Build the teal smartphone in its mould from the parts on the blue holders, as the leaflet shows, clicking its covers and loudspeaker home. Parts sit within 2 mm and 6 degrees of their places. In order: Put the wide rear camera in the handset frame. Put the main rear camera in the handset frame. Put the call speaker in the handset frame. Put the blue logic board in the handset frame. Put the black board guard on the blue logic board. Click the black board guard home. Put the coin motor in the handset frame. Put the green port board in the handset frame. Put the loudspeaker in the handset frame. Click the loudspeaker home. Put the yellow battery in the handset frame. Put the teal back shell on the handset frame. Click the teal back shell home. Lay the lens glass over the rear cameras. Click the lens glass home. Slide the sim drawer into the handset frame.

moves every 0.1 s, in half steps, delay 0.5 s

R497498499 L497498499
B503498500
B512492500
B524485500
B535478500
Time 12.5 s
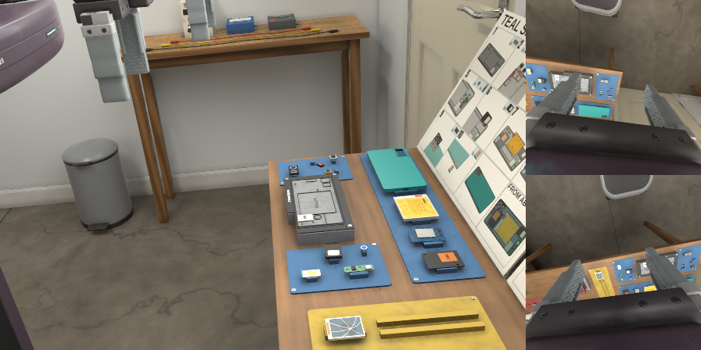C527 R459543403500600499502501600094e421426398 L473545485500600500502500600094e433432486

B544473500
B550470501
B552468501
B551468500
B546471500
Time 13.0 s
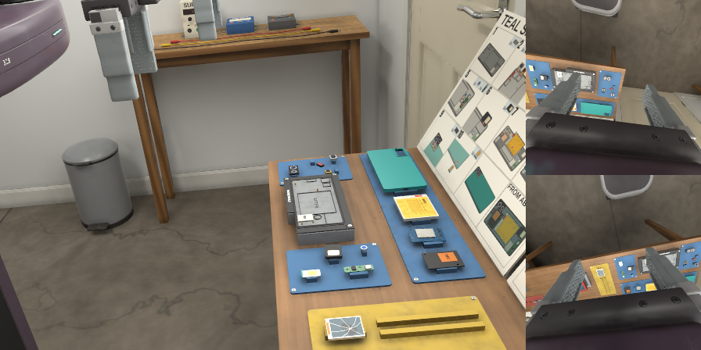C527 R464542400500600499502501600094e426426394 L478545482501600500502500600094e437432483

B540476500
B531481500
B520487500
B508495500
hold
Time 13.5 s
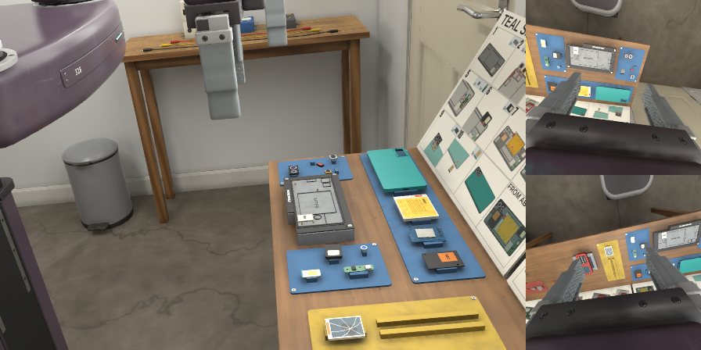C527 R493543382499600500502500600094e452426378 L507546464500600500502500600094e463432467

hold
hold
hold
hold
hold
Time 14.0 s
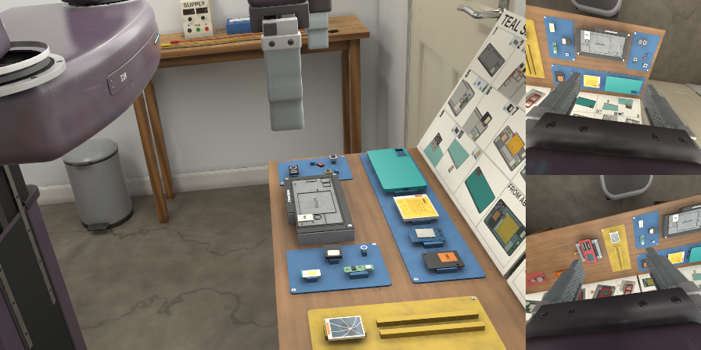C527 R504543374499600500502500600094e465426369 L518545456500600500502500600094e477431458

hold
hold
R497498488 L496508505500500500460
R500500468 L500520507500498500460
R502500446 L503536512500496500460
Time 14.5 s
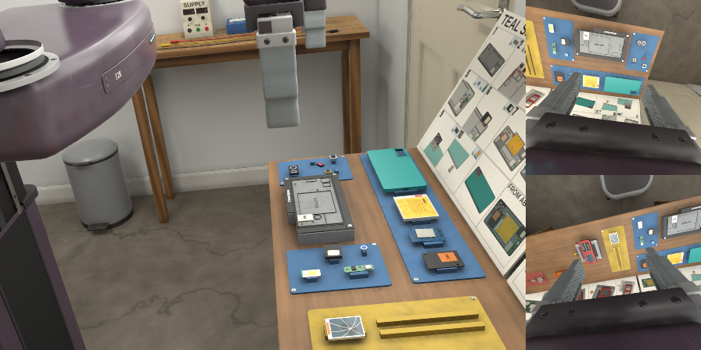C527 R504543375499600500502500600094e466426369 L518546457500600500502500600094e477432458

R501500427 L502552518500496500460
R501498412 L502572525500494500467
R500498408 L504586531502494499500
R500498411 L503598537501492497500
R500498418 L504606538499492498500
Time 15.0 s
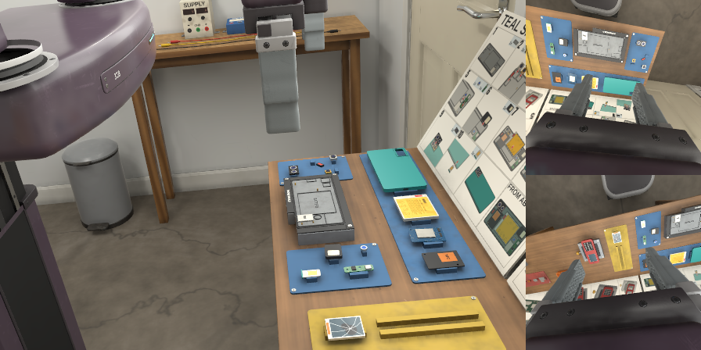C527 R504543370500600500502500600094e466426368 L518549458500600500501500600054e479433458

R499498438 L505608540502492499500
R499498460 L505608540502492499500
R498498479 L503604537501492497500
L502598535501492497500
L503584529501494497500
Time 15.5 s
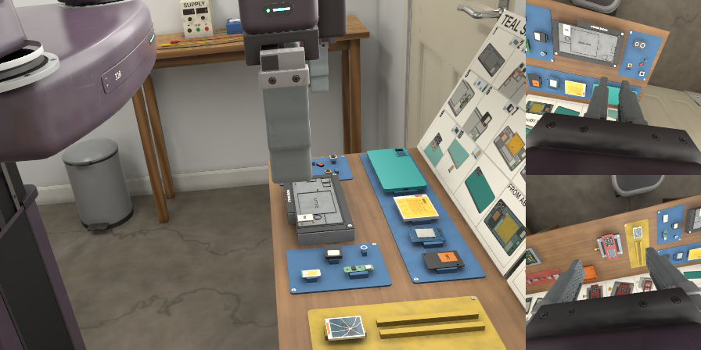C527 R504543347500600501502499600094e466427358 L520571466500600499494500600020e494447463

L504570524501496497500
L502552518501496497500
L501536512
L499520506500498500500
L498510501
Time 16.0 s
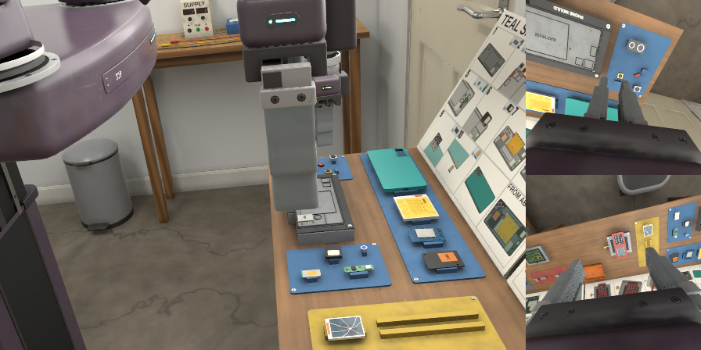C527 R505543340500600500502500600094e467427354 L521600476499600500487500599020e507472472

hold
L498500501
hold
hold
hold
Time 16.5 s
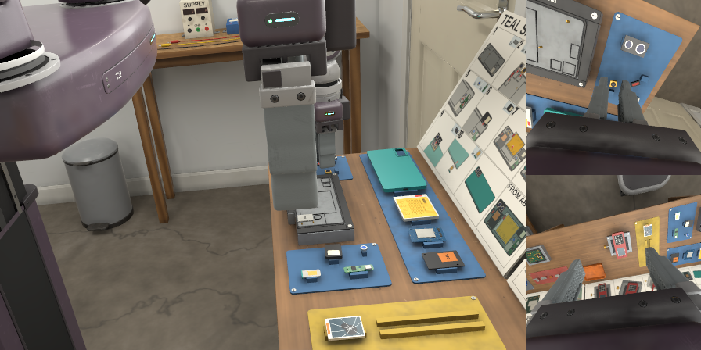C527 R504543340499600500502500600094e467427354 L522611479500600500485500599020e510485476

hold
hold
R494498499 L497496499
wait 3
L500506500501502497500
L500514500
L498518501
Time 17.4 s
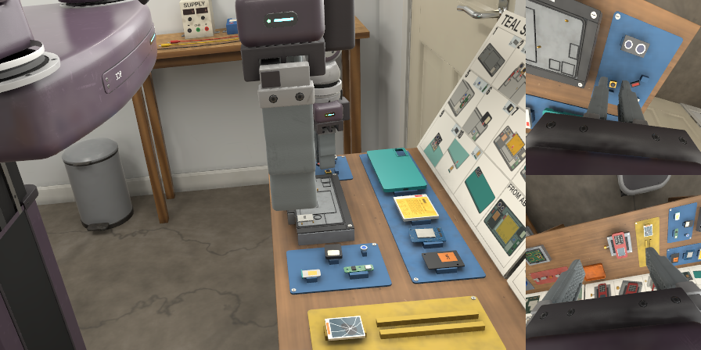C527 R504543340499600500502500600094e467427354 L522611479500600500485500599020e510486476

L498516501
L500510500
L500506500
hold
hold
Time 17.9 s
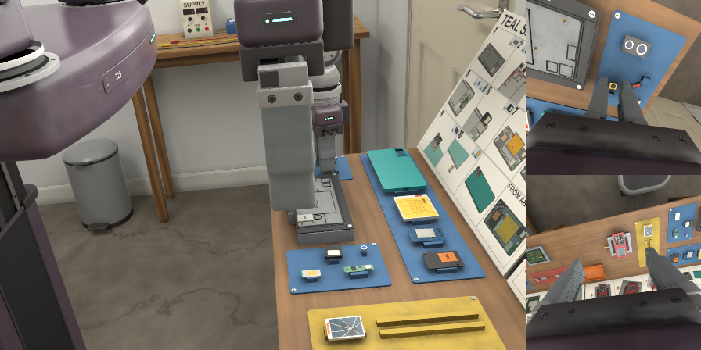C527 R504543339499600500502500600094e467427354 L522613479501600500485500599020e510487476

L497498499
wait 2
L497498499500500500489
hold
L500498500
hold
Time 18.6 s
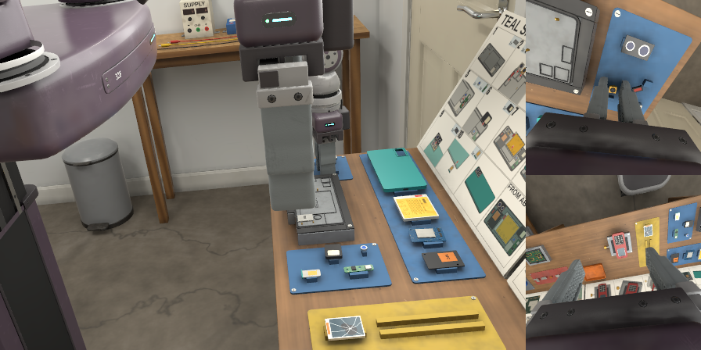C527 R504543340499600500502500600094e467427354 L523616479501600500485500599020e510490476

hold
L497490499
L497480499500502500500
L498474494500516500500
L497474488500532500500
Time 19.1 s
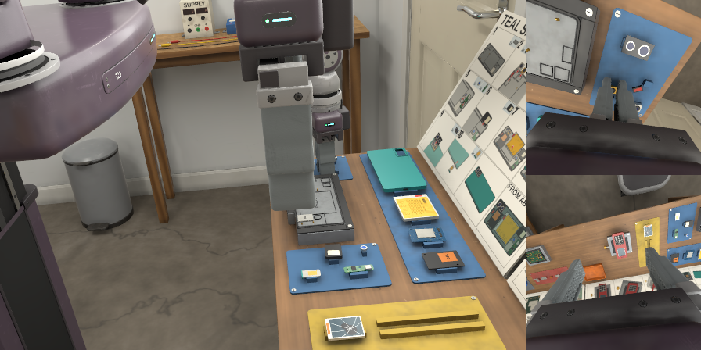C527 R504543340499600500502500600094e467427354 L523616479501600500485500599011e510490476

L496476481500550500500
L495482472500564500500
L496486469500576500500
L494488466500584500500
L495492465500588500500
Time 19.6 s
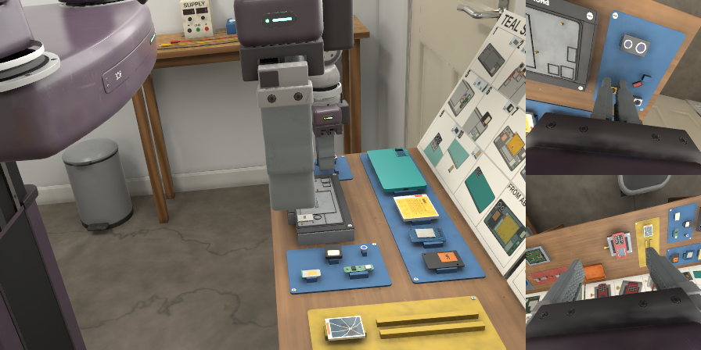C527 R504543340499600500502500600094e467427354 L523612478501600500494500600011e510487476

L494494463500588500500
L494498466500584500500
L495500467500578500500
L494502470500568500500
L496502476500558500500
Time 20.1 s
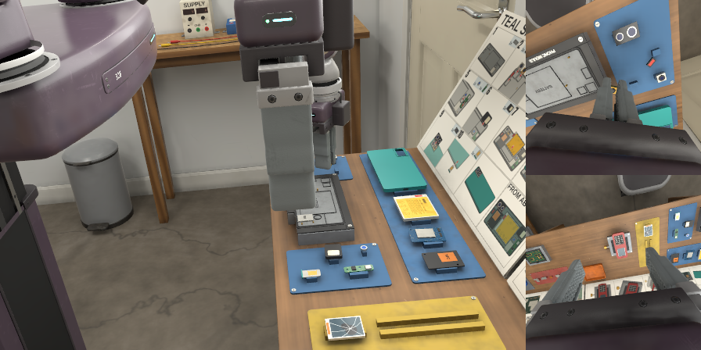C527 R504543339499600500502500600094e467427354 L522608471501600500557499582011e511482470

L494502485498544501500
R498498501 L495502489498528501500
L497504492499516498500
L498504497499508498500
hold
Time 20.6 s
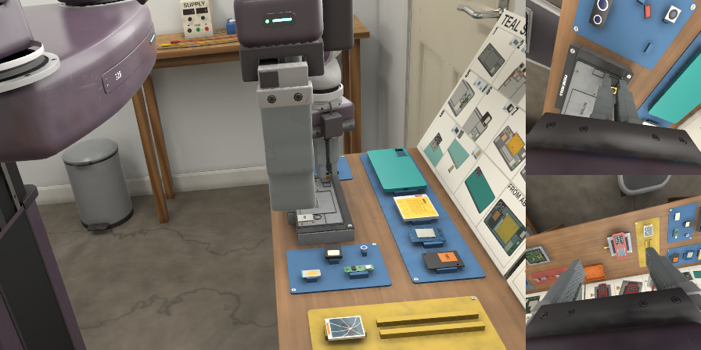C527 R504543339499600500502500600094e467427354 L521608462501600501597499523011e510482461

hold
hold
hold
hold
L498496501
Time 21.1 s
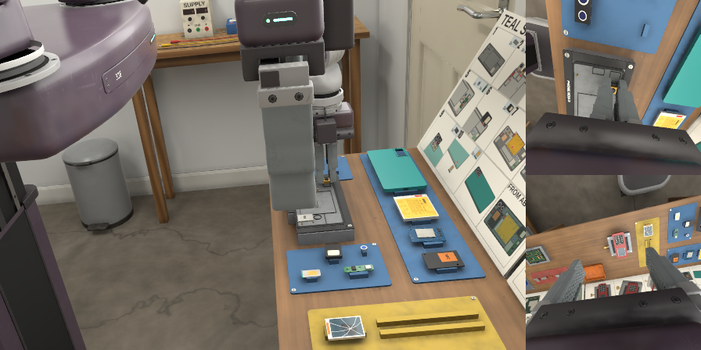C527 R504543339499600500502500600094e467427354 L521609459501600500600499502011e511483459

L498494501
L497494499
L497494499
hold
hold
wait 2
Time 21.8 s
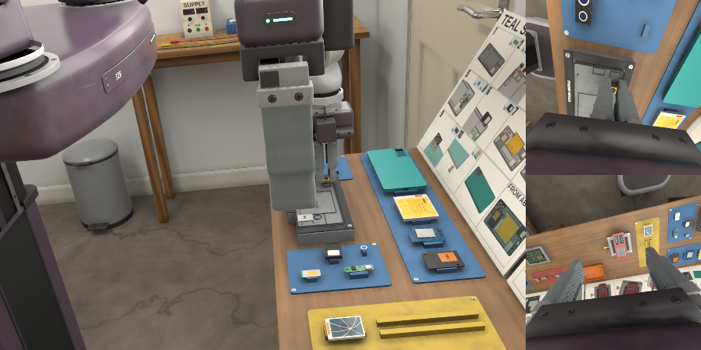C527 R504543339499600500502500600094e467427354 L521609460501600500600499502011e511483459

L501500504503502501500
L504500509504502499500
Re502500499 L504500509506500498500e472508497
Re503500498 Le462508497
Re503500498 L498498497498500501500e463510499
Re503500498 L496498493e468508500
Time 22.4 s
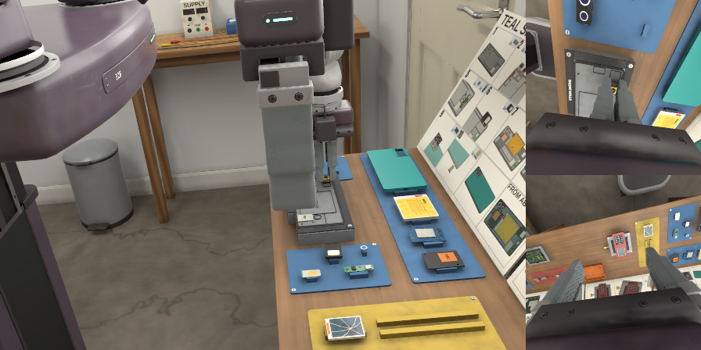C527 R504543339499600500502500600094e467427354 L521608460501600500600499502011e511482459

L496500493496500501500e480506499
Re500502500 L497500495e490504500
hold
hold
hold
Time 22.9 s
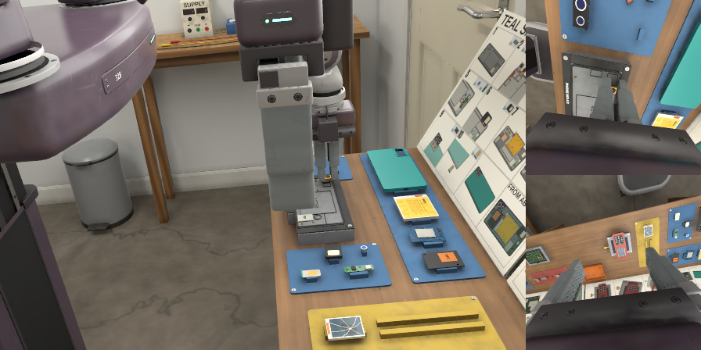C527 R504543339499600500502500600094e467427354 L522608460500600502600499502011e504484459

L497500502
L495500503
hold
L497500502
hold
hold
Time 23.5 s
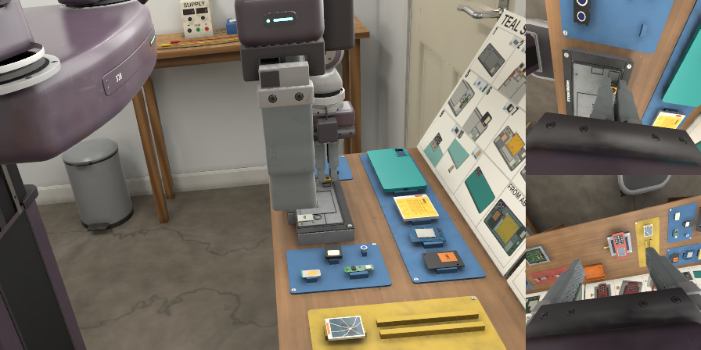C527 R504543339499600500502500600094e467427354 L521608459500600500600500502011e501485459

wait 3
L499502498
L499506496
L499506496
L499504498499498498500
L498502501
L498502501500500500500
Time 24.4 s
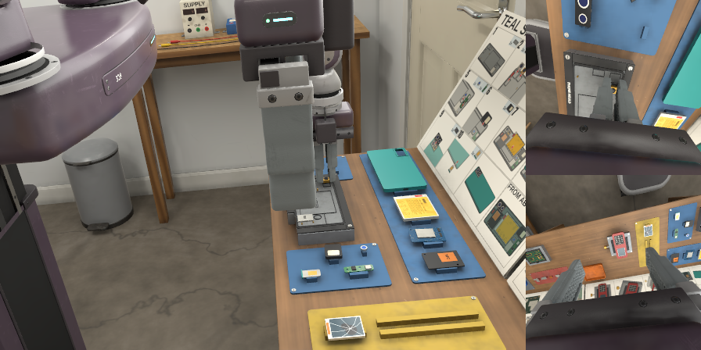C527 R504543339499600500502500600094e467427354 L521609460500600500600500502011e501485459

hold
hold
hold
hold
hold
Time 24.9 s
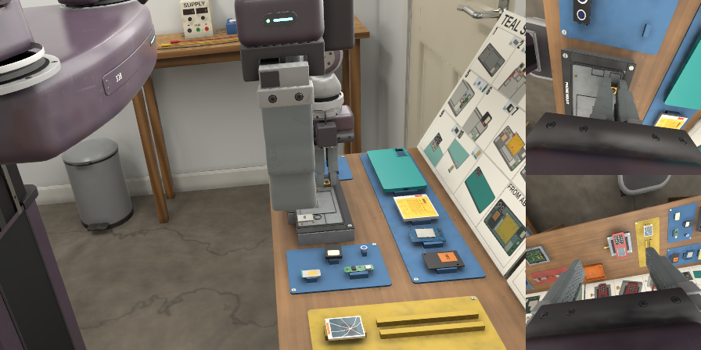C527 R504543339499600500502500600094e467427354 L521610459501600500600499502011e501486459

L497500499500500500506
hold
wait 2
L498496501
L500492500
L500488500
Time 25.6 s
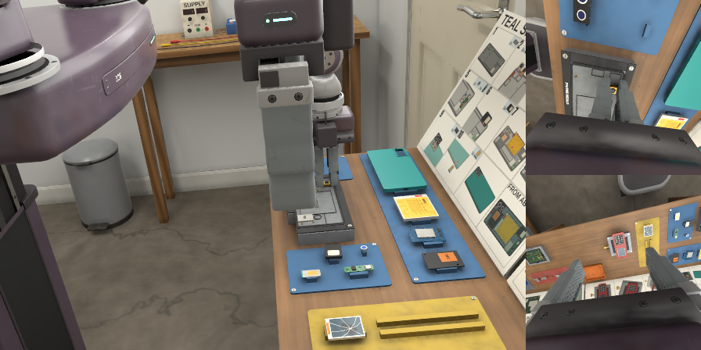C527 R504543339499600500502500600094e467427354 L521611459500600500600500502017e501487459

L498484501
L498486501
hold
hold
hold
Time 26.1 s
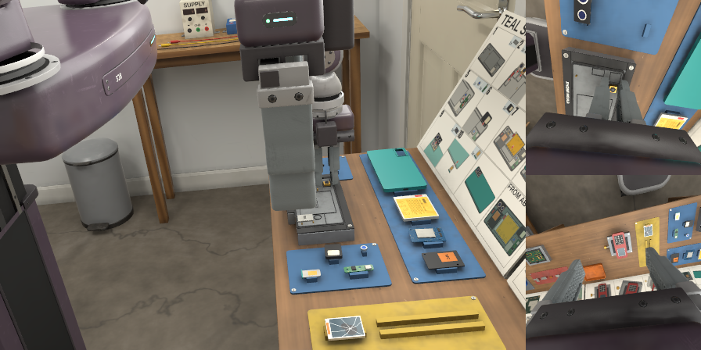C527 R504543339499600500502500600094e467427354 L521610459500600500600500502017e501486459

L499498503500490500507
L500496507500480500500
L499494513499466498500
L501494519499450498500
L502496525500432500500
L505498528500418500500
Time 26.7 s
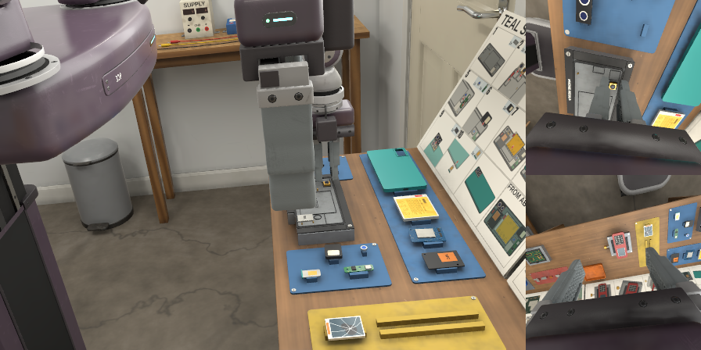C527 R504543339499600500502500600094e467427354 L521608459500600500600500502017e501484459

L505498533500408500500
L505498535500402500500
L505500535500400500500
Re502500499 L505500535500400500500e494506523
L506500534500400500500
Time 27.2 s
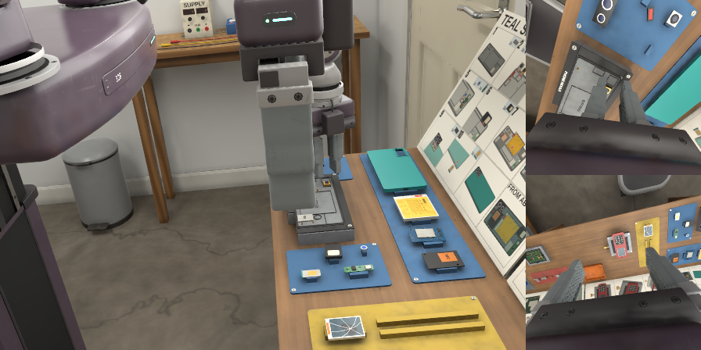C527 R504543339499600500502500600094e467427354 L522607463501600499591499541024e501483462

L505500535500400500500
L505500535500400500500
L505500535500398500500
L506502534500398500500
L506504534499400498500
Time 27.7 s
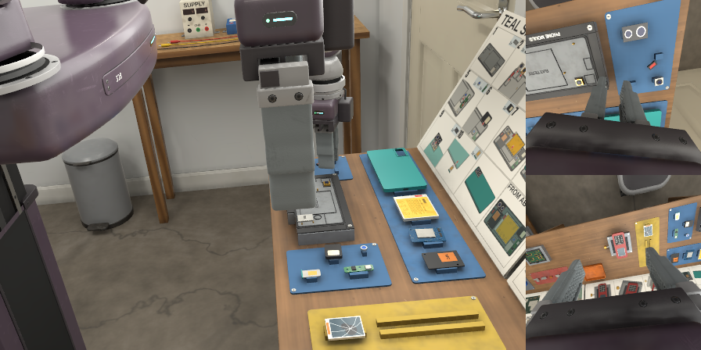C527 R504543340499600500502500600094e467427354 L524607472501600500524500597024e501484469

L504504534499404498500
L504504531500410500500
L505506528500420500500
L503508522500434500500
L502506518500450500500
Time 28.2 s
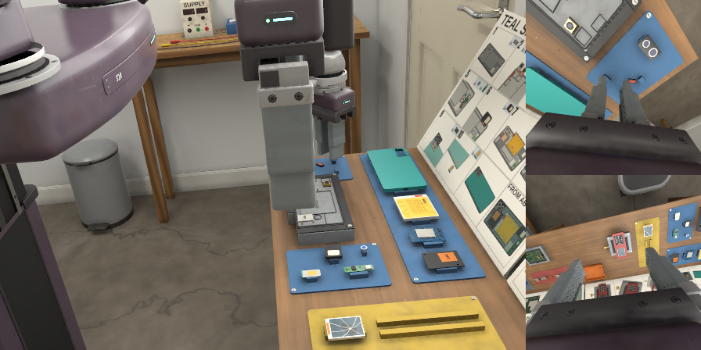C527 R504543340499600500502500600094e467427354 L526608482501600500435500576024e501485475

L501506512500466500500
L499506506500480500500
L499504503502490499500
hold
hold
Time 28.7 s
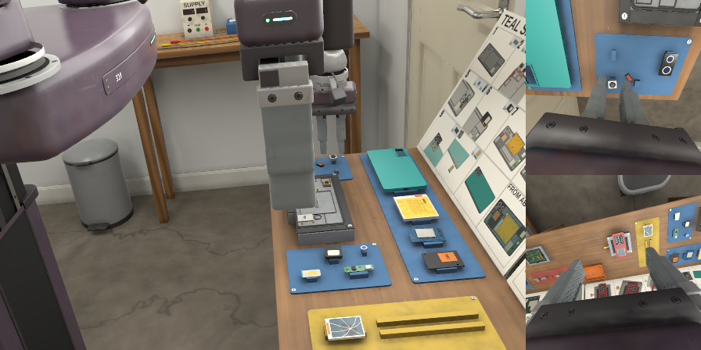C527 R504543340499600500502500600094e467427354 L527610490501600500400501507024e501488481

L497498499
hold
hold
L498504501498500501500
L497508502
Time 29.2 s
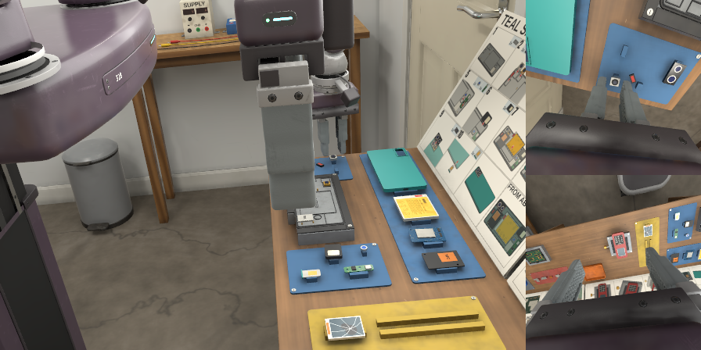C527 R504543340499600500502500600094e467427354 L528611492501600500401501489024e501490482

L497508502
L497506499
L499504498
L499502498
hold
hold
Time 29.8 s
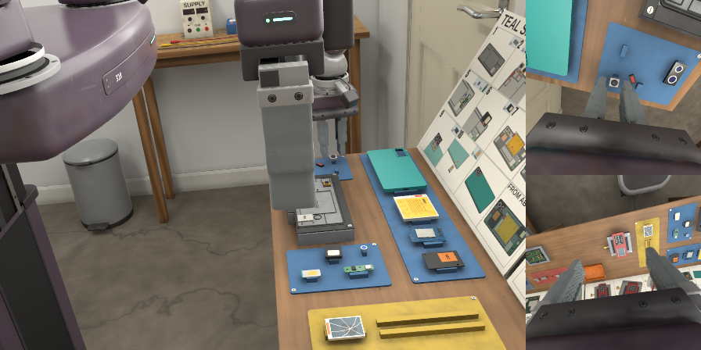C527 R504543340499600500502500600094e467427354 L527613492500600500401500489024e502491483

L498498501
hold
hold
hold
L497498499500500500487
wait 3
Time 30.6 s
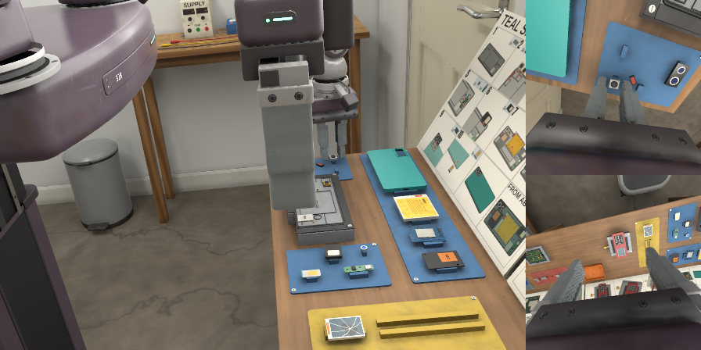C527 R504543340499600500502500600094e467427354 L527614492500600500401500489024e502492483

L500494500
L500486500500500500497
L497478488500502500500
L491474470500504500500
L485478445500504500500
L479484420498506501500
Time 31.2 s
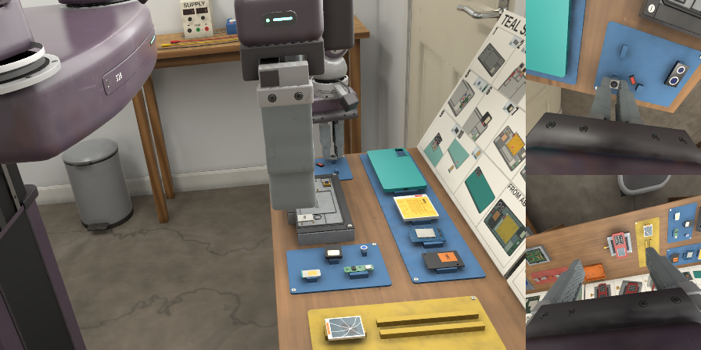C527 R504543340499600500502500600094e467427354 L527614492500600500401500489014e502492483

L480490410498508501500
L479496415500508500500
L482500430500506500500
L487502449497506499500
L492504467
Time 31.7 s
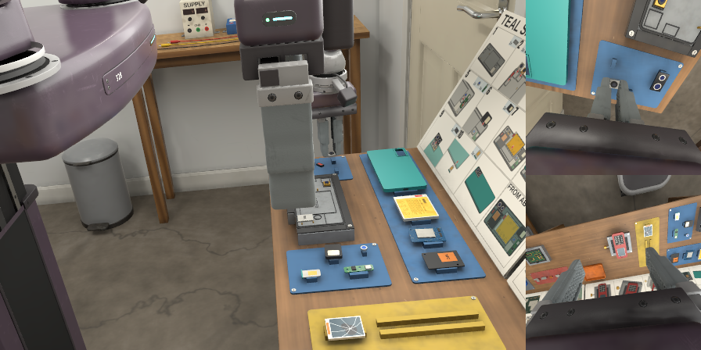C527 R504543340499600499502501600094e467427354 L525608484501600500400501492014e501487478

L495504482
hold
L497500499
hold
hold
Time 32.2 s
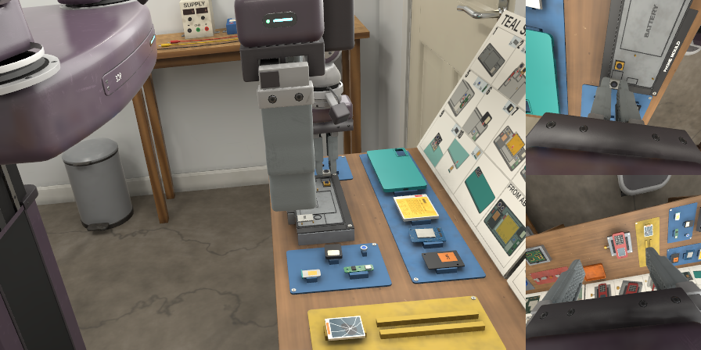C527 R504543339499600500502500600094e467427354 L521608465500600500400500498014e502484464

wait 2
L498502501
L497504502503500501500
L498506501
hold
L498502501
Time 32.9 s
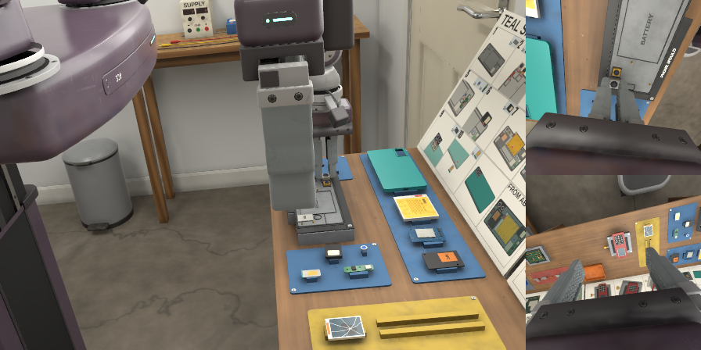C527 R504543339499600500502500600094e467427354 L521609463500600499400500498014e502485463

L497502499
L497502499
hold
hold
hold
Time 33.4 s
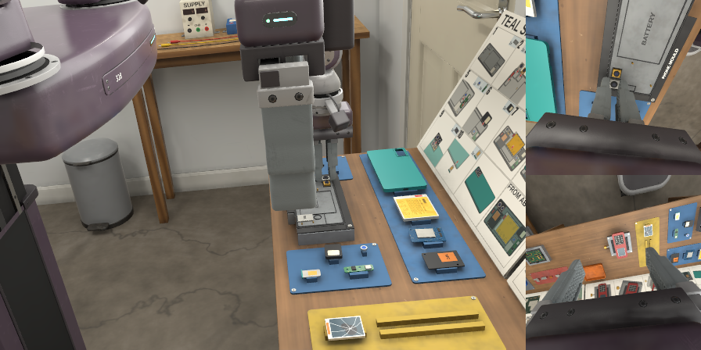C527 R504543339499600500502500600094e467427354 L521610464500600500400500498014e503486462

hold
L498500501500500500510
L498500501500500500506
hold
hold
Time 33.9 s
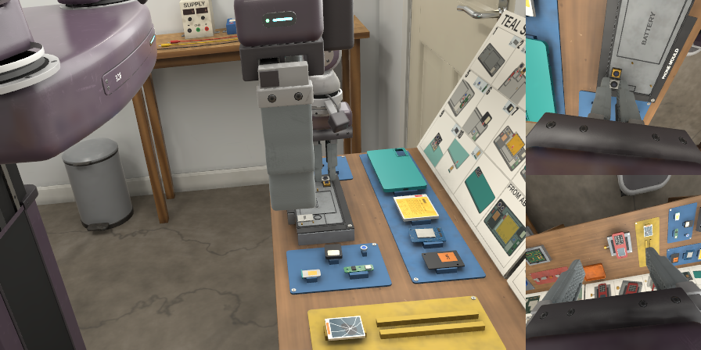C527 R504543339499600500502500600094e467427354 L521610464500600500400500498014e503486462

L499496498
L499492498
L497488499
L498484501
L498486501
hold
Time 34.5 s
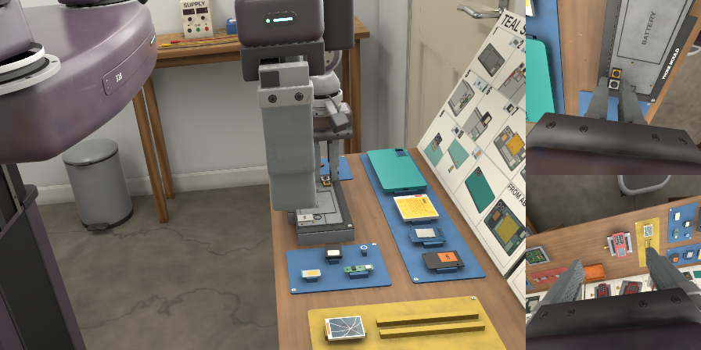C527 R504543339499600500502500600094e467427354 L521611464500600500400500498020e503486462

hold
hold
L500498507500494500495
L500498517499486498500
L500500532499476498500
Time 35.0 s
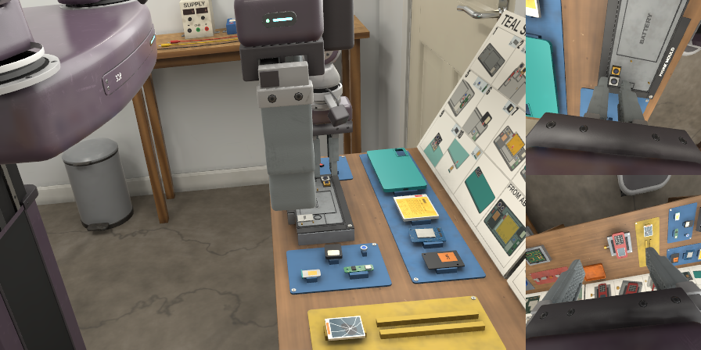C527 R504543339499600500502500600094e467427354 L521608463500600500400500498020e502484462

L499502544500466500500
Re502500499 L501506558500454500500e490512543
L500508568500446500500
L502510567500448500500
L501514558500456500500
L499516542500468500500
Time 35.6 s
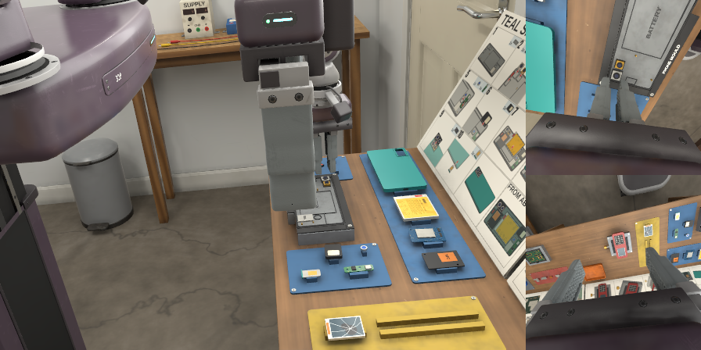C527 R504543339499600500502500600094e467427354 L521608467501600500401501488015e502484465

L498514526500478500500
L498510511
L498504504502496499500
L498500501
hold
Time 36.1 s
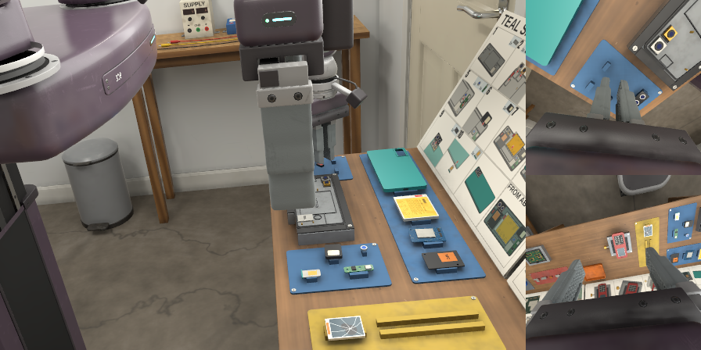C527 R504543340499600500502500600094e467427354 L522611484500600499416500446015e501487478

hold
hold
hold
L499504498
L499508498
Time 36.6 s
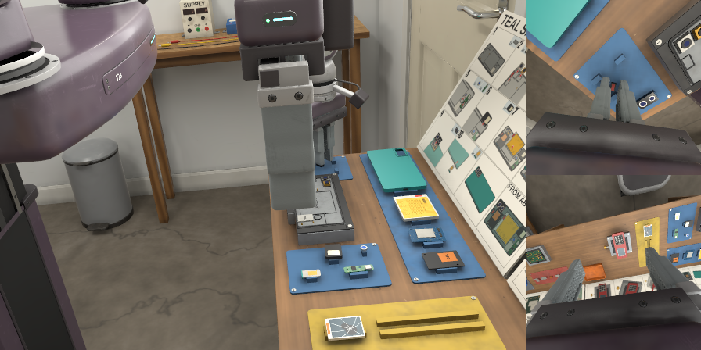C527 R504543340499600500502500600094e467427354 L522613487500600499422500437015e501490480

L500508500
L498508501
L497506499
hold
L500500500
hold
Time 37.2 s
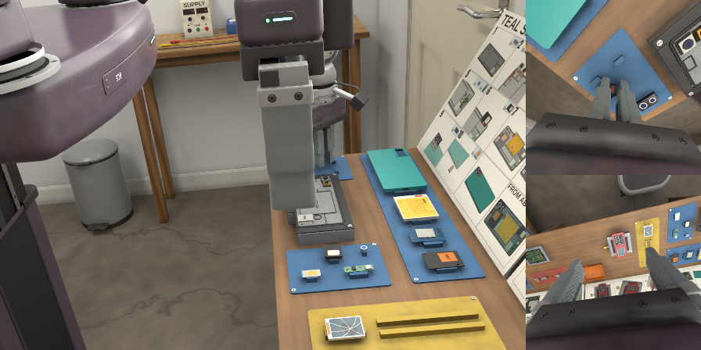C527 R504543340499600500502500600094e467427354 L522615487500600499422500438015e501491480

hold
L497498499
hold
hold
hold
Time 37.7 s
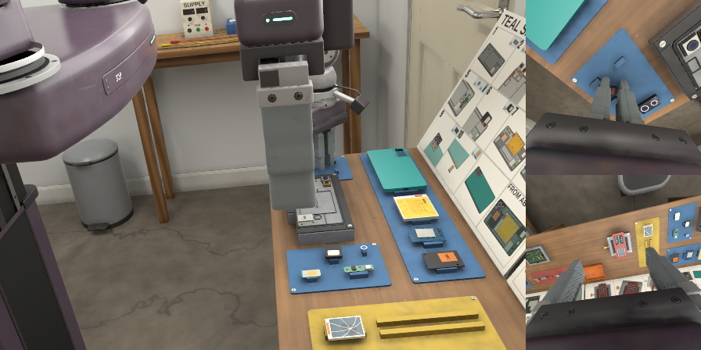C527 R504543340499600500502500600094e467427354 L522616487501600499422500438015e501493480

L498498501500500500493
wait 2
L499498498
L499492498502500499497
L499478498
L497472495500510500500
L493474490500526500500
L492480484501546502500
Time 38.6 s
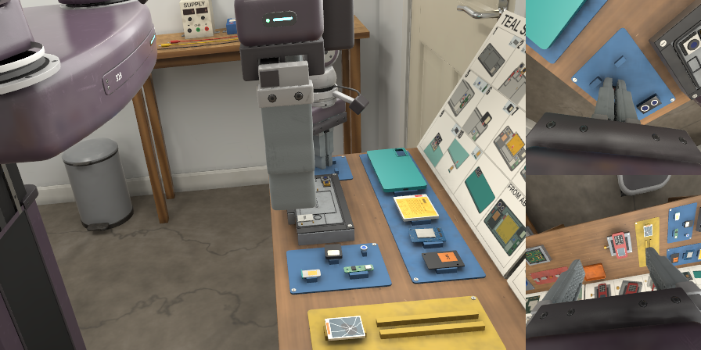C527 R504543340499600500502500600094e467427354 L522616487500600499422500438008e501493480

L490486478501564502500
L487490470500578500500
L485490467500588500500
L486492466500594500500
L485494464498596501500
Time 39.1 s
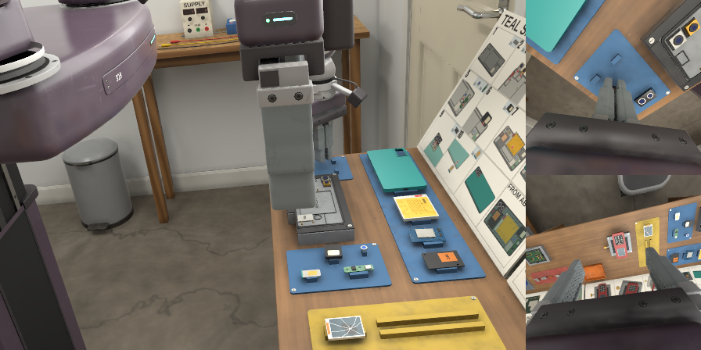C527 R504543340499600500502500600094e467427354 L521611486501600500417501445007e500488479

L485496464498596501500
L485496464500596500500
L484498465500594500500
L485498467500592500500
L487500470500582500500
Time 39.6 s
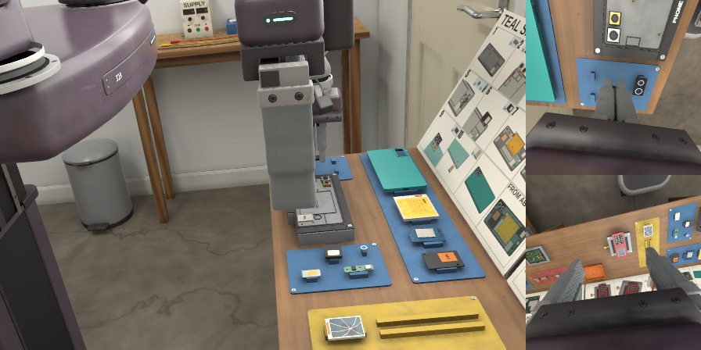C527 R504543340499600500502500600094e467427354 L518609478501600501401501516007e500484474

L490500475500570500500
L491502480500554500500
L490502485500538500500
L493502490500526500500
L497502495500514500500
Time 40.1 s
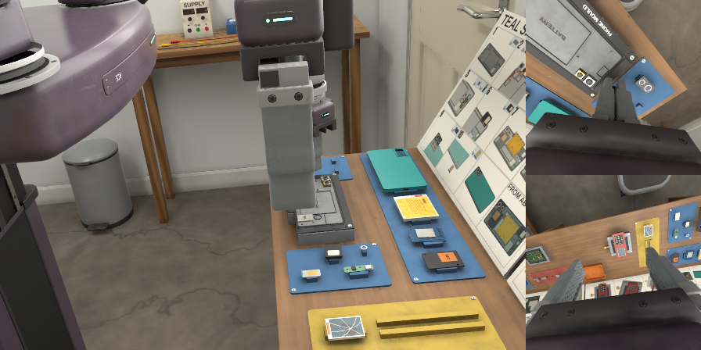C527 R504543339499600500502500600094e467427354 L515608469501600500451500587007e501483467

L497500499500506500500
hold
hold
hold
hold
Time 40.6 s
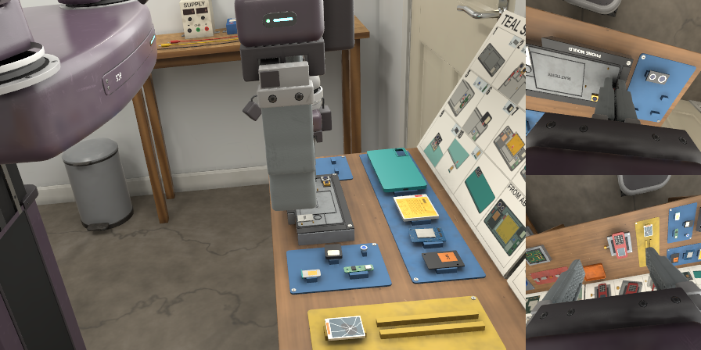C527 R504543339499600500502500600094e467427354 L513609464501600501495499600007e501483462

hold
L499502498
L499506498
L497506499
L498504501
L500502500
L498502501
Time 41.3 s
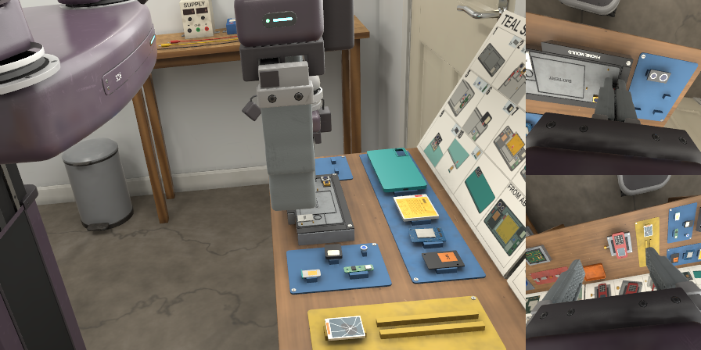C527 R504543339499600500502500600094e467427354 L513609463501600501498499600007e501483462

hold
hold
hold
hold
hold
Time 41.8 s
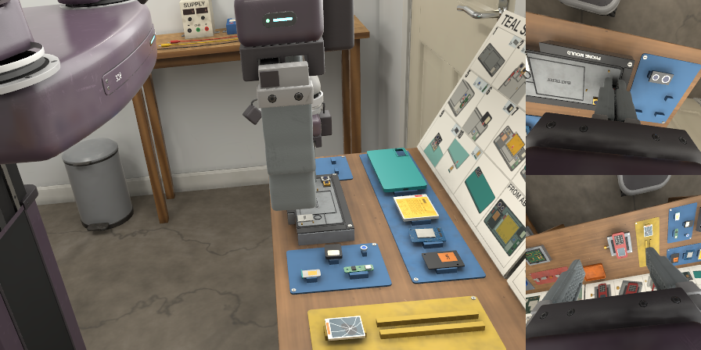C527 R504543339499600500502500600094e467427354 L513611463500600501498499600007e501485462

L499500498499500498506
hold
L498500501500500500500
hold
L498498501
L498494501
L498490501
L497486499
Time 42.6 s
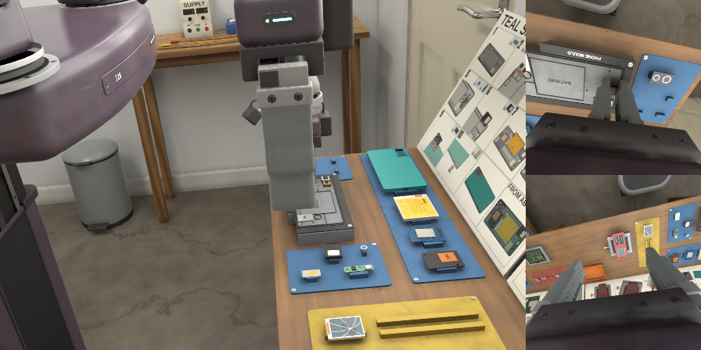C527 R504543339499600500502500600094e467427354 L513611463501600500498500600013e502485462

L497488499
hold
hold
hold
L504492495501500502532
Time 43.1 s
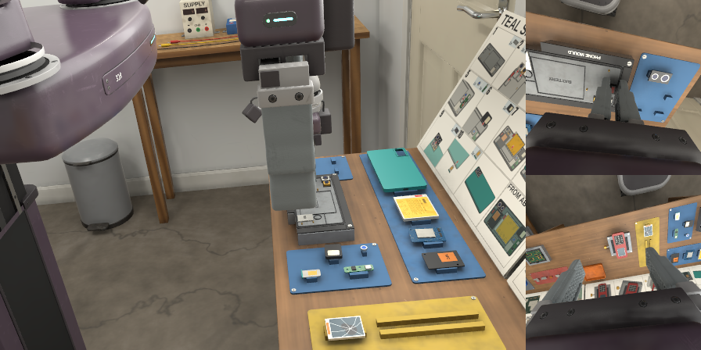C527 R504543340499600500502500600094e467427354 L513609463501600500498500600013e502484462

L512488485
L523486470500502500500e502492474
L535488455499504498500
L549492440500504500500
L560496428500506500500
L569498417499506498500
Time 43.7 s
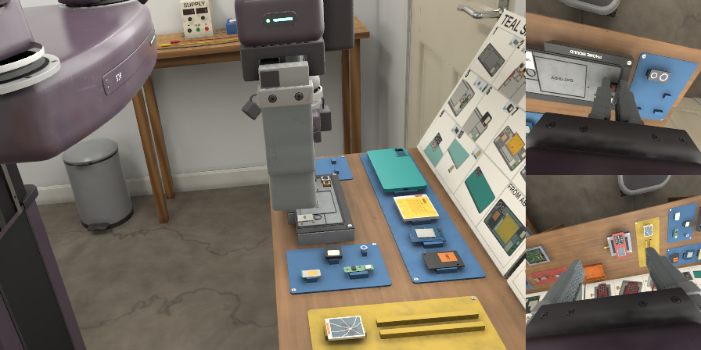C527 R504543340499600500502500600094e467427354 L513608463500600501498499600021e501482462

L572500410499506498500
L570506411499506498500
L566510416497506499500
L558512429497504499500
L548516443499504498500
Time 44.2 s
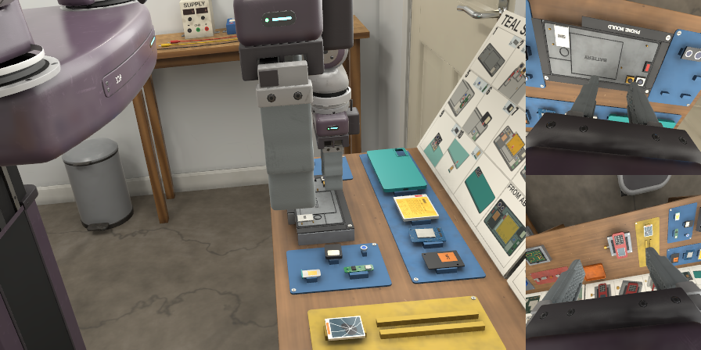C527 R504543339499600500502500600094e467427354 L525606449500600501501499600045e503482451

L535518459
L521518474
L511514488
L503508498
L500502500
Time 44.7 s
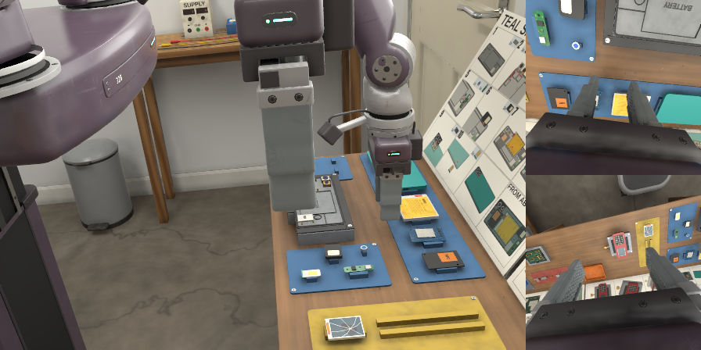C527 R504543339499600500502500600094e467427354 L543607426500600501506499600045e507492437

L498500501
hold
hold
hold
hold
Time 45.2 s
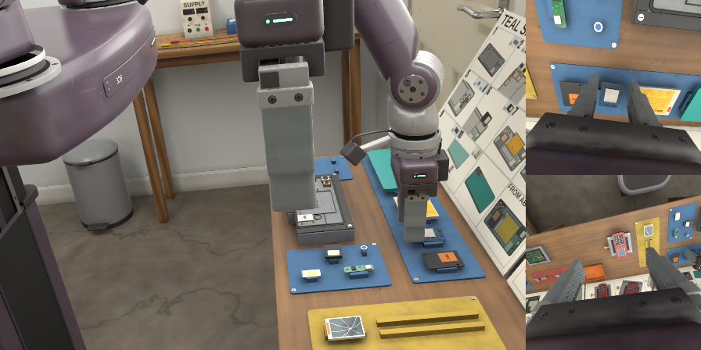C527 R504543339499600500502500600094e467427354 L549612419501600501507499600045e508499433

hold
L499498503
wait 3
L498502501
L497506499498500501500
L497508499
L498506501
L498504501
L498504501
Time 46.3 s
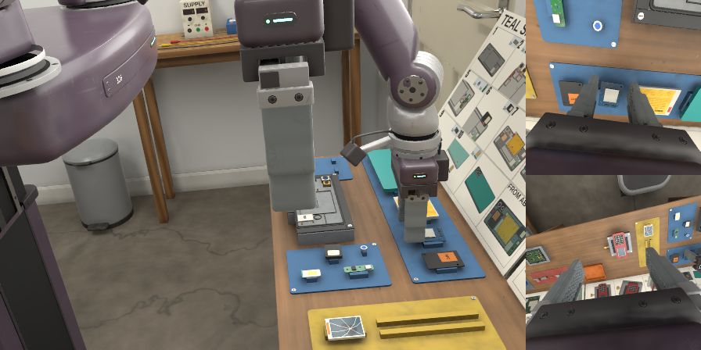C527 R504543339499600500502500600094e467427354 L549612419501600501507499600045e508500434

hold
hold
hold
hold
hold
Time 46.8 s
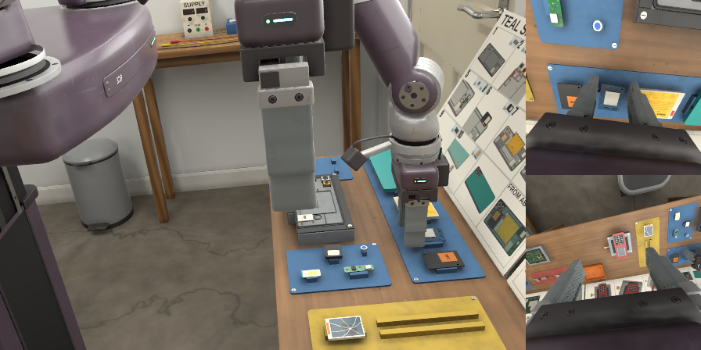C527 R504543339499600500502500600094e467427354 L549614419500600500507500600045e508502434

L498498501500500500487
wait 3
L498492501
L498484501
L490476510
L476470521
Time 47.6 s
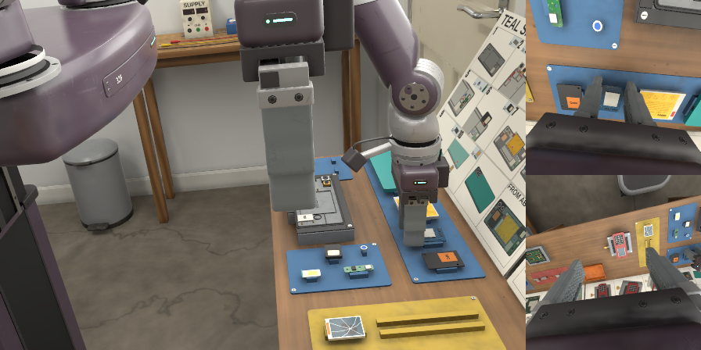C527 R504543339499600500502500600094e467427354 L549614419500600500507500600035e508502434

L458470538500498500500
L438474554500496500500
L420480571501496502500
L406486583501494502500
L404494587501494502500
L405498584501494502500
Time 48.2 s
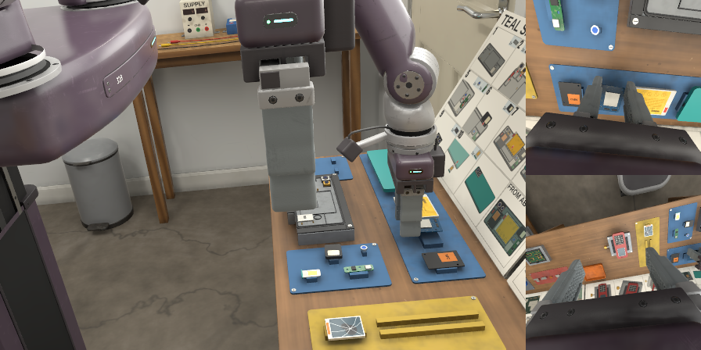C527 R504543339499600500502500600094e467427354 L547610421501600500507500600035e507496435

L414502576501494502500
L427506564
Re502500499 L442510549500496500500e475506539
Re503500498 L457510536e469510529
Re503500498 L474508522e475510520
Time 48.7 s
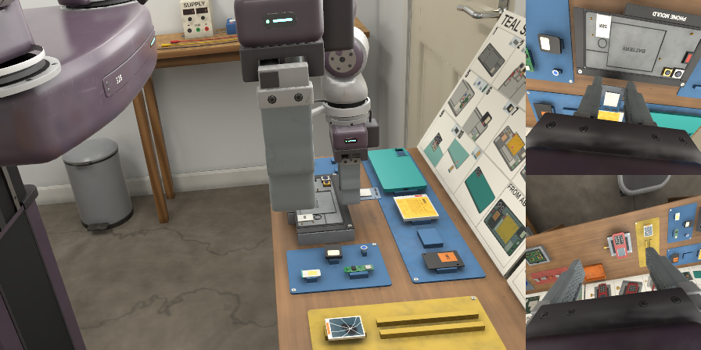C527 R504543339499600500502500600094e467427354 L526606440501600500503500600035e503483445

Re503500498 L486508512e485510510
hold
L498500501
hold
hold
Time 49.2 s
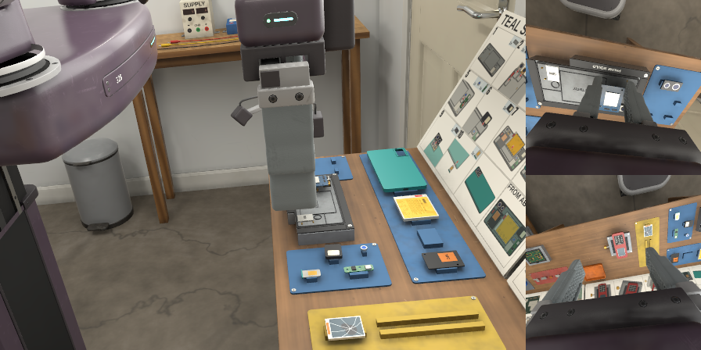C527 R504543339499600500502500600094e467427354 L508608456501600500499500600035e498482456

hold
hold
L497502499
L497504499
L498506501
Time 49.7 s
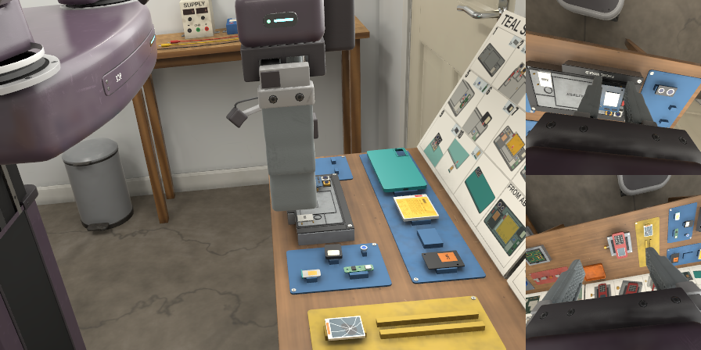C527 R504543339499600500502500600094e467427354 L507609457501600500499500600035e496483457

L500504500
L500502500
L497504499
hold
hold
hold
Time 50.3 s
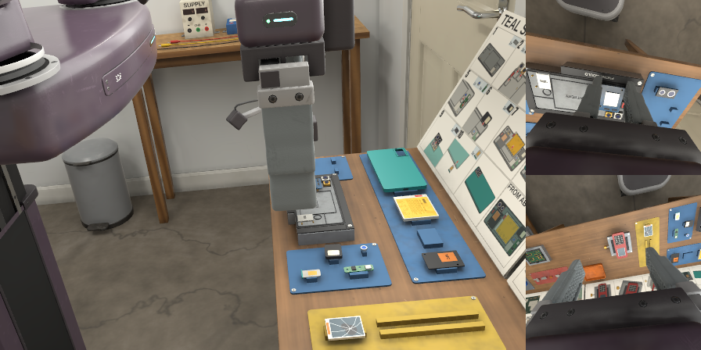C527 R504543339499600500502500600094e467427354 L507610457500600500499500600035e497484457

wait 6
L497500499500500500510
L497500499500500500506
L498500501
hold
L498498501
L498494501
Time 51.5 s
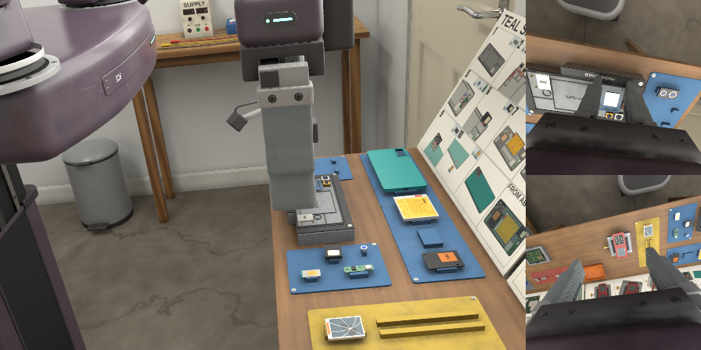C527 R504543339499600500502500600094e467427354 L507611457501600500499500600035e497485457

L498490501
L497488499
L497490499
hold
hold
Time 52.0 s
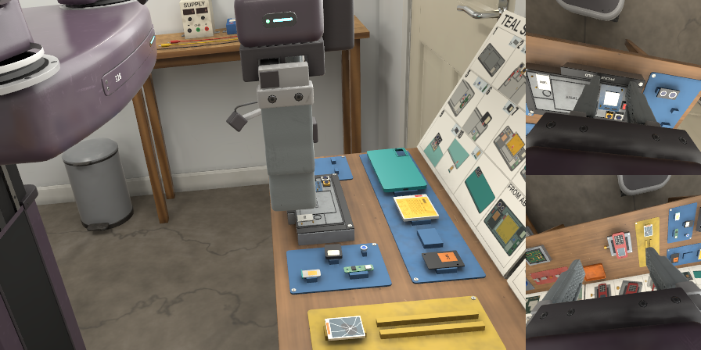C527 R504543339499600500502500600094e467427354 L507611457500600500499500600041e497485457

hold
L504494492500500500504
Re499500498 L512488485e513490487
Re500502500 L521486471e526488475
Re499502498 L533490456e537490462
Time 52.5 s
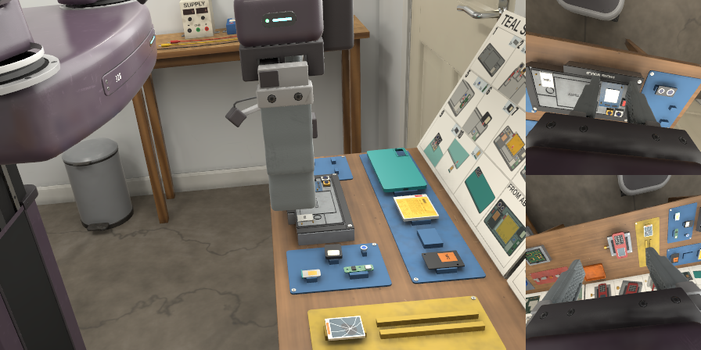C527 R504543339499600500502500600094e467427354 L506609457501600500499500600041e497483457

Re498500501 L547492441e539494447
L557494427e527500440
L564496416
L569498410
L570500407
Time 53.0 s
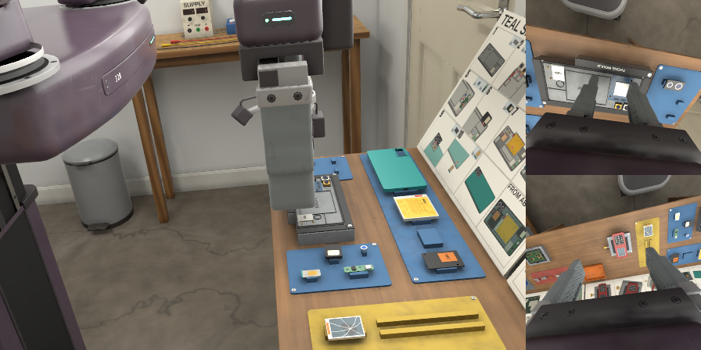C527 R504543340499600500502500600094e467427354 L510607452501600500499500600045e499481454

L570502407
L570506411
L565510417
L555512428
L546514442
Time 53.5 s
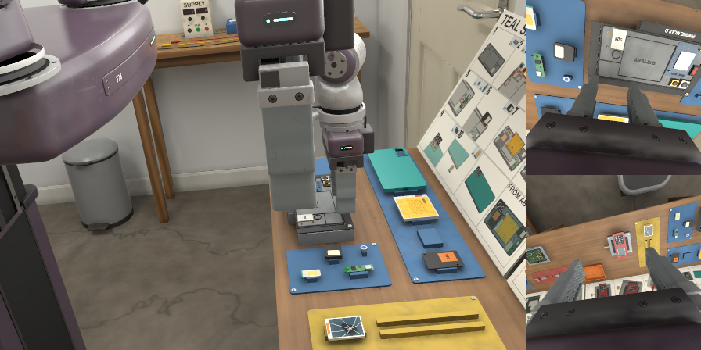C527 R504543339499600500502500600094e467427354 L527606430500600501499499600045e505482438

L532516459
L522516475
L511512488499498498500
L505508497
hold
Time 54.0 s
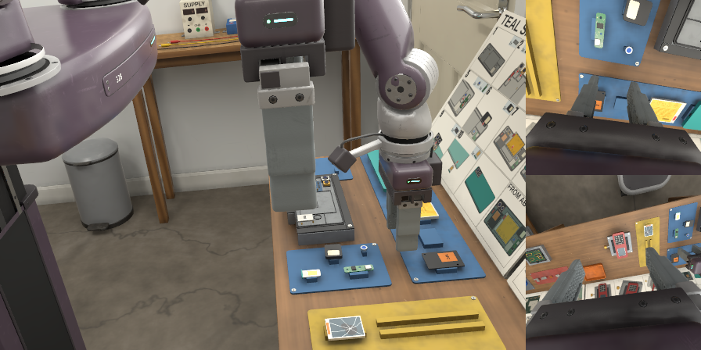C527 R504543339499600500502500600094e467427354 L544608408500600501499499600045e507494426

hold
hold
hold
hold
hold
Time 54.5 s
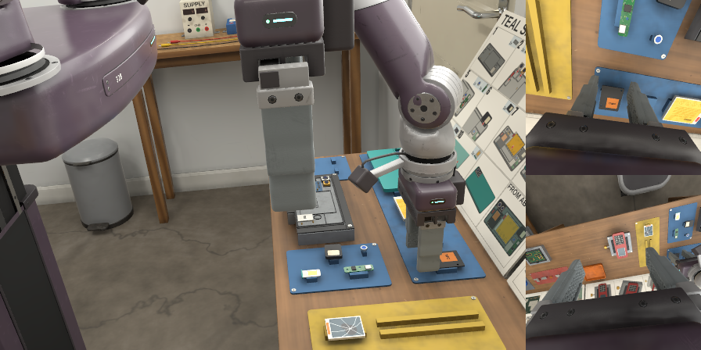C527 R504543339499600500502500600094e467427354 L548612403500600500498500600045e507502423

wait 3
L499502503
L498506501
L498506501
L498506501
hold
L498502501
hold
hold
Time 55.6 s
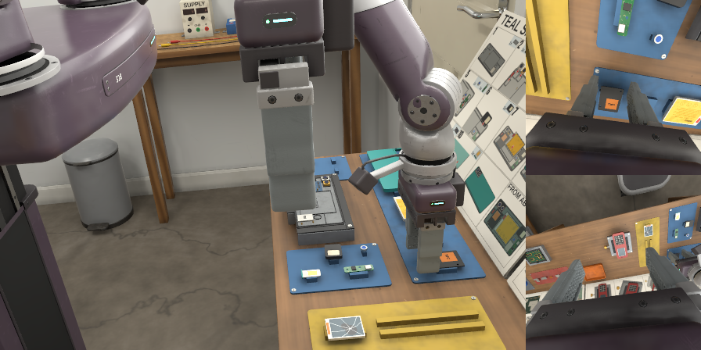C527 R504543339499600500502500600094e467427354 L548613403500600500498500600045e507504424

hold
hold
hold
L498498504500500500487
hold
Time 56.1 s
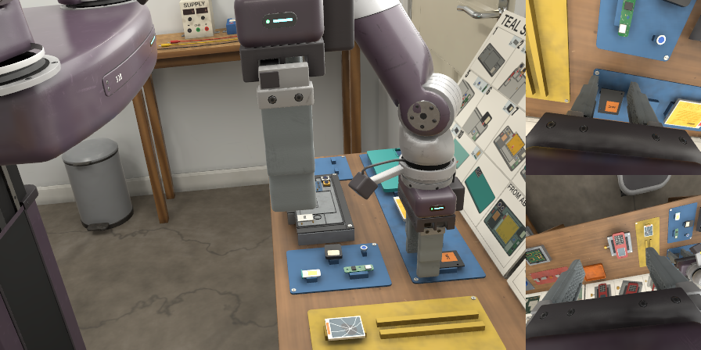C527 R504543339499600500502500600094e467427354 L548614403500600500498500600045e507505424

L498498501
hold
L498494501
L498486501
L492476510
L480470523
L463470545
L447476565
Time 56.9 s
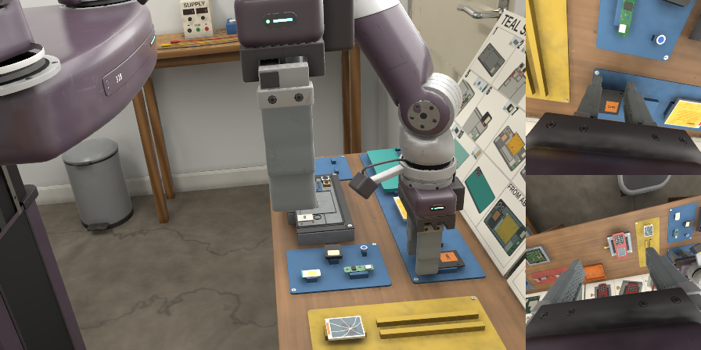C527 R504543339499600500502500600094e467427354 L548614403500600500498500600035e507505424

L434482584
L424486595
L418490599
L416494603
L418498599
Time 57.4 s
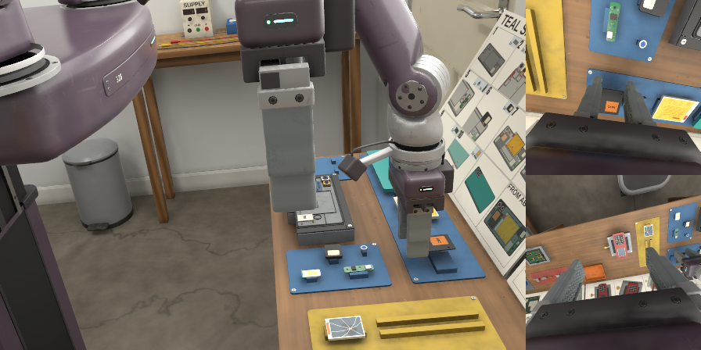C527 R504543339499600500502500600094e467427354 L545608407501600500498500600035e507495426

L422500594
L429504587
Re499500498 L439506573500500500500e505502557
L454508558
L468508541
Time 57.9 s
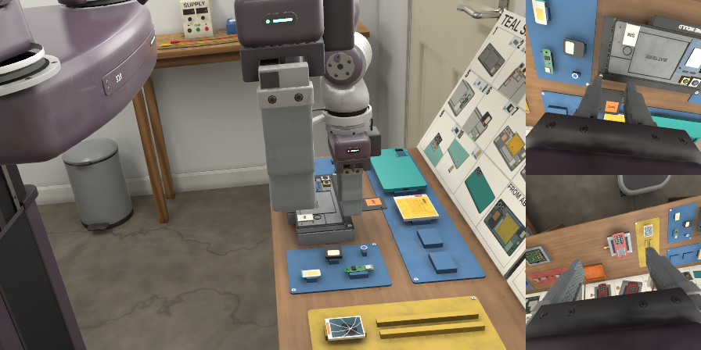C527 R504543339499600500502500600094e467427354 L525606432501600500498500600035e505482438

L476508526
L487508513
hold
L497500502
hold
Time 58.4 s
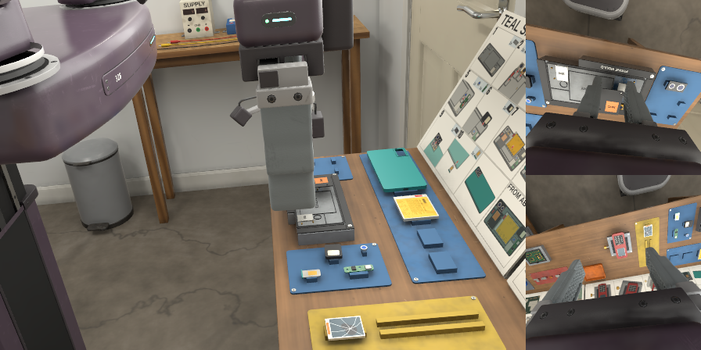C527 R504543340499600500502500600094e467427354 L508607453501600499498501600035e505480454

hold
hold
hold
hold
hold
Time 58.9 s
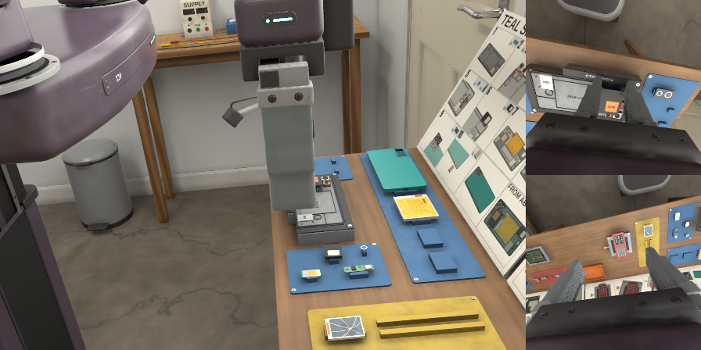C527 R504543339499600500502500600094e467427354 L505609457501600500498500600035e505482457

L499500498
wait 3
L498502501500502500500
L498504501
L499504498500502500500
L499502498
L498502501
L498502501
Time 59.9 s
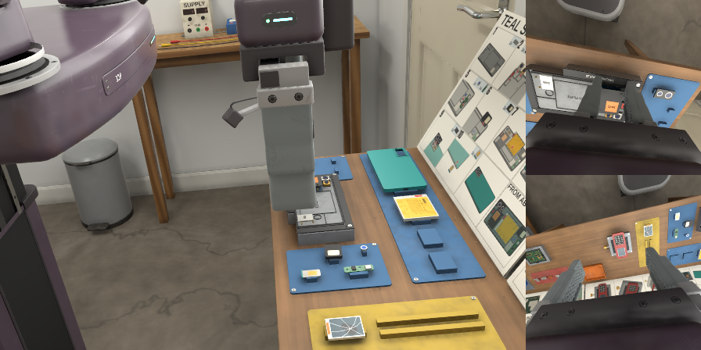C527 R504543339499600500502500600094e467427354 L505609457501600500498500600035e505482457

hold
hold
hold
hold
hold
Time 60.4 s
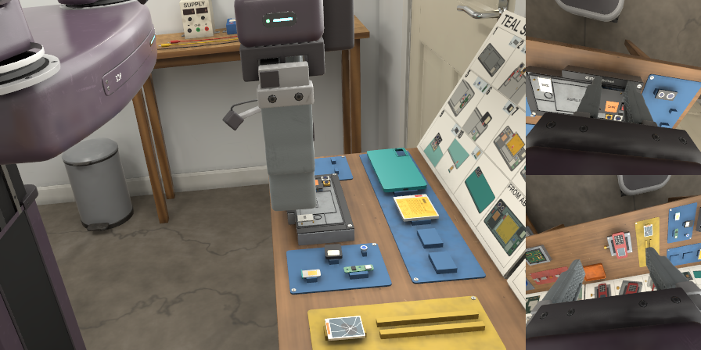C527 R504543339499600500502500600094e467427354 L505610457501600500500500600035e506484457

L498500501500500500510
L498500501500500500506
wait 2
L498496501
L497492499
L497490499
L498488501
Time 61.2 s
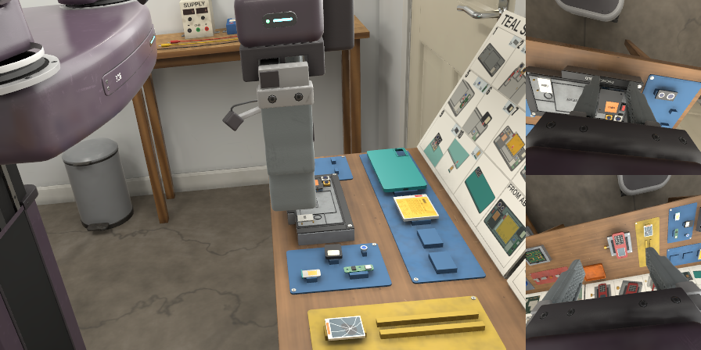C527 R504543339499600500502500600094e467427354 L505610457501600500500500600041e506484457

L498490501
hold
hold
hold
L520498501500500500479
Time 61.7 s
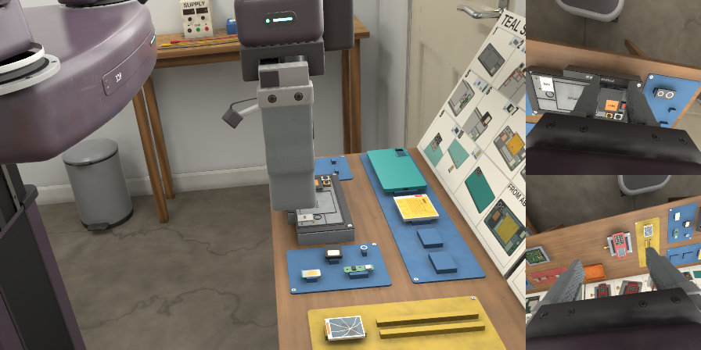C527 R504543339499600500502500600094e467427354 L505609457501600500500500600041e505483457

L539498500
L536502500
L524506500
L513510501
L501514502
L497514499
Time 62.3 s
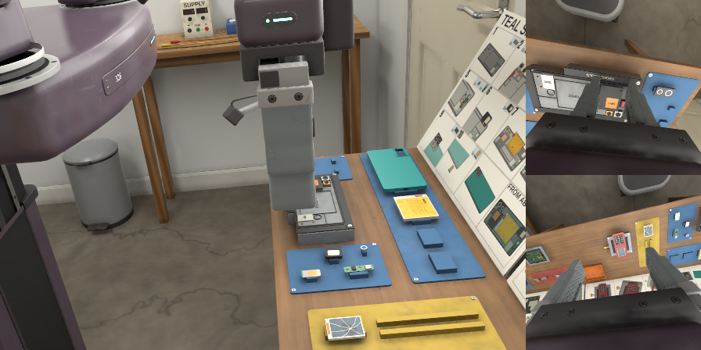C527 R504543339499600500502500600094e467427354 L507608457501600500500500600027e505481457

L497518499
L496522501
L497522499
L497524499
L497522499
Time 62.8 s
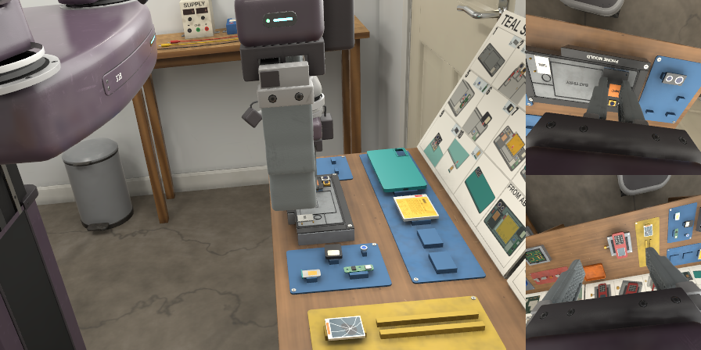C527 R504543339499600500502500600094e467427354 L513610457501600500500500600020e507483457

L496514501
L496504501
L496494501
L496484501
L497484499
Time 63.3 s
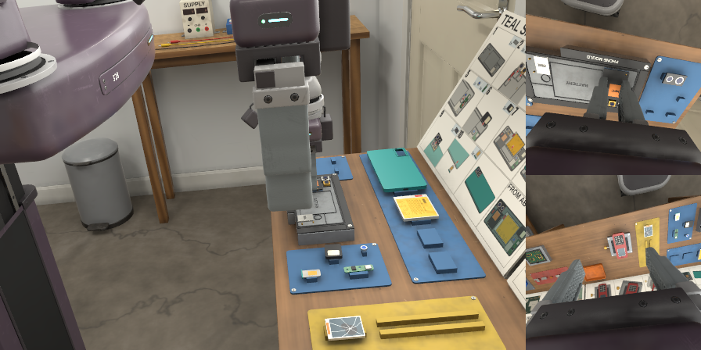C527 R504543339500600500502500600094e467427354 L513610457501600500500500600020e507484457

hold
hold
hold
hold
hold
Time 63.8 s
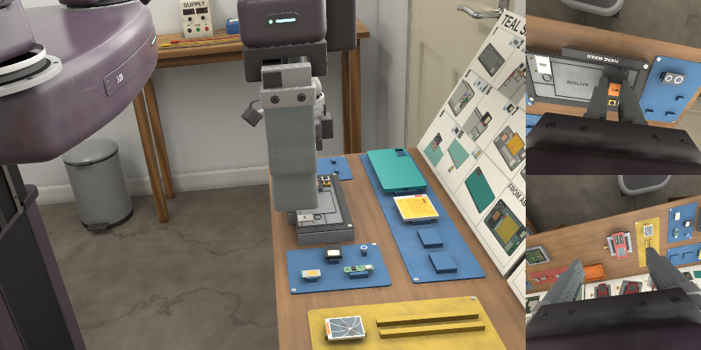C527 R505543339499600500502500600094e467427354 L513609457500600500500500600020e506482457

L502494492
L508490480
L517490462
Re501500497 L524492443e490498453
L534496421e487504439
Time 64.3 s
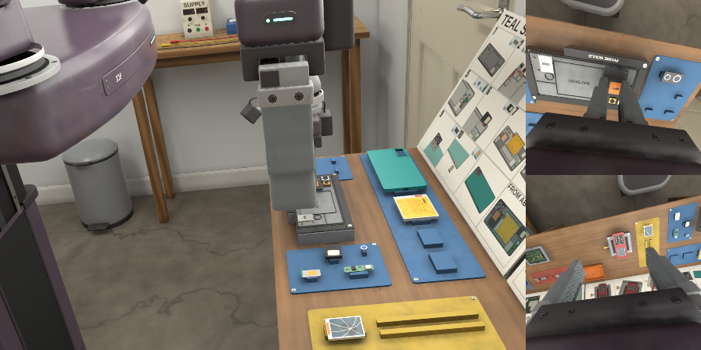C527 R504543339499600500502500600094e467427354 L513608457501600500500500600020e506481457

Re502500499 L544498405e490510429
L547500395500498500500
L546504394
L541512407
L533514424
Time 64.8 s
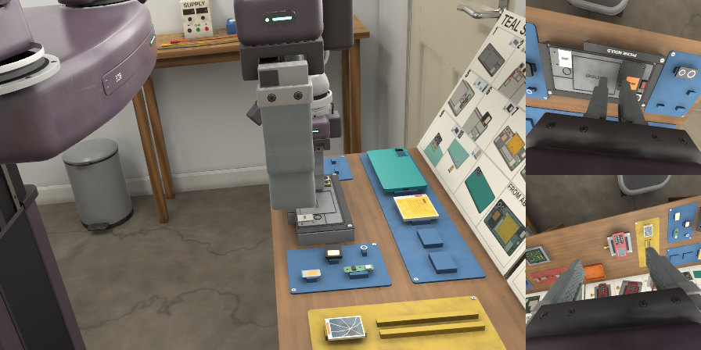C527 R504543339499600500502500600094e467427354 L516606448501600500500500600020e506480450

L523516445
L514516464
L508514483
L504508495
L500504500
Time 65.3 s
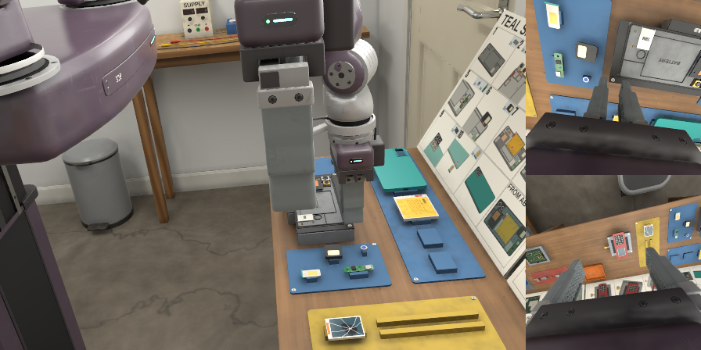C527 R504543339499600500502500600094e467427354 L528607422500600501499499600020e504485431

hold
hold
hold
hold
hold
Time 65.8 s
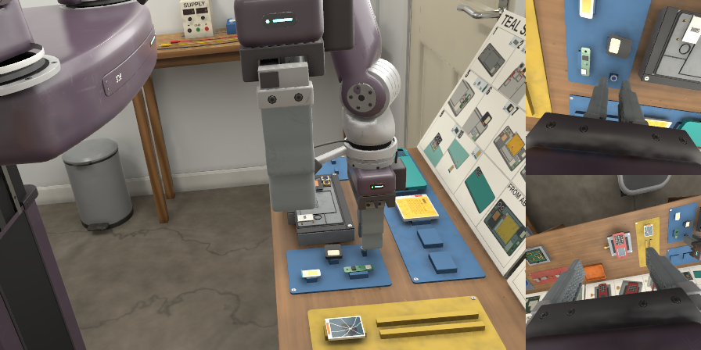C527 R504543339499600500502500600094e467427354 L532611413500600500499500600020e504492426

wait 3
L498502501
L498506501
L498508501
L498508501
hold
L497502502
hold
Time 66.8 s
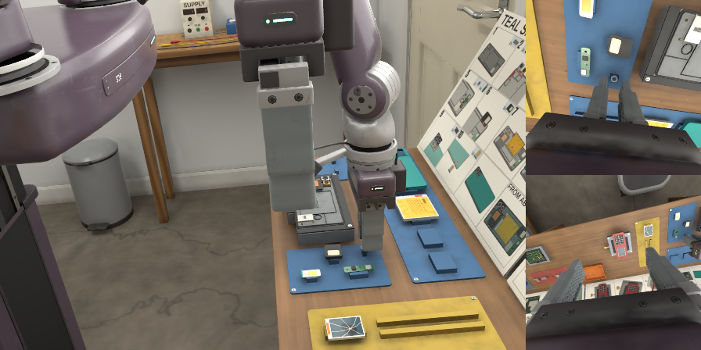C527 R504543339499600500502500600094e467427354 L532612413500600500499500600020e504492426

hold
hold
hold
hold
L499498503500500500488
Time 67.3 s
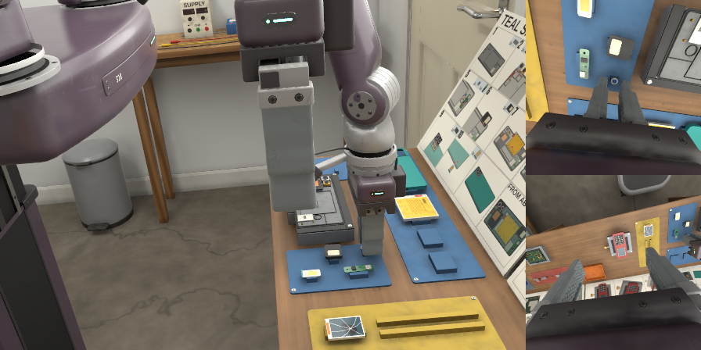C527 R504543339499600500502500600094e467427354 L532614413500600500499500600020e504494426

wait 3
L498496501
L498488501
L493480507
L482476520
L470478537
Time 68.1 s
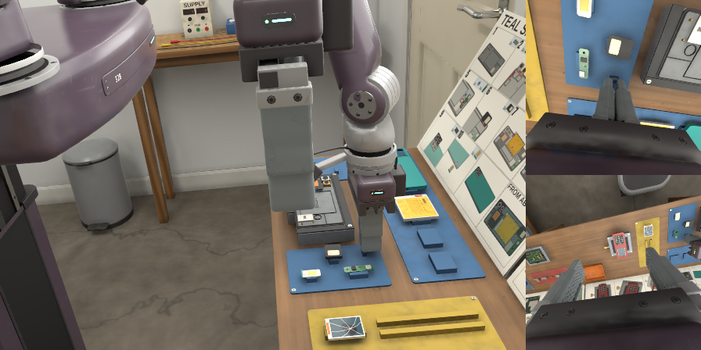C527 R504543339499600500502500600094e467427354 L532613413500600500499500600007e504494426

L457484554
L453492559
L454496558
L461498546
L472500534
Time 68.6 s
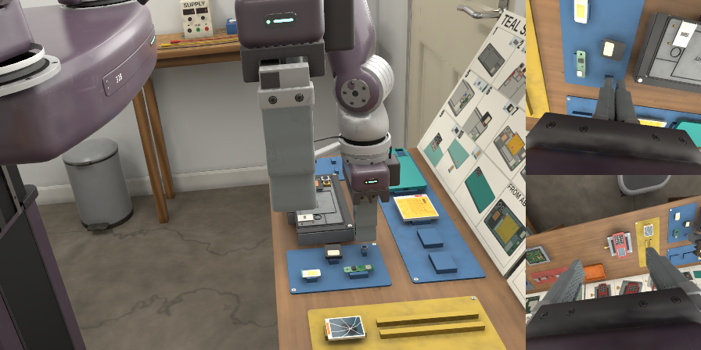C527 R504543339499600500502500600094e467427354 L530609415501600500499500600007e504490427

L481502522
L489502512
L495500506
hold
hold
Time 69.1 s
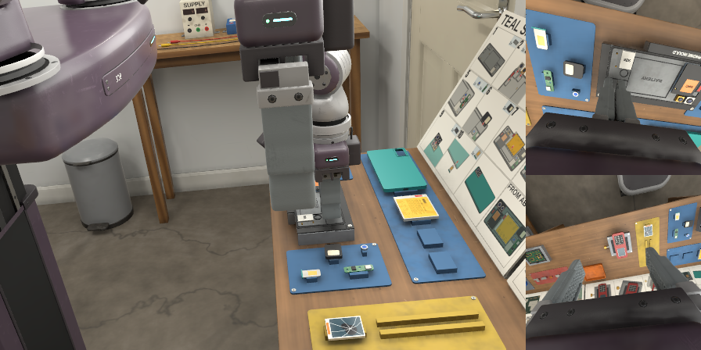C527 R504543339499600500502500600094e467427354 L519608429501600500499500600007e503484435

hold
hold
hold
L504498492500498500513
L514496481
L528496466
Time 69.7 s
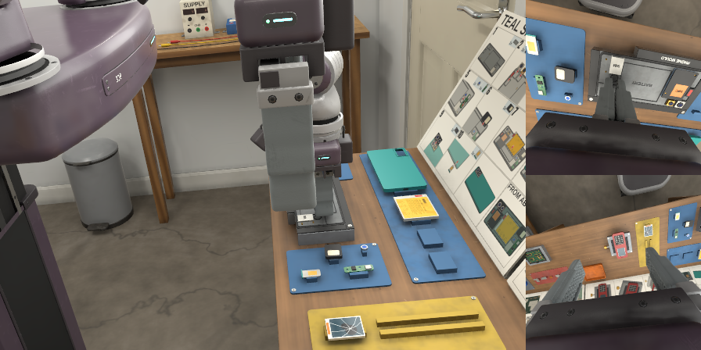C527 R504543339499600500502500600094e467427354 L517609432500600500499500600007e503484436

L539500451
L548504443
L549506440
L538508453
L525510469
L513510484
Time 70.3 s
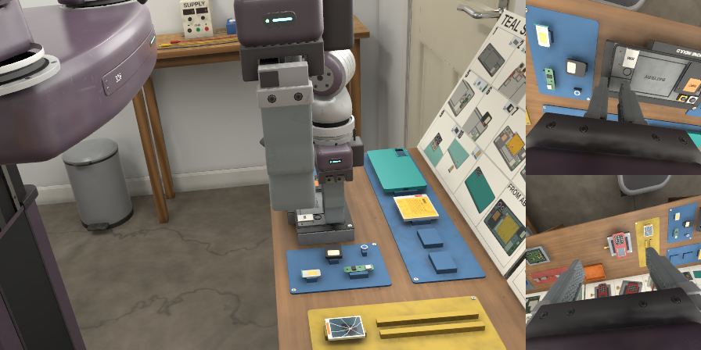C527 R504543339499600500502500600094e467427354 L522608426500600500498500600020e503484434

L505506494
L500502500
hold
hold
hold
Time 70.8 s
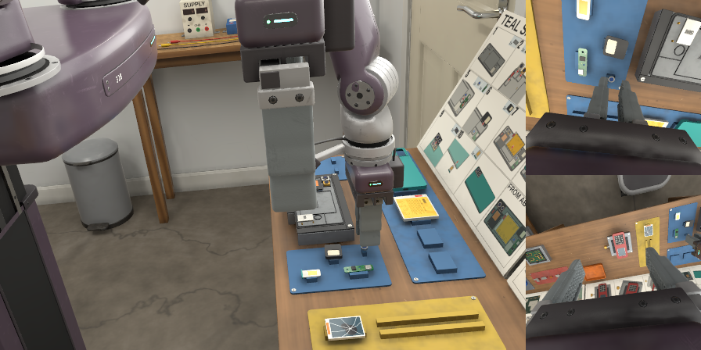C527 R504543339499600500502500600094e467427354 L532611413500600501498499600020e504491427

hold
L498504501
L498506501
L498508501
L498506501
L498504501
L498502501
hold
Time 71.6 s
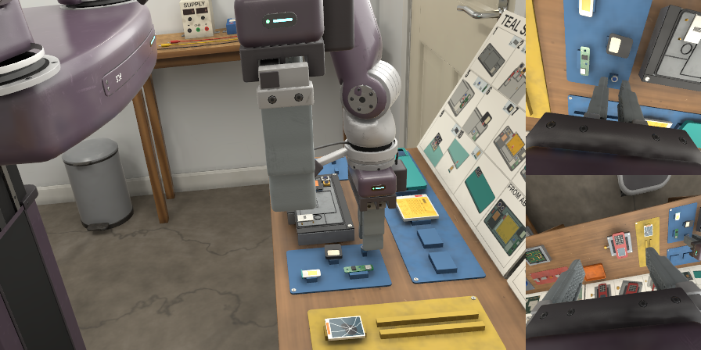C527 R504543339499600500502500600094e467427354 L533612413500600500498500600020e504493427

hold
hold
hold
hold
L499498503500502500489
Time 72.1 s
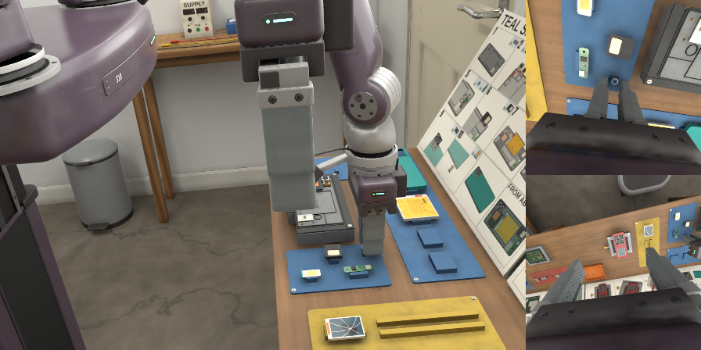C527 R504543339499600500502500600094e467427354 L533614413500600500498500600020e504494426

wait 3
L498494501
L498486501499500498497
L491480508
L480476521
L469478536
L456486552
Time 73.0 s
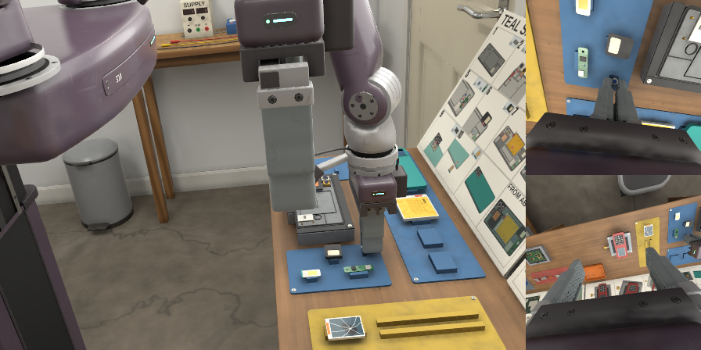C527 R504543339499600500502500600094e467427354 L533614413500600500499500600009e505494427

L451492560
L453494556
L461498546
L470500535
L481502522
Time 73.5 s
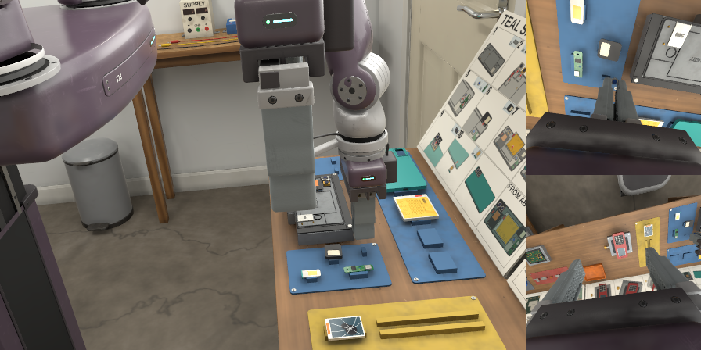C527 R504543339499600500502500600094e467427354 L529609417501600500499500600009e504488429

L489502512
L495502506
hold
hold
hold
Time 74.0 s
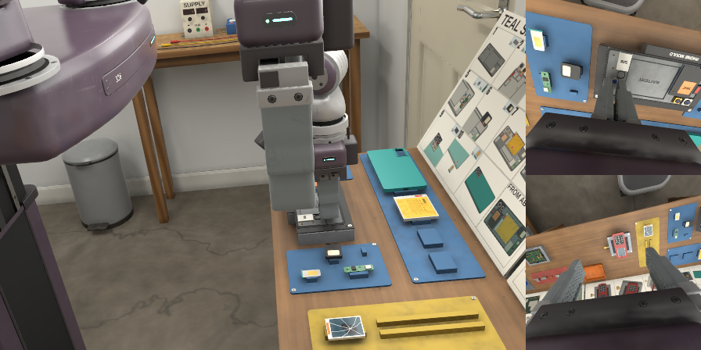C527 R504543339499600500502500600094e467427354 L518609430501600499499501600009e503484436

hold
hold
L498500501
L498502501
L498504501
L498504501
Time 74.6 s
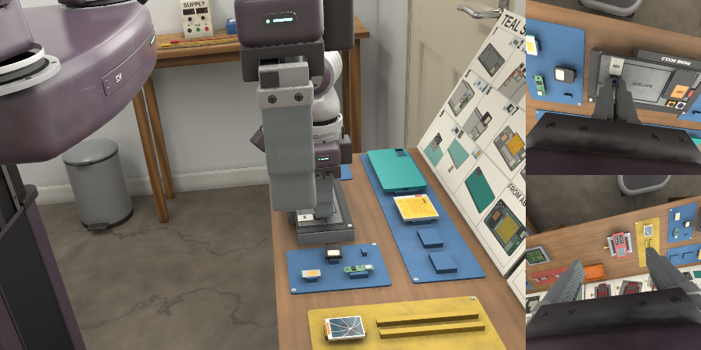C527 R504543339499600500502500600094e467427354 L517609432501600500499500600009e503484437

L498504501
hold
hold
L498500501
hold
hold
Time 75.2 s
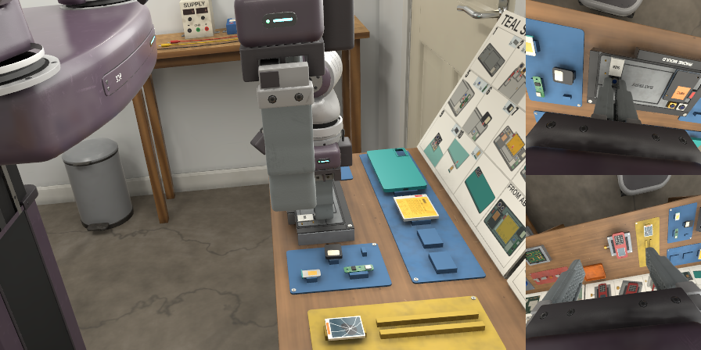C527 R504543339499600500502500600094e467427354 L517610432501600500499500600009e503485436

hold
L498500501500500500506
hold
hold
hold
L498496501
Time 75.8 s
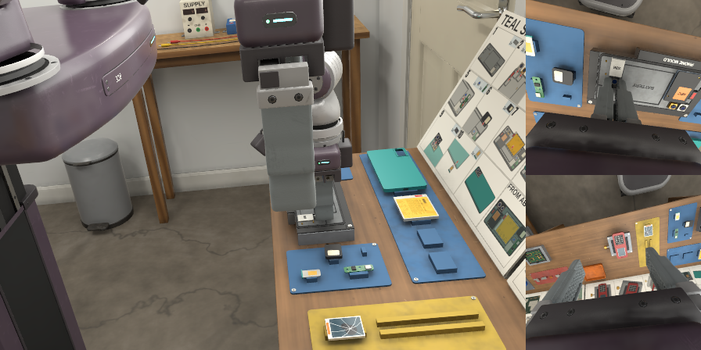C527 R504543339499600500502500600094e467427354 L517611432501600500499500600009e503485436

L498492501
L498490501
L498488501
L498488501
hold
hold
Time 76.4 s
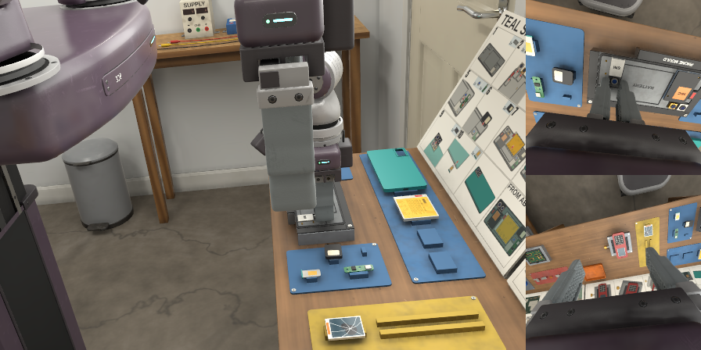C527 R504543339499600500502500600094e467427354 L517610432501600500499500600015e503485436

hold
L499496496500508500497
L504494488500518500500
L509494477500532500500
L511494466500546500500
L516496455500560500500
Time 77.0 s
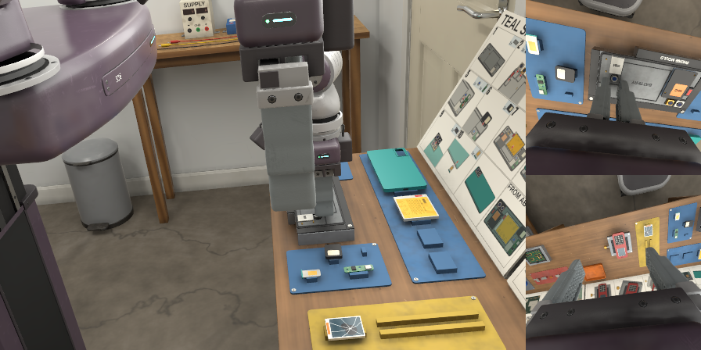C527 R504543339499600500502500600094e467427354 L517608432501600500499500600015e503483437

L521496445499574498500
L521500438500584500500
L523502434500588500500
L524504435500586500500
L523504438500582500500
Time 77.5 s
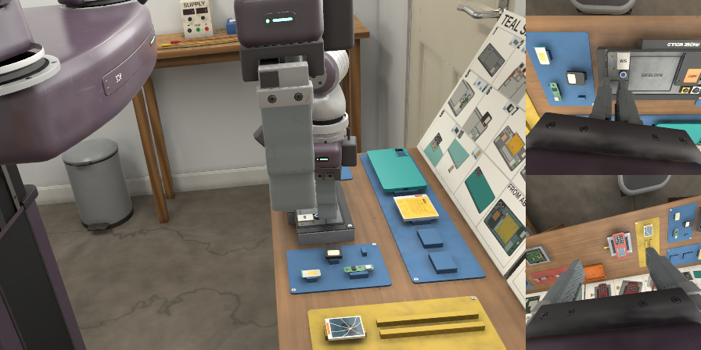C527 R504543339499600500502500600094e467427354 L519607427500600500522500598012e502483433

L519508446499572498500
L514510457499560498500
L510510469500546500500
L508510480498532501500
L503510491497516499500
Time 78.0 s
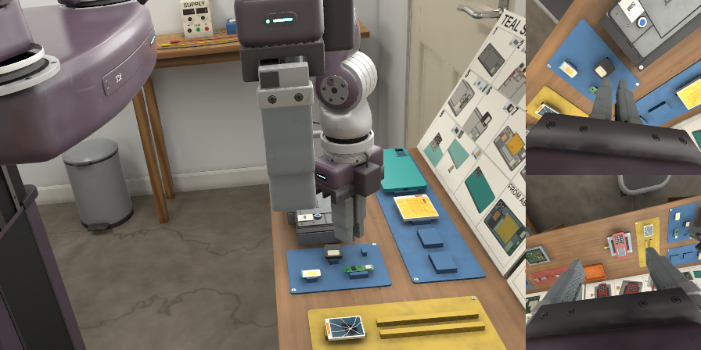C527 R504543339499600500502500600094e467427354 L525608410500600500583500555012e501487423

L502506496499506498500
hold
hold
L498498501
hold
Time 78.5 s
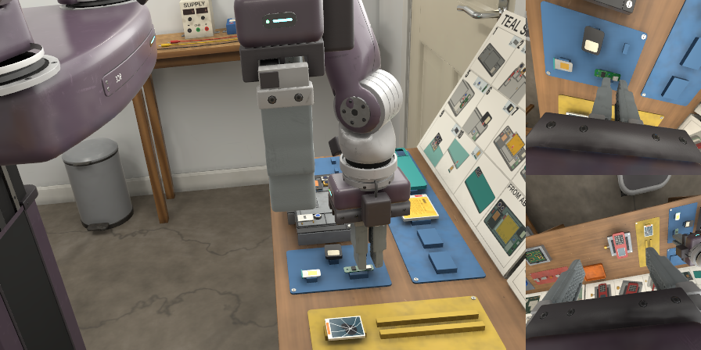C527 R504543339499600500502500600094e467427354 L529610399500600500600500507012e500493418

hold
L498502501
L497506499
L497506499
L497506502
L498504504
L499502503
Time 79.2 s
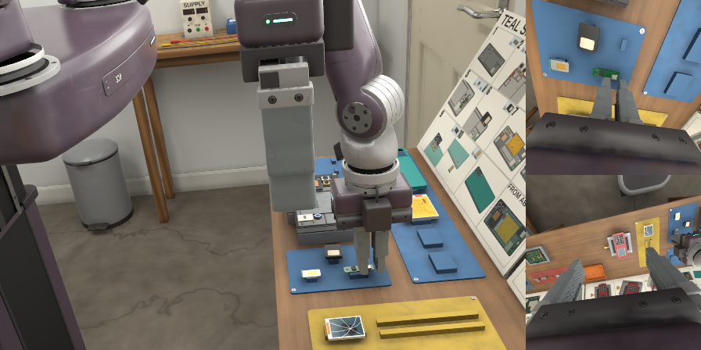C527 R504543339499600500502500600094e467427354 L530612398501600500600499504012e500494417

L498500501
hold
hold
hold
hold
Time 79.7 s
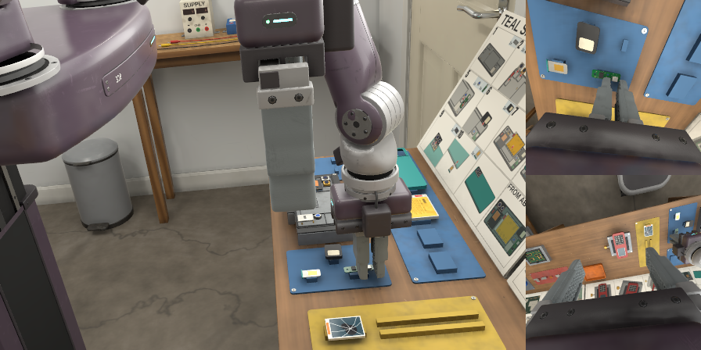C527 R504543339499600500502500600094e467427354 L530613398501600500600499504012e500496417

L498498501500500500496
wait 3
L499494503
L499486503
L493478512
L483474528
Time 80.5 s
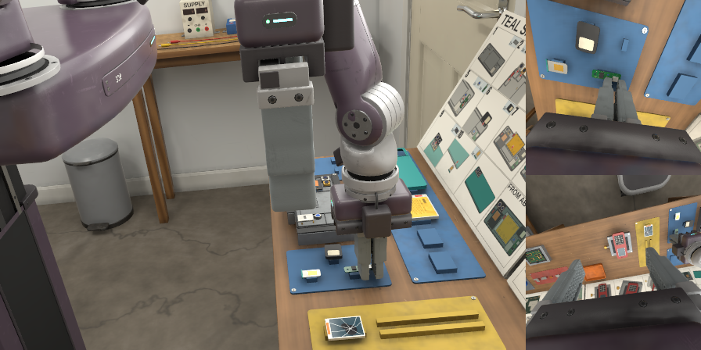C527 R504543339499600500502500600094e467427354 L530614398500600500600500504008e500496417

L472476551
L459484574500502500500
L452490583
L456496578500502500500
L465500565500502500500
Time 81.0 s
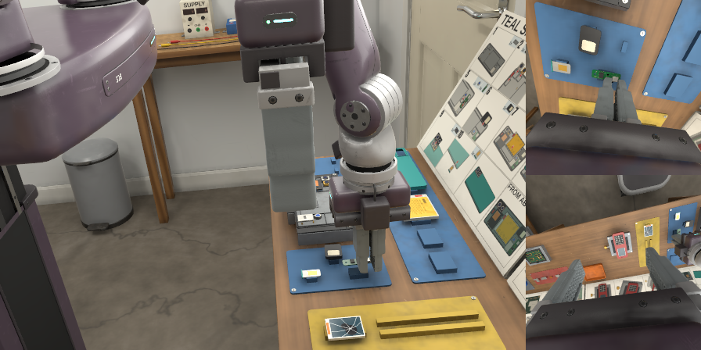C527 R504543339499600500502500600094e467427354 L529610399501600500600499504008e500494418

L472502548501502502500
L483502531
L490504517
L496502508
hold
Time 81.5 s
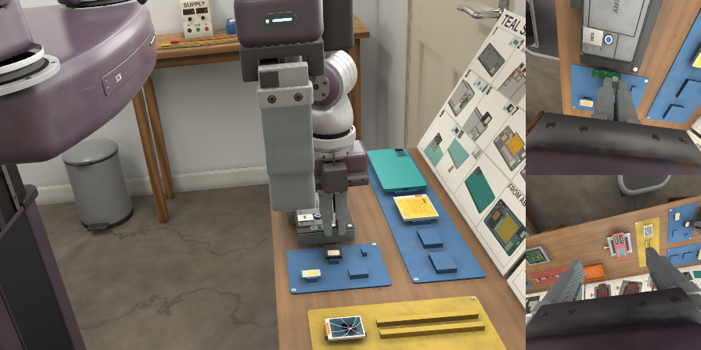C527 R504543339499600500502500600094e467427354 L519608418501600499600499503008e500484426

L498500501
hold
hold
hold
L498500501
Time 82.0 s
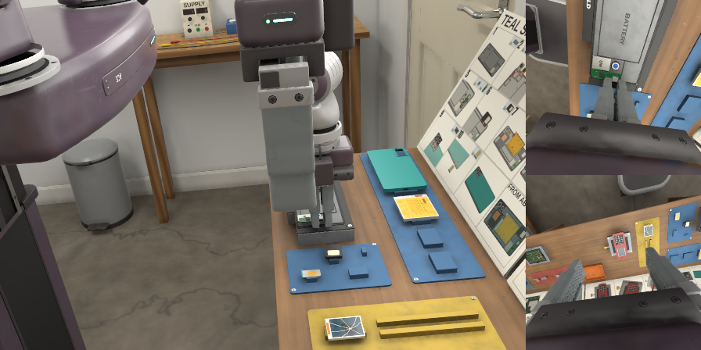C527 R504543339499600500502500600094e467427354 L516609424500600500600500502008e501484430

hold
L498502501
L498504501
L498506501
L498504501
hold
L498500501
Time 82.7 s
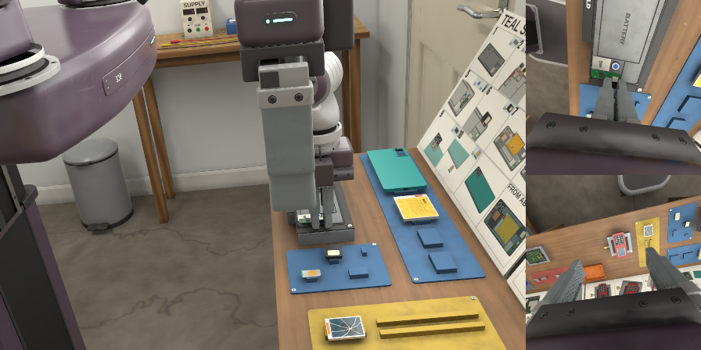C527 R504543339499600500502500600094e467427354 L516609424500600500600500502008e501484430

hold
hold
hold
L498500501497500499506
hold
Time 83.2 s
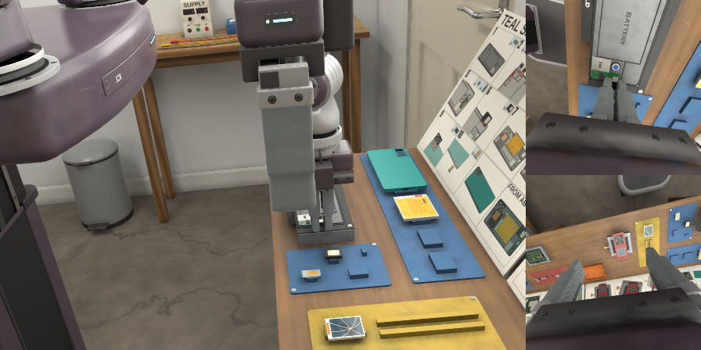C527 R504543339499600500502500600094e467427354 L516610424500600500600500502008e501485430

L498500501500500500500
hold
L498496501
L498492501
L498488501
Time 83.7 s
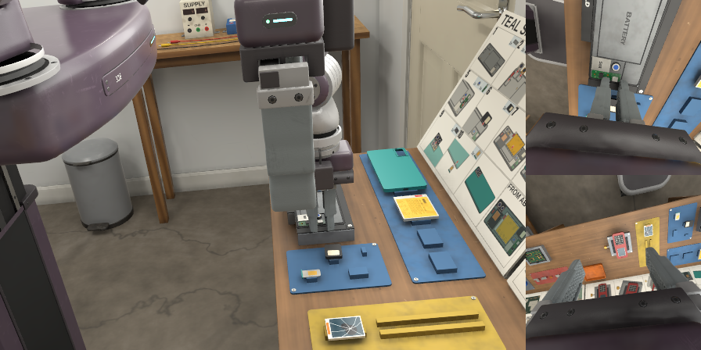C527 R504543339499600500502500600094e467427354 L515611424500600499600500502014e501486430

L498486501
L497490502
hold
L499498503
hold
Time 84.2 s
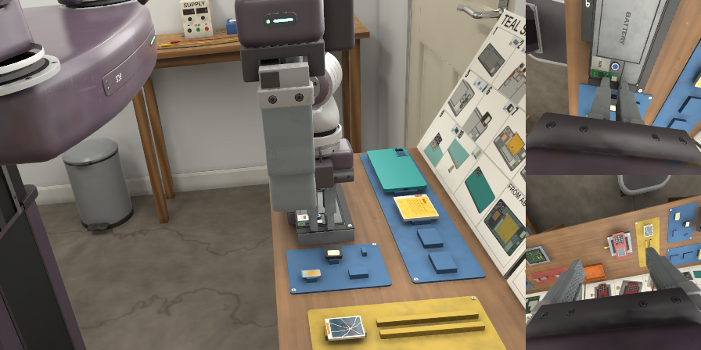C527 R504543339499600500502500600094e467427354 L516610424500600499600500502014e501485430

hold
L499498498500492500525
L499498496500482500500
L500500493502470499500
L502500489502458499500
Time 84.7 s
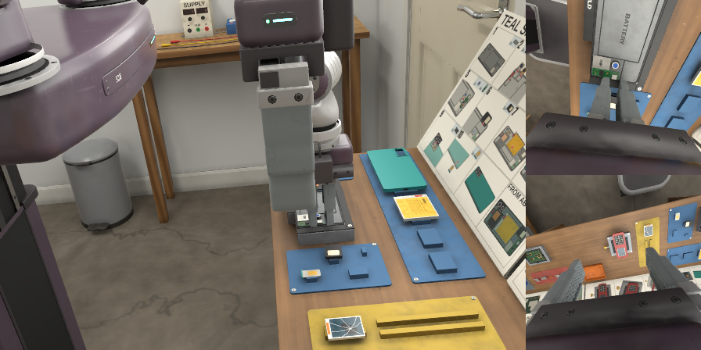C527 R504543339499600500502500600094e467427354 L515608424500600499600500502014e501483431

L502500484500442500500
L502502482498428501500
L505502479500418500500
L506502477499414498500
L504502478499414498500
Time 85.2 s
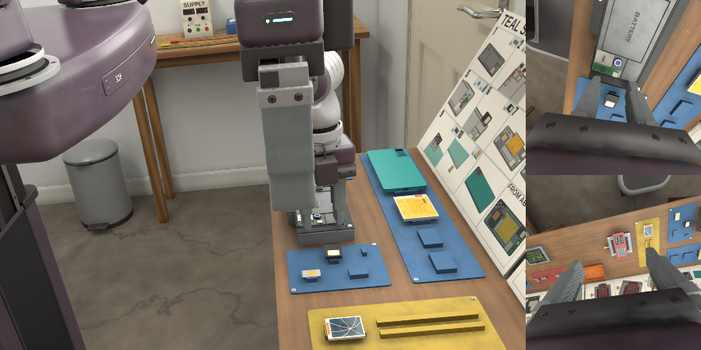C527 R504543339499600500502500600094e467427354 L516608423500600500598499519039e501483430

L504504481500420500500
L505504482500430500500
L503504486499440498500
L500504490499456498500
L500504493498470501500
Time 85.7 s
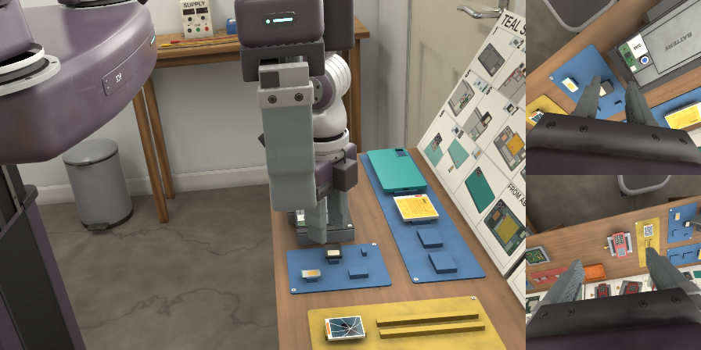C527 R504543339499600500502500600094e467427354 L517609417501600500562500579039e500485426

L499504496498482501500
L499504498500492500500
hold
hold
L499498503499500498500
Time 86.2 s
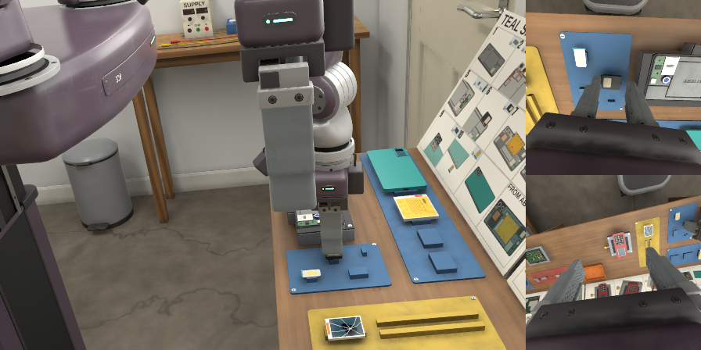C527 R504543339499600500502500600094e467427354 L519611412501600500511500599039e500487423

hold
hold
hold
L497502499
L497506499
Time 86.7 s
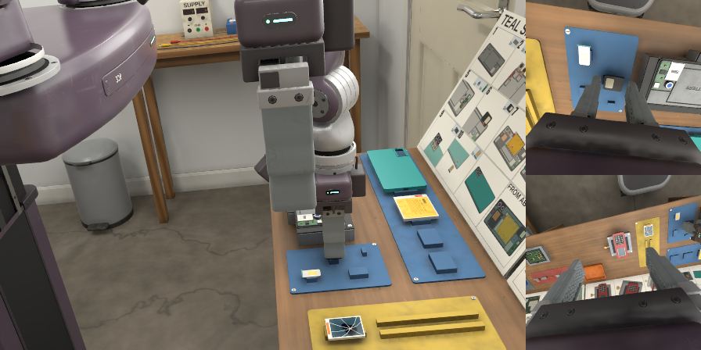C527 R504543339499600500502500600094e467427354 L519611412500600500505500600039e500488423

L498508501
L498508501
hold
L498502501
hold
hold
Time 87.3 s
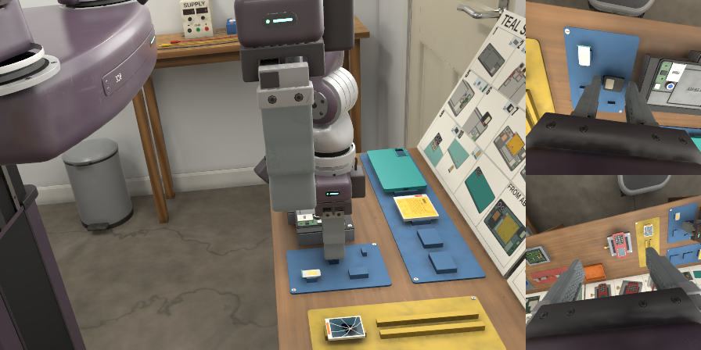C527 R504543339499600500502500600094e467427354 L519612412501600500505500600039e500489423

hold
hold
hold
L498498501500500500487
hold
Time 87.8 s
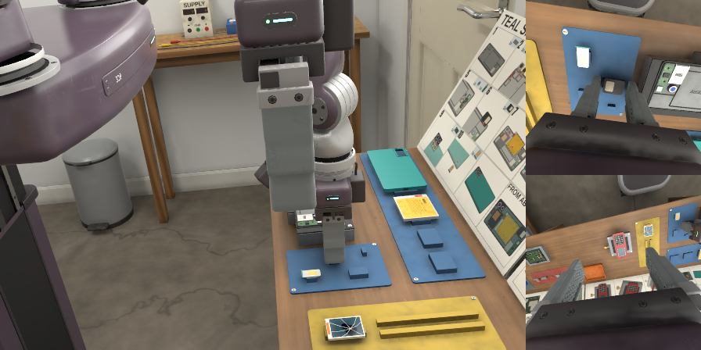C527 R504543339499600500502500600094e467427354 L519614412501600500505500600039e500490422

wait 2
L498494501
L498486501
L499476513500498500500
L500470529
L502472549500496500500
L506482569500494500500
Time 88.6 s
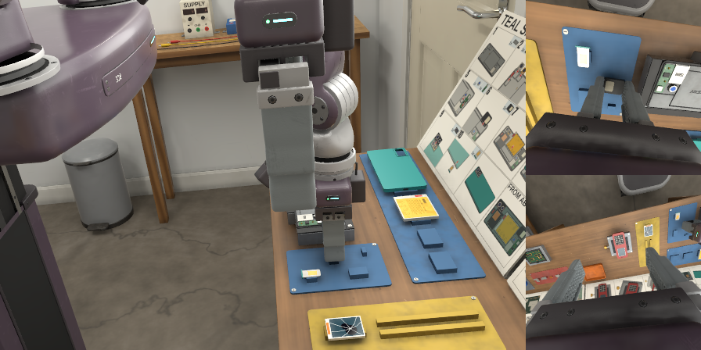C527 R504543339499600500502500600094e467427354 L519614412501600500505500600030e500490422

L507494570500492500500
L505502557
L503506537
L501506516500498500500
L499504506
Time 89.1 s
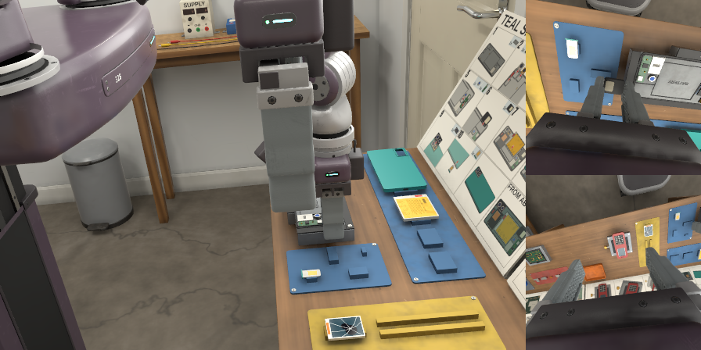C527 R504543339499600500502500600094e467427354 L519607419501600500502500600030e501484427

hold
hold
hold
hold
hold
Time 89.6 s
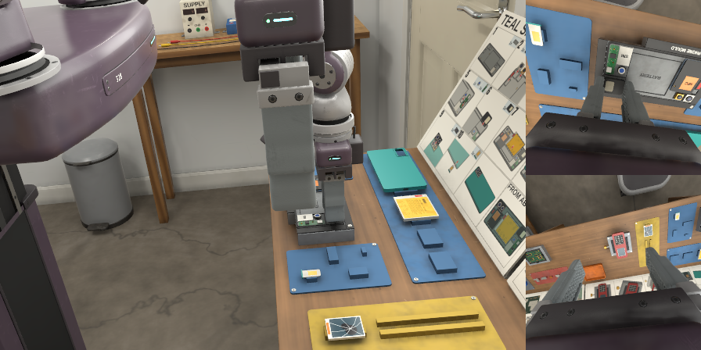C527 R504543339499600500502500600094e467427354 L521609430500600499499501600030e504484436

L498502501
L500504500
L500504500
L498502501
L498502501
hold
L498500501
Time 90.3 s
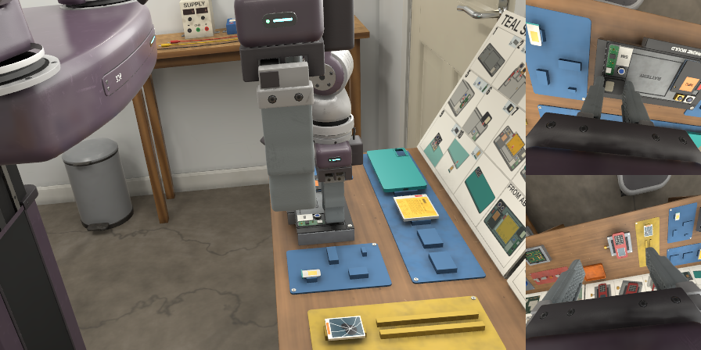C527 R504543339499600500502500600094e467427354 L521609430500600499499501600030e504484436

hold
hold
hold
hold
hold
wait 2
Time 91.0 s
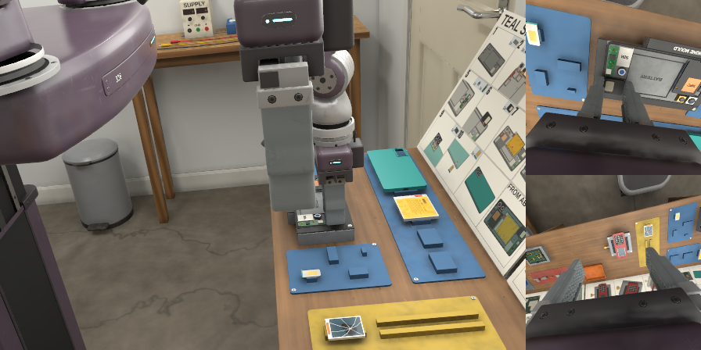C527 R504543339499600500502500600094e467427354 L521610430500600499499501600030e504485436

L498500501500500500510
L498500501500500500506
hold
L498498501
hold
L498496501
L498492501
L498488501
L498488501
L498492501
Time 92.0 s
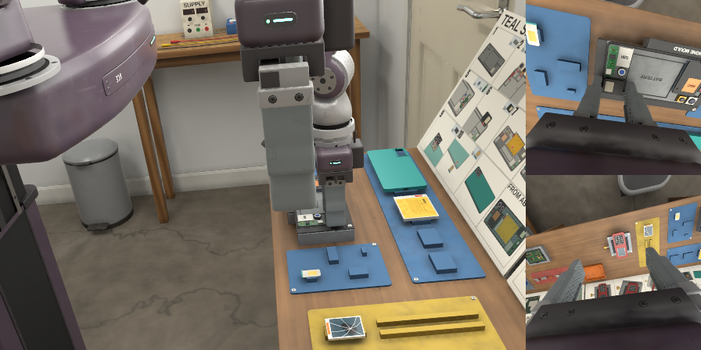C527 R504543339499600500502500600094e467427354 L521610430500600499499501600036e505486436

hold
hold
L498500501500500500481
L498504501
L498510501
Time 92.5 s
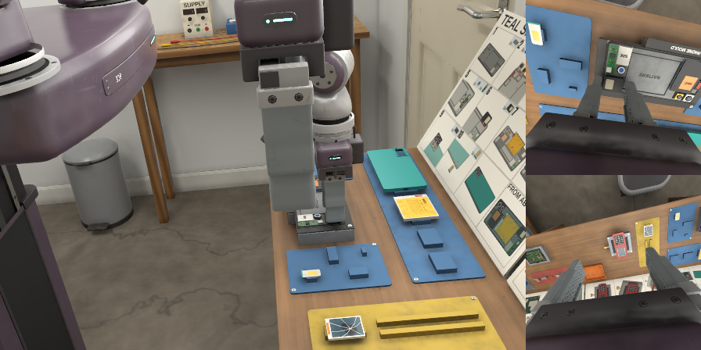C527 R504543339499600500502500600094e467427354 L521608430500600499499501600036e504484436

L498514501
L498514501
L498514501
L498516501
L498518501
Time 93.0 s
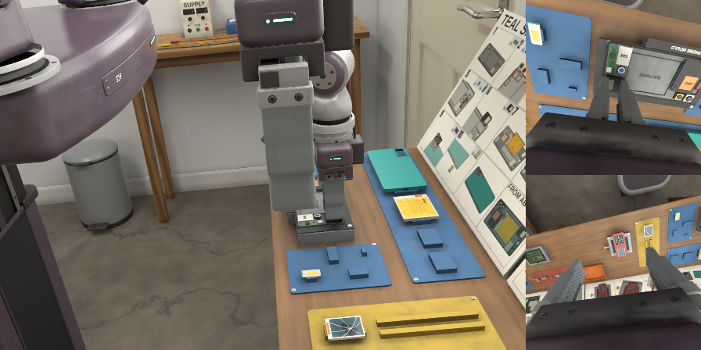C527 R504543339499600500502500600094e467427354 L521609430500600500499500600017e504484436

hold
hold
L498510501
L498502501
L498492501
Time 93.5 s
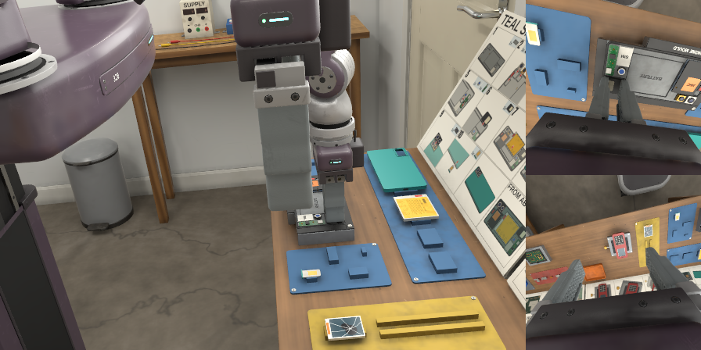C527 R504543339500600500502500600094e467427354 L521610430500600500499500600017e505486436

L498484501
L498484501
L496492501
hold
hold
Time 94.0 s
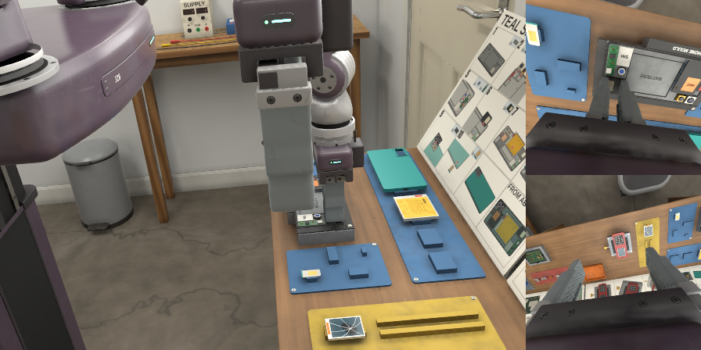C527 R504543339499600500502500600094e467427354 L521610430500600500499500600017e505485436

hold
hold
L505496504500508500540
L512494504500518500540
L523494506500532500537
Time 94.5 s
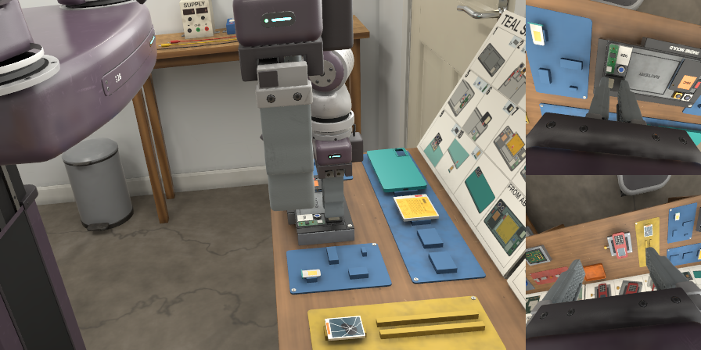C527 R504543339499600500502500600094e467427354 L521608430500600500499500600017e504483436

L533496509500546500500
L547498512499562498500
L556498515501574497500
L563498518502584499500
L566502518502590499500
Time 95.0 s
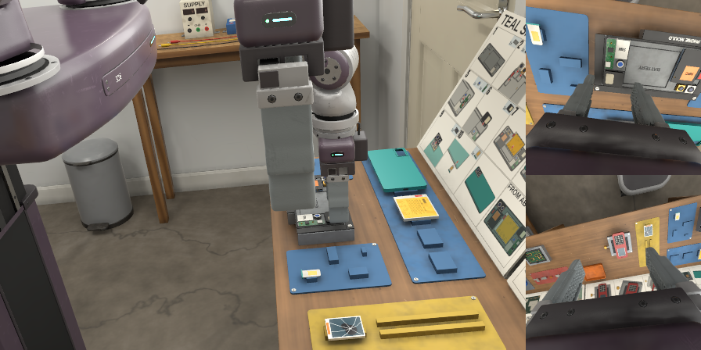C527 R504543339499600500502500600094e467427354 L523607430500600500508500600057e504483436

L566504515500588500500
L562506516500584500500
L553508514501574497500
L544508511501562497500
L533510509500546500500
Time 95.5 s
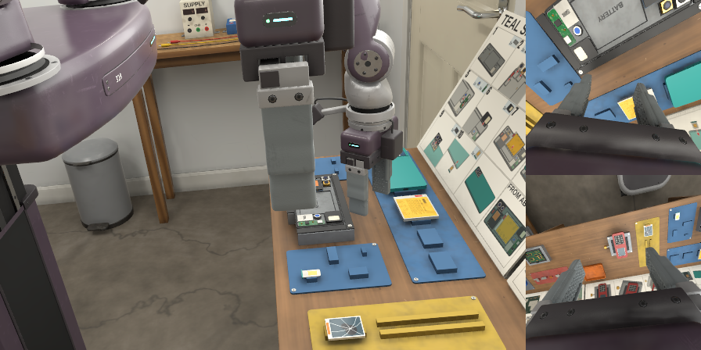C527 R504543339499600500502500600094e467427354 L538607434500600500568500573065e508486441

L522510507500532500500
L512508504501518497500
L504506502
L500504500499502498500
L498500501
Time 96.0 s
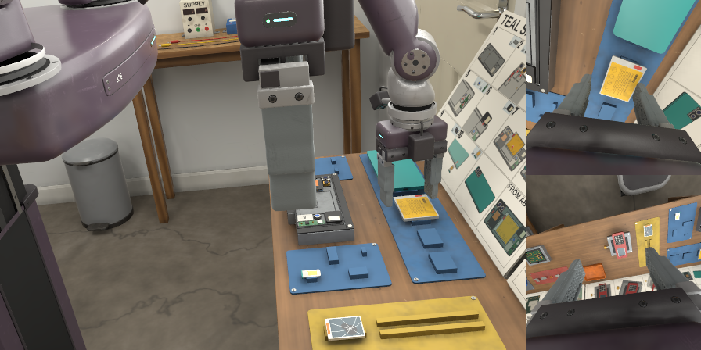C527 R504543339499600500502500600094e467427354 L553609437500600500599500514065e513494445

hold
hold
hold
L497502499
L496506501
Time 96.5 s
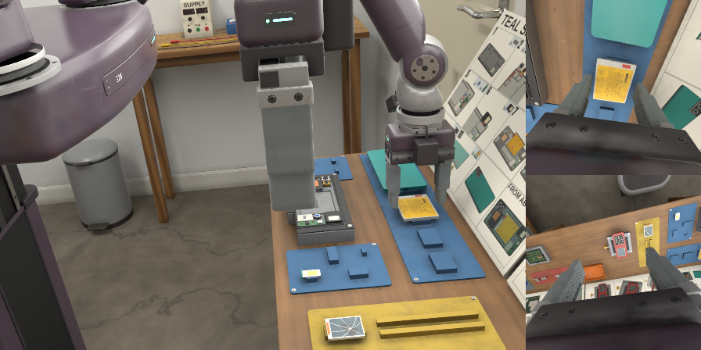C527 R504543339499600500502500600094e467427354 L555611438500600500600500501065e514498445

L497508502
L498508501
hold
L498502501
hold
hold
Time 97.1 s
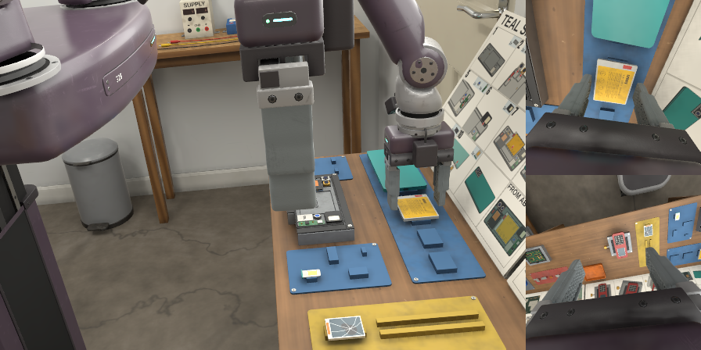C527 R504543339499600500502500600094e467427354 L555612438500600500600500502065e514499445

hold
hold
hold
L498500501500500500488
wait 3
L497494499
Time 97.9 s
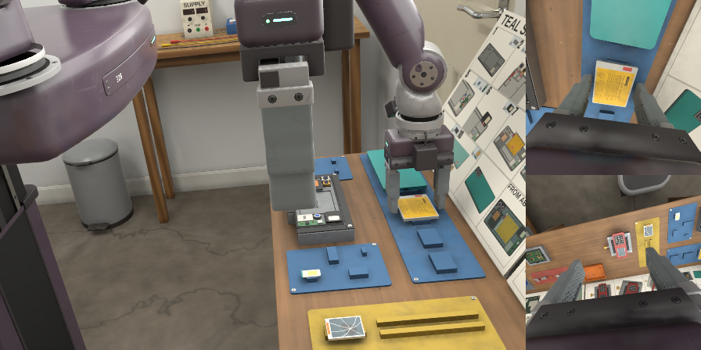C527 R504543339499600500502500600094e467427354 L555613438501600500600499502065e514501446

L497486499
L489476502
L470472506
L445472508
L420478511
L402484513
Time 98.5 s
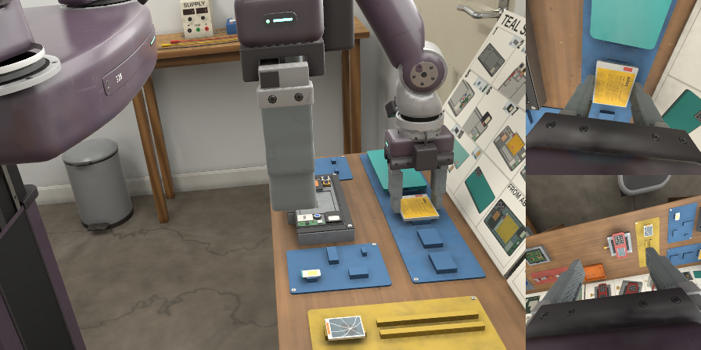C527 R504543339499600500502500600094e467427354 L555613438500600500600500502056e514500445

L392490513
L395496513
L407500512
L427502511
L450504508
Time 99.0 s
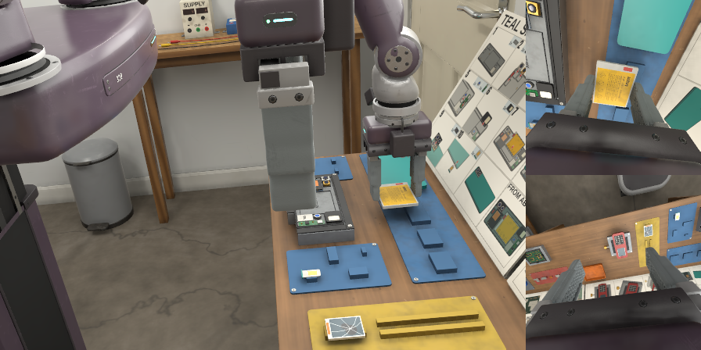C527 R504543339499600500502500600094e467427354 L544607440501600499600499502056e511489446

L467506505
L481506504
hold
L496500501
hold
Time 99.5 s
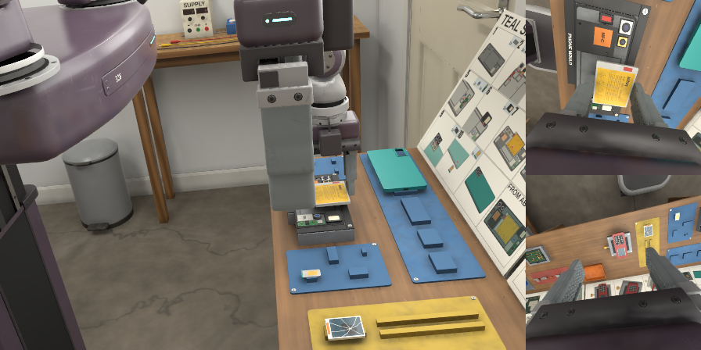C527 R504543339499600500502500600094e467427354 L520607443501600499600499502056e505482446

L498498501
hold
hold
hold
L497504499
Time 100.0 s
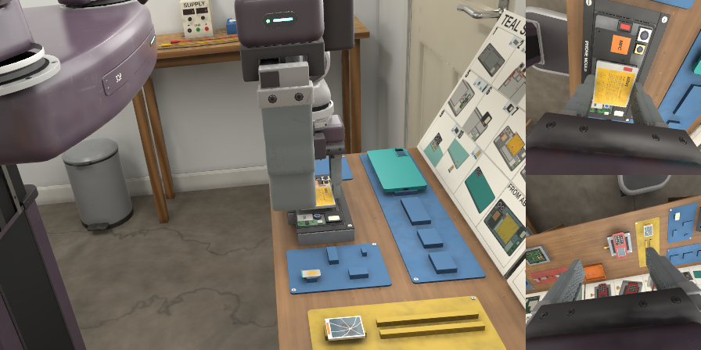C527 R504543339499600500502500600094e467427354 L515608443501600500600499502056e503482446

L498510497
L499508498
L498504501
L498502501
L498502501
L500500500
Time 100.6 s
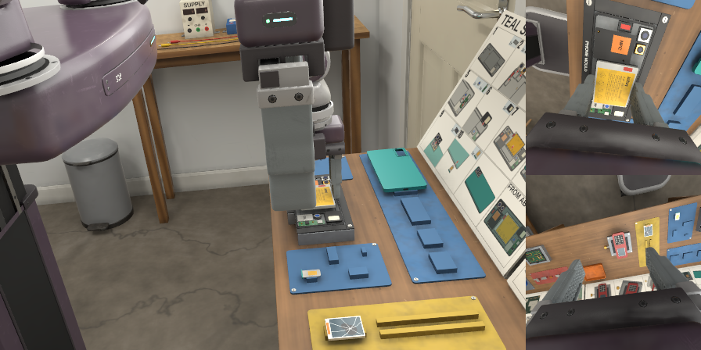C527 R504543339499600500502500600094e467427354 L515609443500600499600500502056e503483446

hold
L500500500
hold
hold
hold
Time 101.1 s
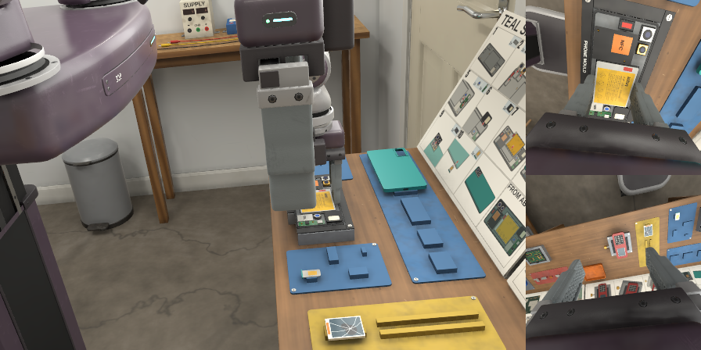C527 R504543339499600500502500600094e467427354 L515610443500600499600500502056e503485445

hold
L500500500500500500506
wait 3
L496496501
L497492502
L498490501
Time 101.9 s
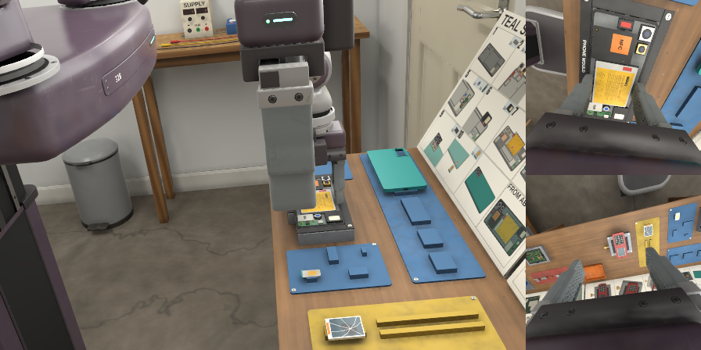C527 R504543339499600500502500600094e467427354 L515611443500600499600500502062e503485445

L498486501
L498488501
hold
hold
hold
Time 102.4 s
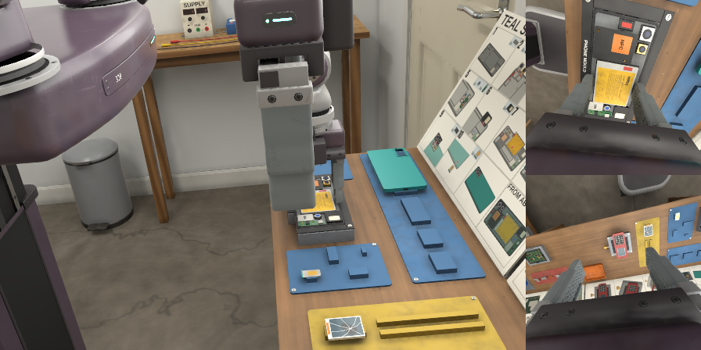C527 R504543339499600500502500600094e467427354 L515610443500600499600500502062e503484445

L503494505500500500524
L511488512
L526486524
L538488535
L554490548
L567494559
L577498566
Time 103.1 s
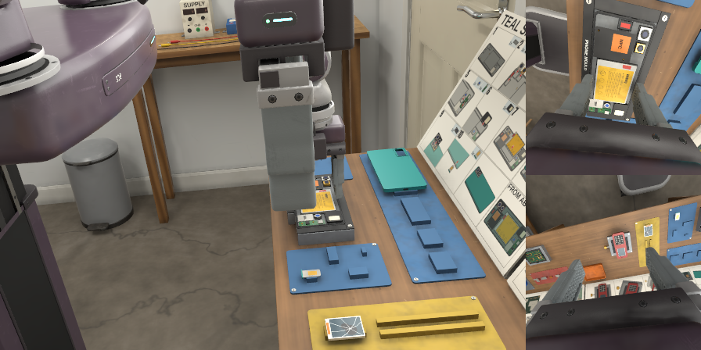C527 R504543339499600500502500600094e467427354 L516608443500600499600500502066e503482446

L580500571
L579504570
L574508566
L563510557
L551514547
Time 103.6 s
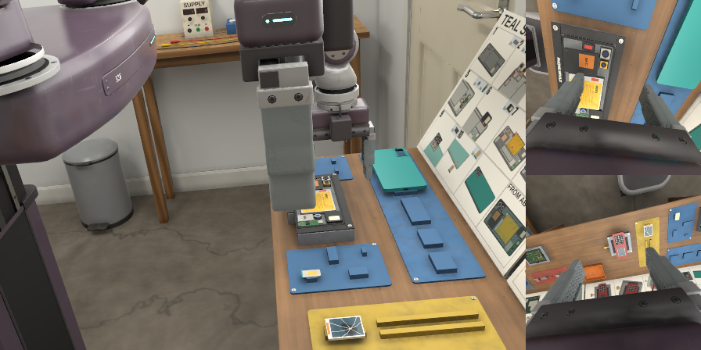C527 R504543339499600500502500600094e467427354 L528605454500600499600500502086e506482455

L537516533
L523516520
L511512509
L504508502
hold
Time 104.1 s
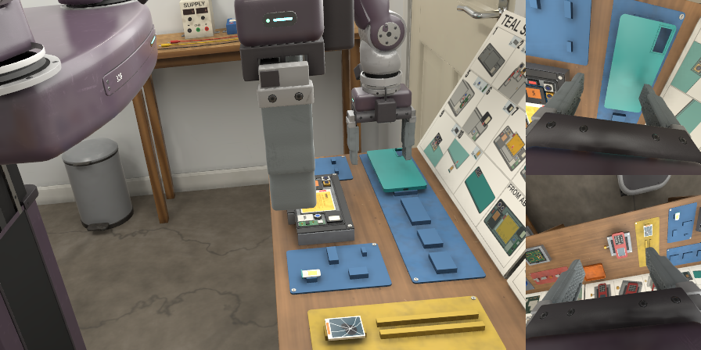C527 R504543340499600500502500600094e467427354 L548607472499600499600501502086e511491467

hold
hold
hold
hold
hold
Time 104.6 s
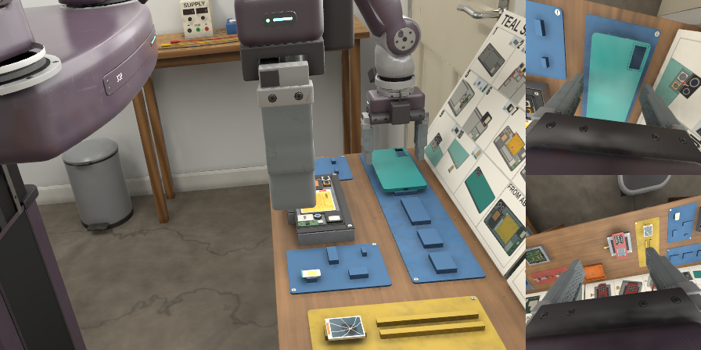C527 R504543340499600500502500600094e467427354 L554611477500600500600500502086e513498470

hold
L497498499
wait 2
L497502502
L496508505
L498510504
L498508501
L500504500
L499502498
L497500499
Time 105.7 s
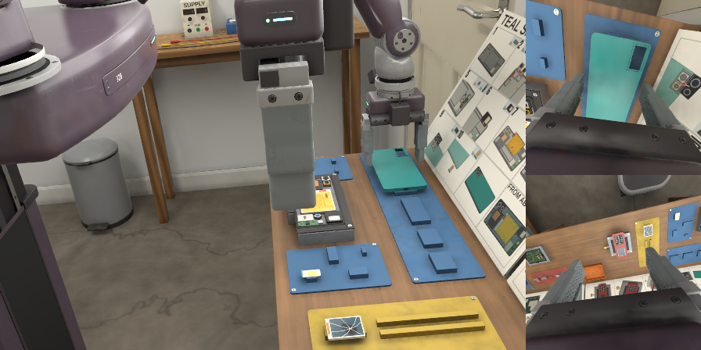C527 R504543339499600500502500600094e467427354 L554611477500600500600500502086e513498470

hold
hold
hold
hold
L497498499500500500488
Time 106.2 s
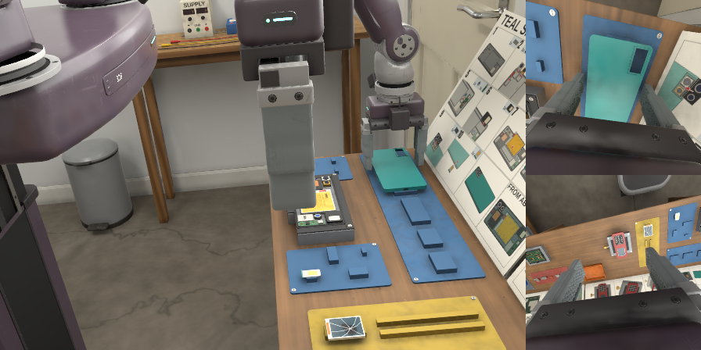C527 R504543340499600500502500600094e467427354 L554613477500600500600500502086e513500471

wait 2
L500498500
L500494500
L498486501
L489478495
L478472486
L459472472
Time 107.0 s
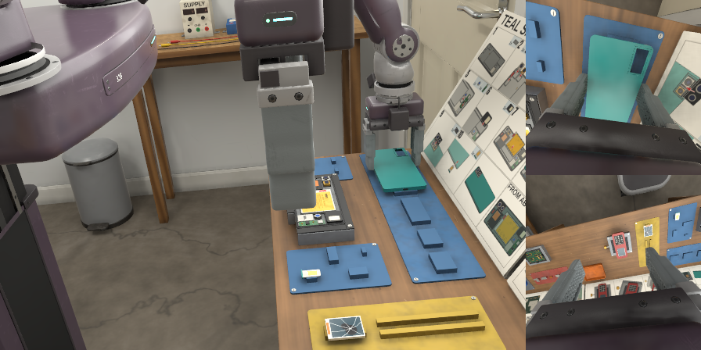C527 R504543340499600500502500600094e467427354 L554613477500600500600500502076e513500471

L443476459
L426482449
L415488439
L410492435
L412498439
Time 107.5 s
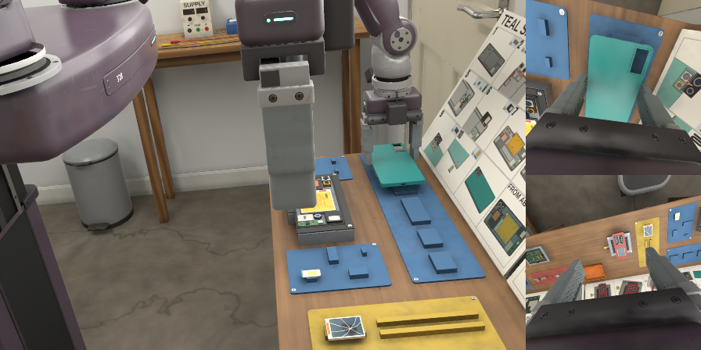C527 R504543340499600500502500600094e467427354 L552610476500600500600500502076e512495470

L420502446
L431504452
L446504464
L463506474
L475508485
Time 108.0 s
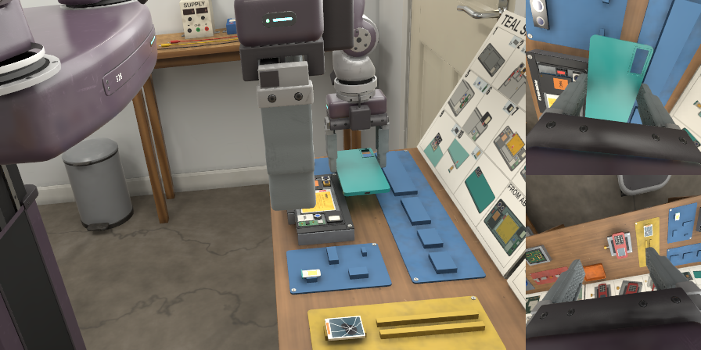C527 R504543339499600500502500600094e467427354 L533606462501600500600499502076e508483461

L486506493
L495502496
L499500498
hold
hold
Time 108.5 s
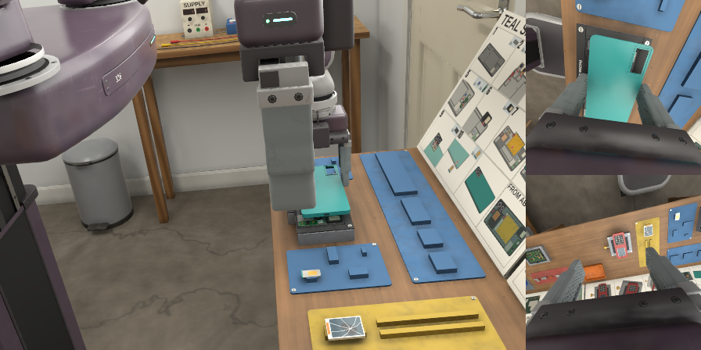C527 R504543339499600500502500600094e467427354 L517607450501600500600499502076e504481451

hold
hold
L498502501
L498506501
L498508501
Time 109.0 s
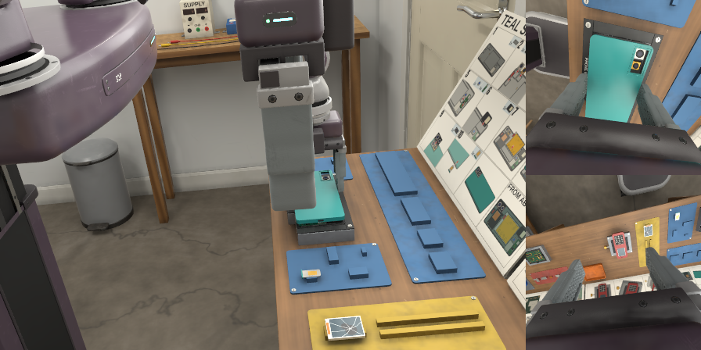C527 R504543339499600500502500600094e467427354 L515608449500600500600500502076e503483450

L500506500
L497504499
Le509502496
hold
hold
hold
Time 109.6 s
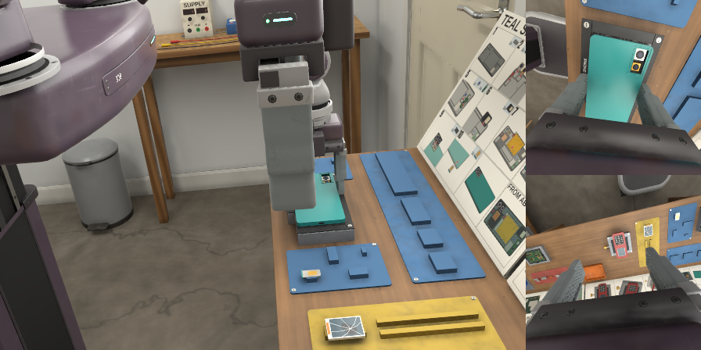C527 R504543339499600500502500600094e467427354 L515610449500600500600500502076e503484450

hold
hold
L500500500500500500505
hold
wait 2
L498496501
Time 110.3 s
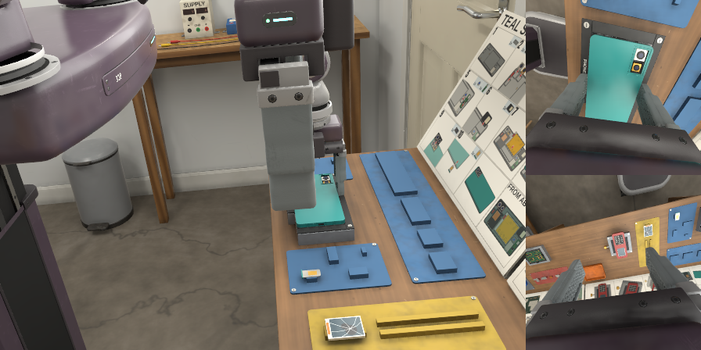C527 R504543340499600500502500600094e467427354 L515610449500600500600500502076e504484450

L496492501
L497488499
L498484501
L498488501
L498494501
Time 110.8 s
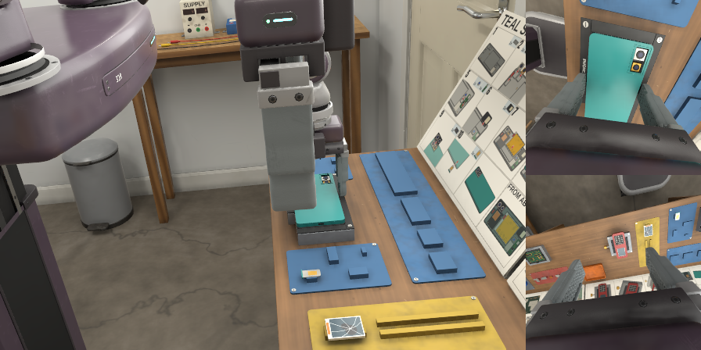C527 R504543339499600500502500600094e467427354 L515610448500600500600500502081e504484450

hold
hold
L499498491500500500460
L499500481
L499502481
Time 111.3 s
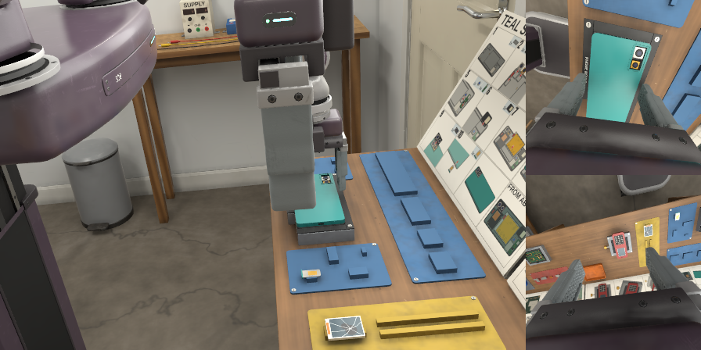C527 R504543339499600500502500600094e467427354 L515608448500600500600500502081e504482450

L499506488
L499510496
L499514498
L498514501
L498518501
L498520501
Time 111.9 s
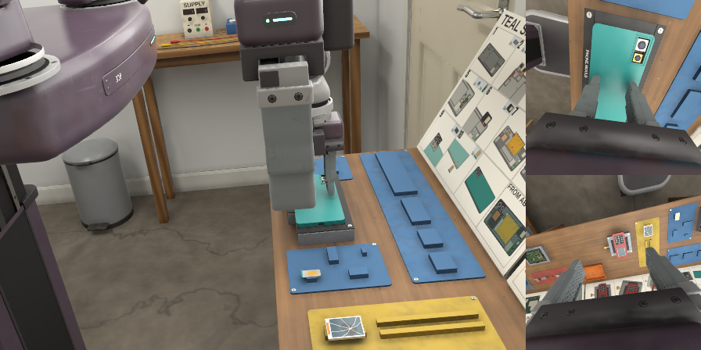C527 R504543339499600500502500600094e467427354 L515608446500600500600500502041e504482447

L498522501
L498522501500500500500
hold
L498514501
L498504501
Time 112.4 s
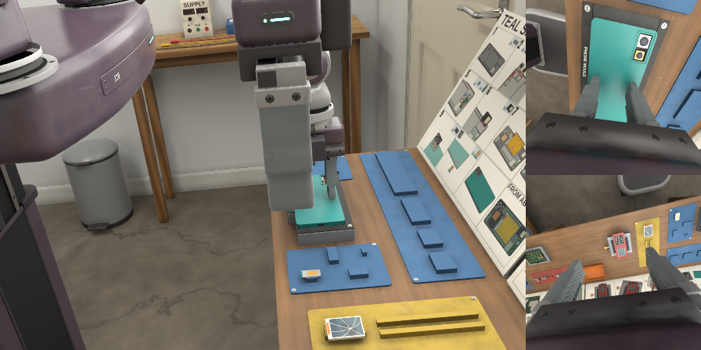C527 R504543339500600500502500600094e467427354 L515610445500600500600500502041e505484447

L498494501
L498484501
L498484501
hold
hold
hold
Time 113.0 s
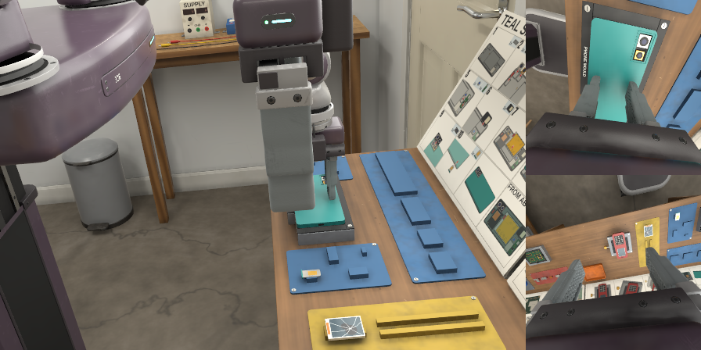C527 R504543339499600500502500600094e467427354 L515610445500600500600500502041e505484447

hold
hold
L495496511500500500487
L492492524
Re502500499 L488492547e488494539
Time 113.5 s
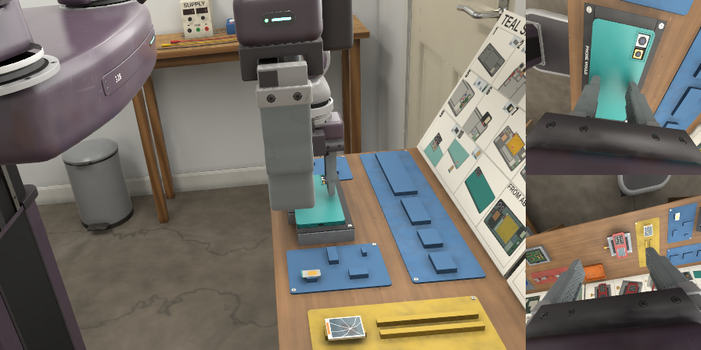C527 R504543339499600500502500600094e467427354 L515607445500600500600500502041e504482447

Re503500501 L483496567e479498558
Re503500501 L479500590e474504578
Re503500501 L474506605e471508590
L474510600e476514586
Re500502500 L479514587e476516572
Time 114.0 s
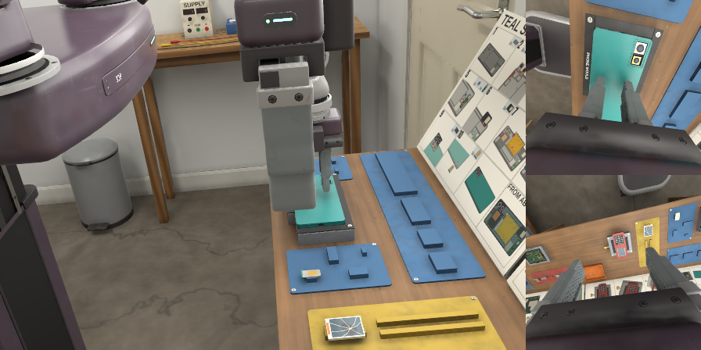C527 R504543339499600500502500600094e467427354 L515607448500600500600500502028e504481449

L487516562e480520552
Re500502500 L491518540e485520535
L493514522e494518519
Re503500498 L497508509e498510508
L498504501e502506503
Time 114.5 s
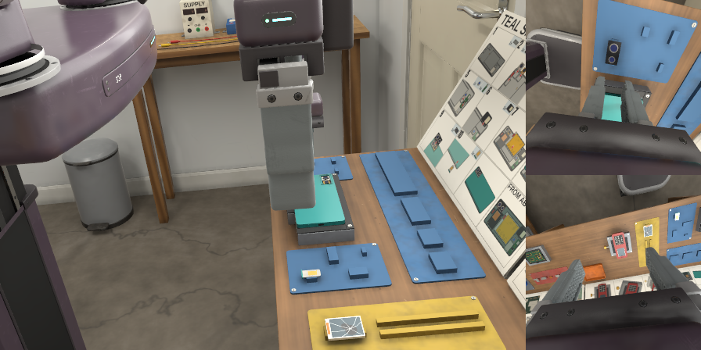C527 R504543340499600500502500600094e467427354 L509608473500600500600500502028e498482469

hold
hold
hold
hold
L498502501
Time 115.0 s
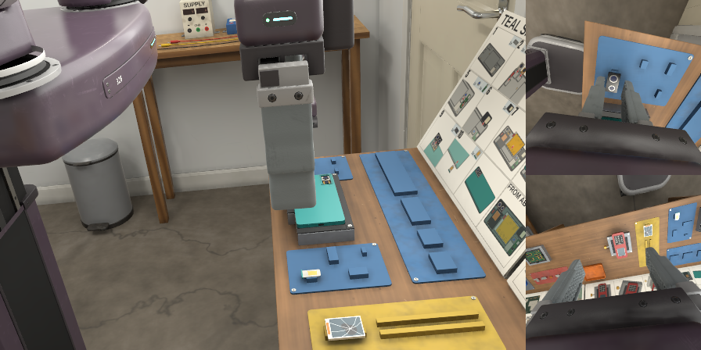C527 R504543340499600500502500600094e467427354 L507612481500600500600500502028e495486477

L497506502
L498508501
L498506501
L497504499
L497502499
hold
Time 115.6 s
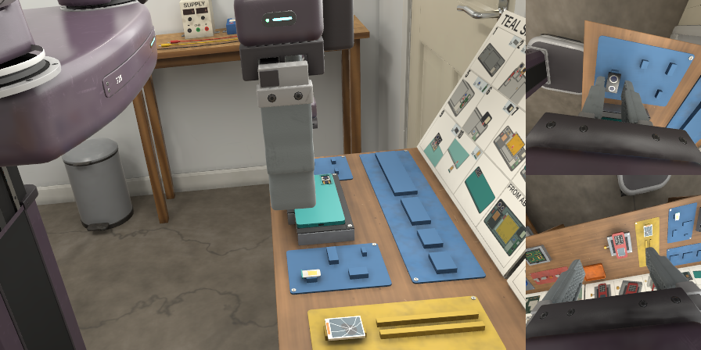C527 R504543340499600500502500600094e467427354 L507612481500600500600500502028e495487477

hold
hold
hold
hold
L497500499500500500487
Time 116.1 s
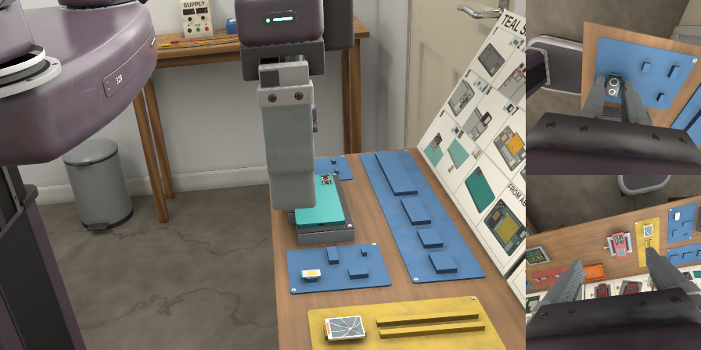C527 R504543340499600500502500600094e467427354 L507614481500600500600500502028e496488477

hold
L500498500
L500498500
L498494501
L497486499
L503476493
L509470482
L523472463e513474469
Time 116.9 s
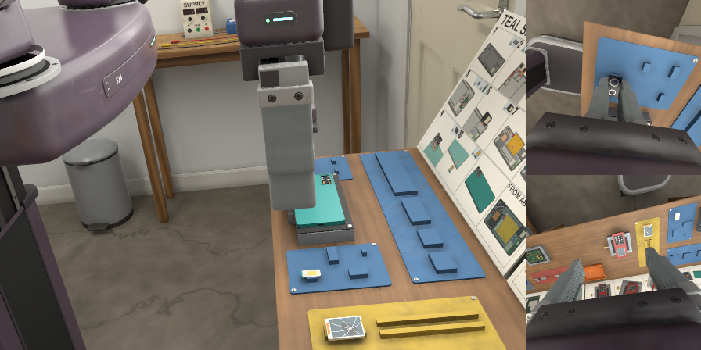C527 R504543340499600500502500600094e467427354 L507614481500600500600500502018e496489477

L537478444e522482454
L542486433e522492447
L540492434e516498448
L533498446497500499500e513504459
L525500461e510506472
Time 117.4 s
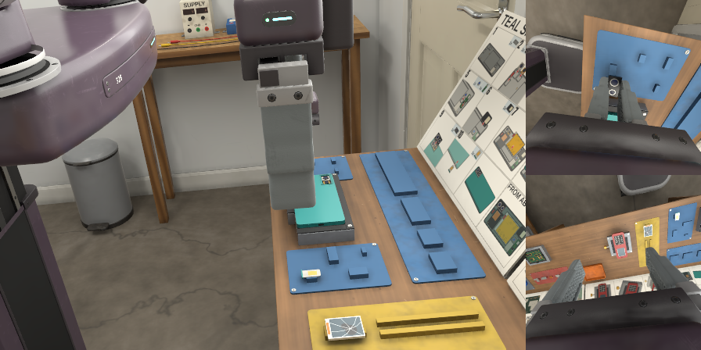C527 R504543340499600500502500600094e467427354 L509609479500600500600500502019e495484475

L515502475e508508483
L508504487
hold
hold
hold
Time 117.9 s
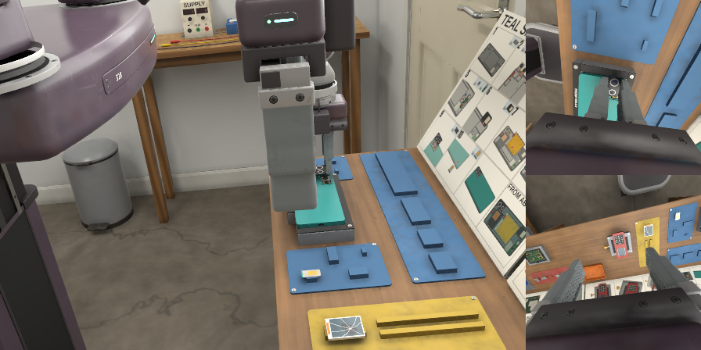C527 R504543339499600500502500600094e468427353 L519607463500600500600500502019e500482463

hold
hold
hold
L499502498
L499504498
L498504501502500499500
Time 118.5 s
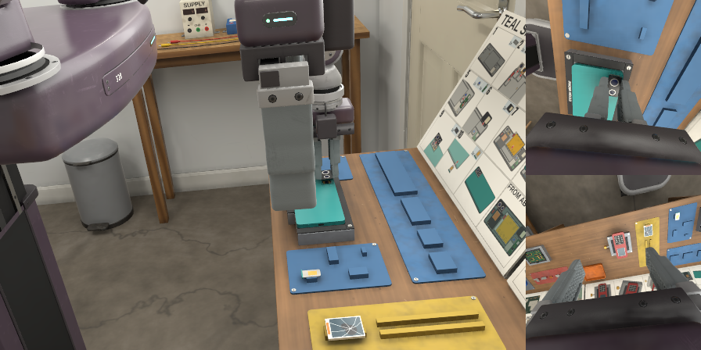C527 R504543339499600500502500600094e467427353 L521607460500600499600500502018e502483460

L498502501
L497502499
hold
L500500500
hold
hold
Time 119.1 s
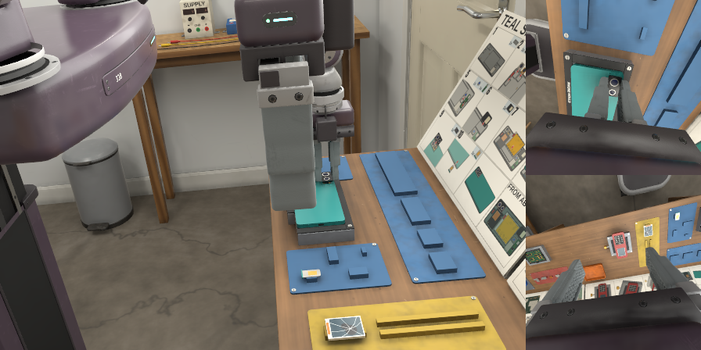C527 R504543339499600500502500600094e467427353 L521608460500600500600500502018e502484460

hold
hold
L498500501499500498510
L498500501499500498506
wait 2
L497496499
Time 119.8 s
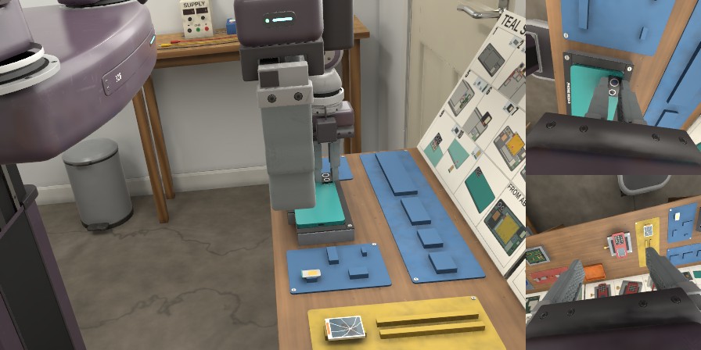C527 R504543339499600500502500600094e468427353 L521609460500600500600500502019e502485460

L497494499501500502500
L497490499
L498488501
L498490501
hold
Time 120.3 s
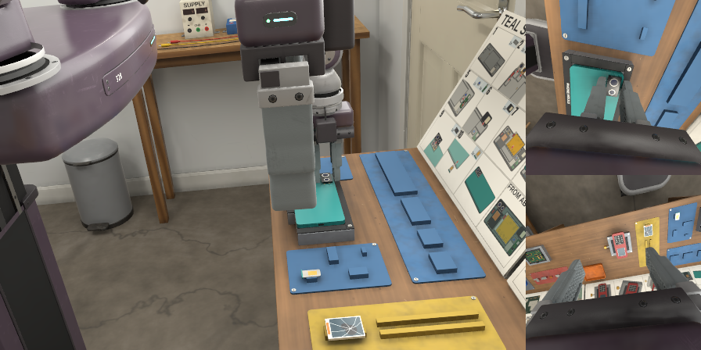C527 R504543339499600500502500600094e467427353 L521609460501600500600499502025e502485460

hold
hold
L500502500499500498488
L498504501
L497510502
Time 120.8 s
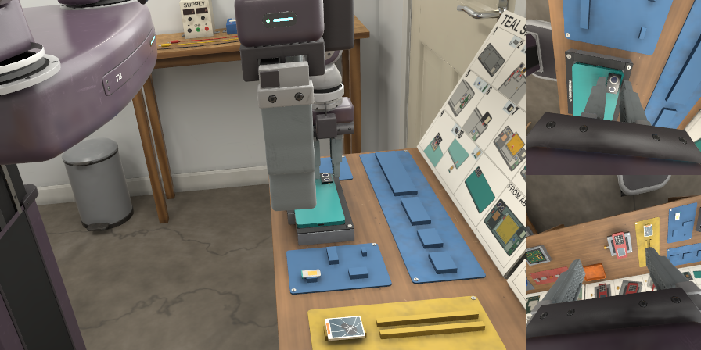C527 R504543339499600500502500600094e467427353 L521607460500600500600500502025e502483460

L497514499
L497514499
L498518501
L498522501
L498522501
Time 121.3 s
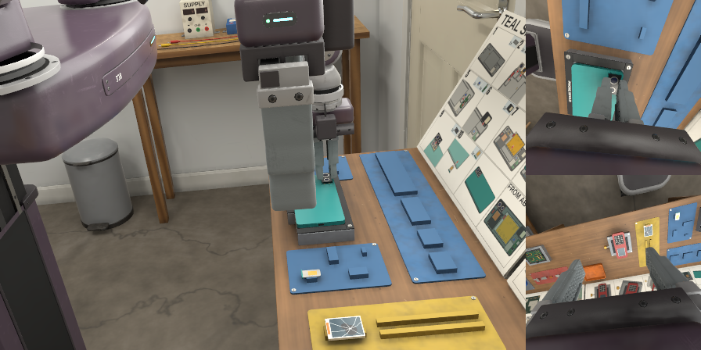C527 R504543339499600500502500600094e467427353 L521608460501600500600499502013e502483460

hold
hold
L498514501
L497504499
L497494499
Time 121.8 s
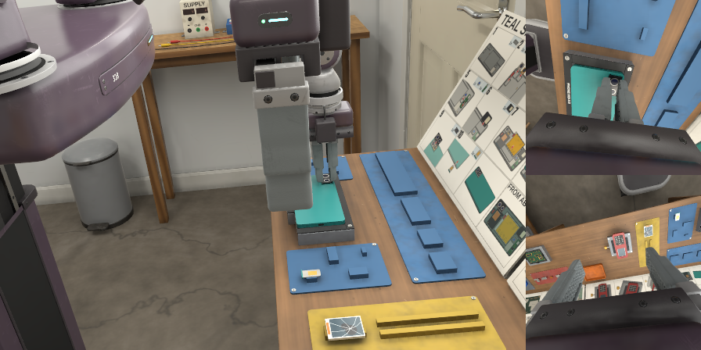C527 R504543339500600500502500600094e468427353 L521609460501600500600499502013e502485460

L497484499
L497484499
L497492499
hold
hold
hold
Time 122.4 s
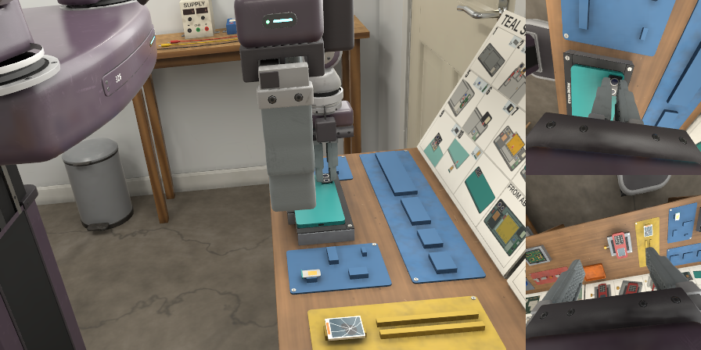C527 R504543340499600500502500600094e467427353 L521609460500600500600500502013e502484460

hold
L498498501
hold
hold
L500500500
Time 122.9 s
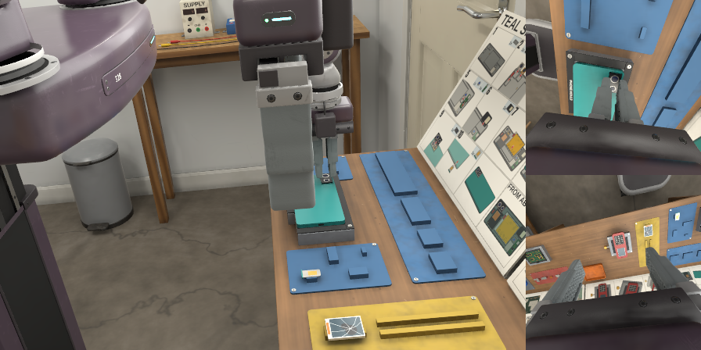C527 R504543339499600500502500600094e467427353 L521607460501600500600499502013e502483460

hold
hold
L494496492500492500515
L490492478500482500500
L486490459500468500500
L480492439500454500500
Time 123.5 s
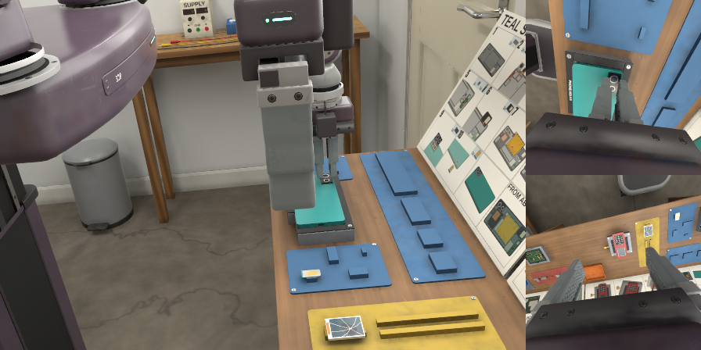C527 R504543339499600500502500600094e467427353 L521607460501600500600499502013e502483460

L473496417500438500500
L467498399498424501500
L466500385498412501500e479498408
L462504381500406500500e470504402
L462506381500408500500e463510407
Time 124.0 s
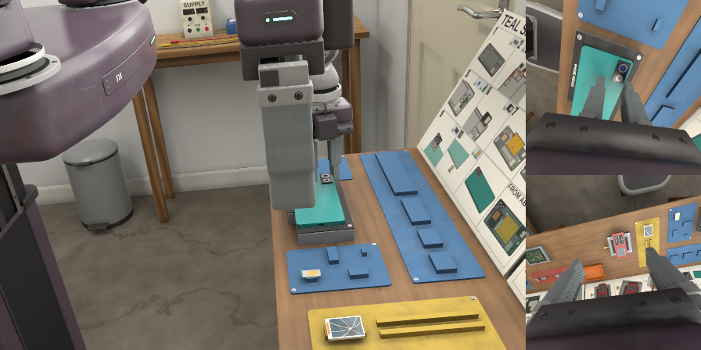C527 R504543340499600500502500600094e467427353 L519605453501600500598499520028e501481456

Re500502500 L464510387497414499500e461516418
L467514402497426499500
L472518420497438499500
L481520443497454499500
L487518463496470501500
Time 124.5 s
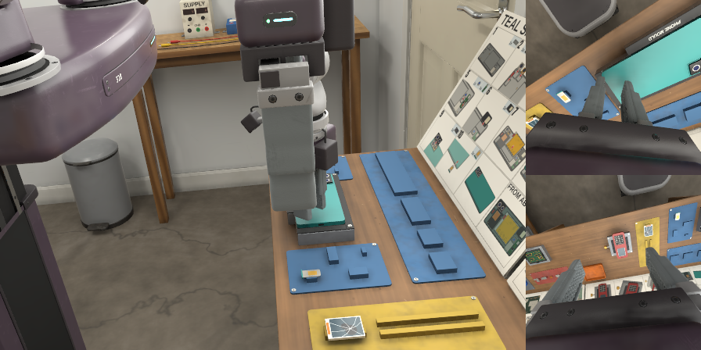C527 R504543339499600500502500600094e467427354 L511606424501600501557499582028e496481433

L492514481497486502500
L496510493498494501500
hold
hold
hold
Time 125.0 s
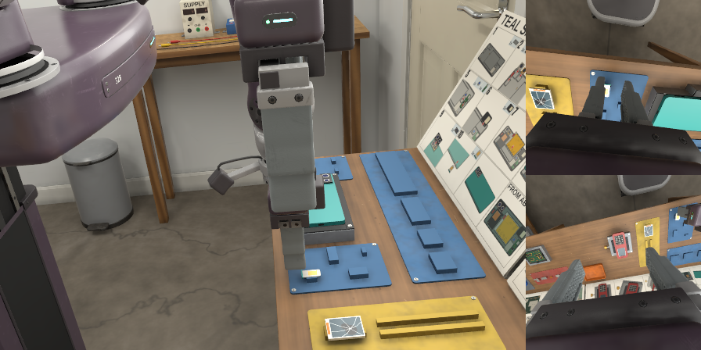C527 R504543339499600500502500600094e467427354 L504610402501600501503499600028e488486416

hold
hold
hold
hold
hold
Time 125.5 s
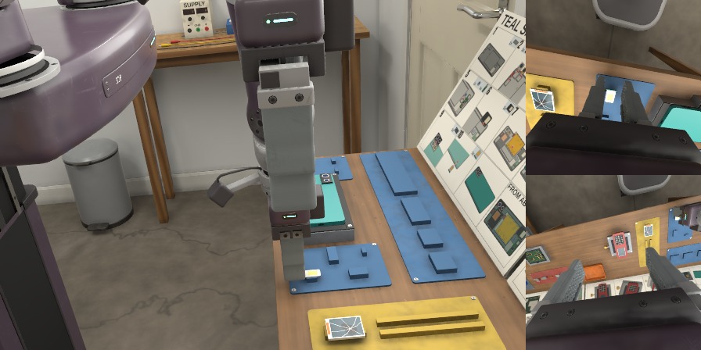C527 R504543339499600500502500600094e467427354 L503612400500600500498500600028e487489414

hold
L497502502
L496506501
L497508499
L500506500
L498504501
L497502502
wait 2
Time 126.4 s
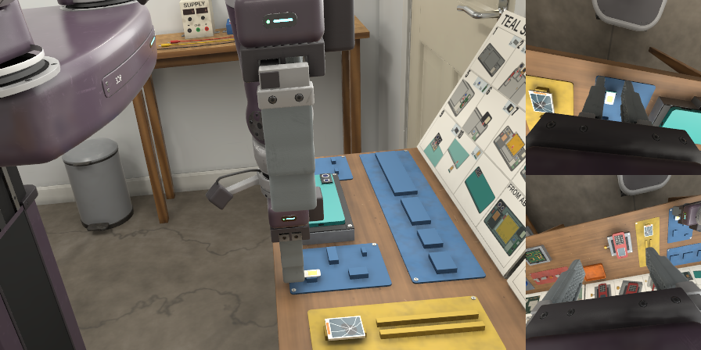C527 R504543339499600500502500600094e467427354 L503613400500600500498500600028e487489414

hold
hold
hold
L499500503500500500487
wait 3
L498494501
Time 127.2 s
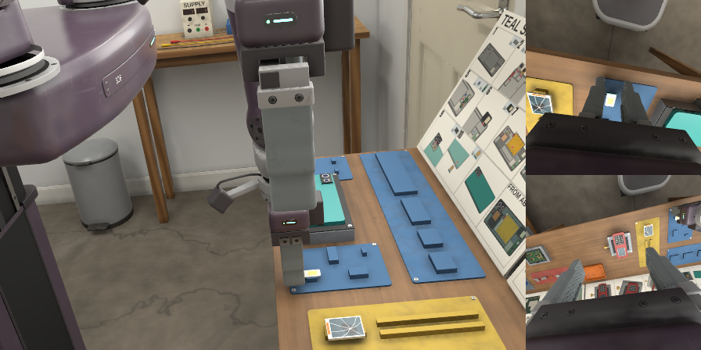C527 R504543339499600500502500600094e467427354 L503614400500600500498500600028e488491414

L498486501
L496476508
L494468519
L488466539
L481472561
L478480578
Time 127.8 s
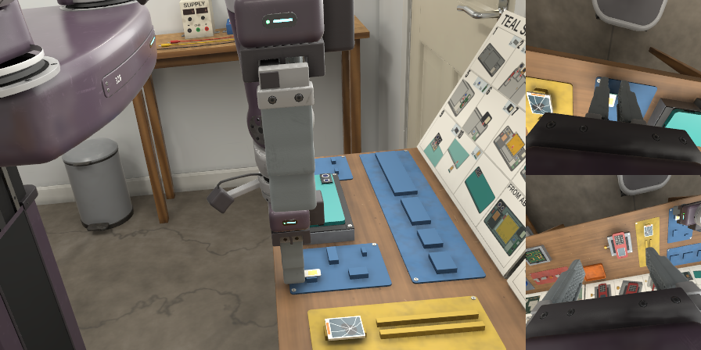C527 R504543339499600500502500600094e467427354 L503614400500600500498500600018e488491414

L476490589e503484554
Re498502501 L476500586e501496558
L480508577e510506547
L484514559e515512533
L490518538e513518520
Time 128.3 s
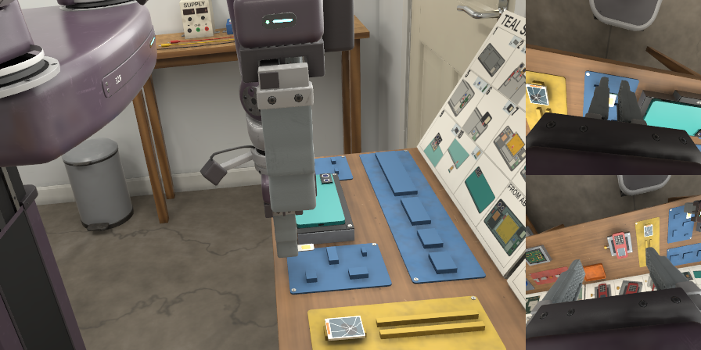C527 R504543339499600500502500600094e467427354 L501607408500600499498501600018e488482419

L495516521e512516507
L496510508
L497506502
hold
hold
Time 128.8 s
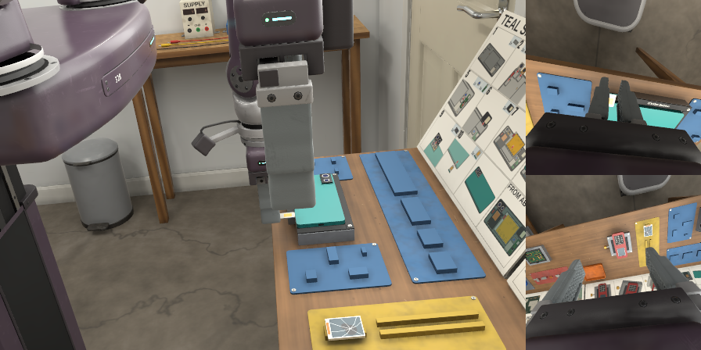C527 R504543339499600500502500600094e468427353 L496608429500600500498500600018e490481432

hold
hold
hold
L500500500
L502502499
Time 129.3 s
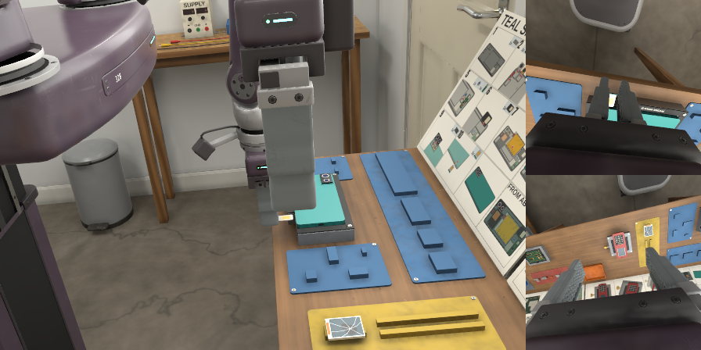C527 R504543339499600500502500600094e468427353 L495611431500600500498500600018e492484433

L502502499500498500500
L503502501
L504500502
L504500502
L506500501
L506500501
hold
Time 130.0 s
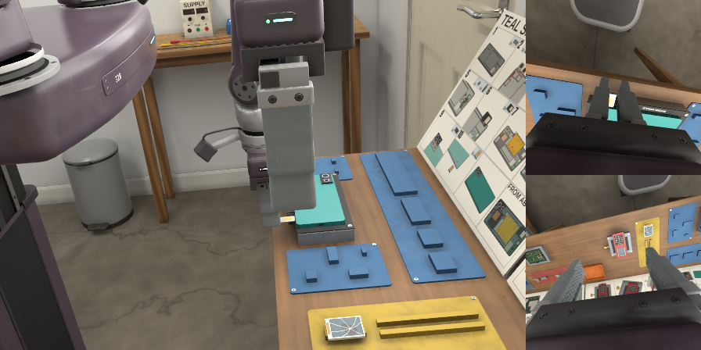C527 R504543339499600500502500600094e468427353 L496611431500600500497500600018e492484432

hold
hold
hold
hold
L506498501e509500499
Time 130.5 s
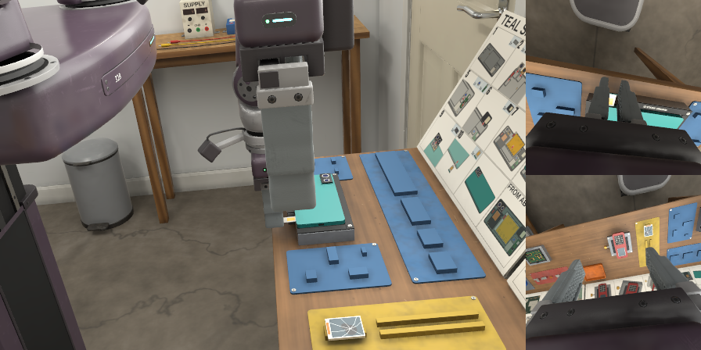C527 R504543339499600500502500600094e468427353 L497611431500600500497500600018e493485433

Re502498499 L513498501499498498500e516498499
L513498501e514500500
L513498501e510500500
L508498502e507500500
Re496504501 L506498501
L501498502500500500500
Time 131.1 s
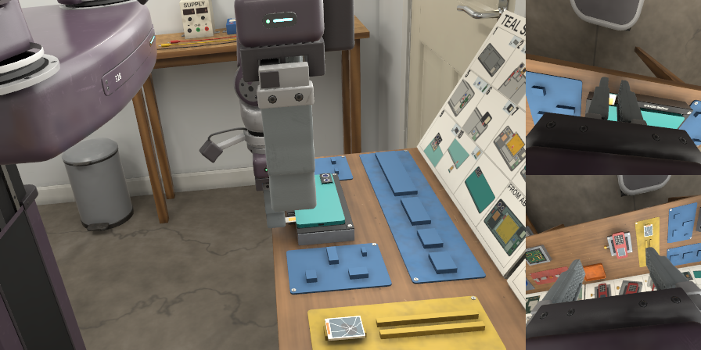C527 R504543339499600500502500600094e468427353 L498611431500600500497500600018e494485433

hold
hold
hold
hold
hold
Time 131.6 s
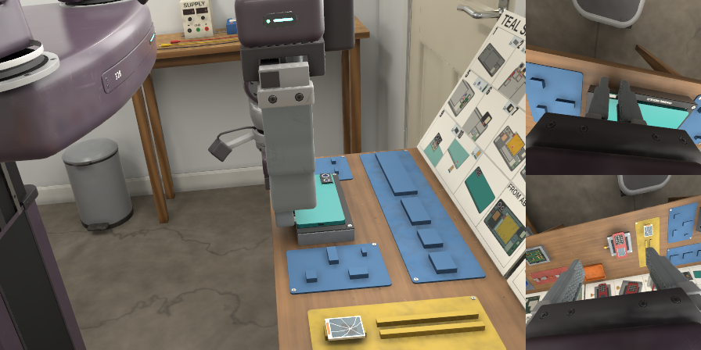C527 R504543339499600500502500600094e468427353 L502611431501600500496501600018e496485433

L498498501500500500510
L498498501500500500504
hold
hold
L496500501
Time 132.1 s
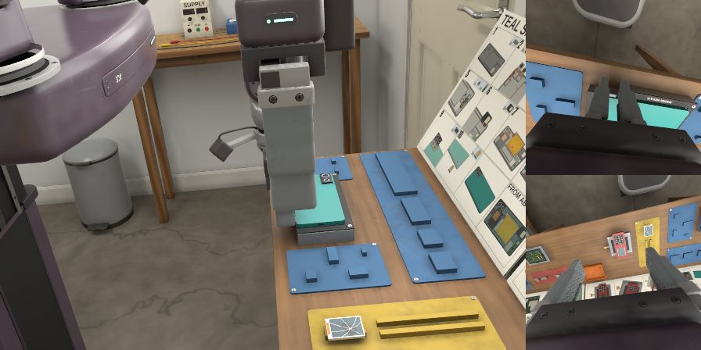C527 R504543339499600500502500600094e467427353 L502611431500600500496500600018e497485433

L489498502500504500500
L487498499
L491498494
L495498489
L498498482
L500498483
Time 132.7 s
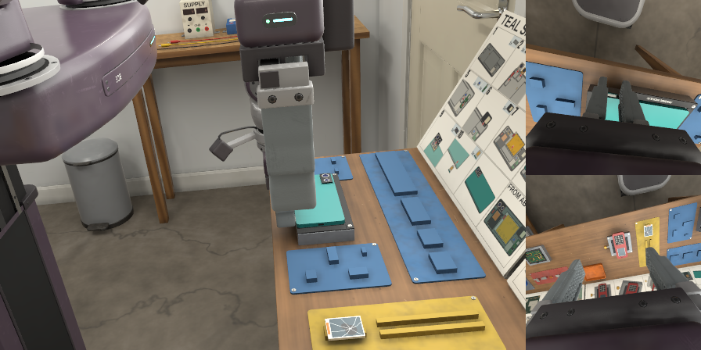C527 R504543339499600500502500600094e467427353 L502611431500600500496500600022e496485433

L502498492
L504500499e509500496
L509500503e513500498
Re502498499 L511500502e513500498
Re498500501 L508498502e511500498
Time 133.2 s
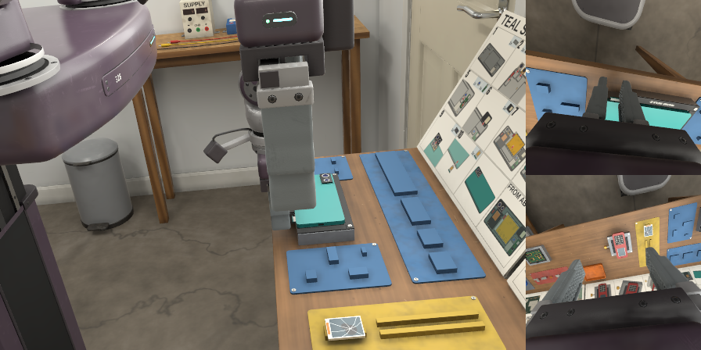C527 R504543339499600500502500600094e468427353 L500611428500600500498500600022e495485431

L504498502e504498499
Le502500499
L498498501
L493496500
L488496501
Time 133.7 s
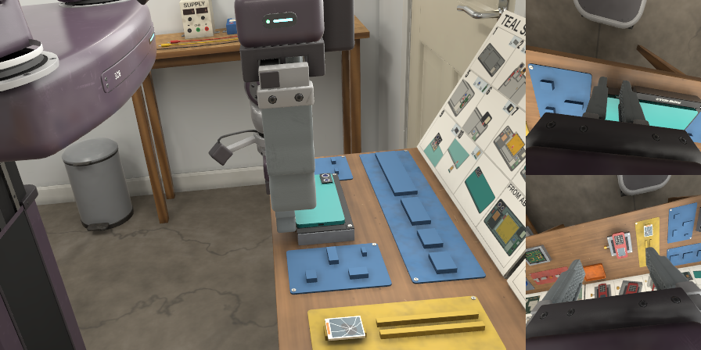C527 R504543339499600500502500600094e468426353 L502611427500600500498500600022e497485430

hold
hold
hold
hold
L491492501500502500540
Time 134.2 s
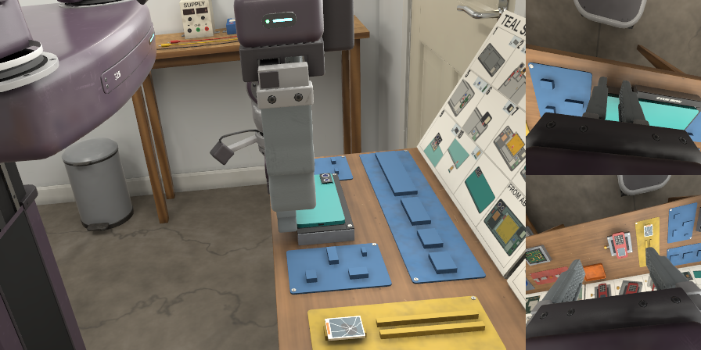C527 R504543339499600500502500600094e468427353 L502611427500600500498500600022e498484429

L483480504500500500540
L476462511500500500540
L475448520500500500532
L476438526
L475436527
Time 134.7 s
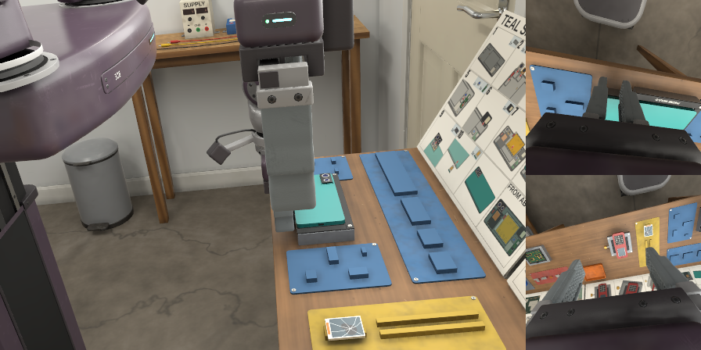C527 R504543339499600500502500600094e468427353 L501611427500600500498500600022e497484429

L478448525
L484462518
L490478510
L493488504
hold
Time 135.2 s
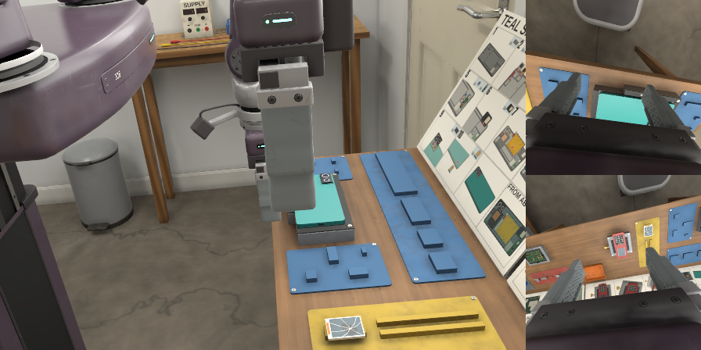C527 R504543339499600500502500600094e468427353 L496600431501600500498500600094e494473432

hold
hold
hold
hold
L498498501
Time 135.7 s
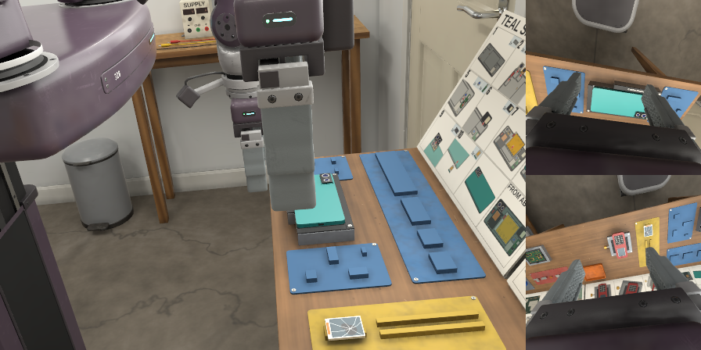C527 R504543339499600500502500600094e468427353 L492591434500600500498500600094e491464435

hold
hold
hold
hold
hold
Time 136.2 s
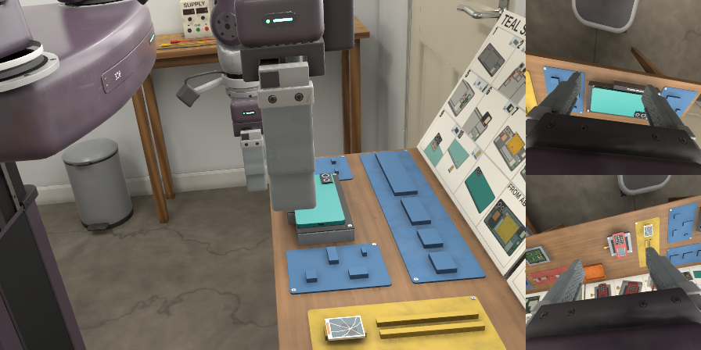C527 R504543339499600500502500600094e468427353 L492591434500600500498500600094e491464435

hold
hold
hold
hold
hold
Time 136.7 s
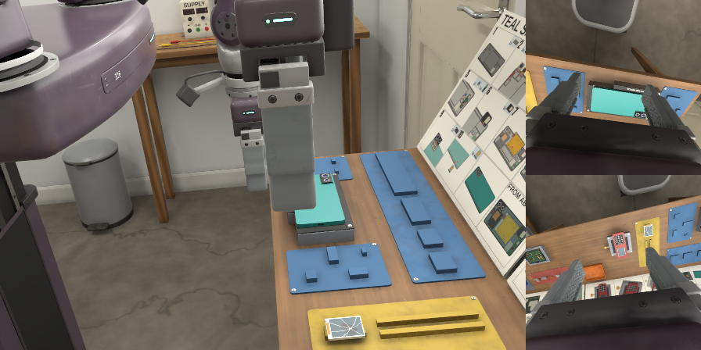C527 R504543339499600500502500600094e468427353 L492591434500600500498500600094e491464435

done
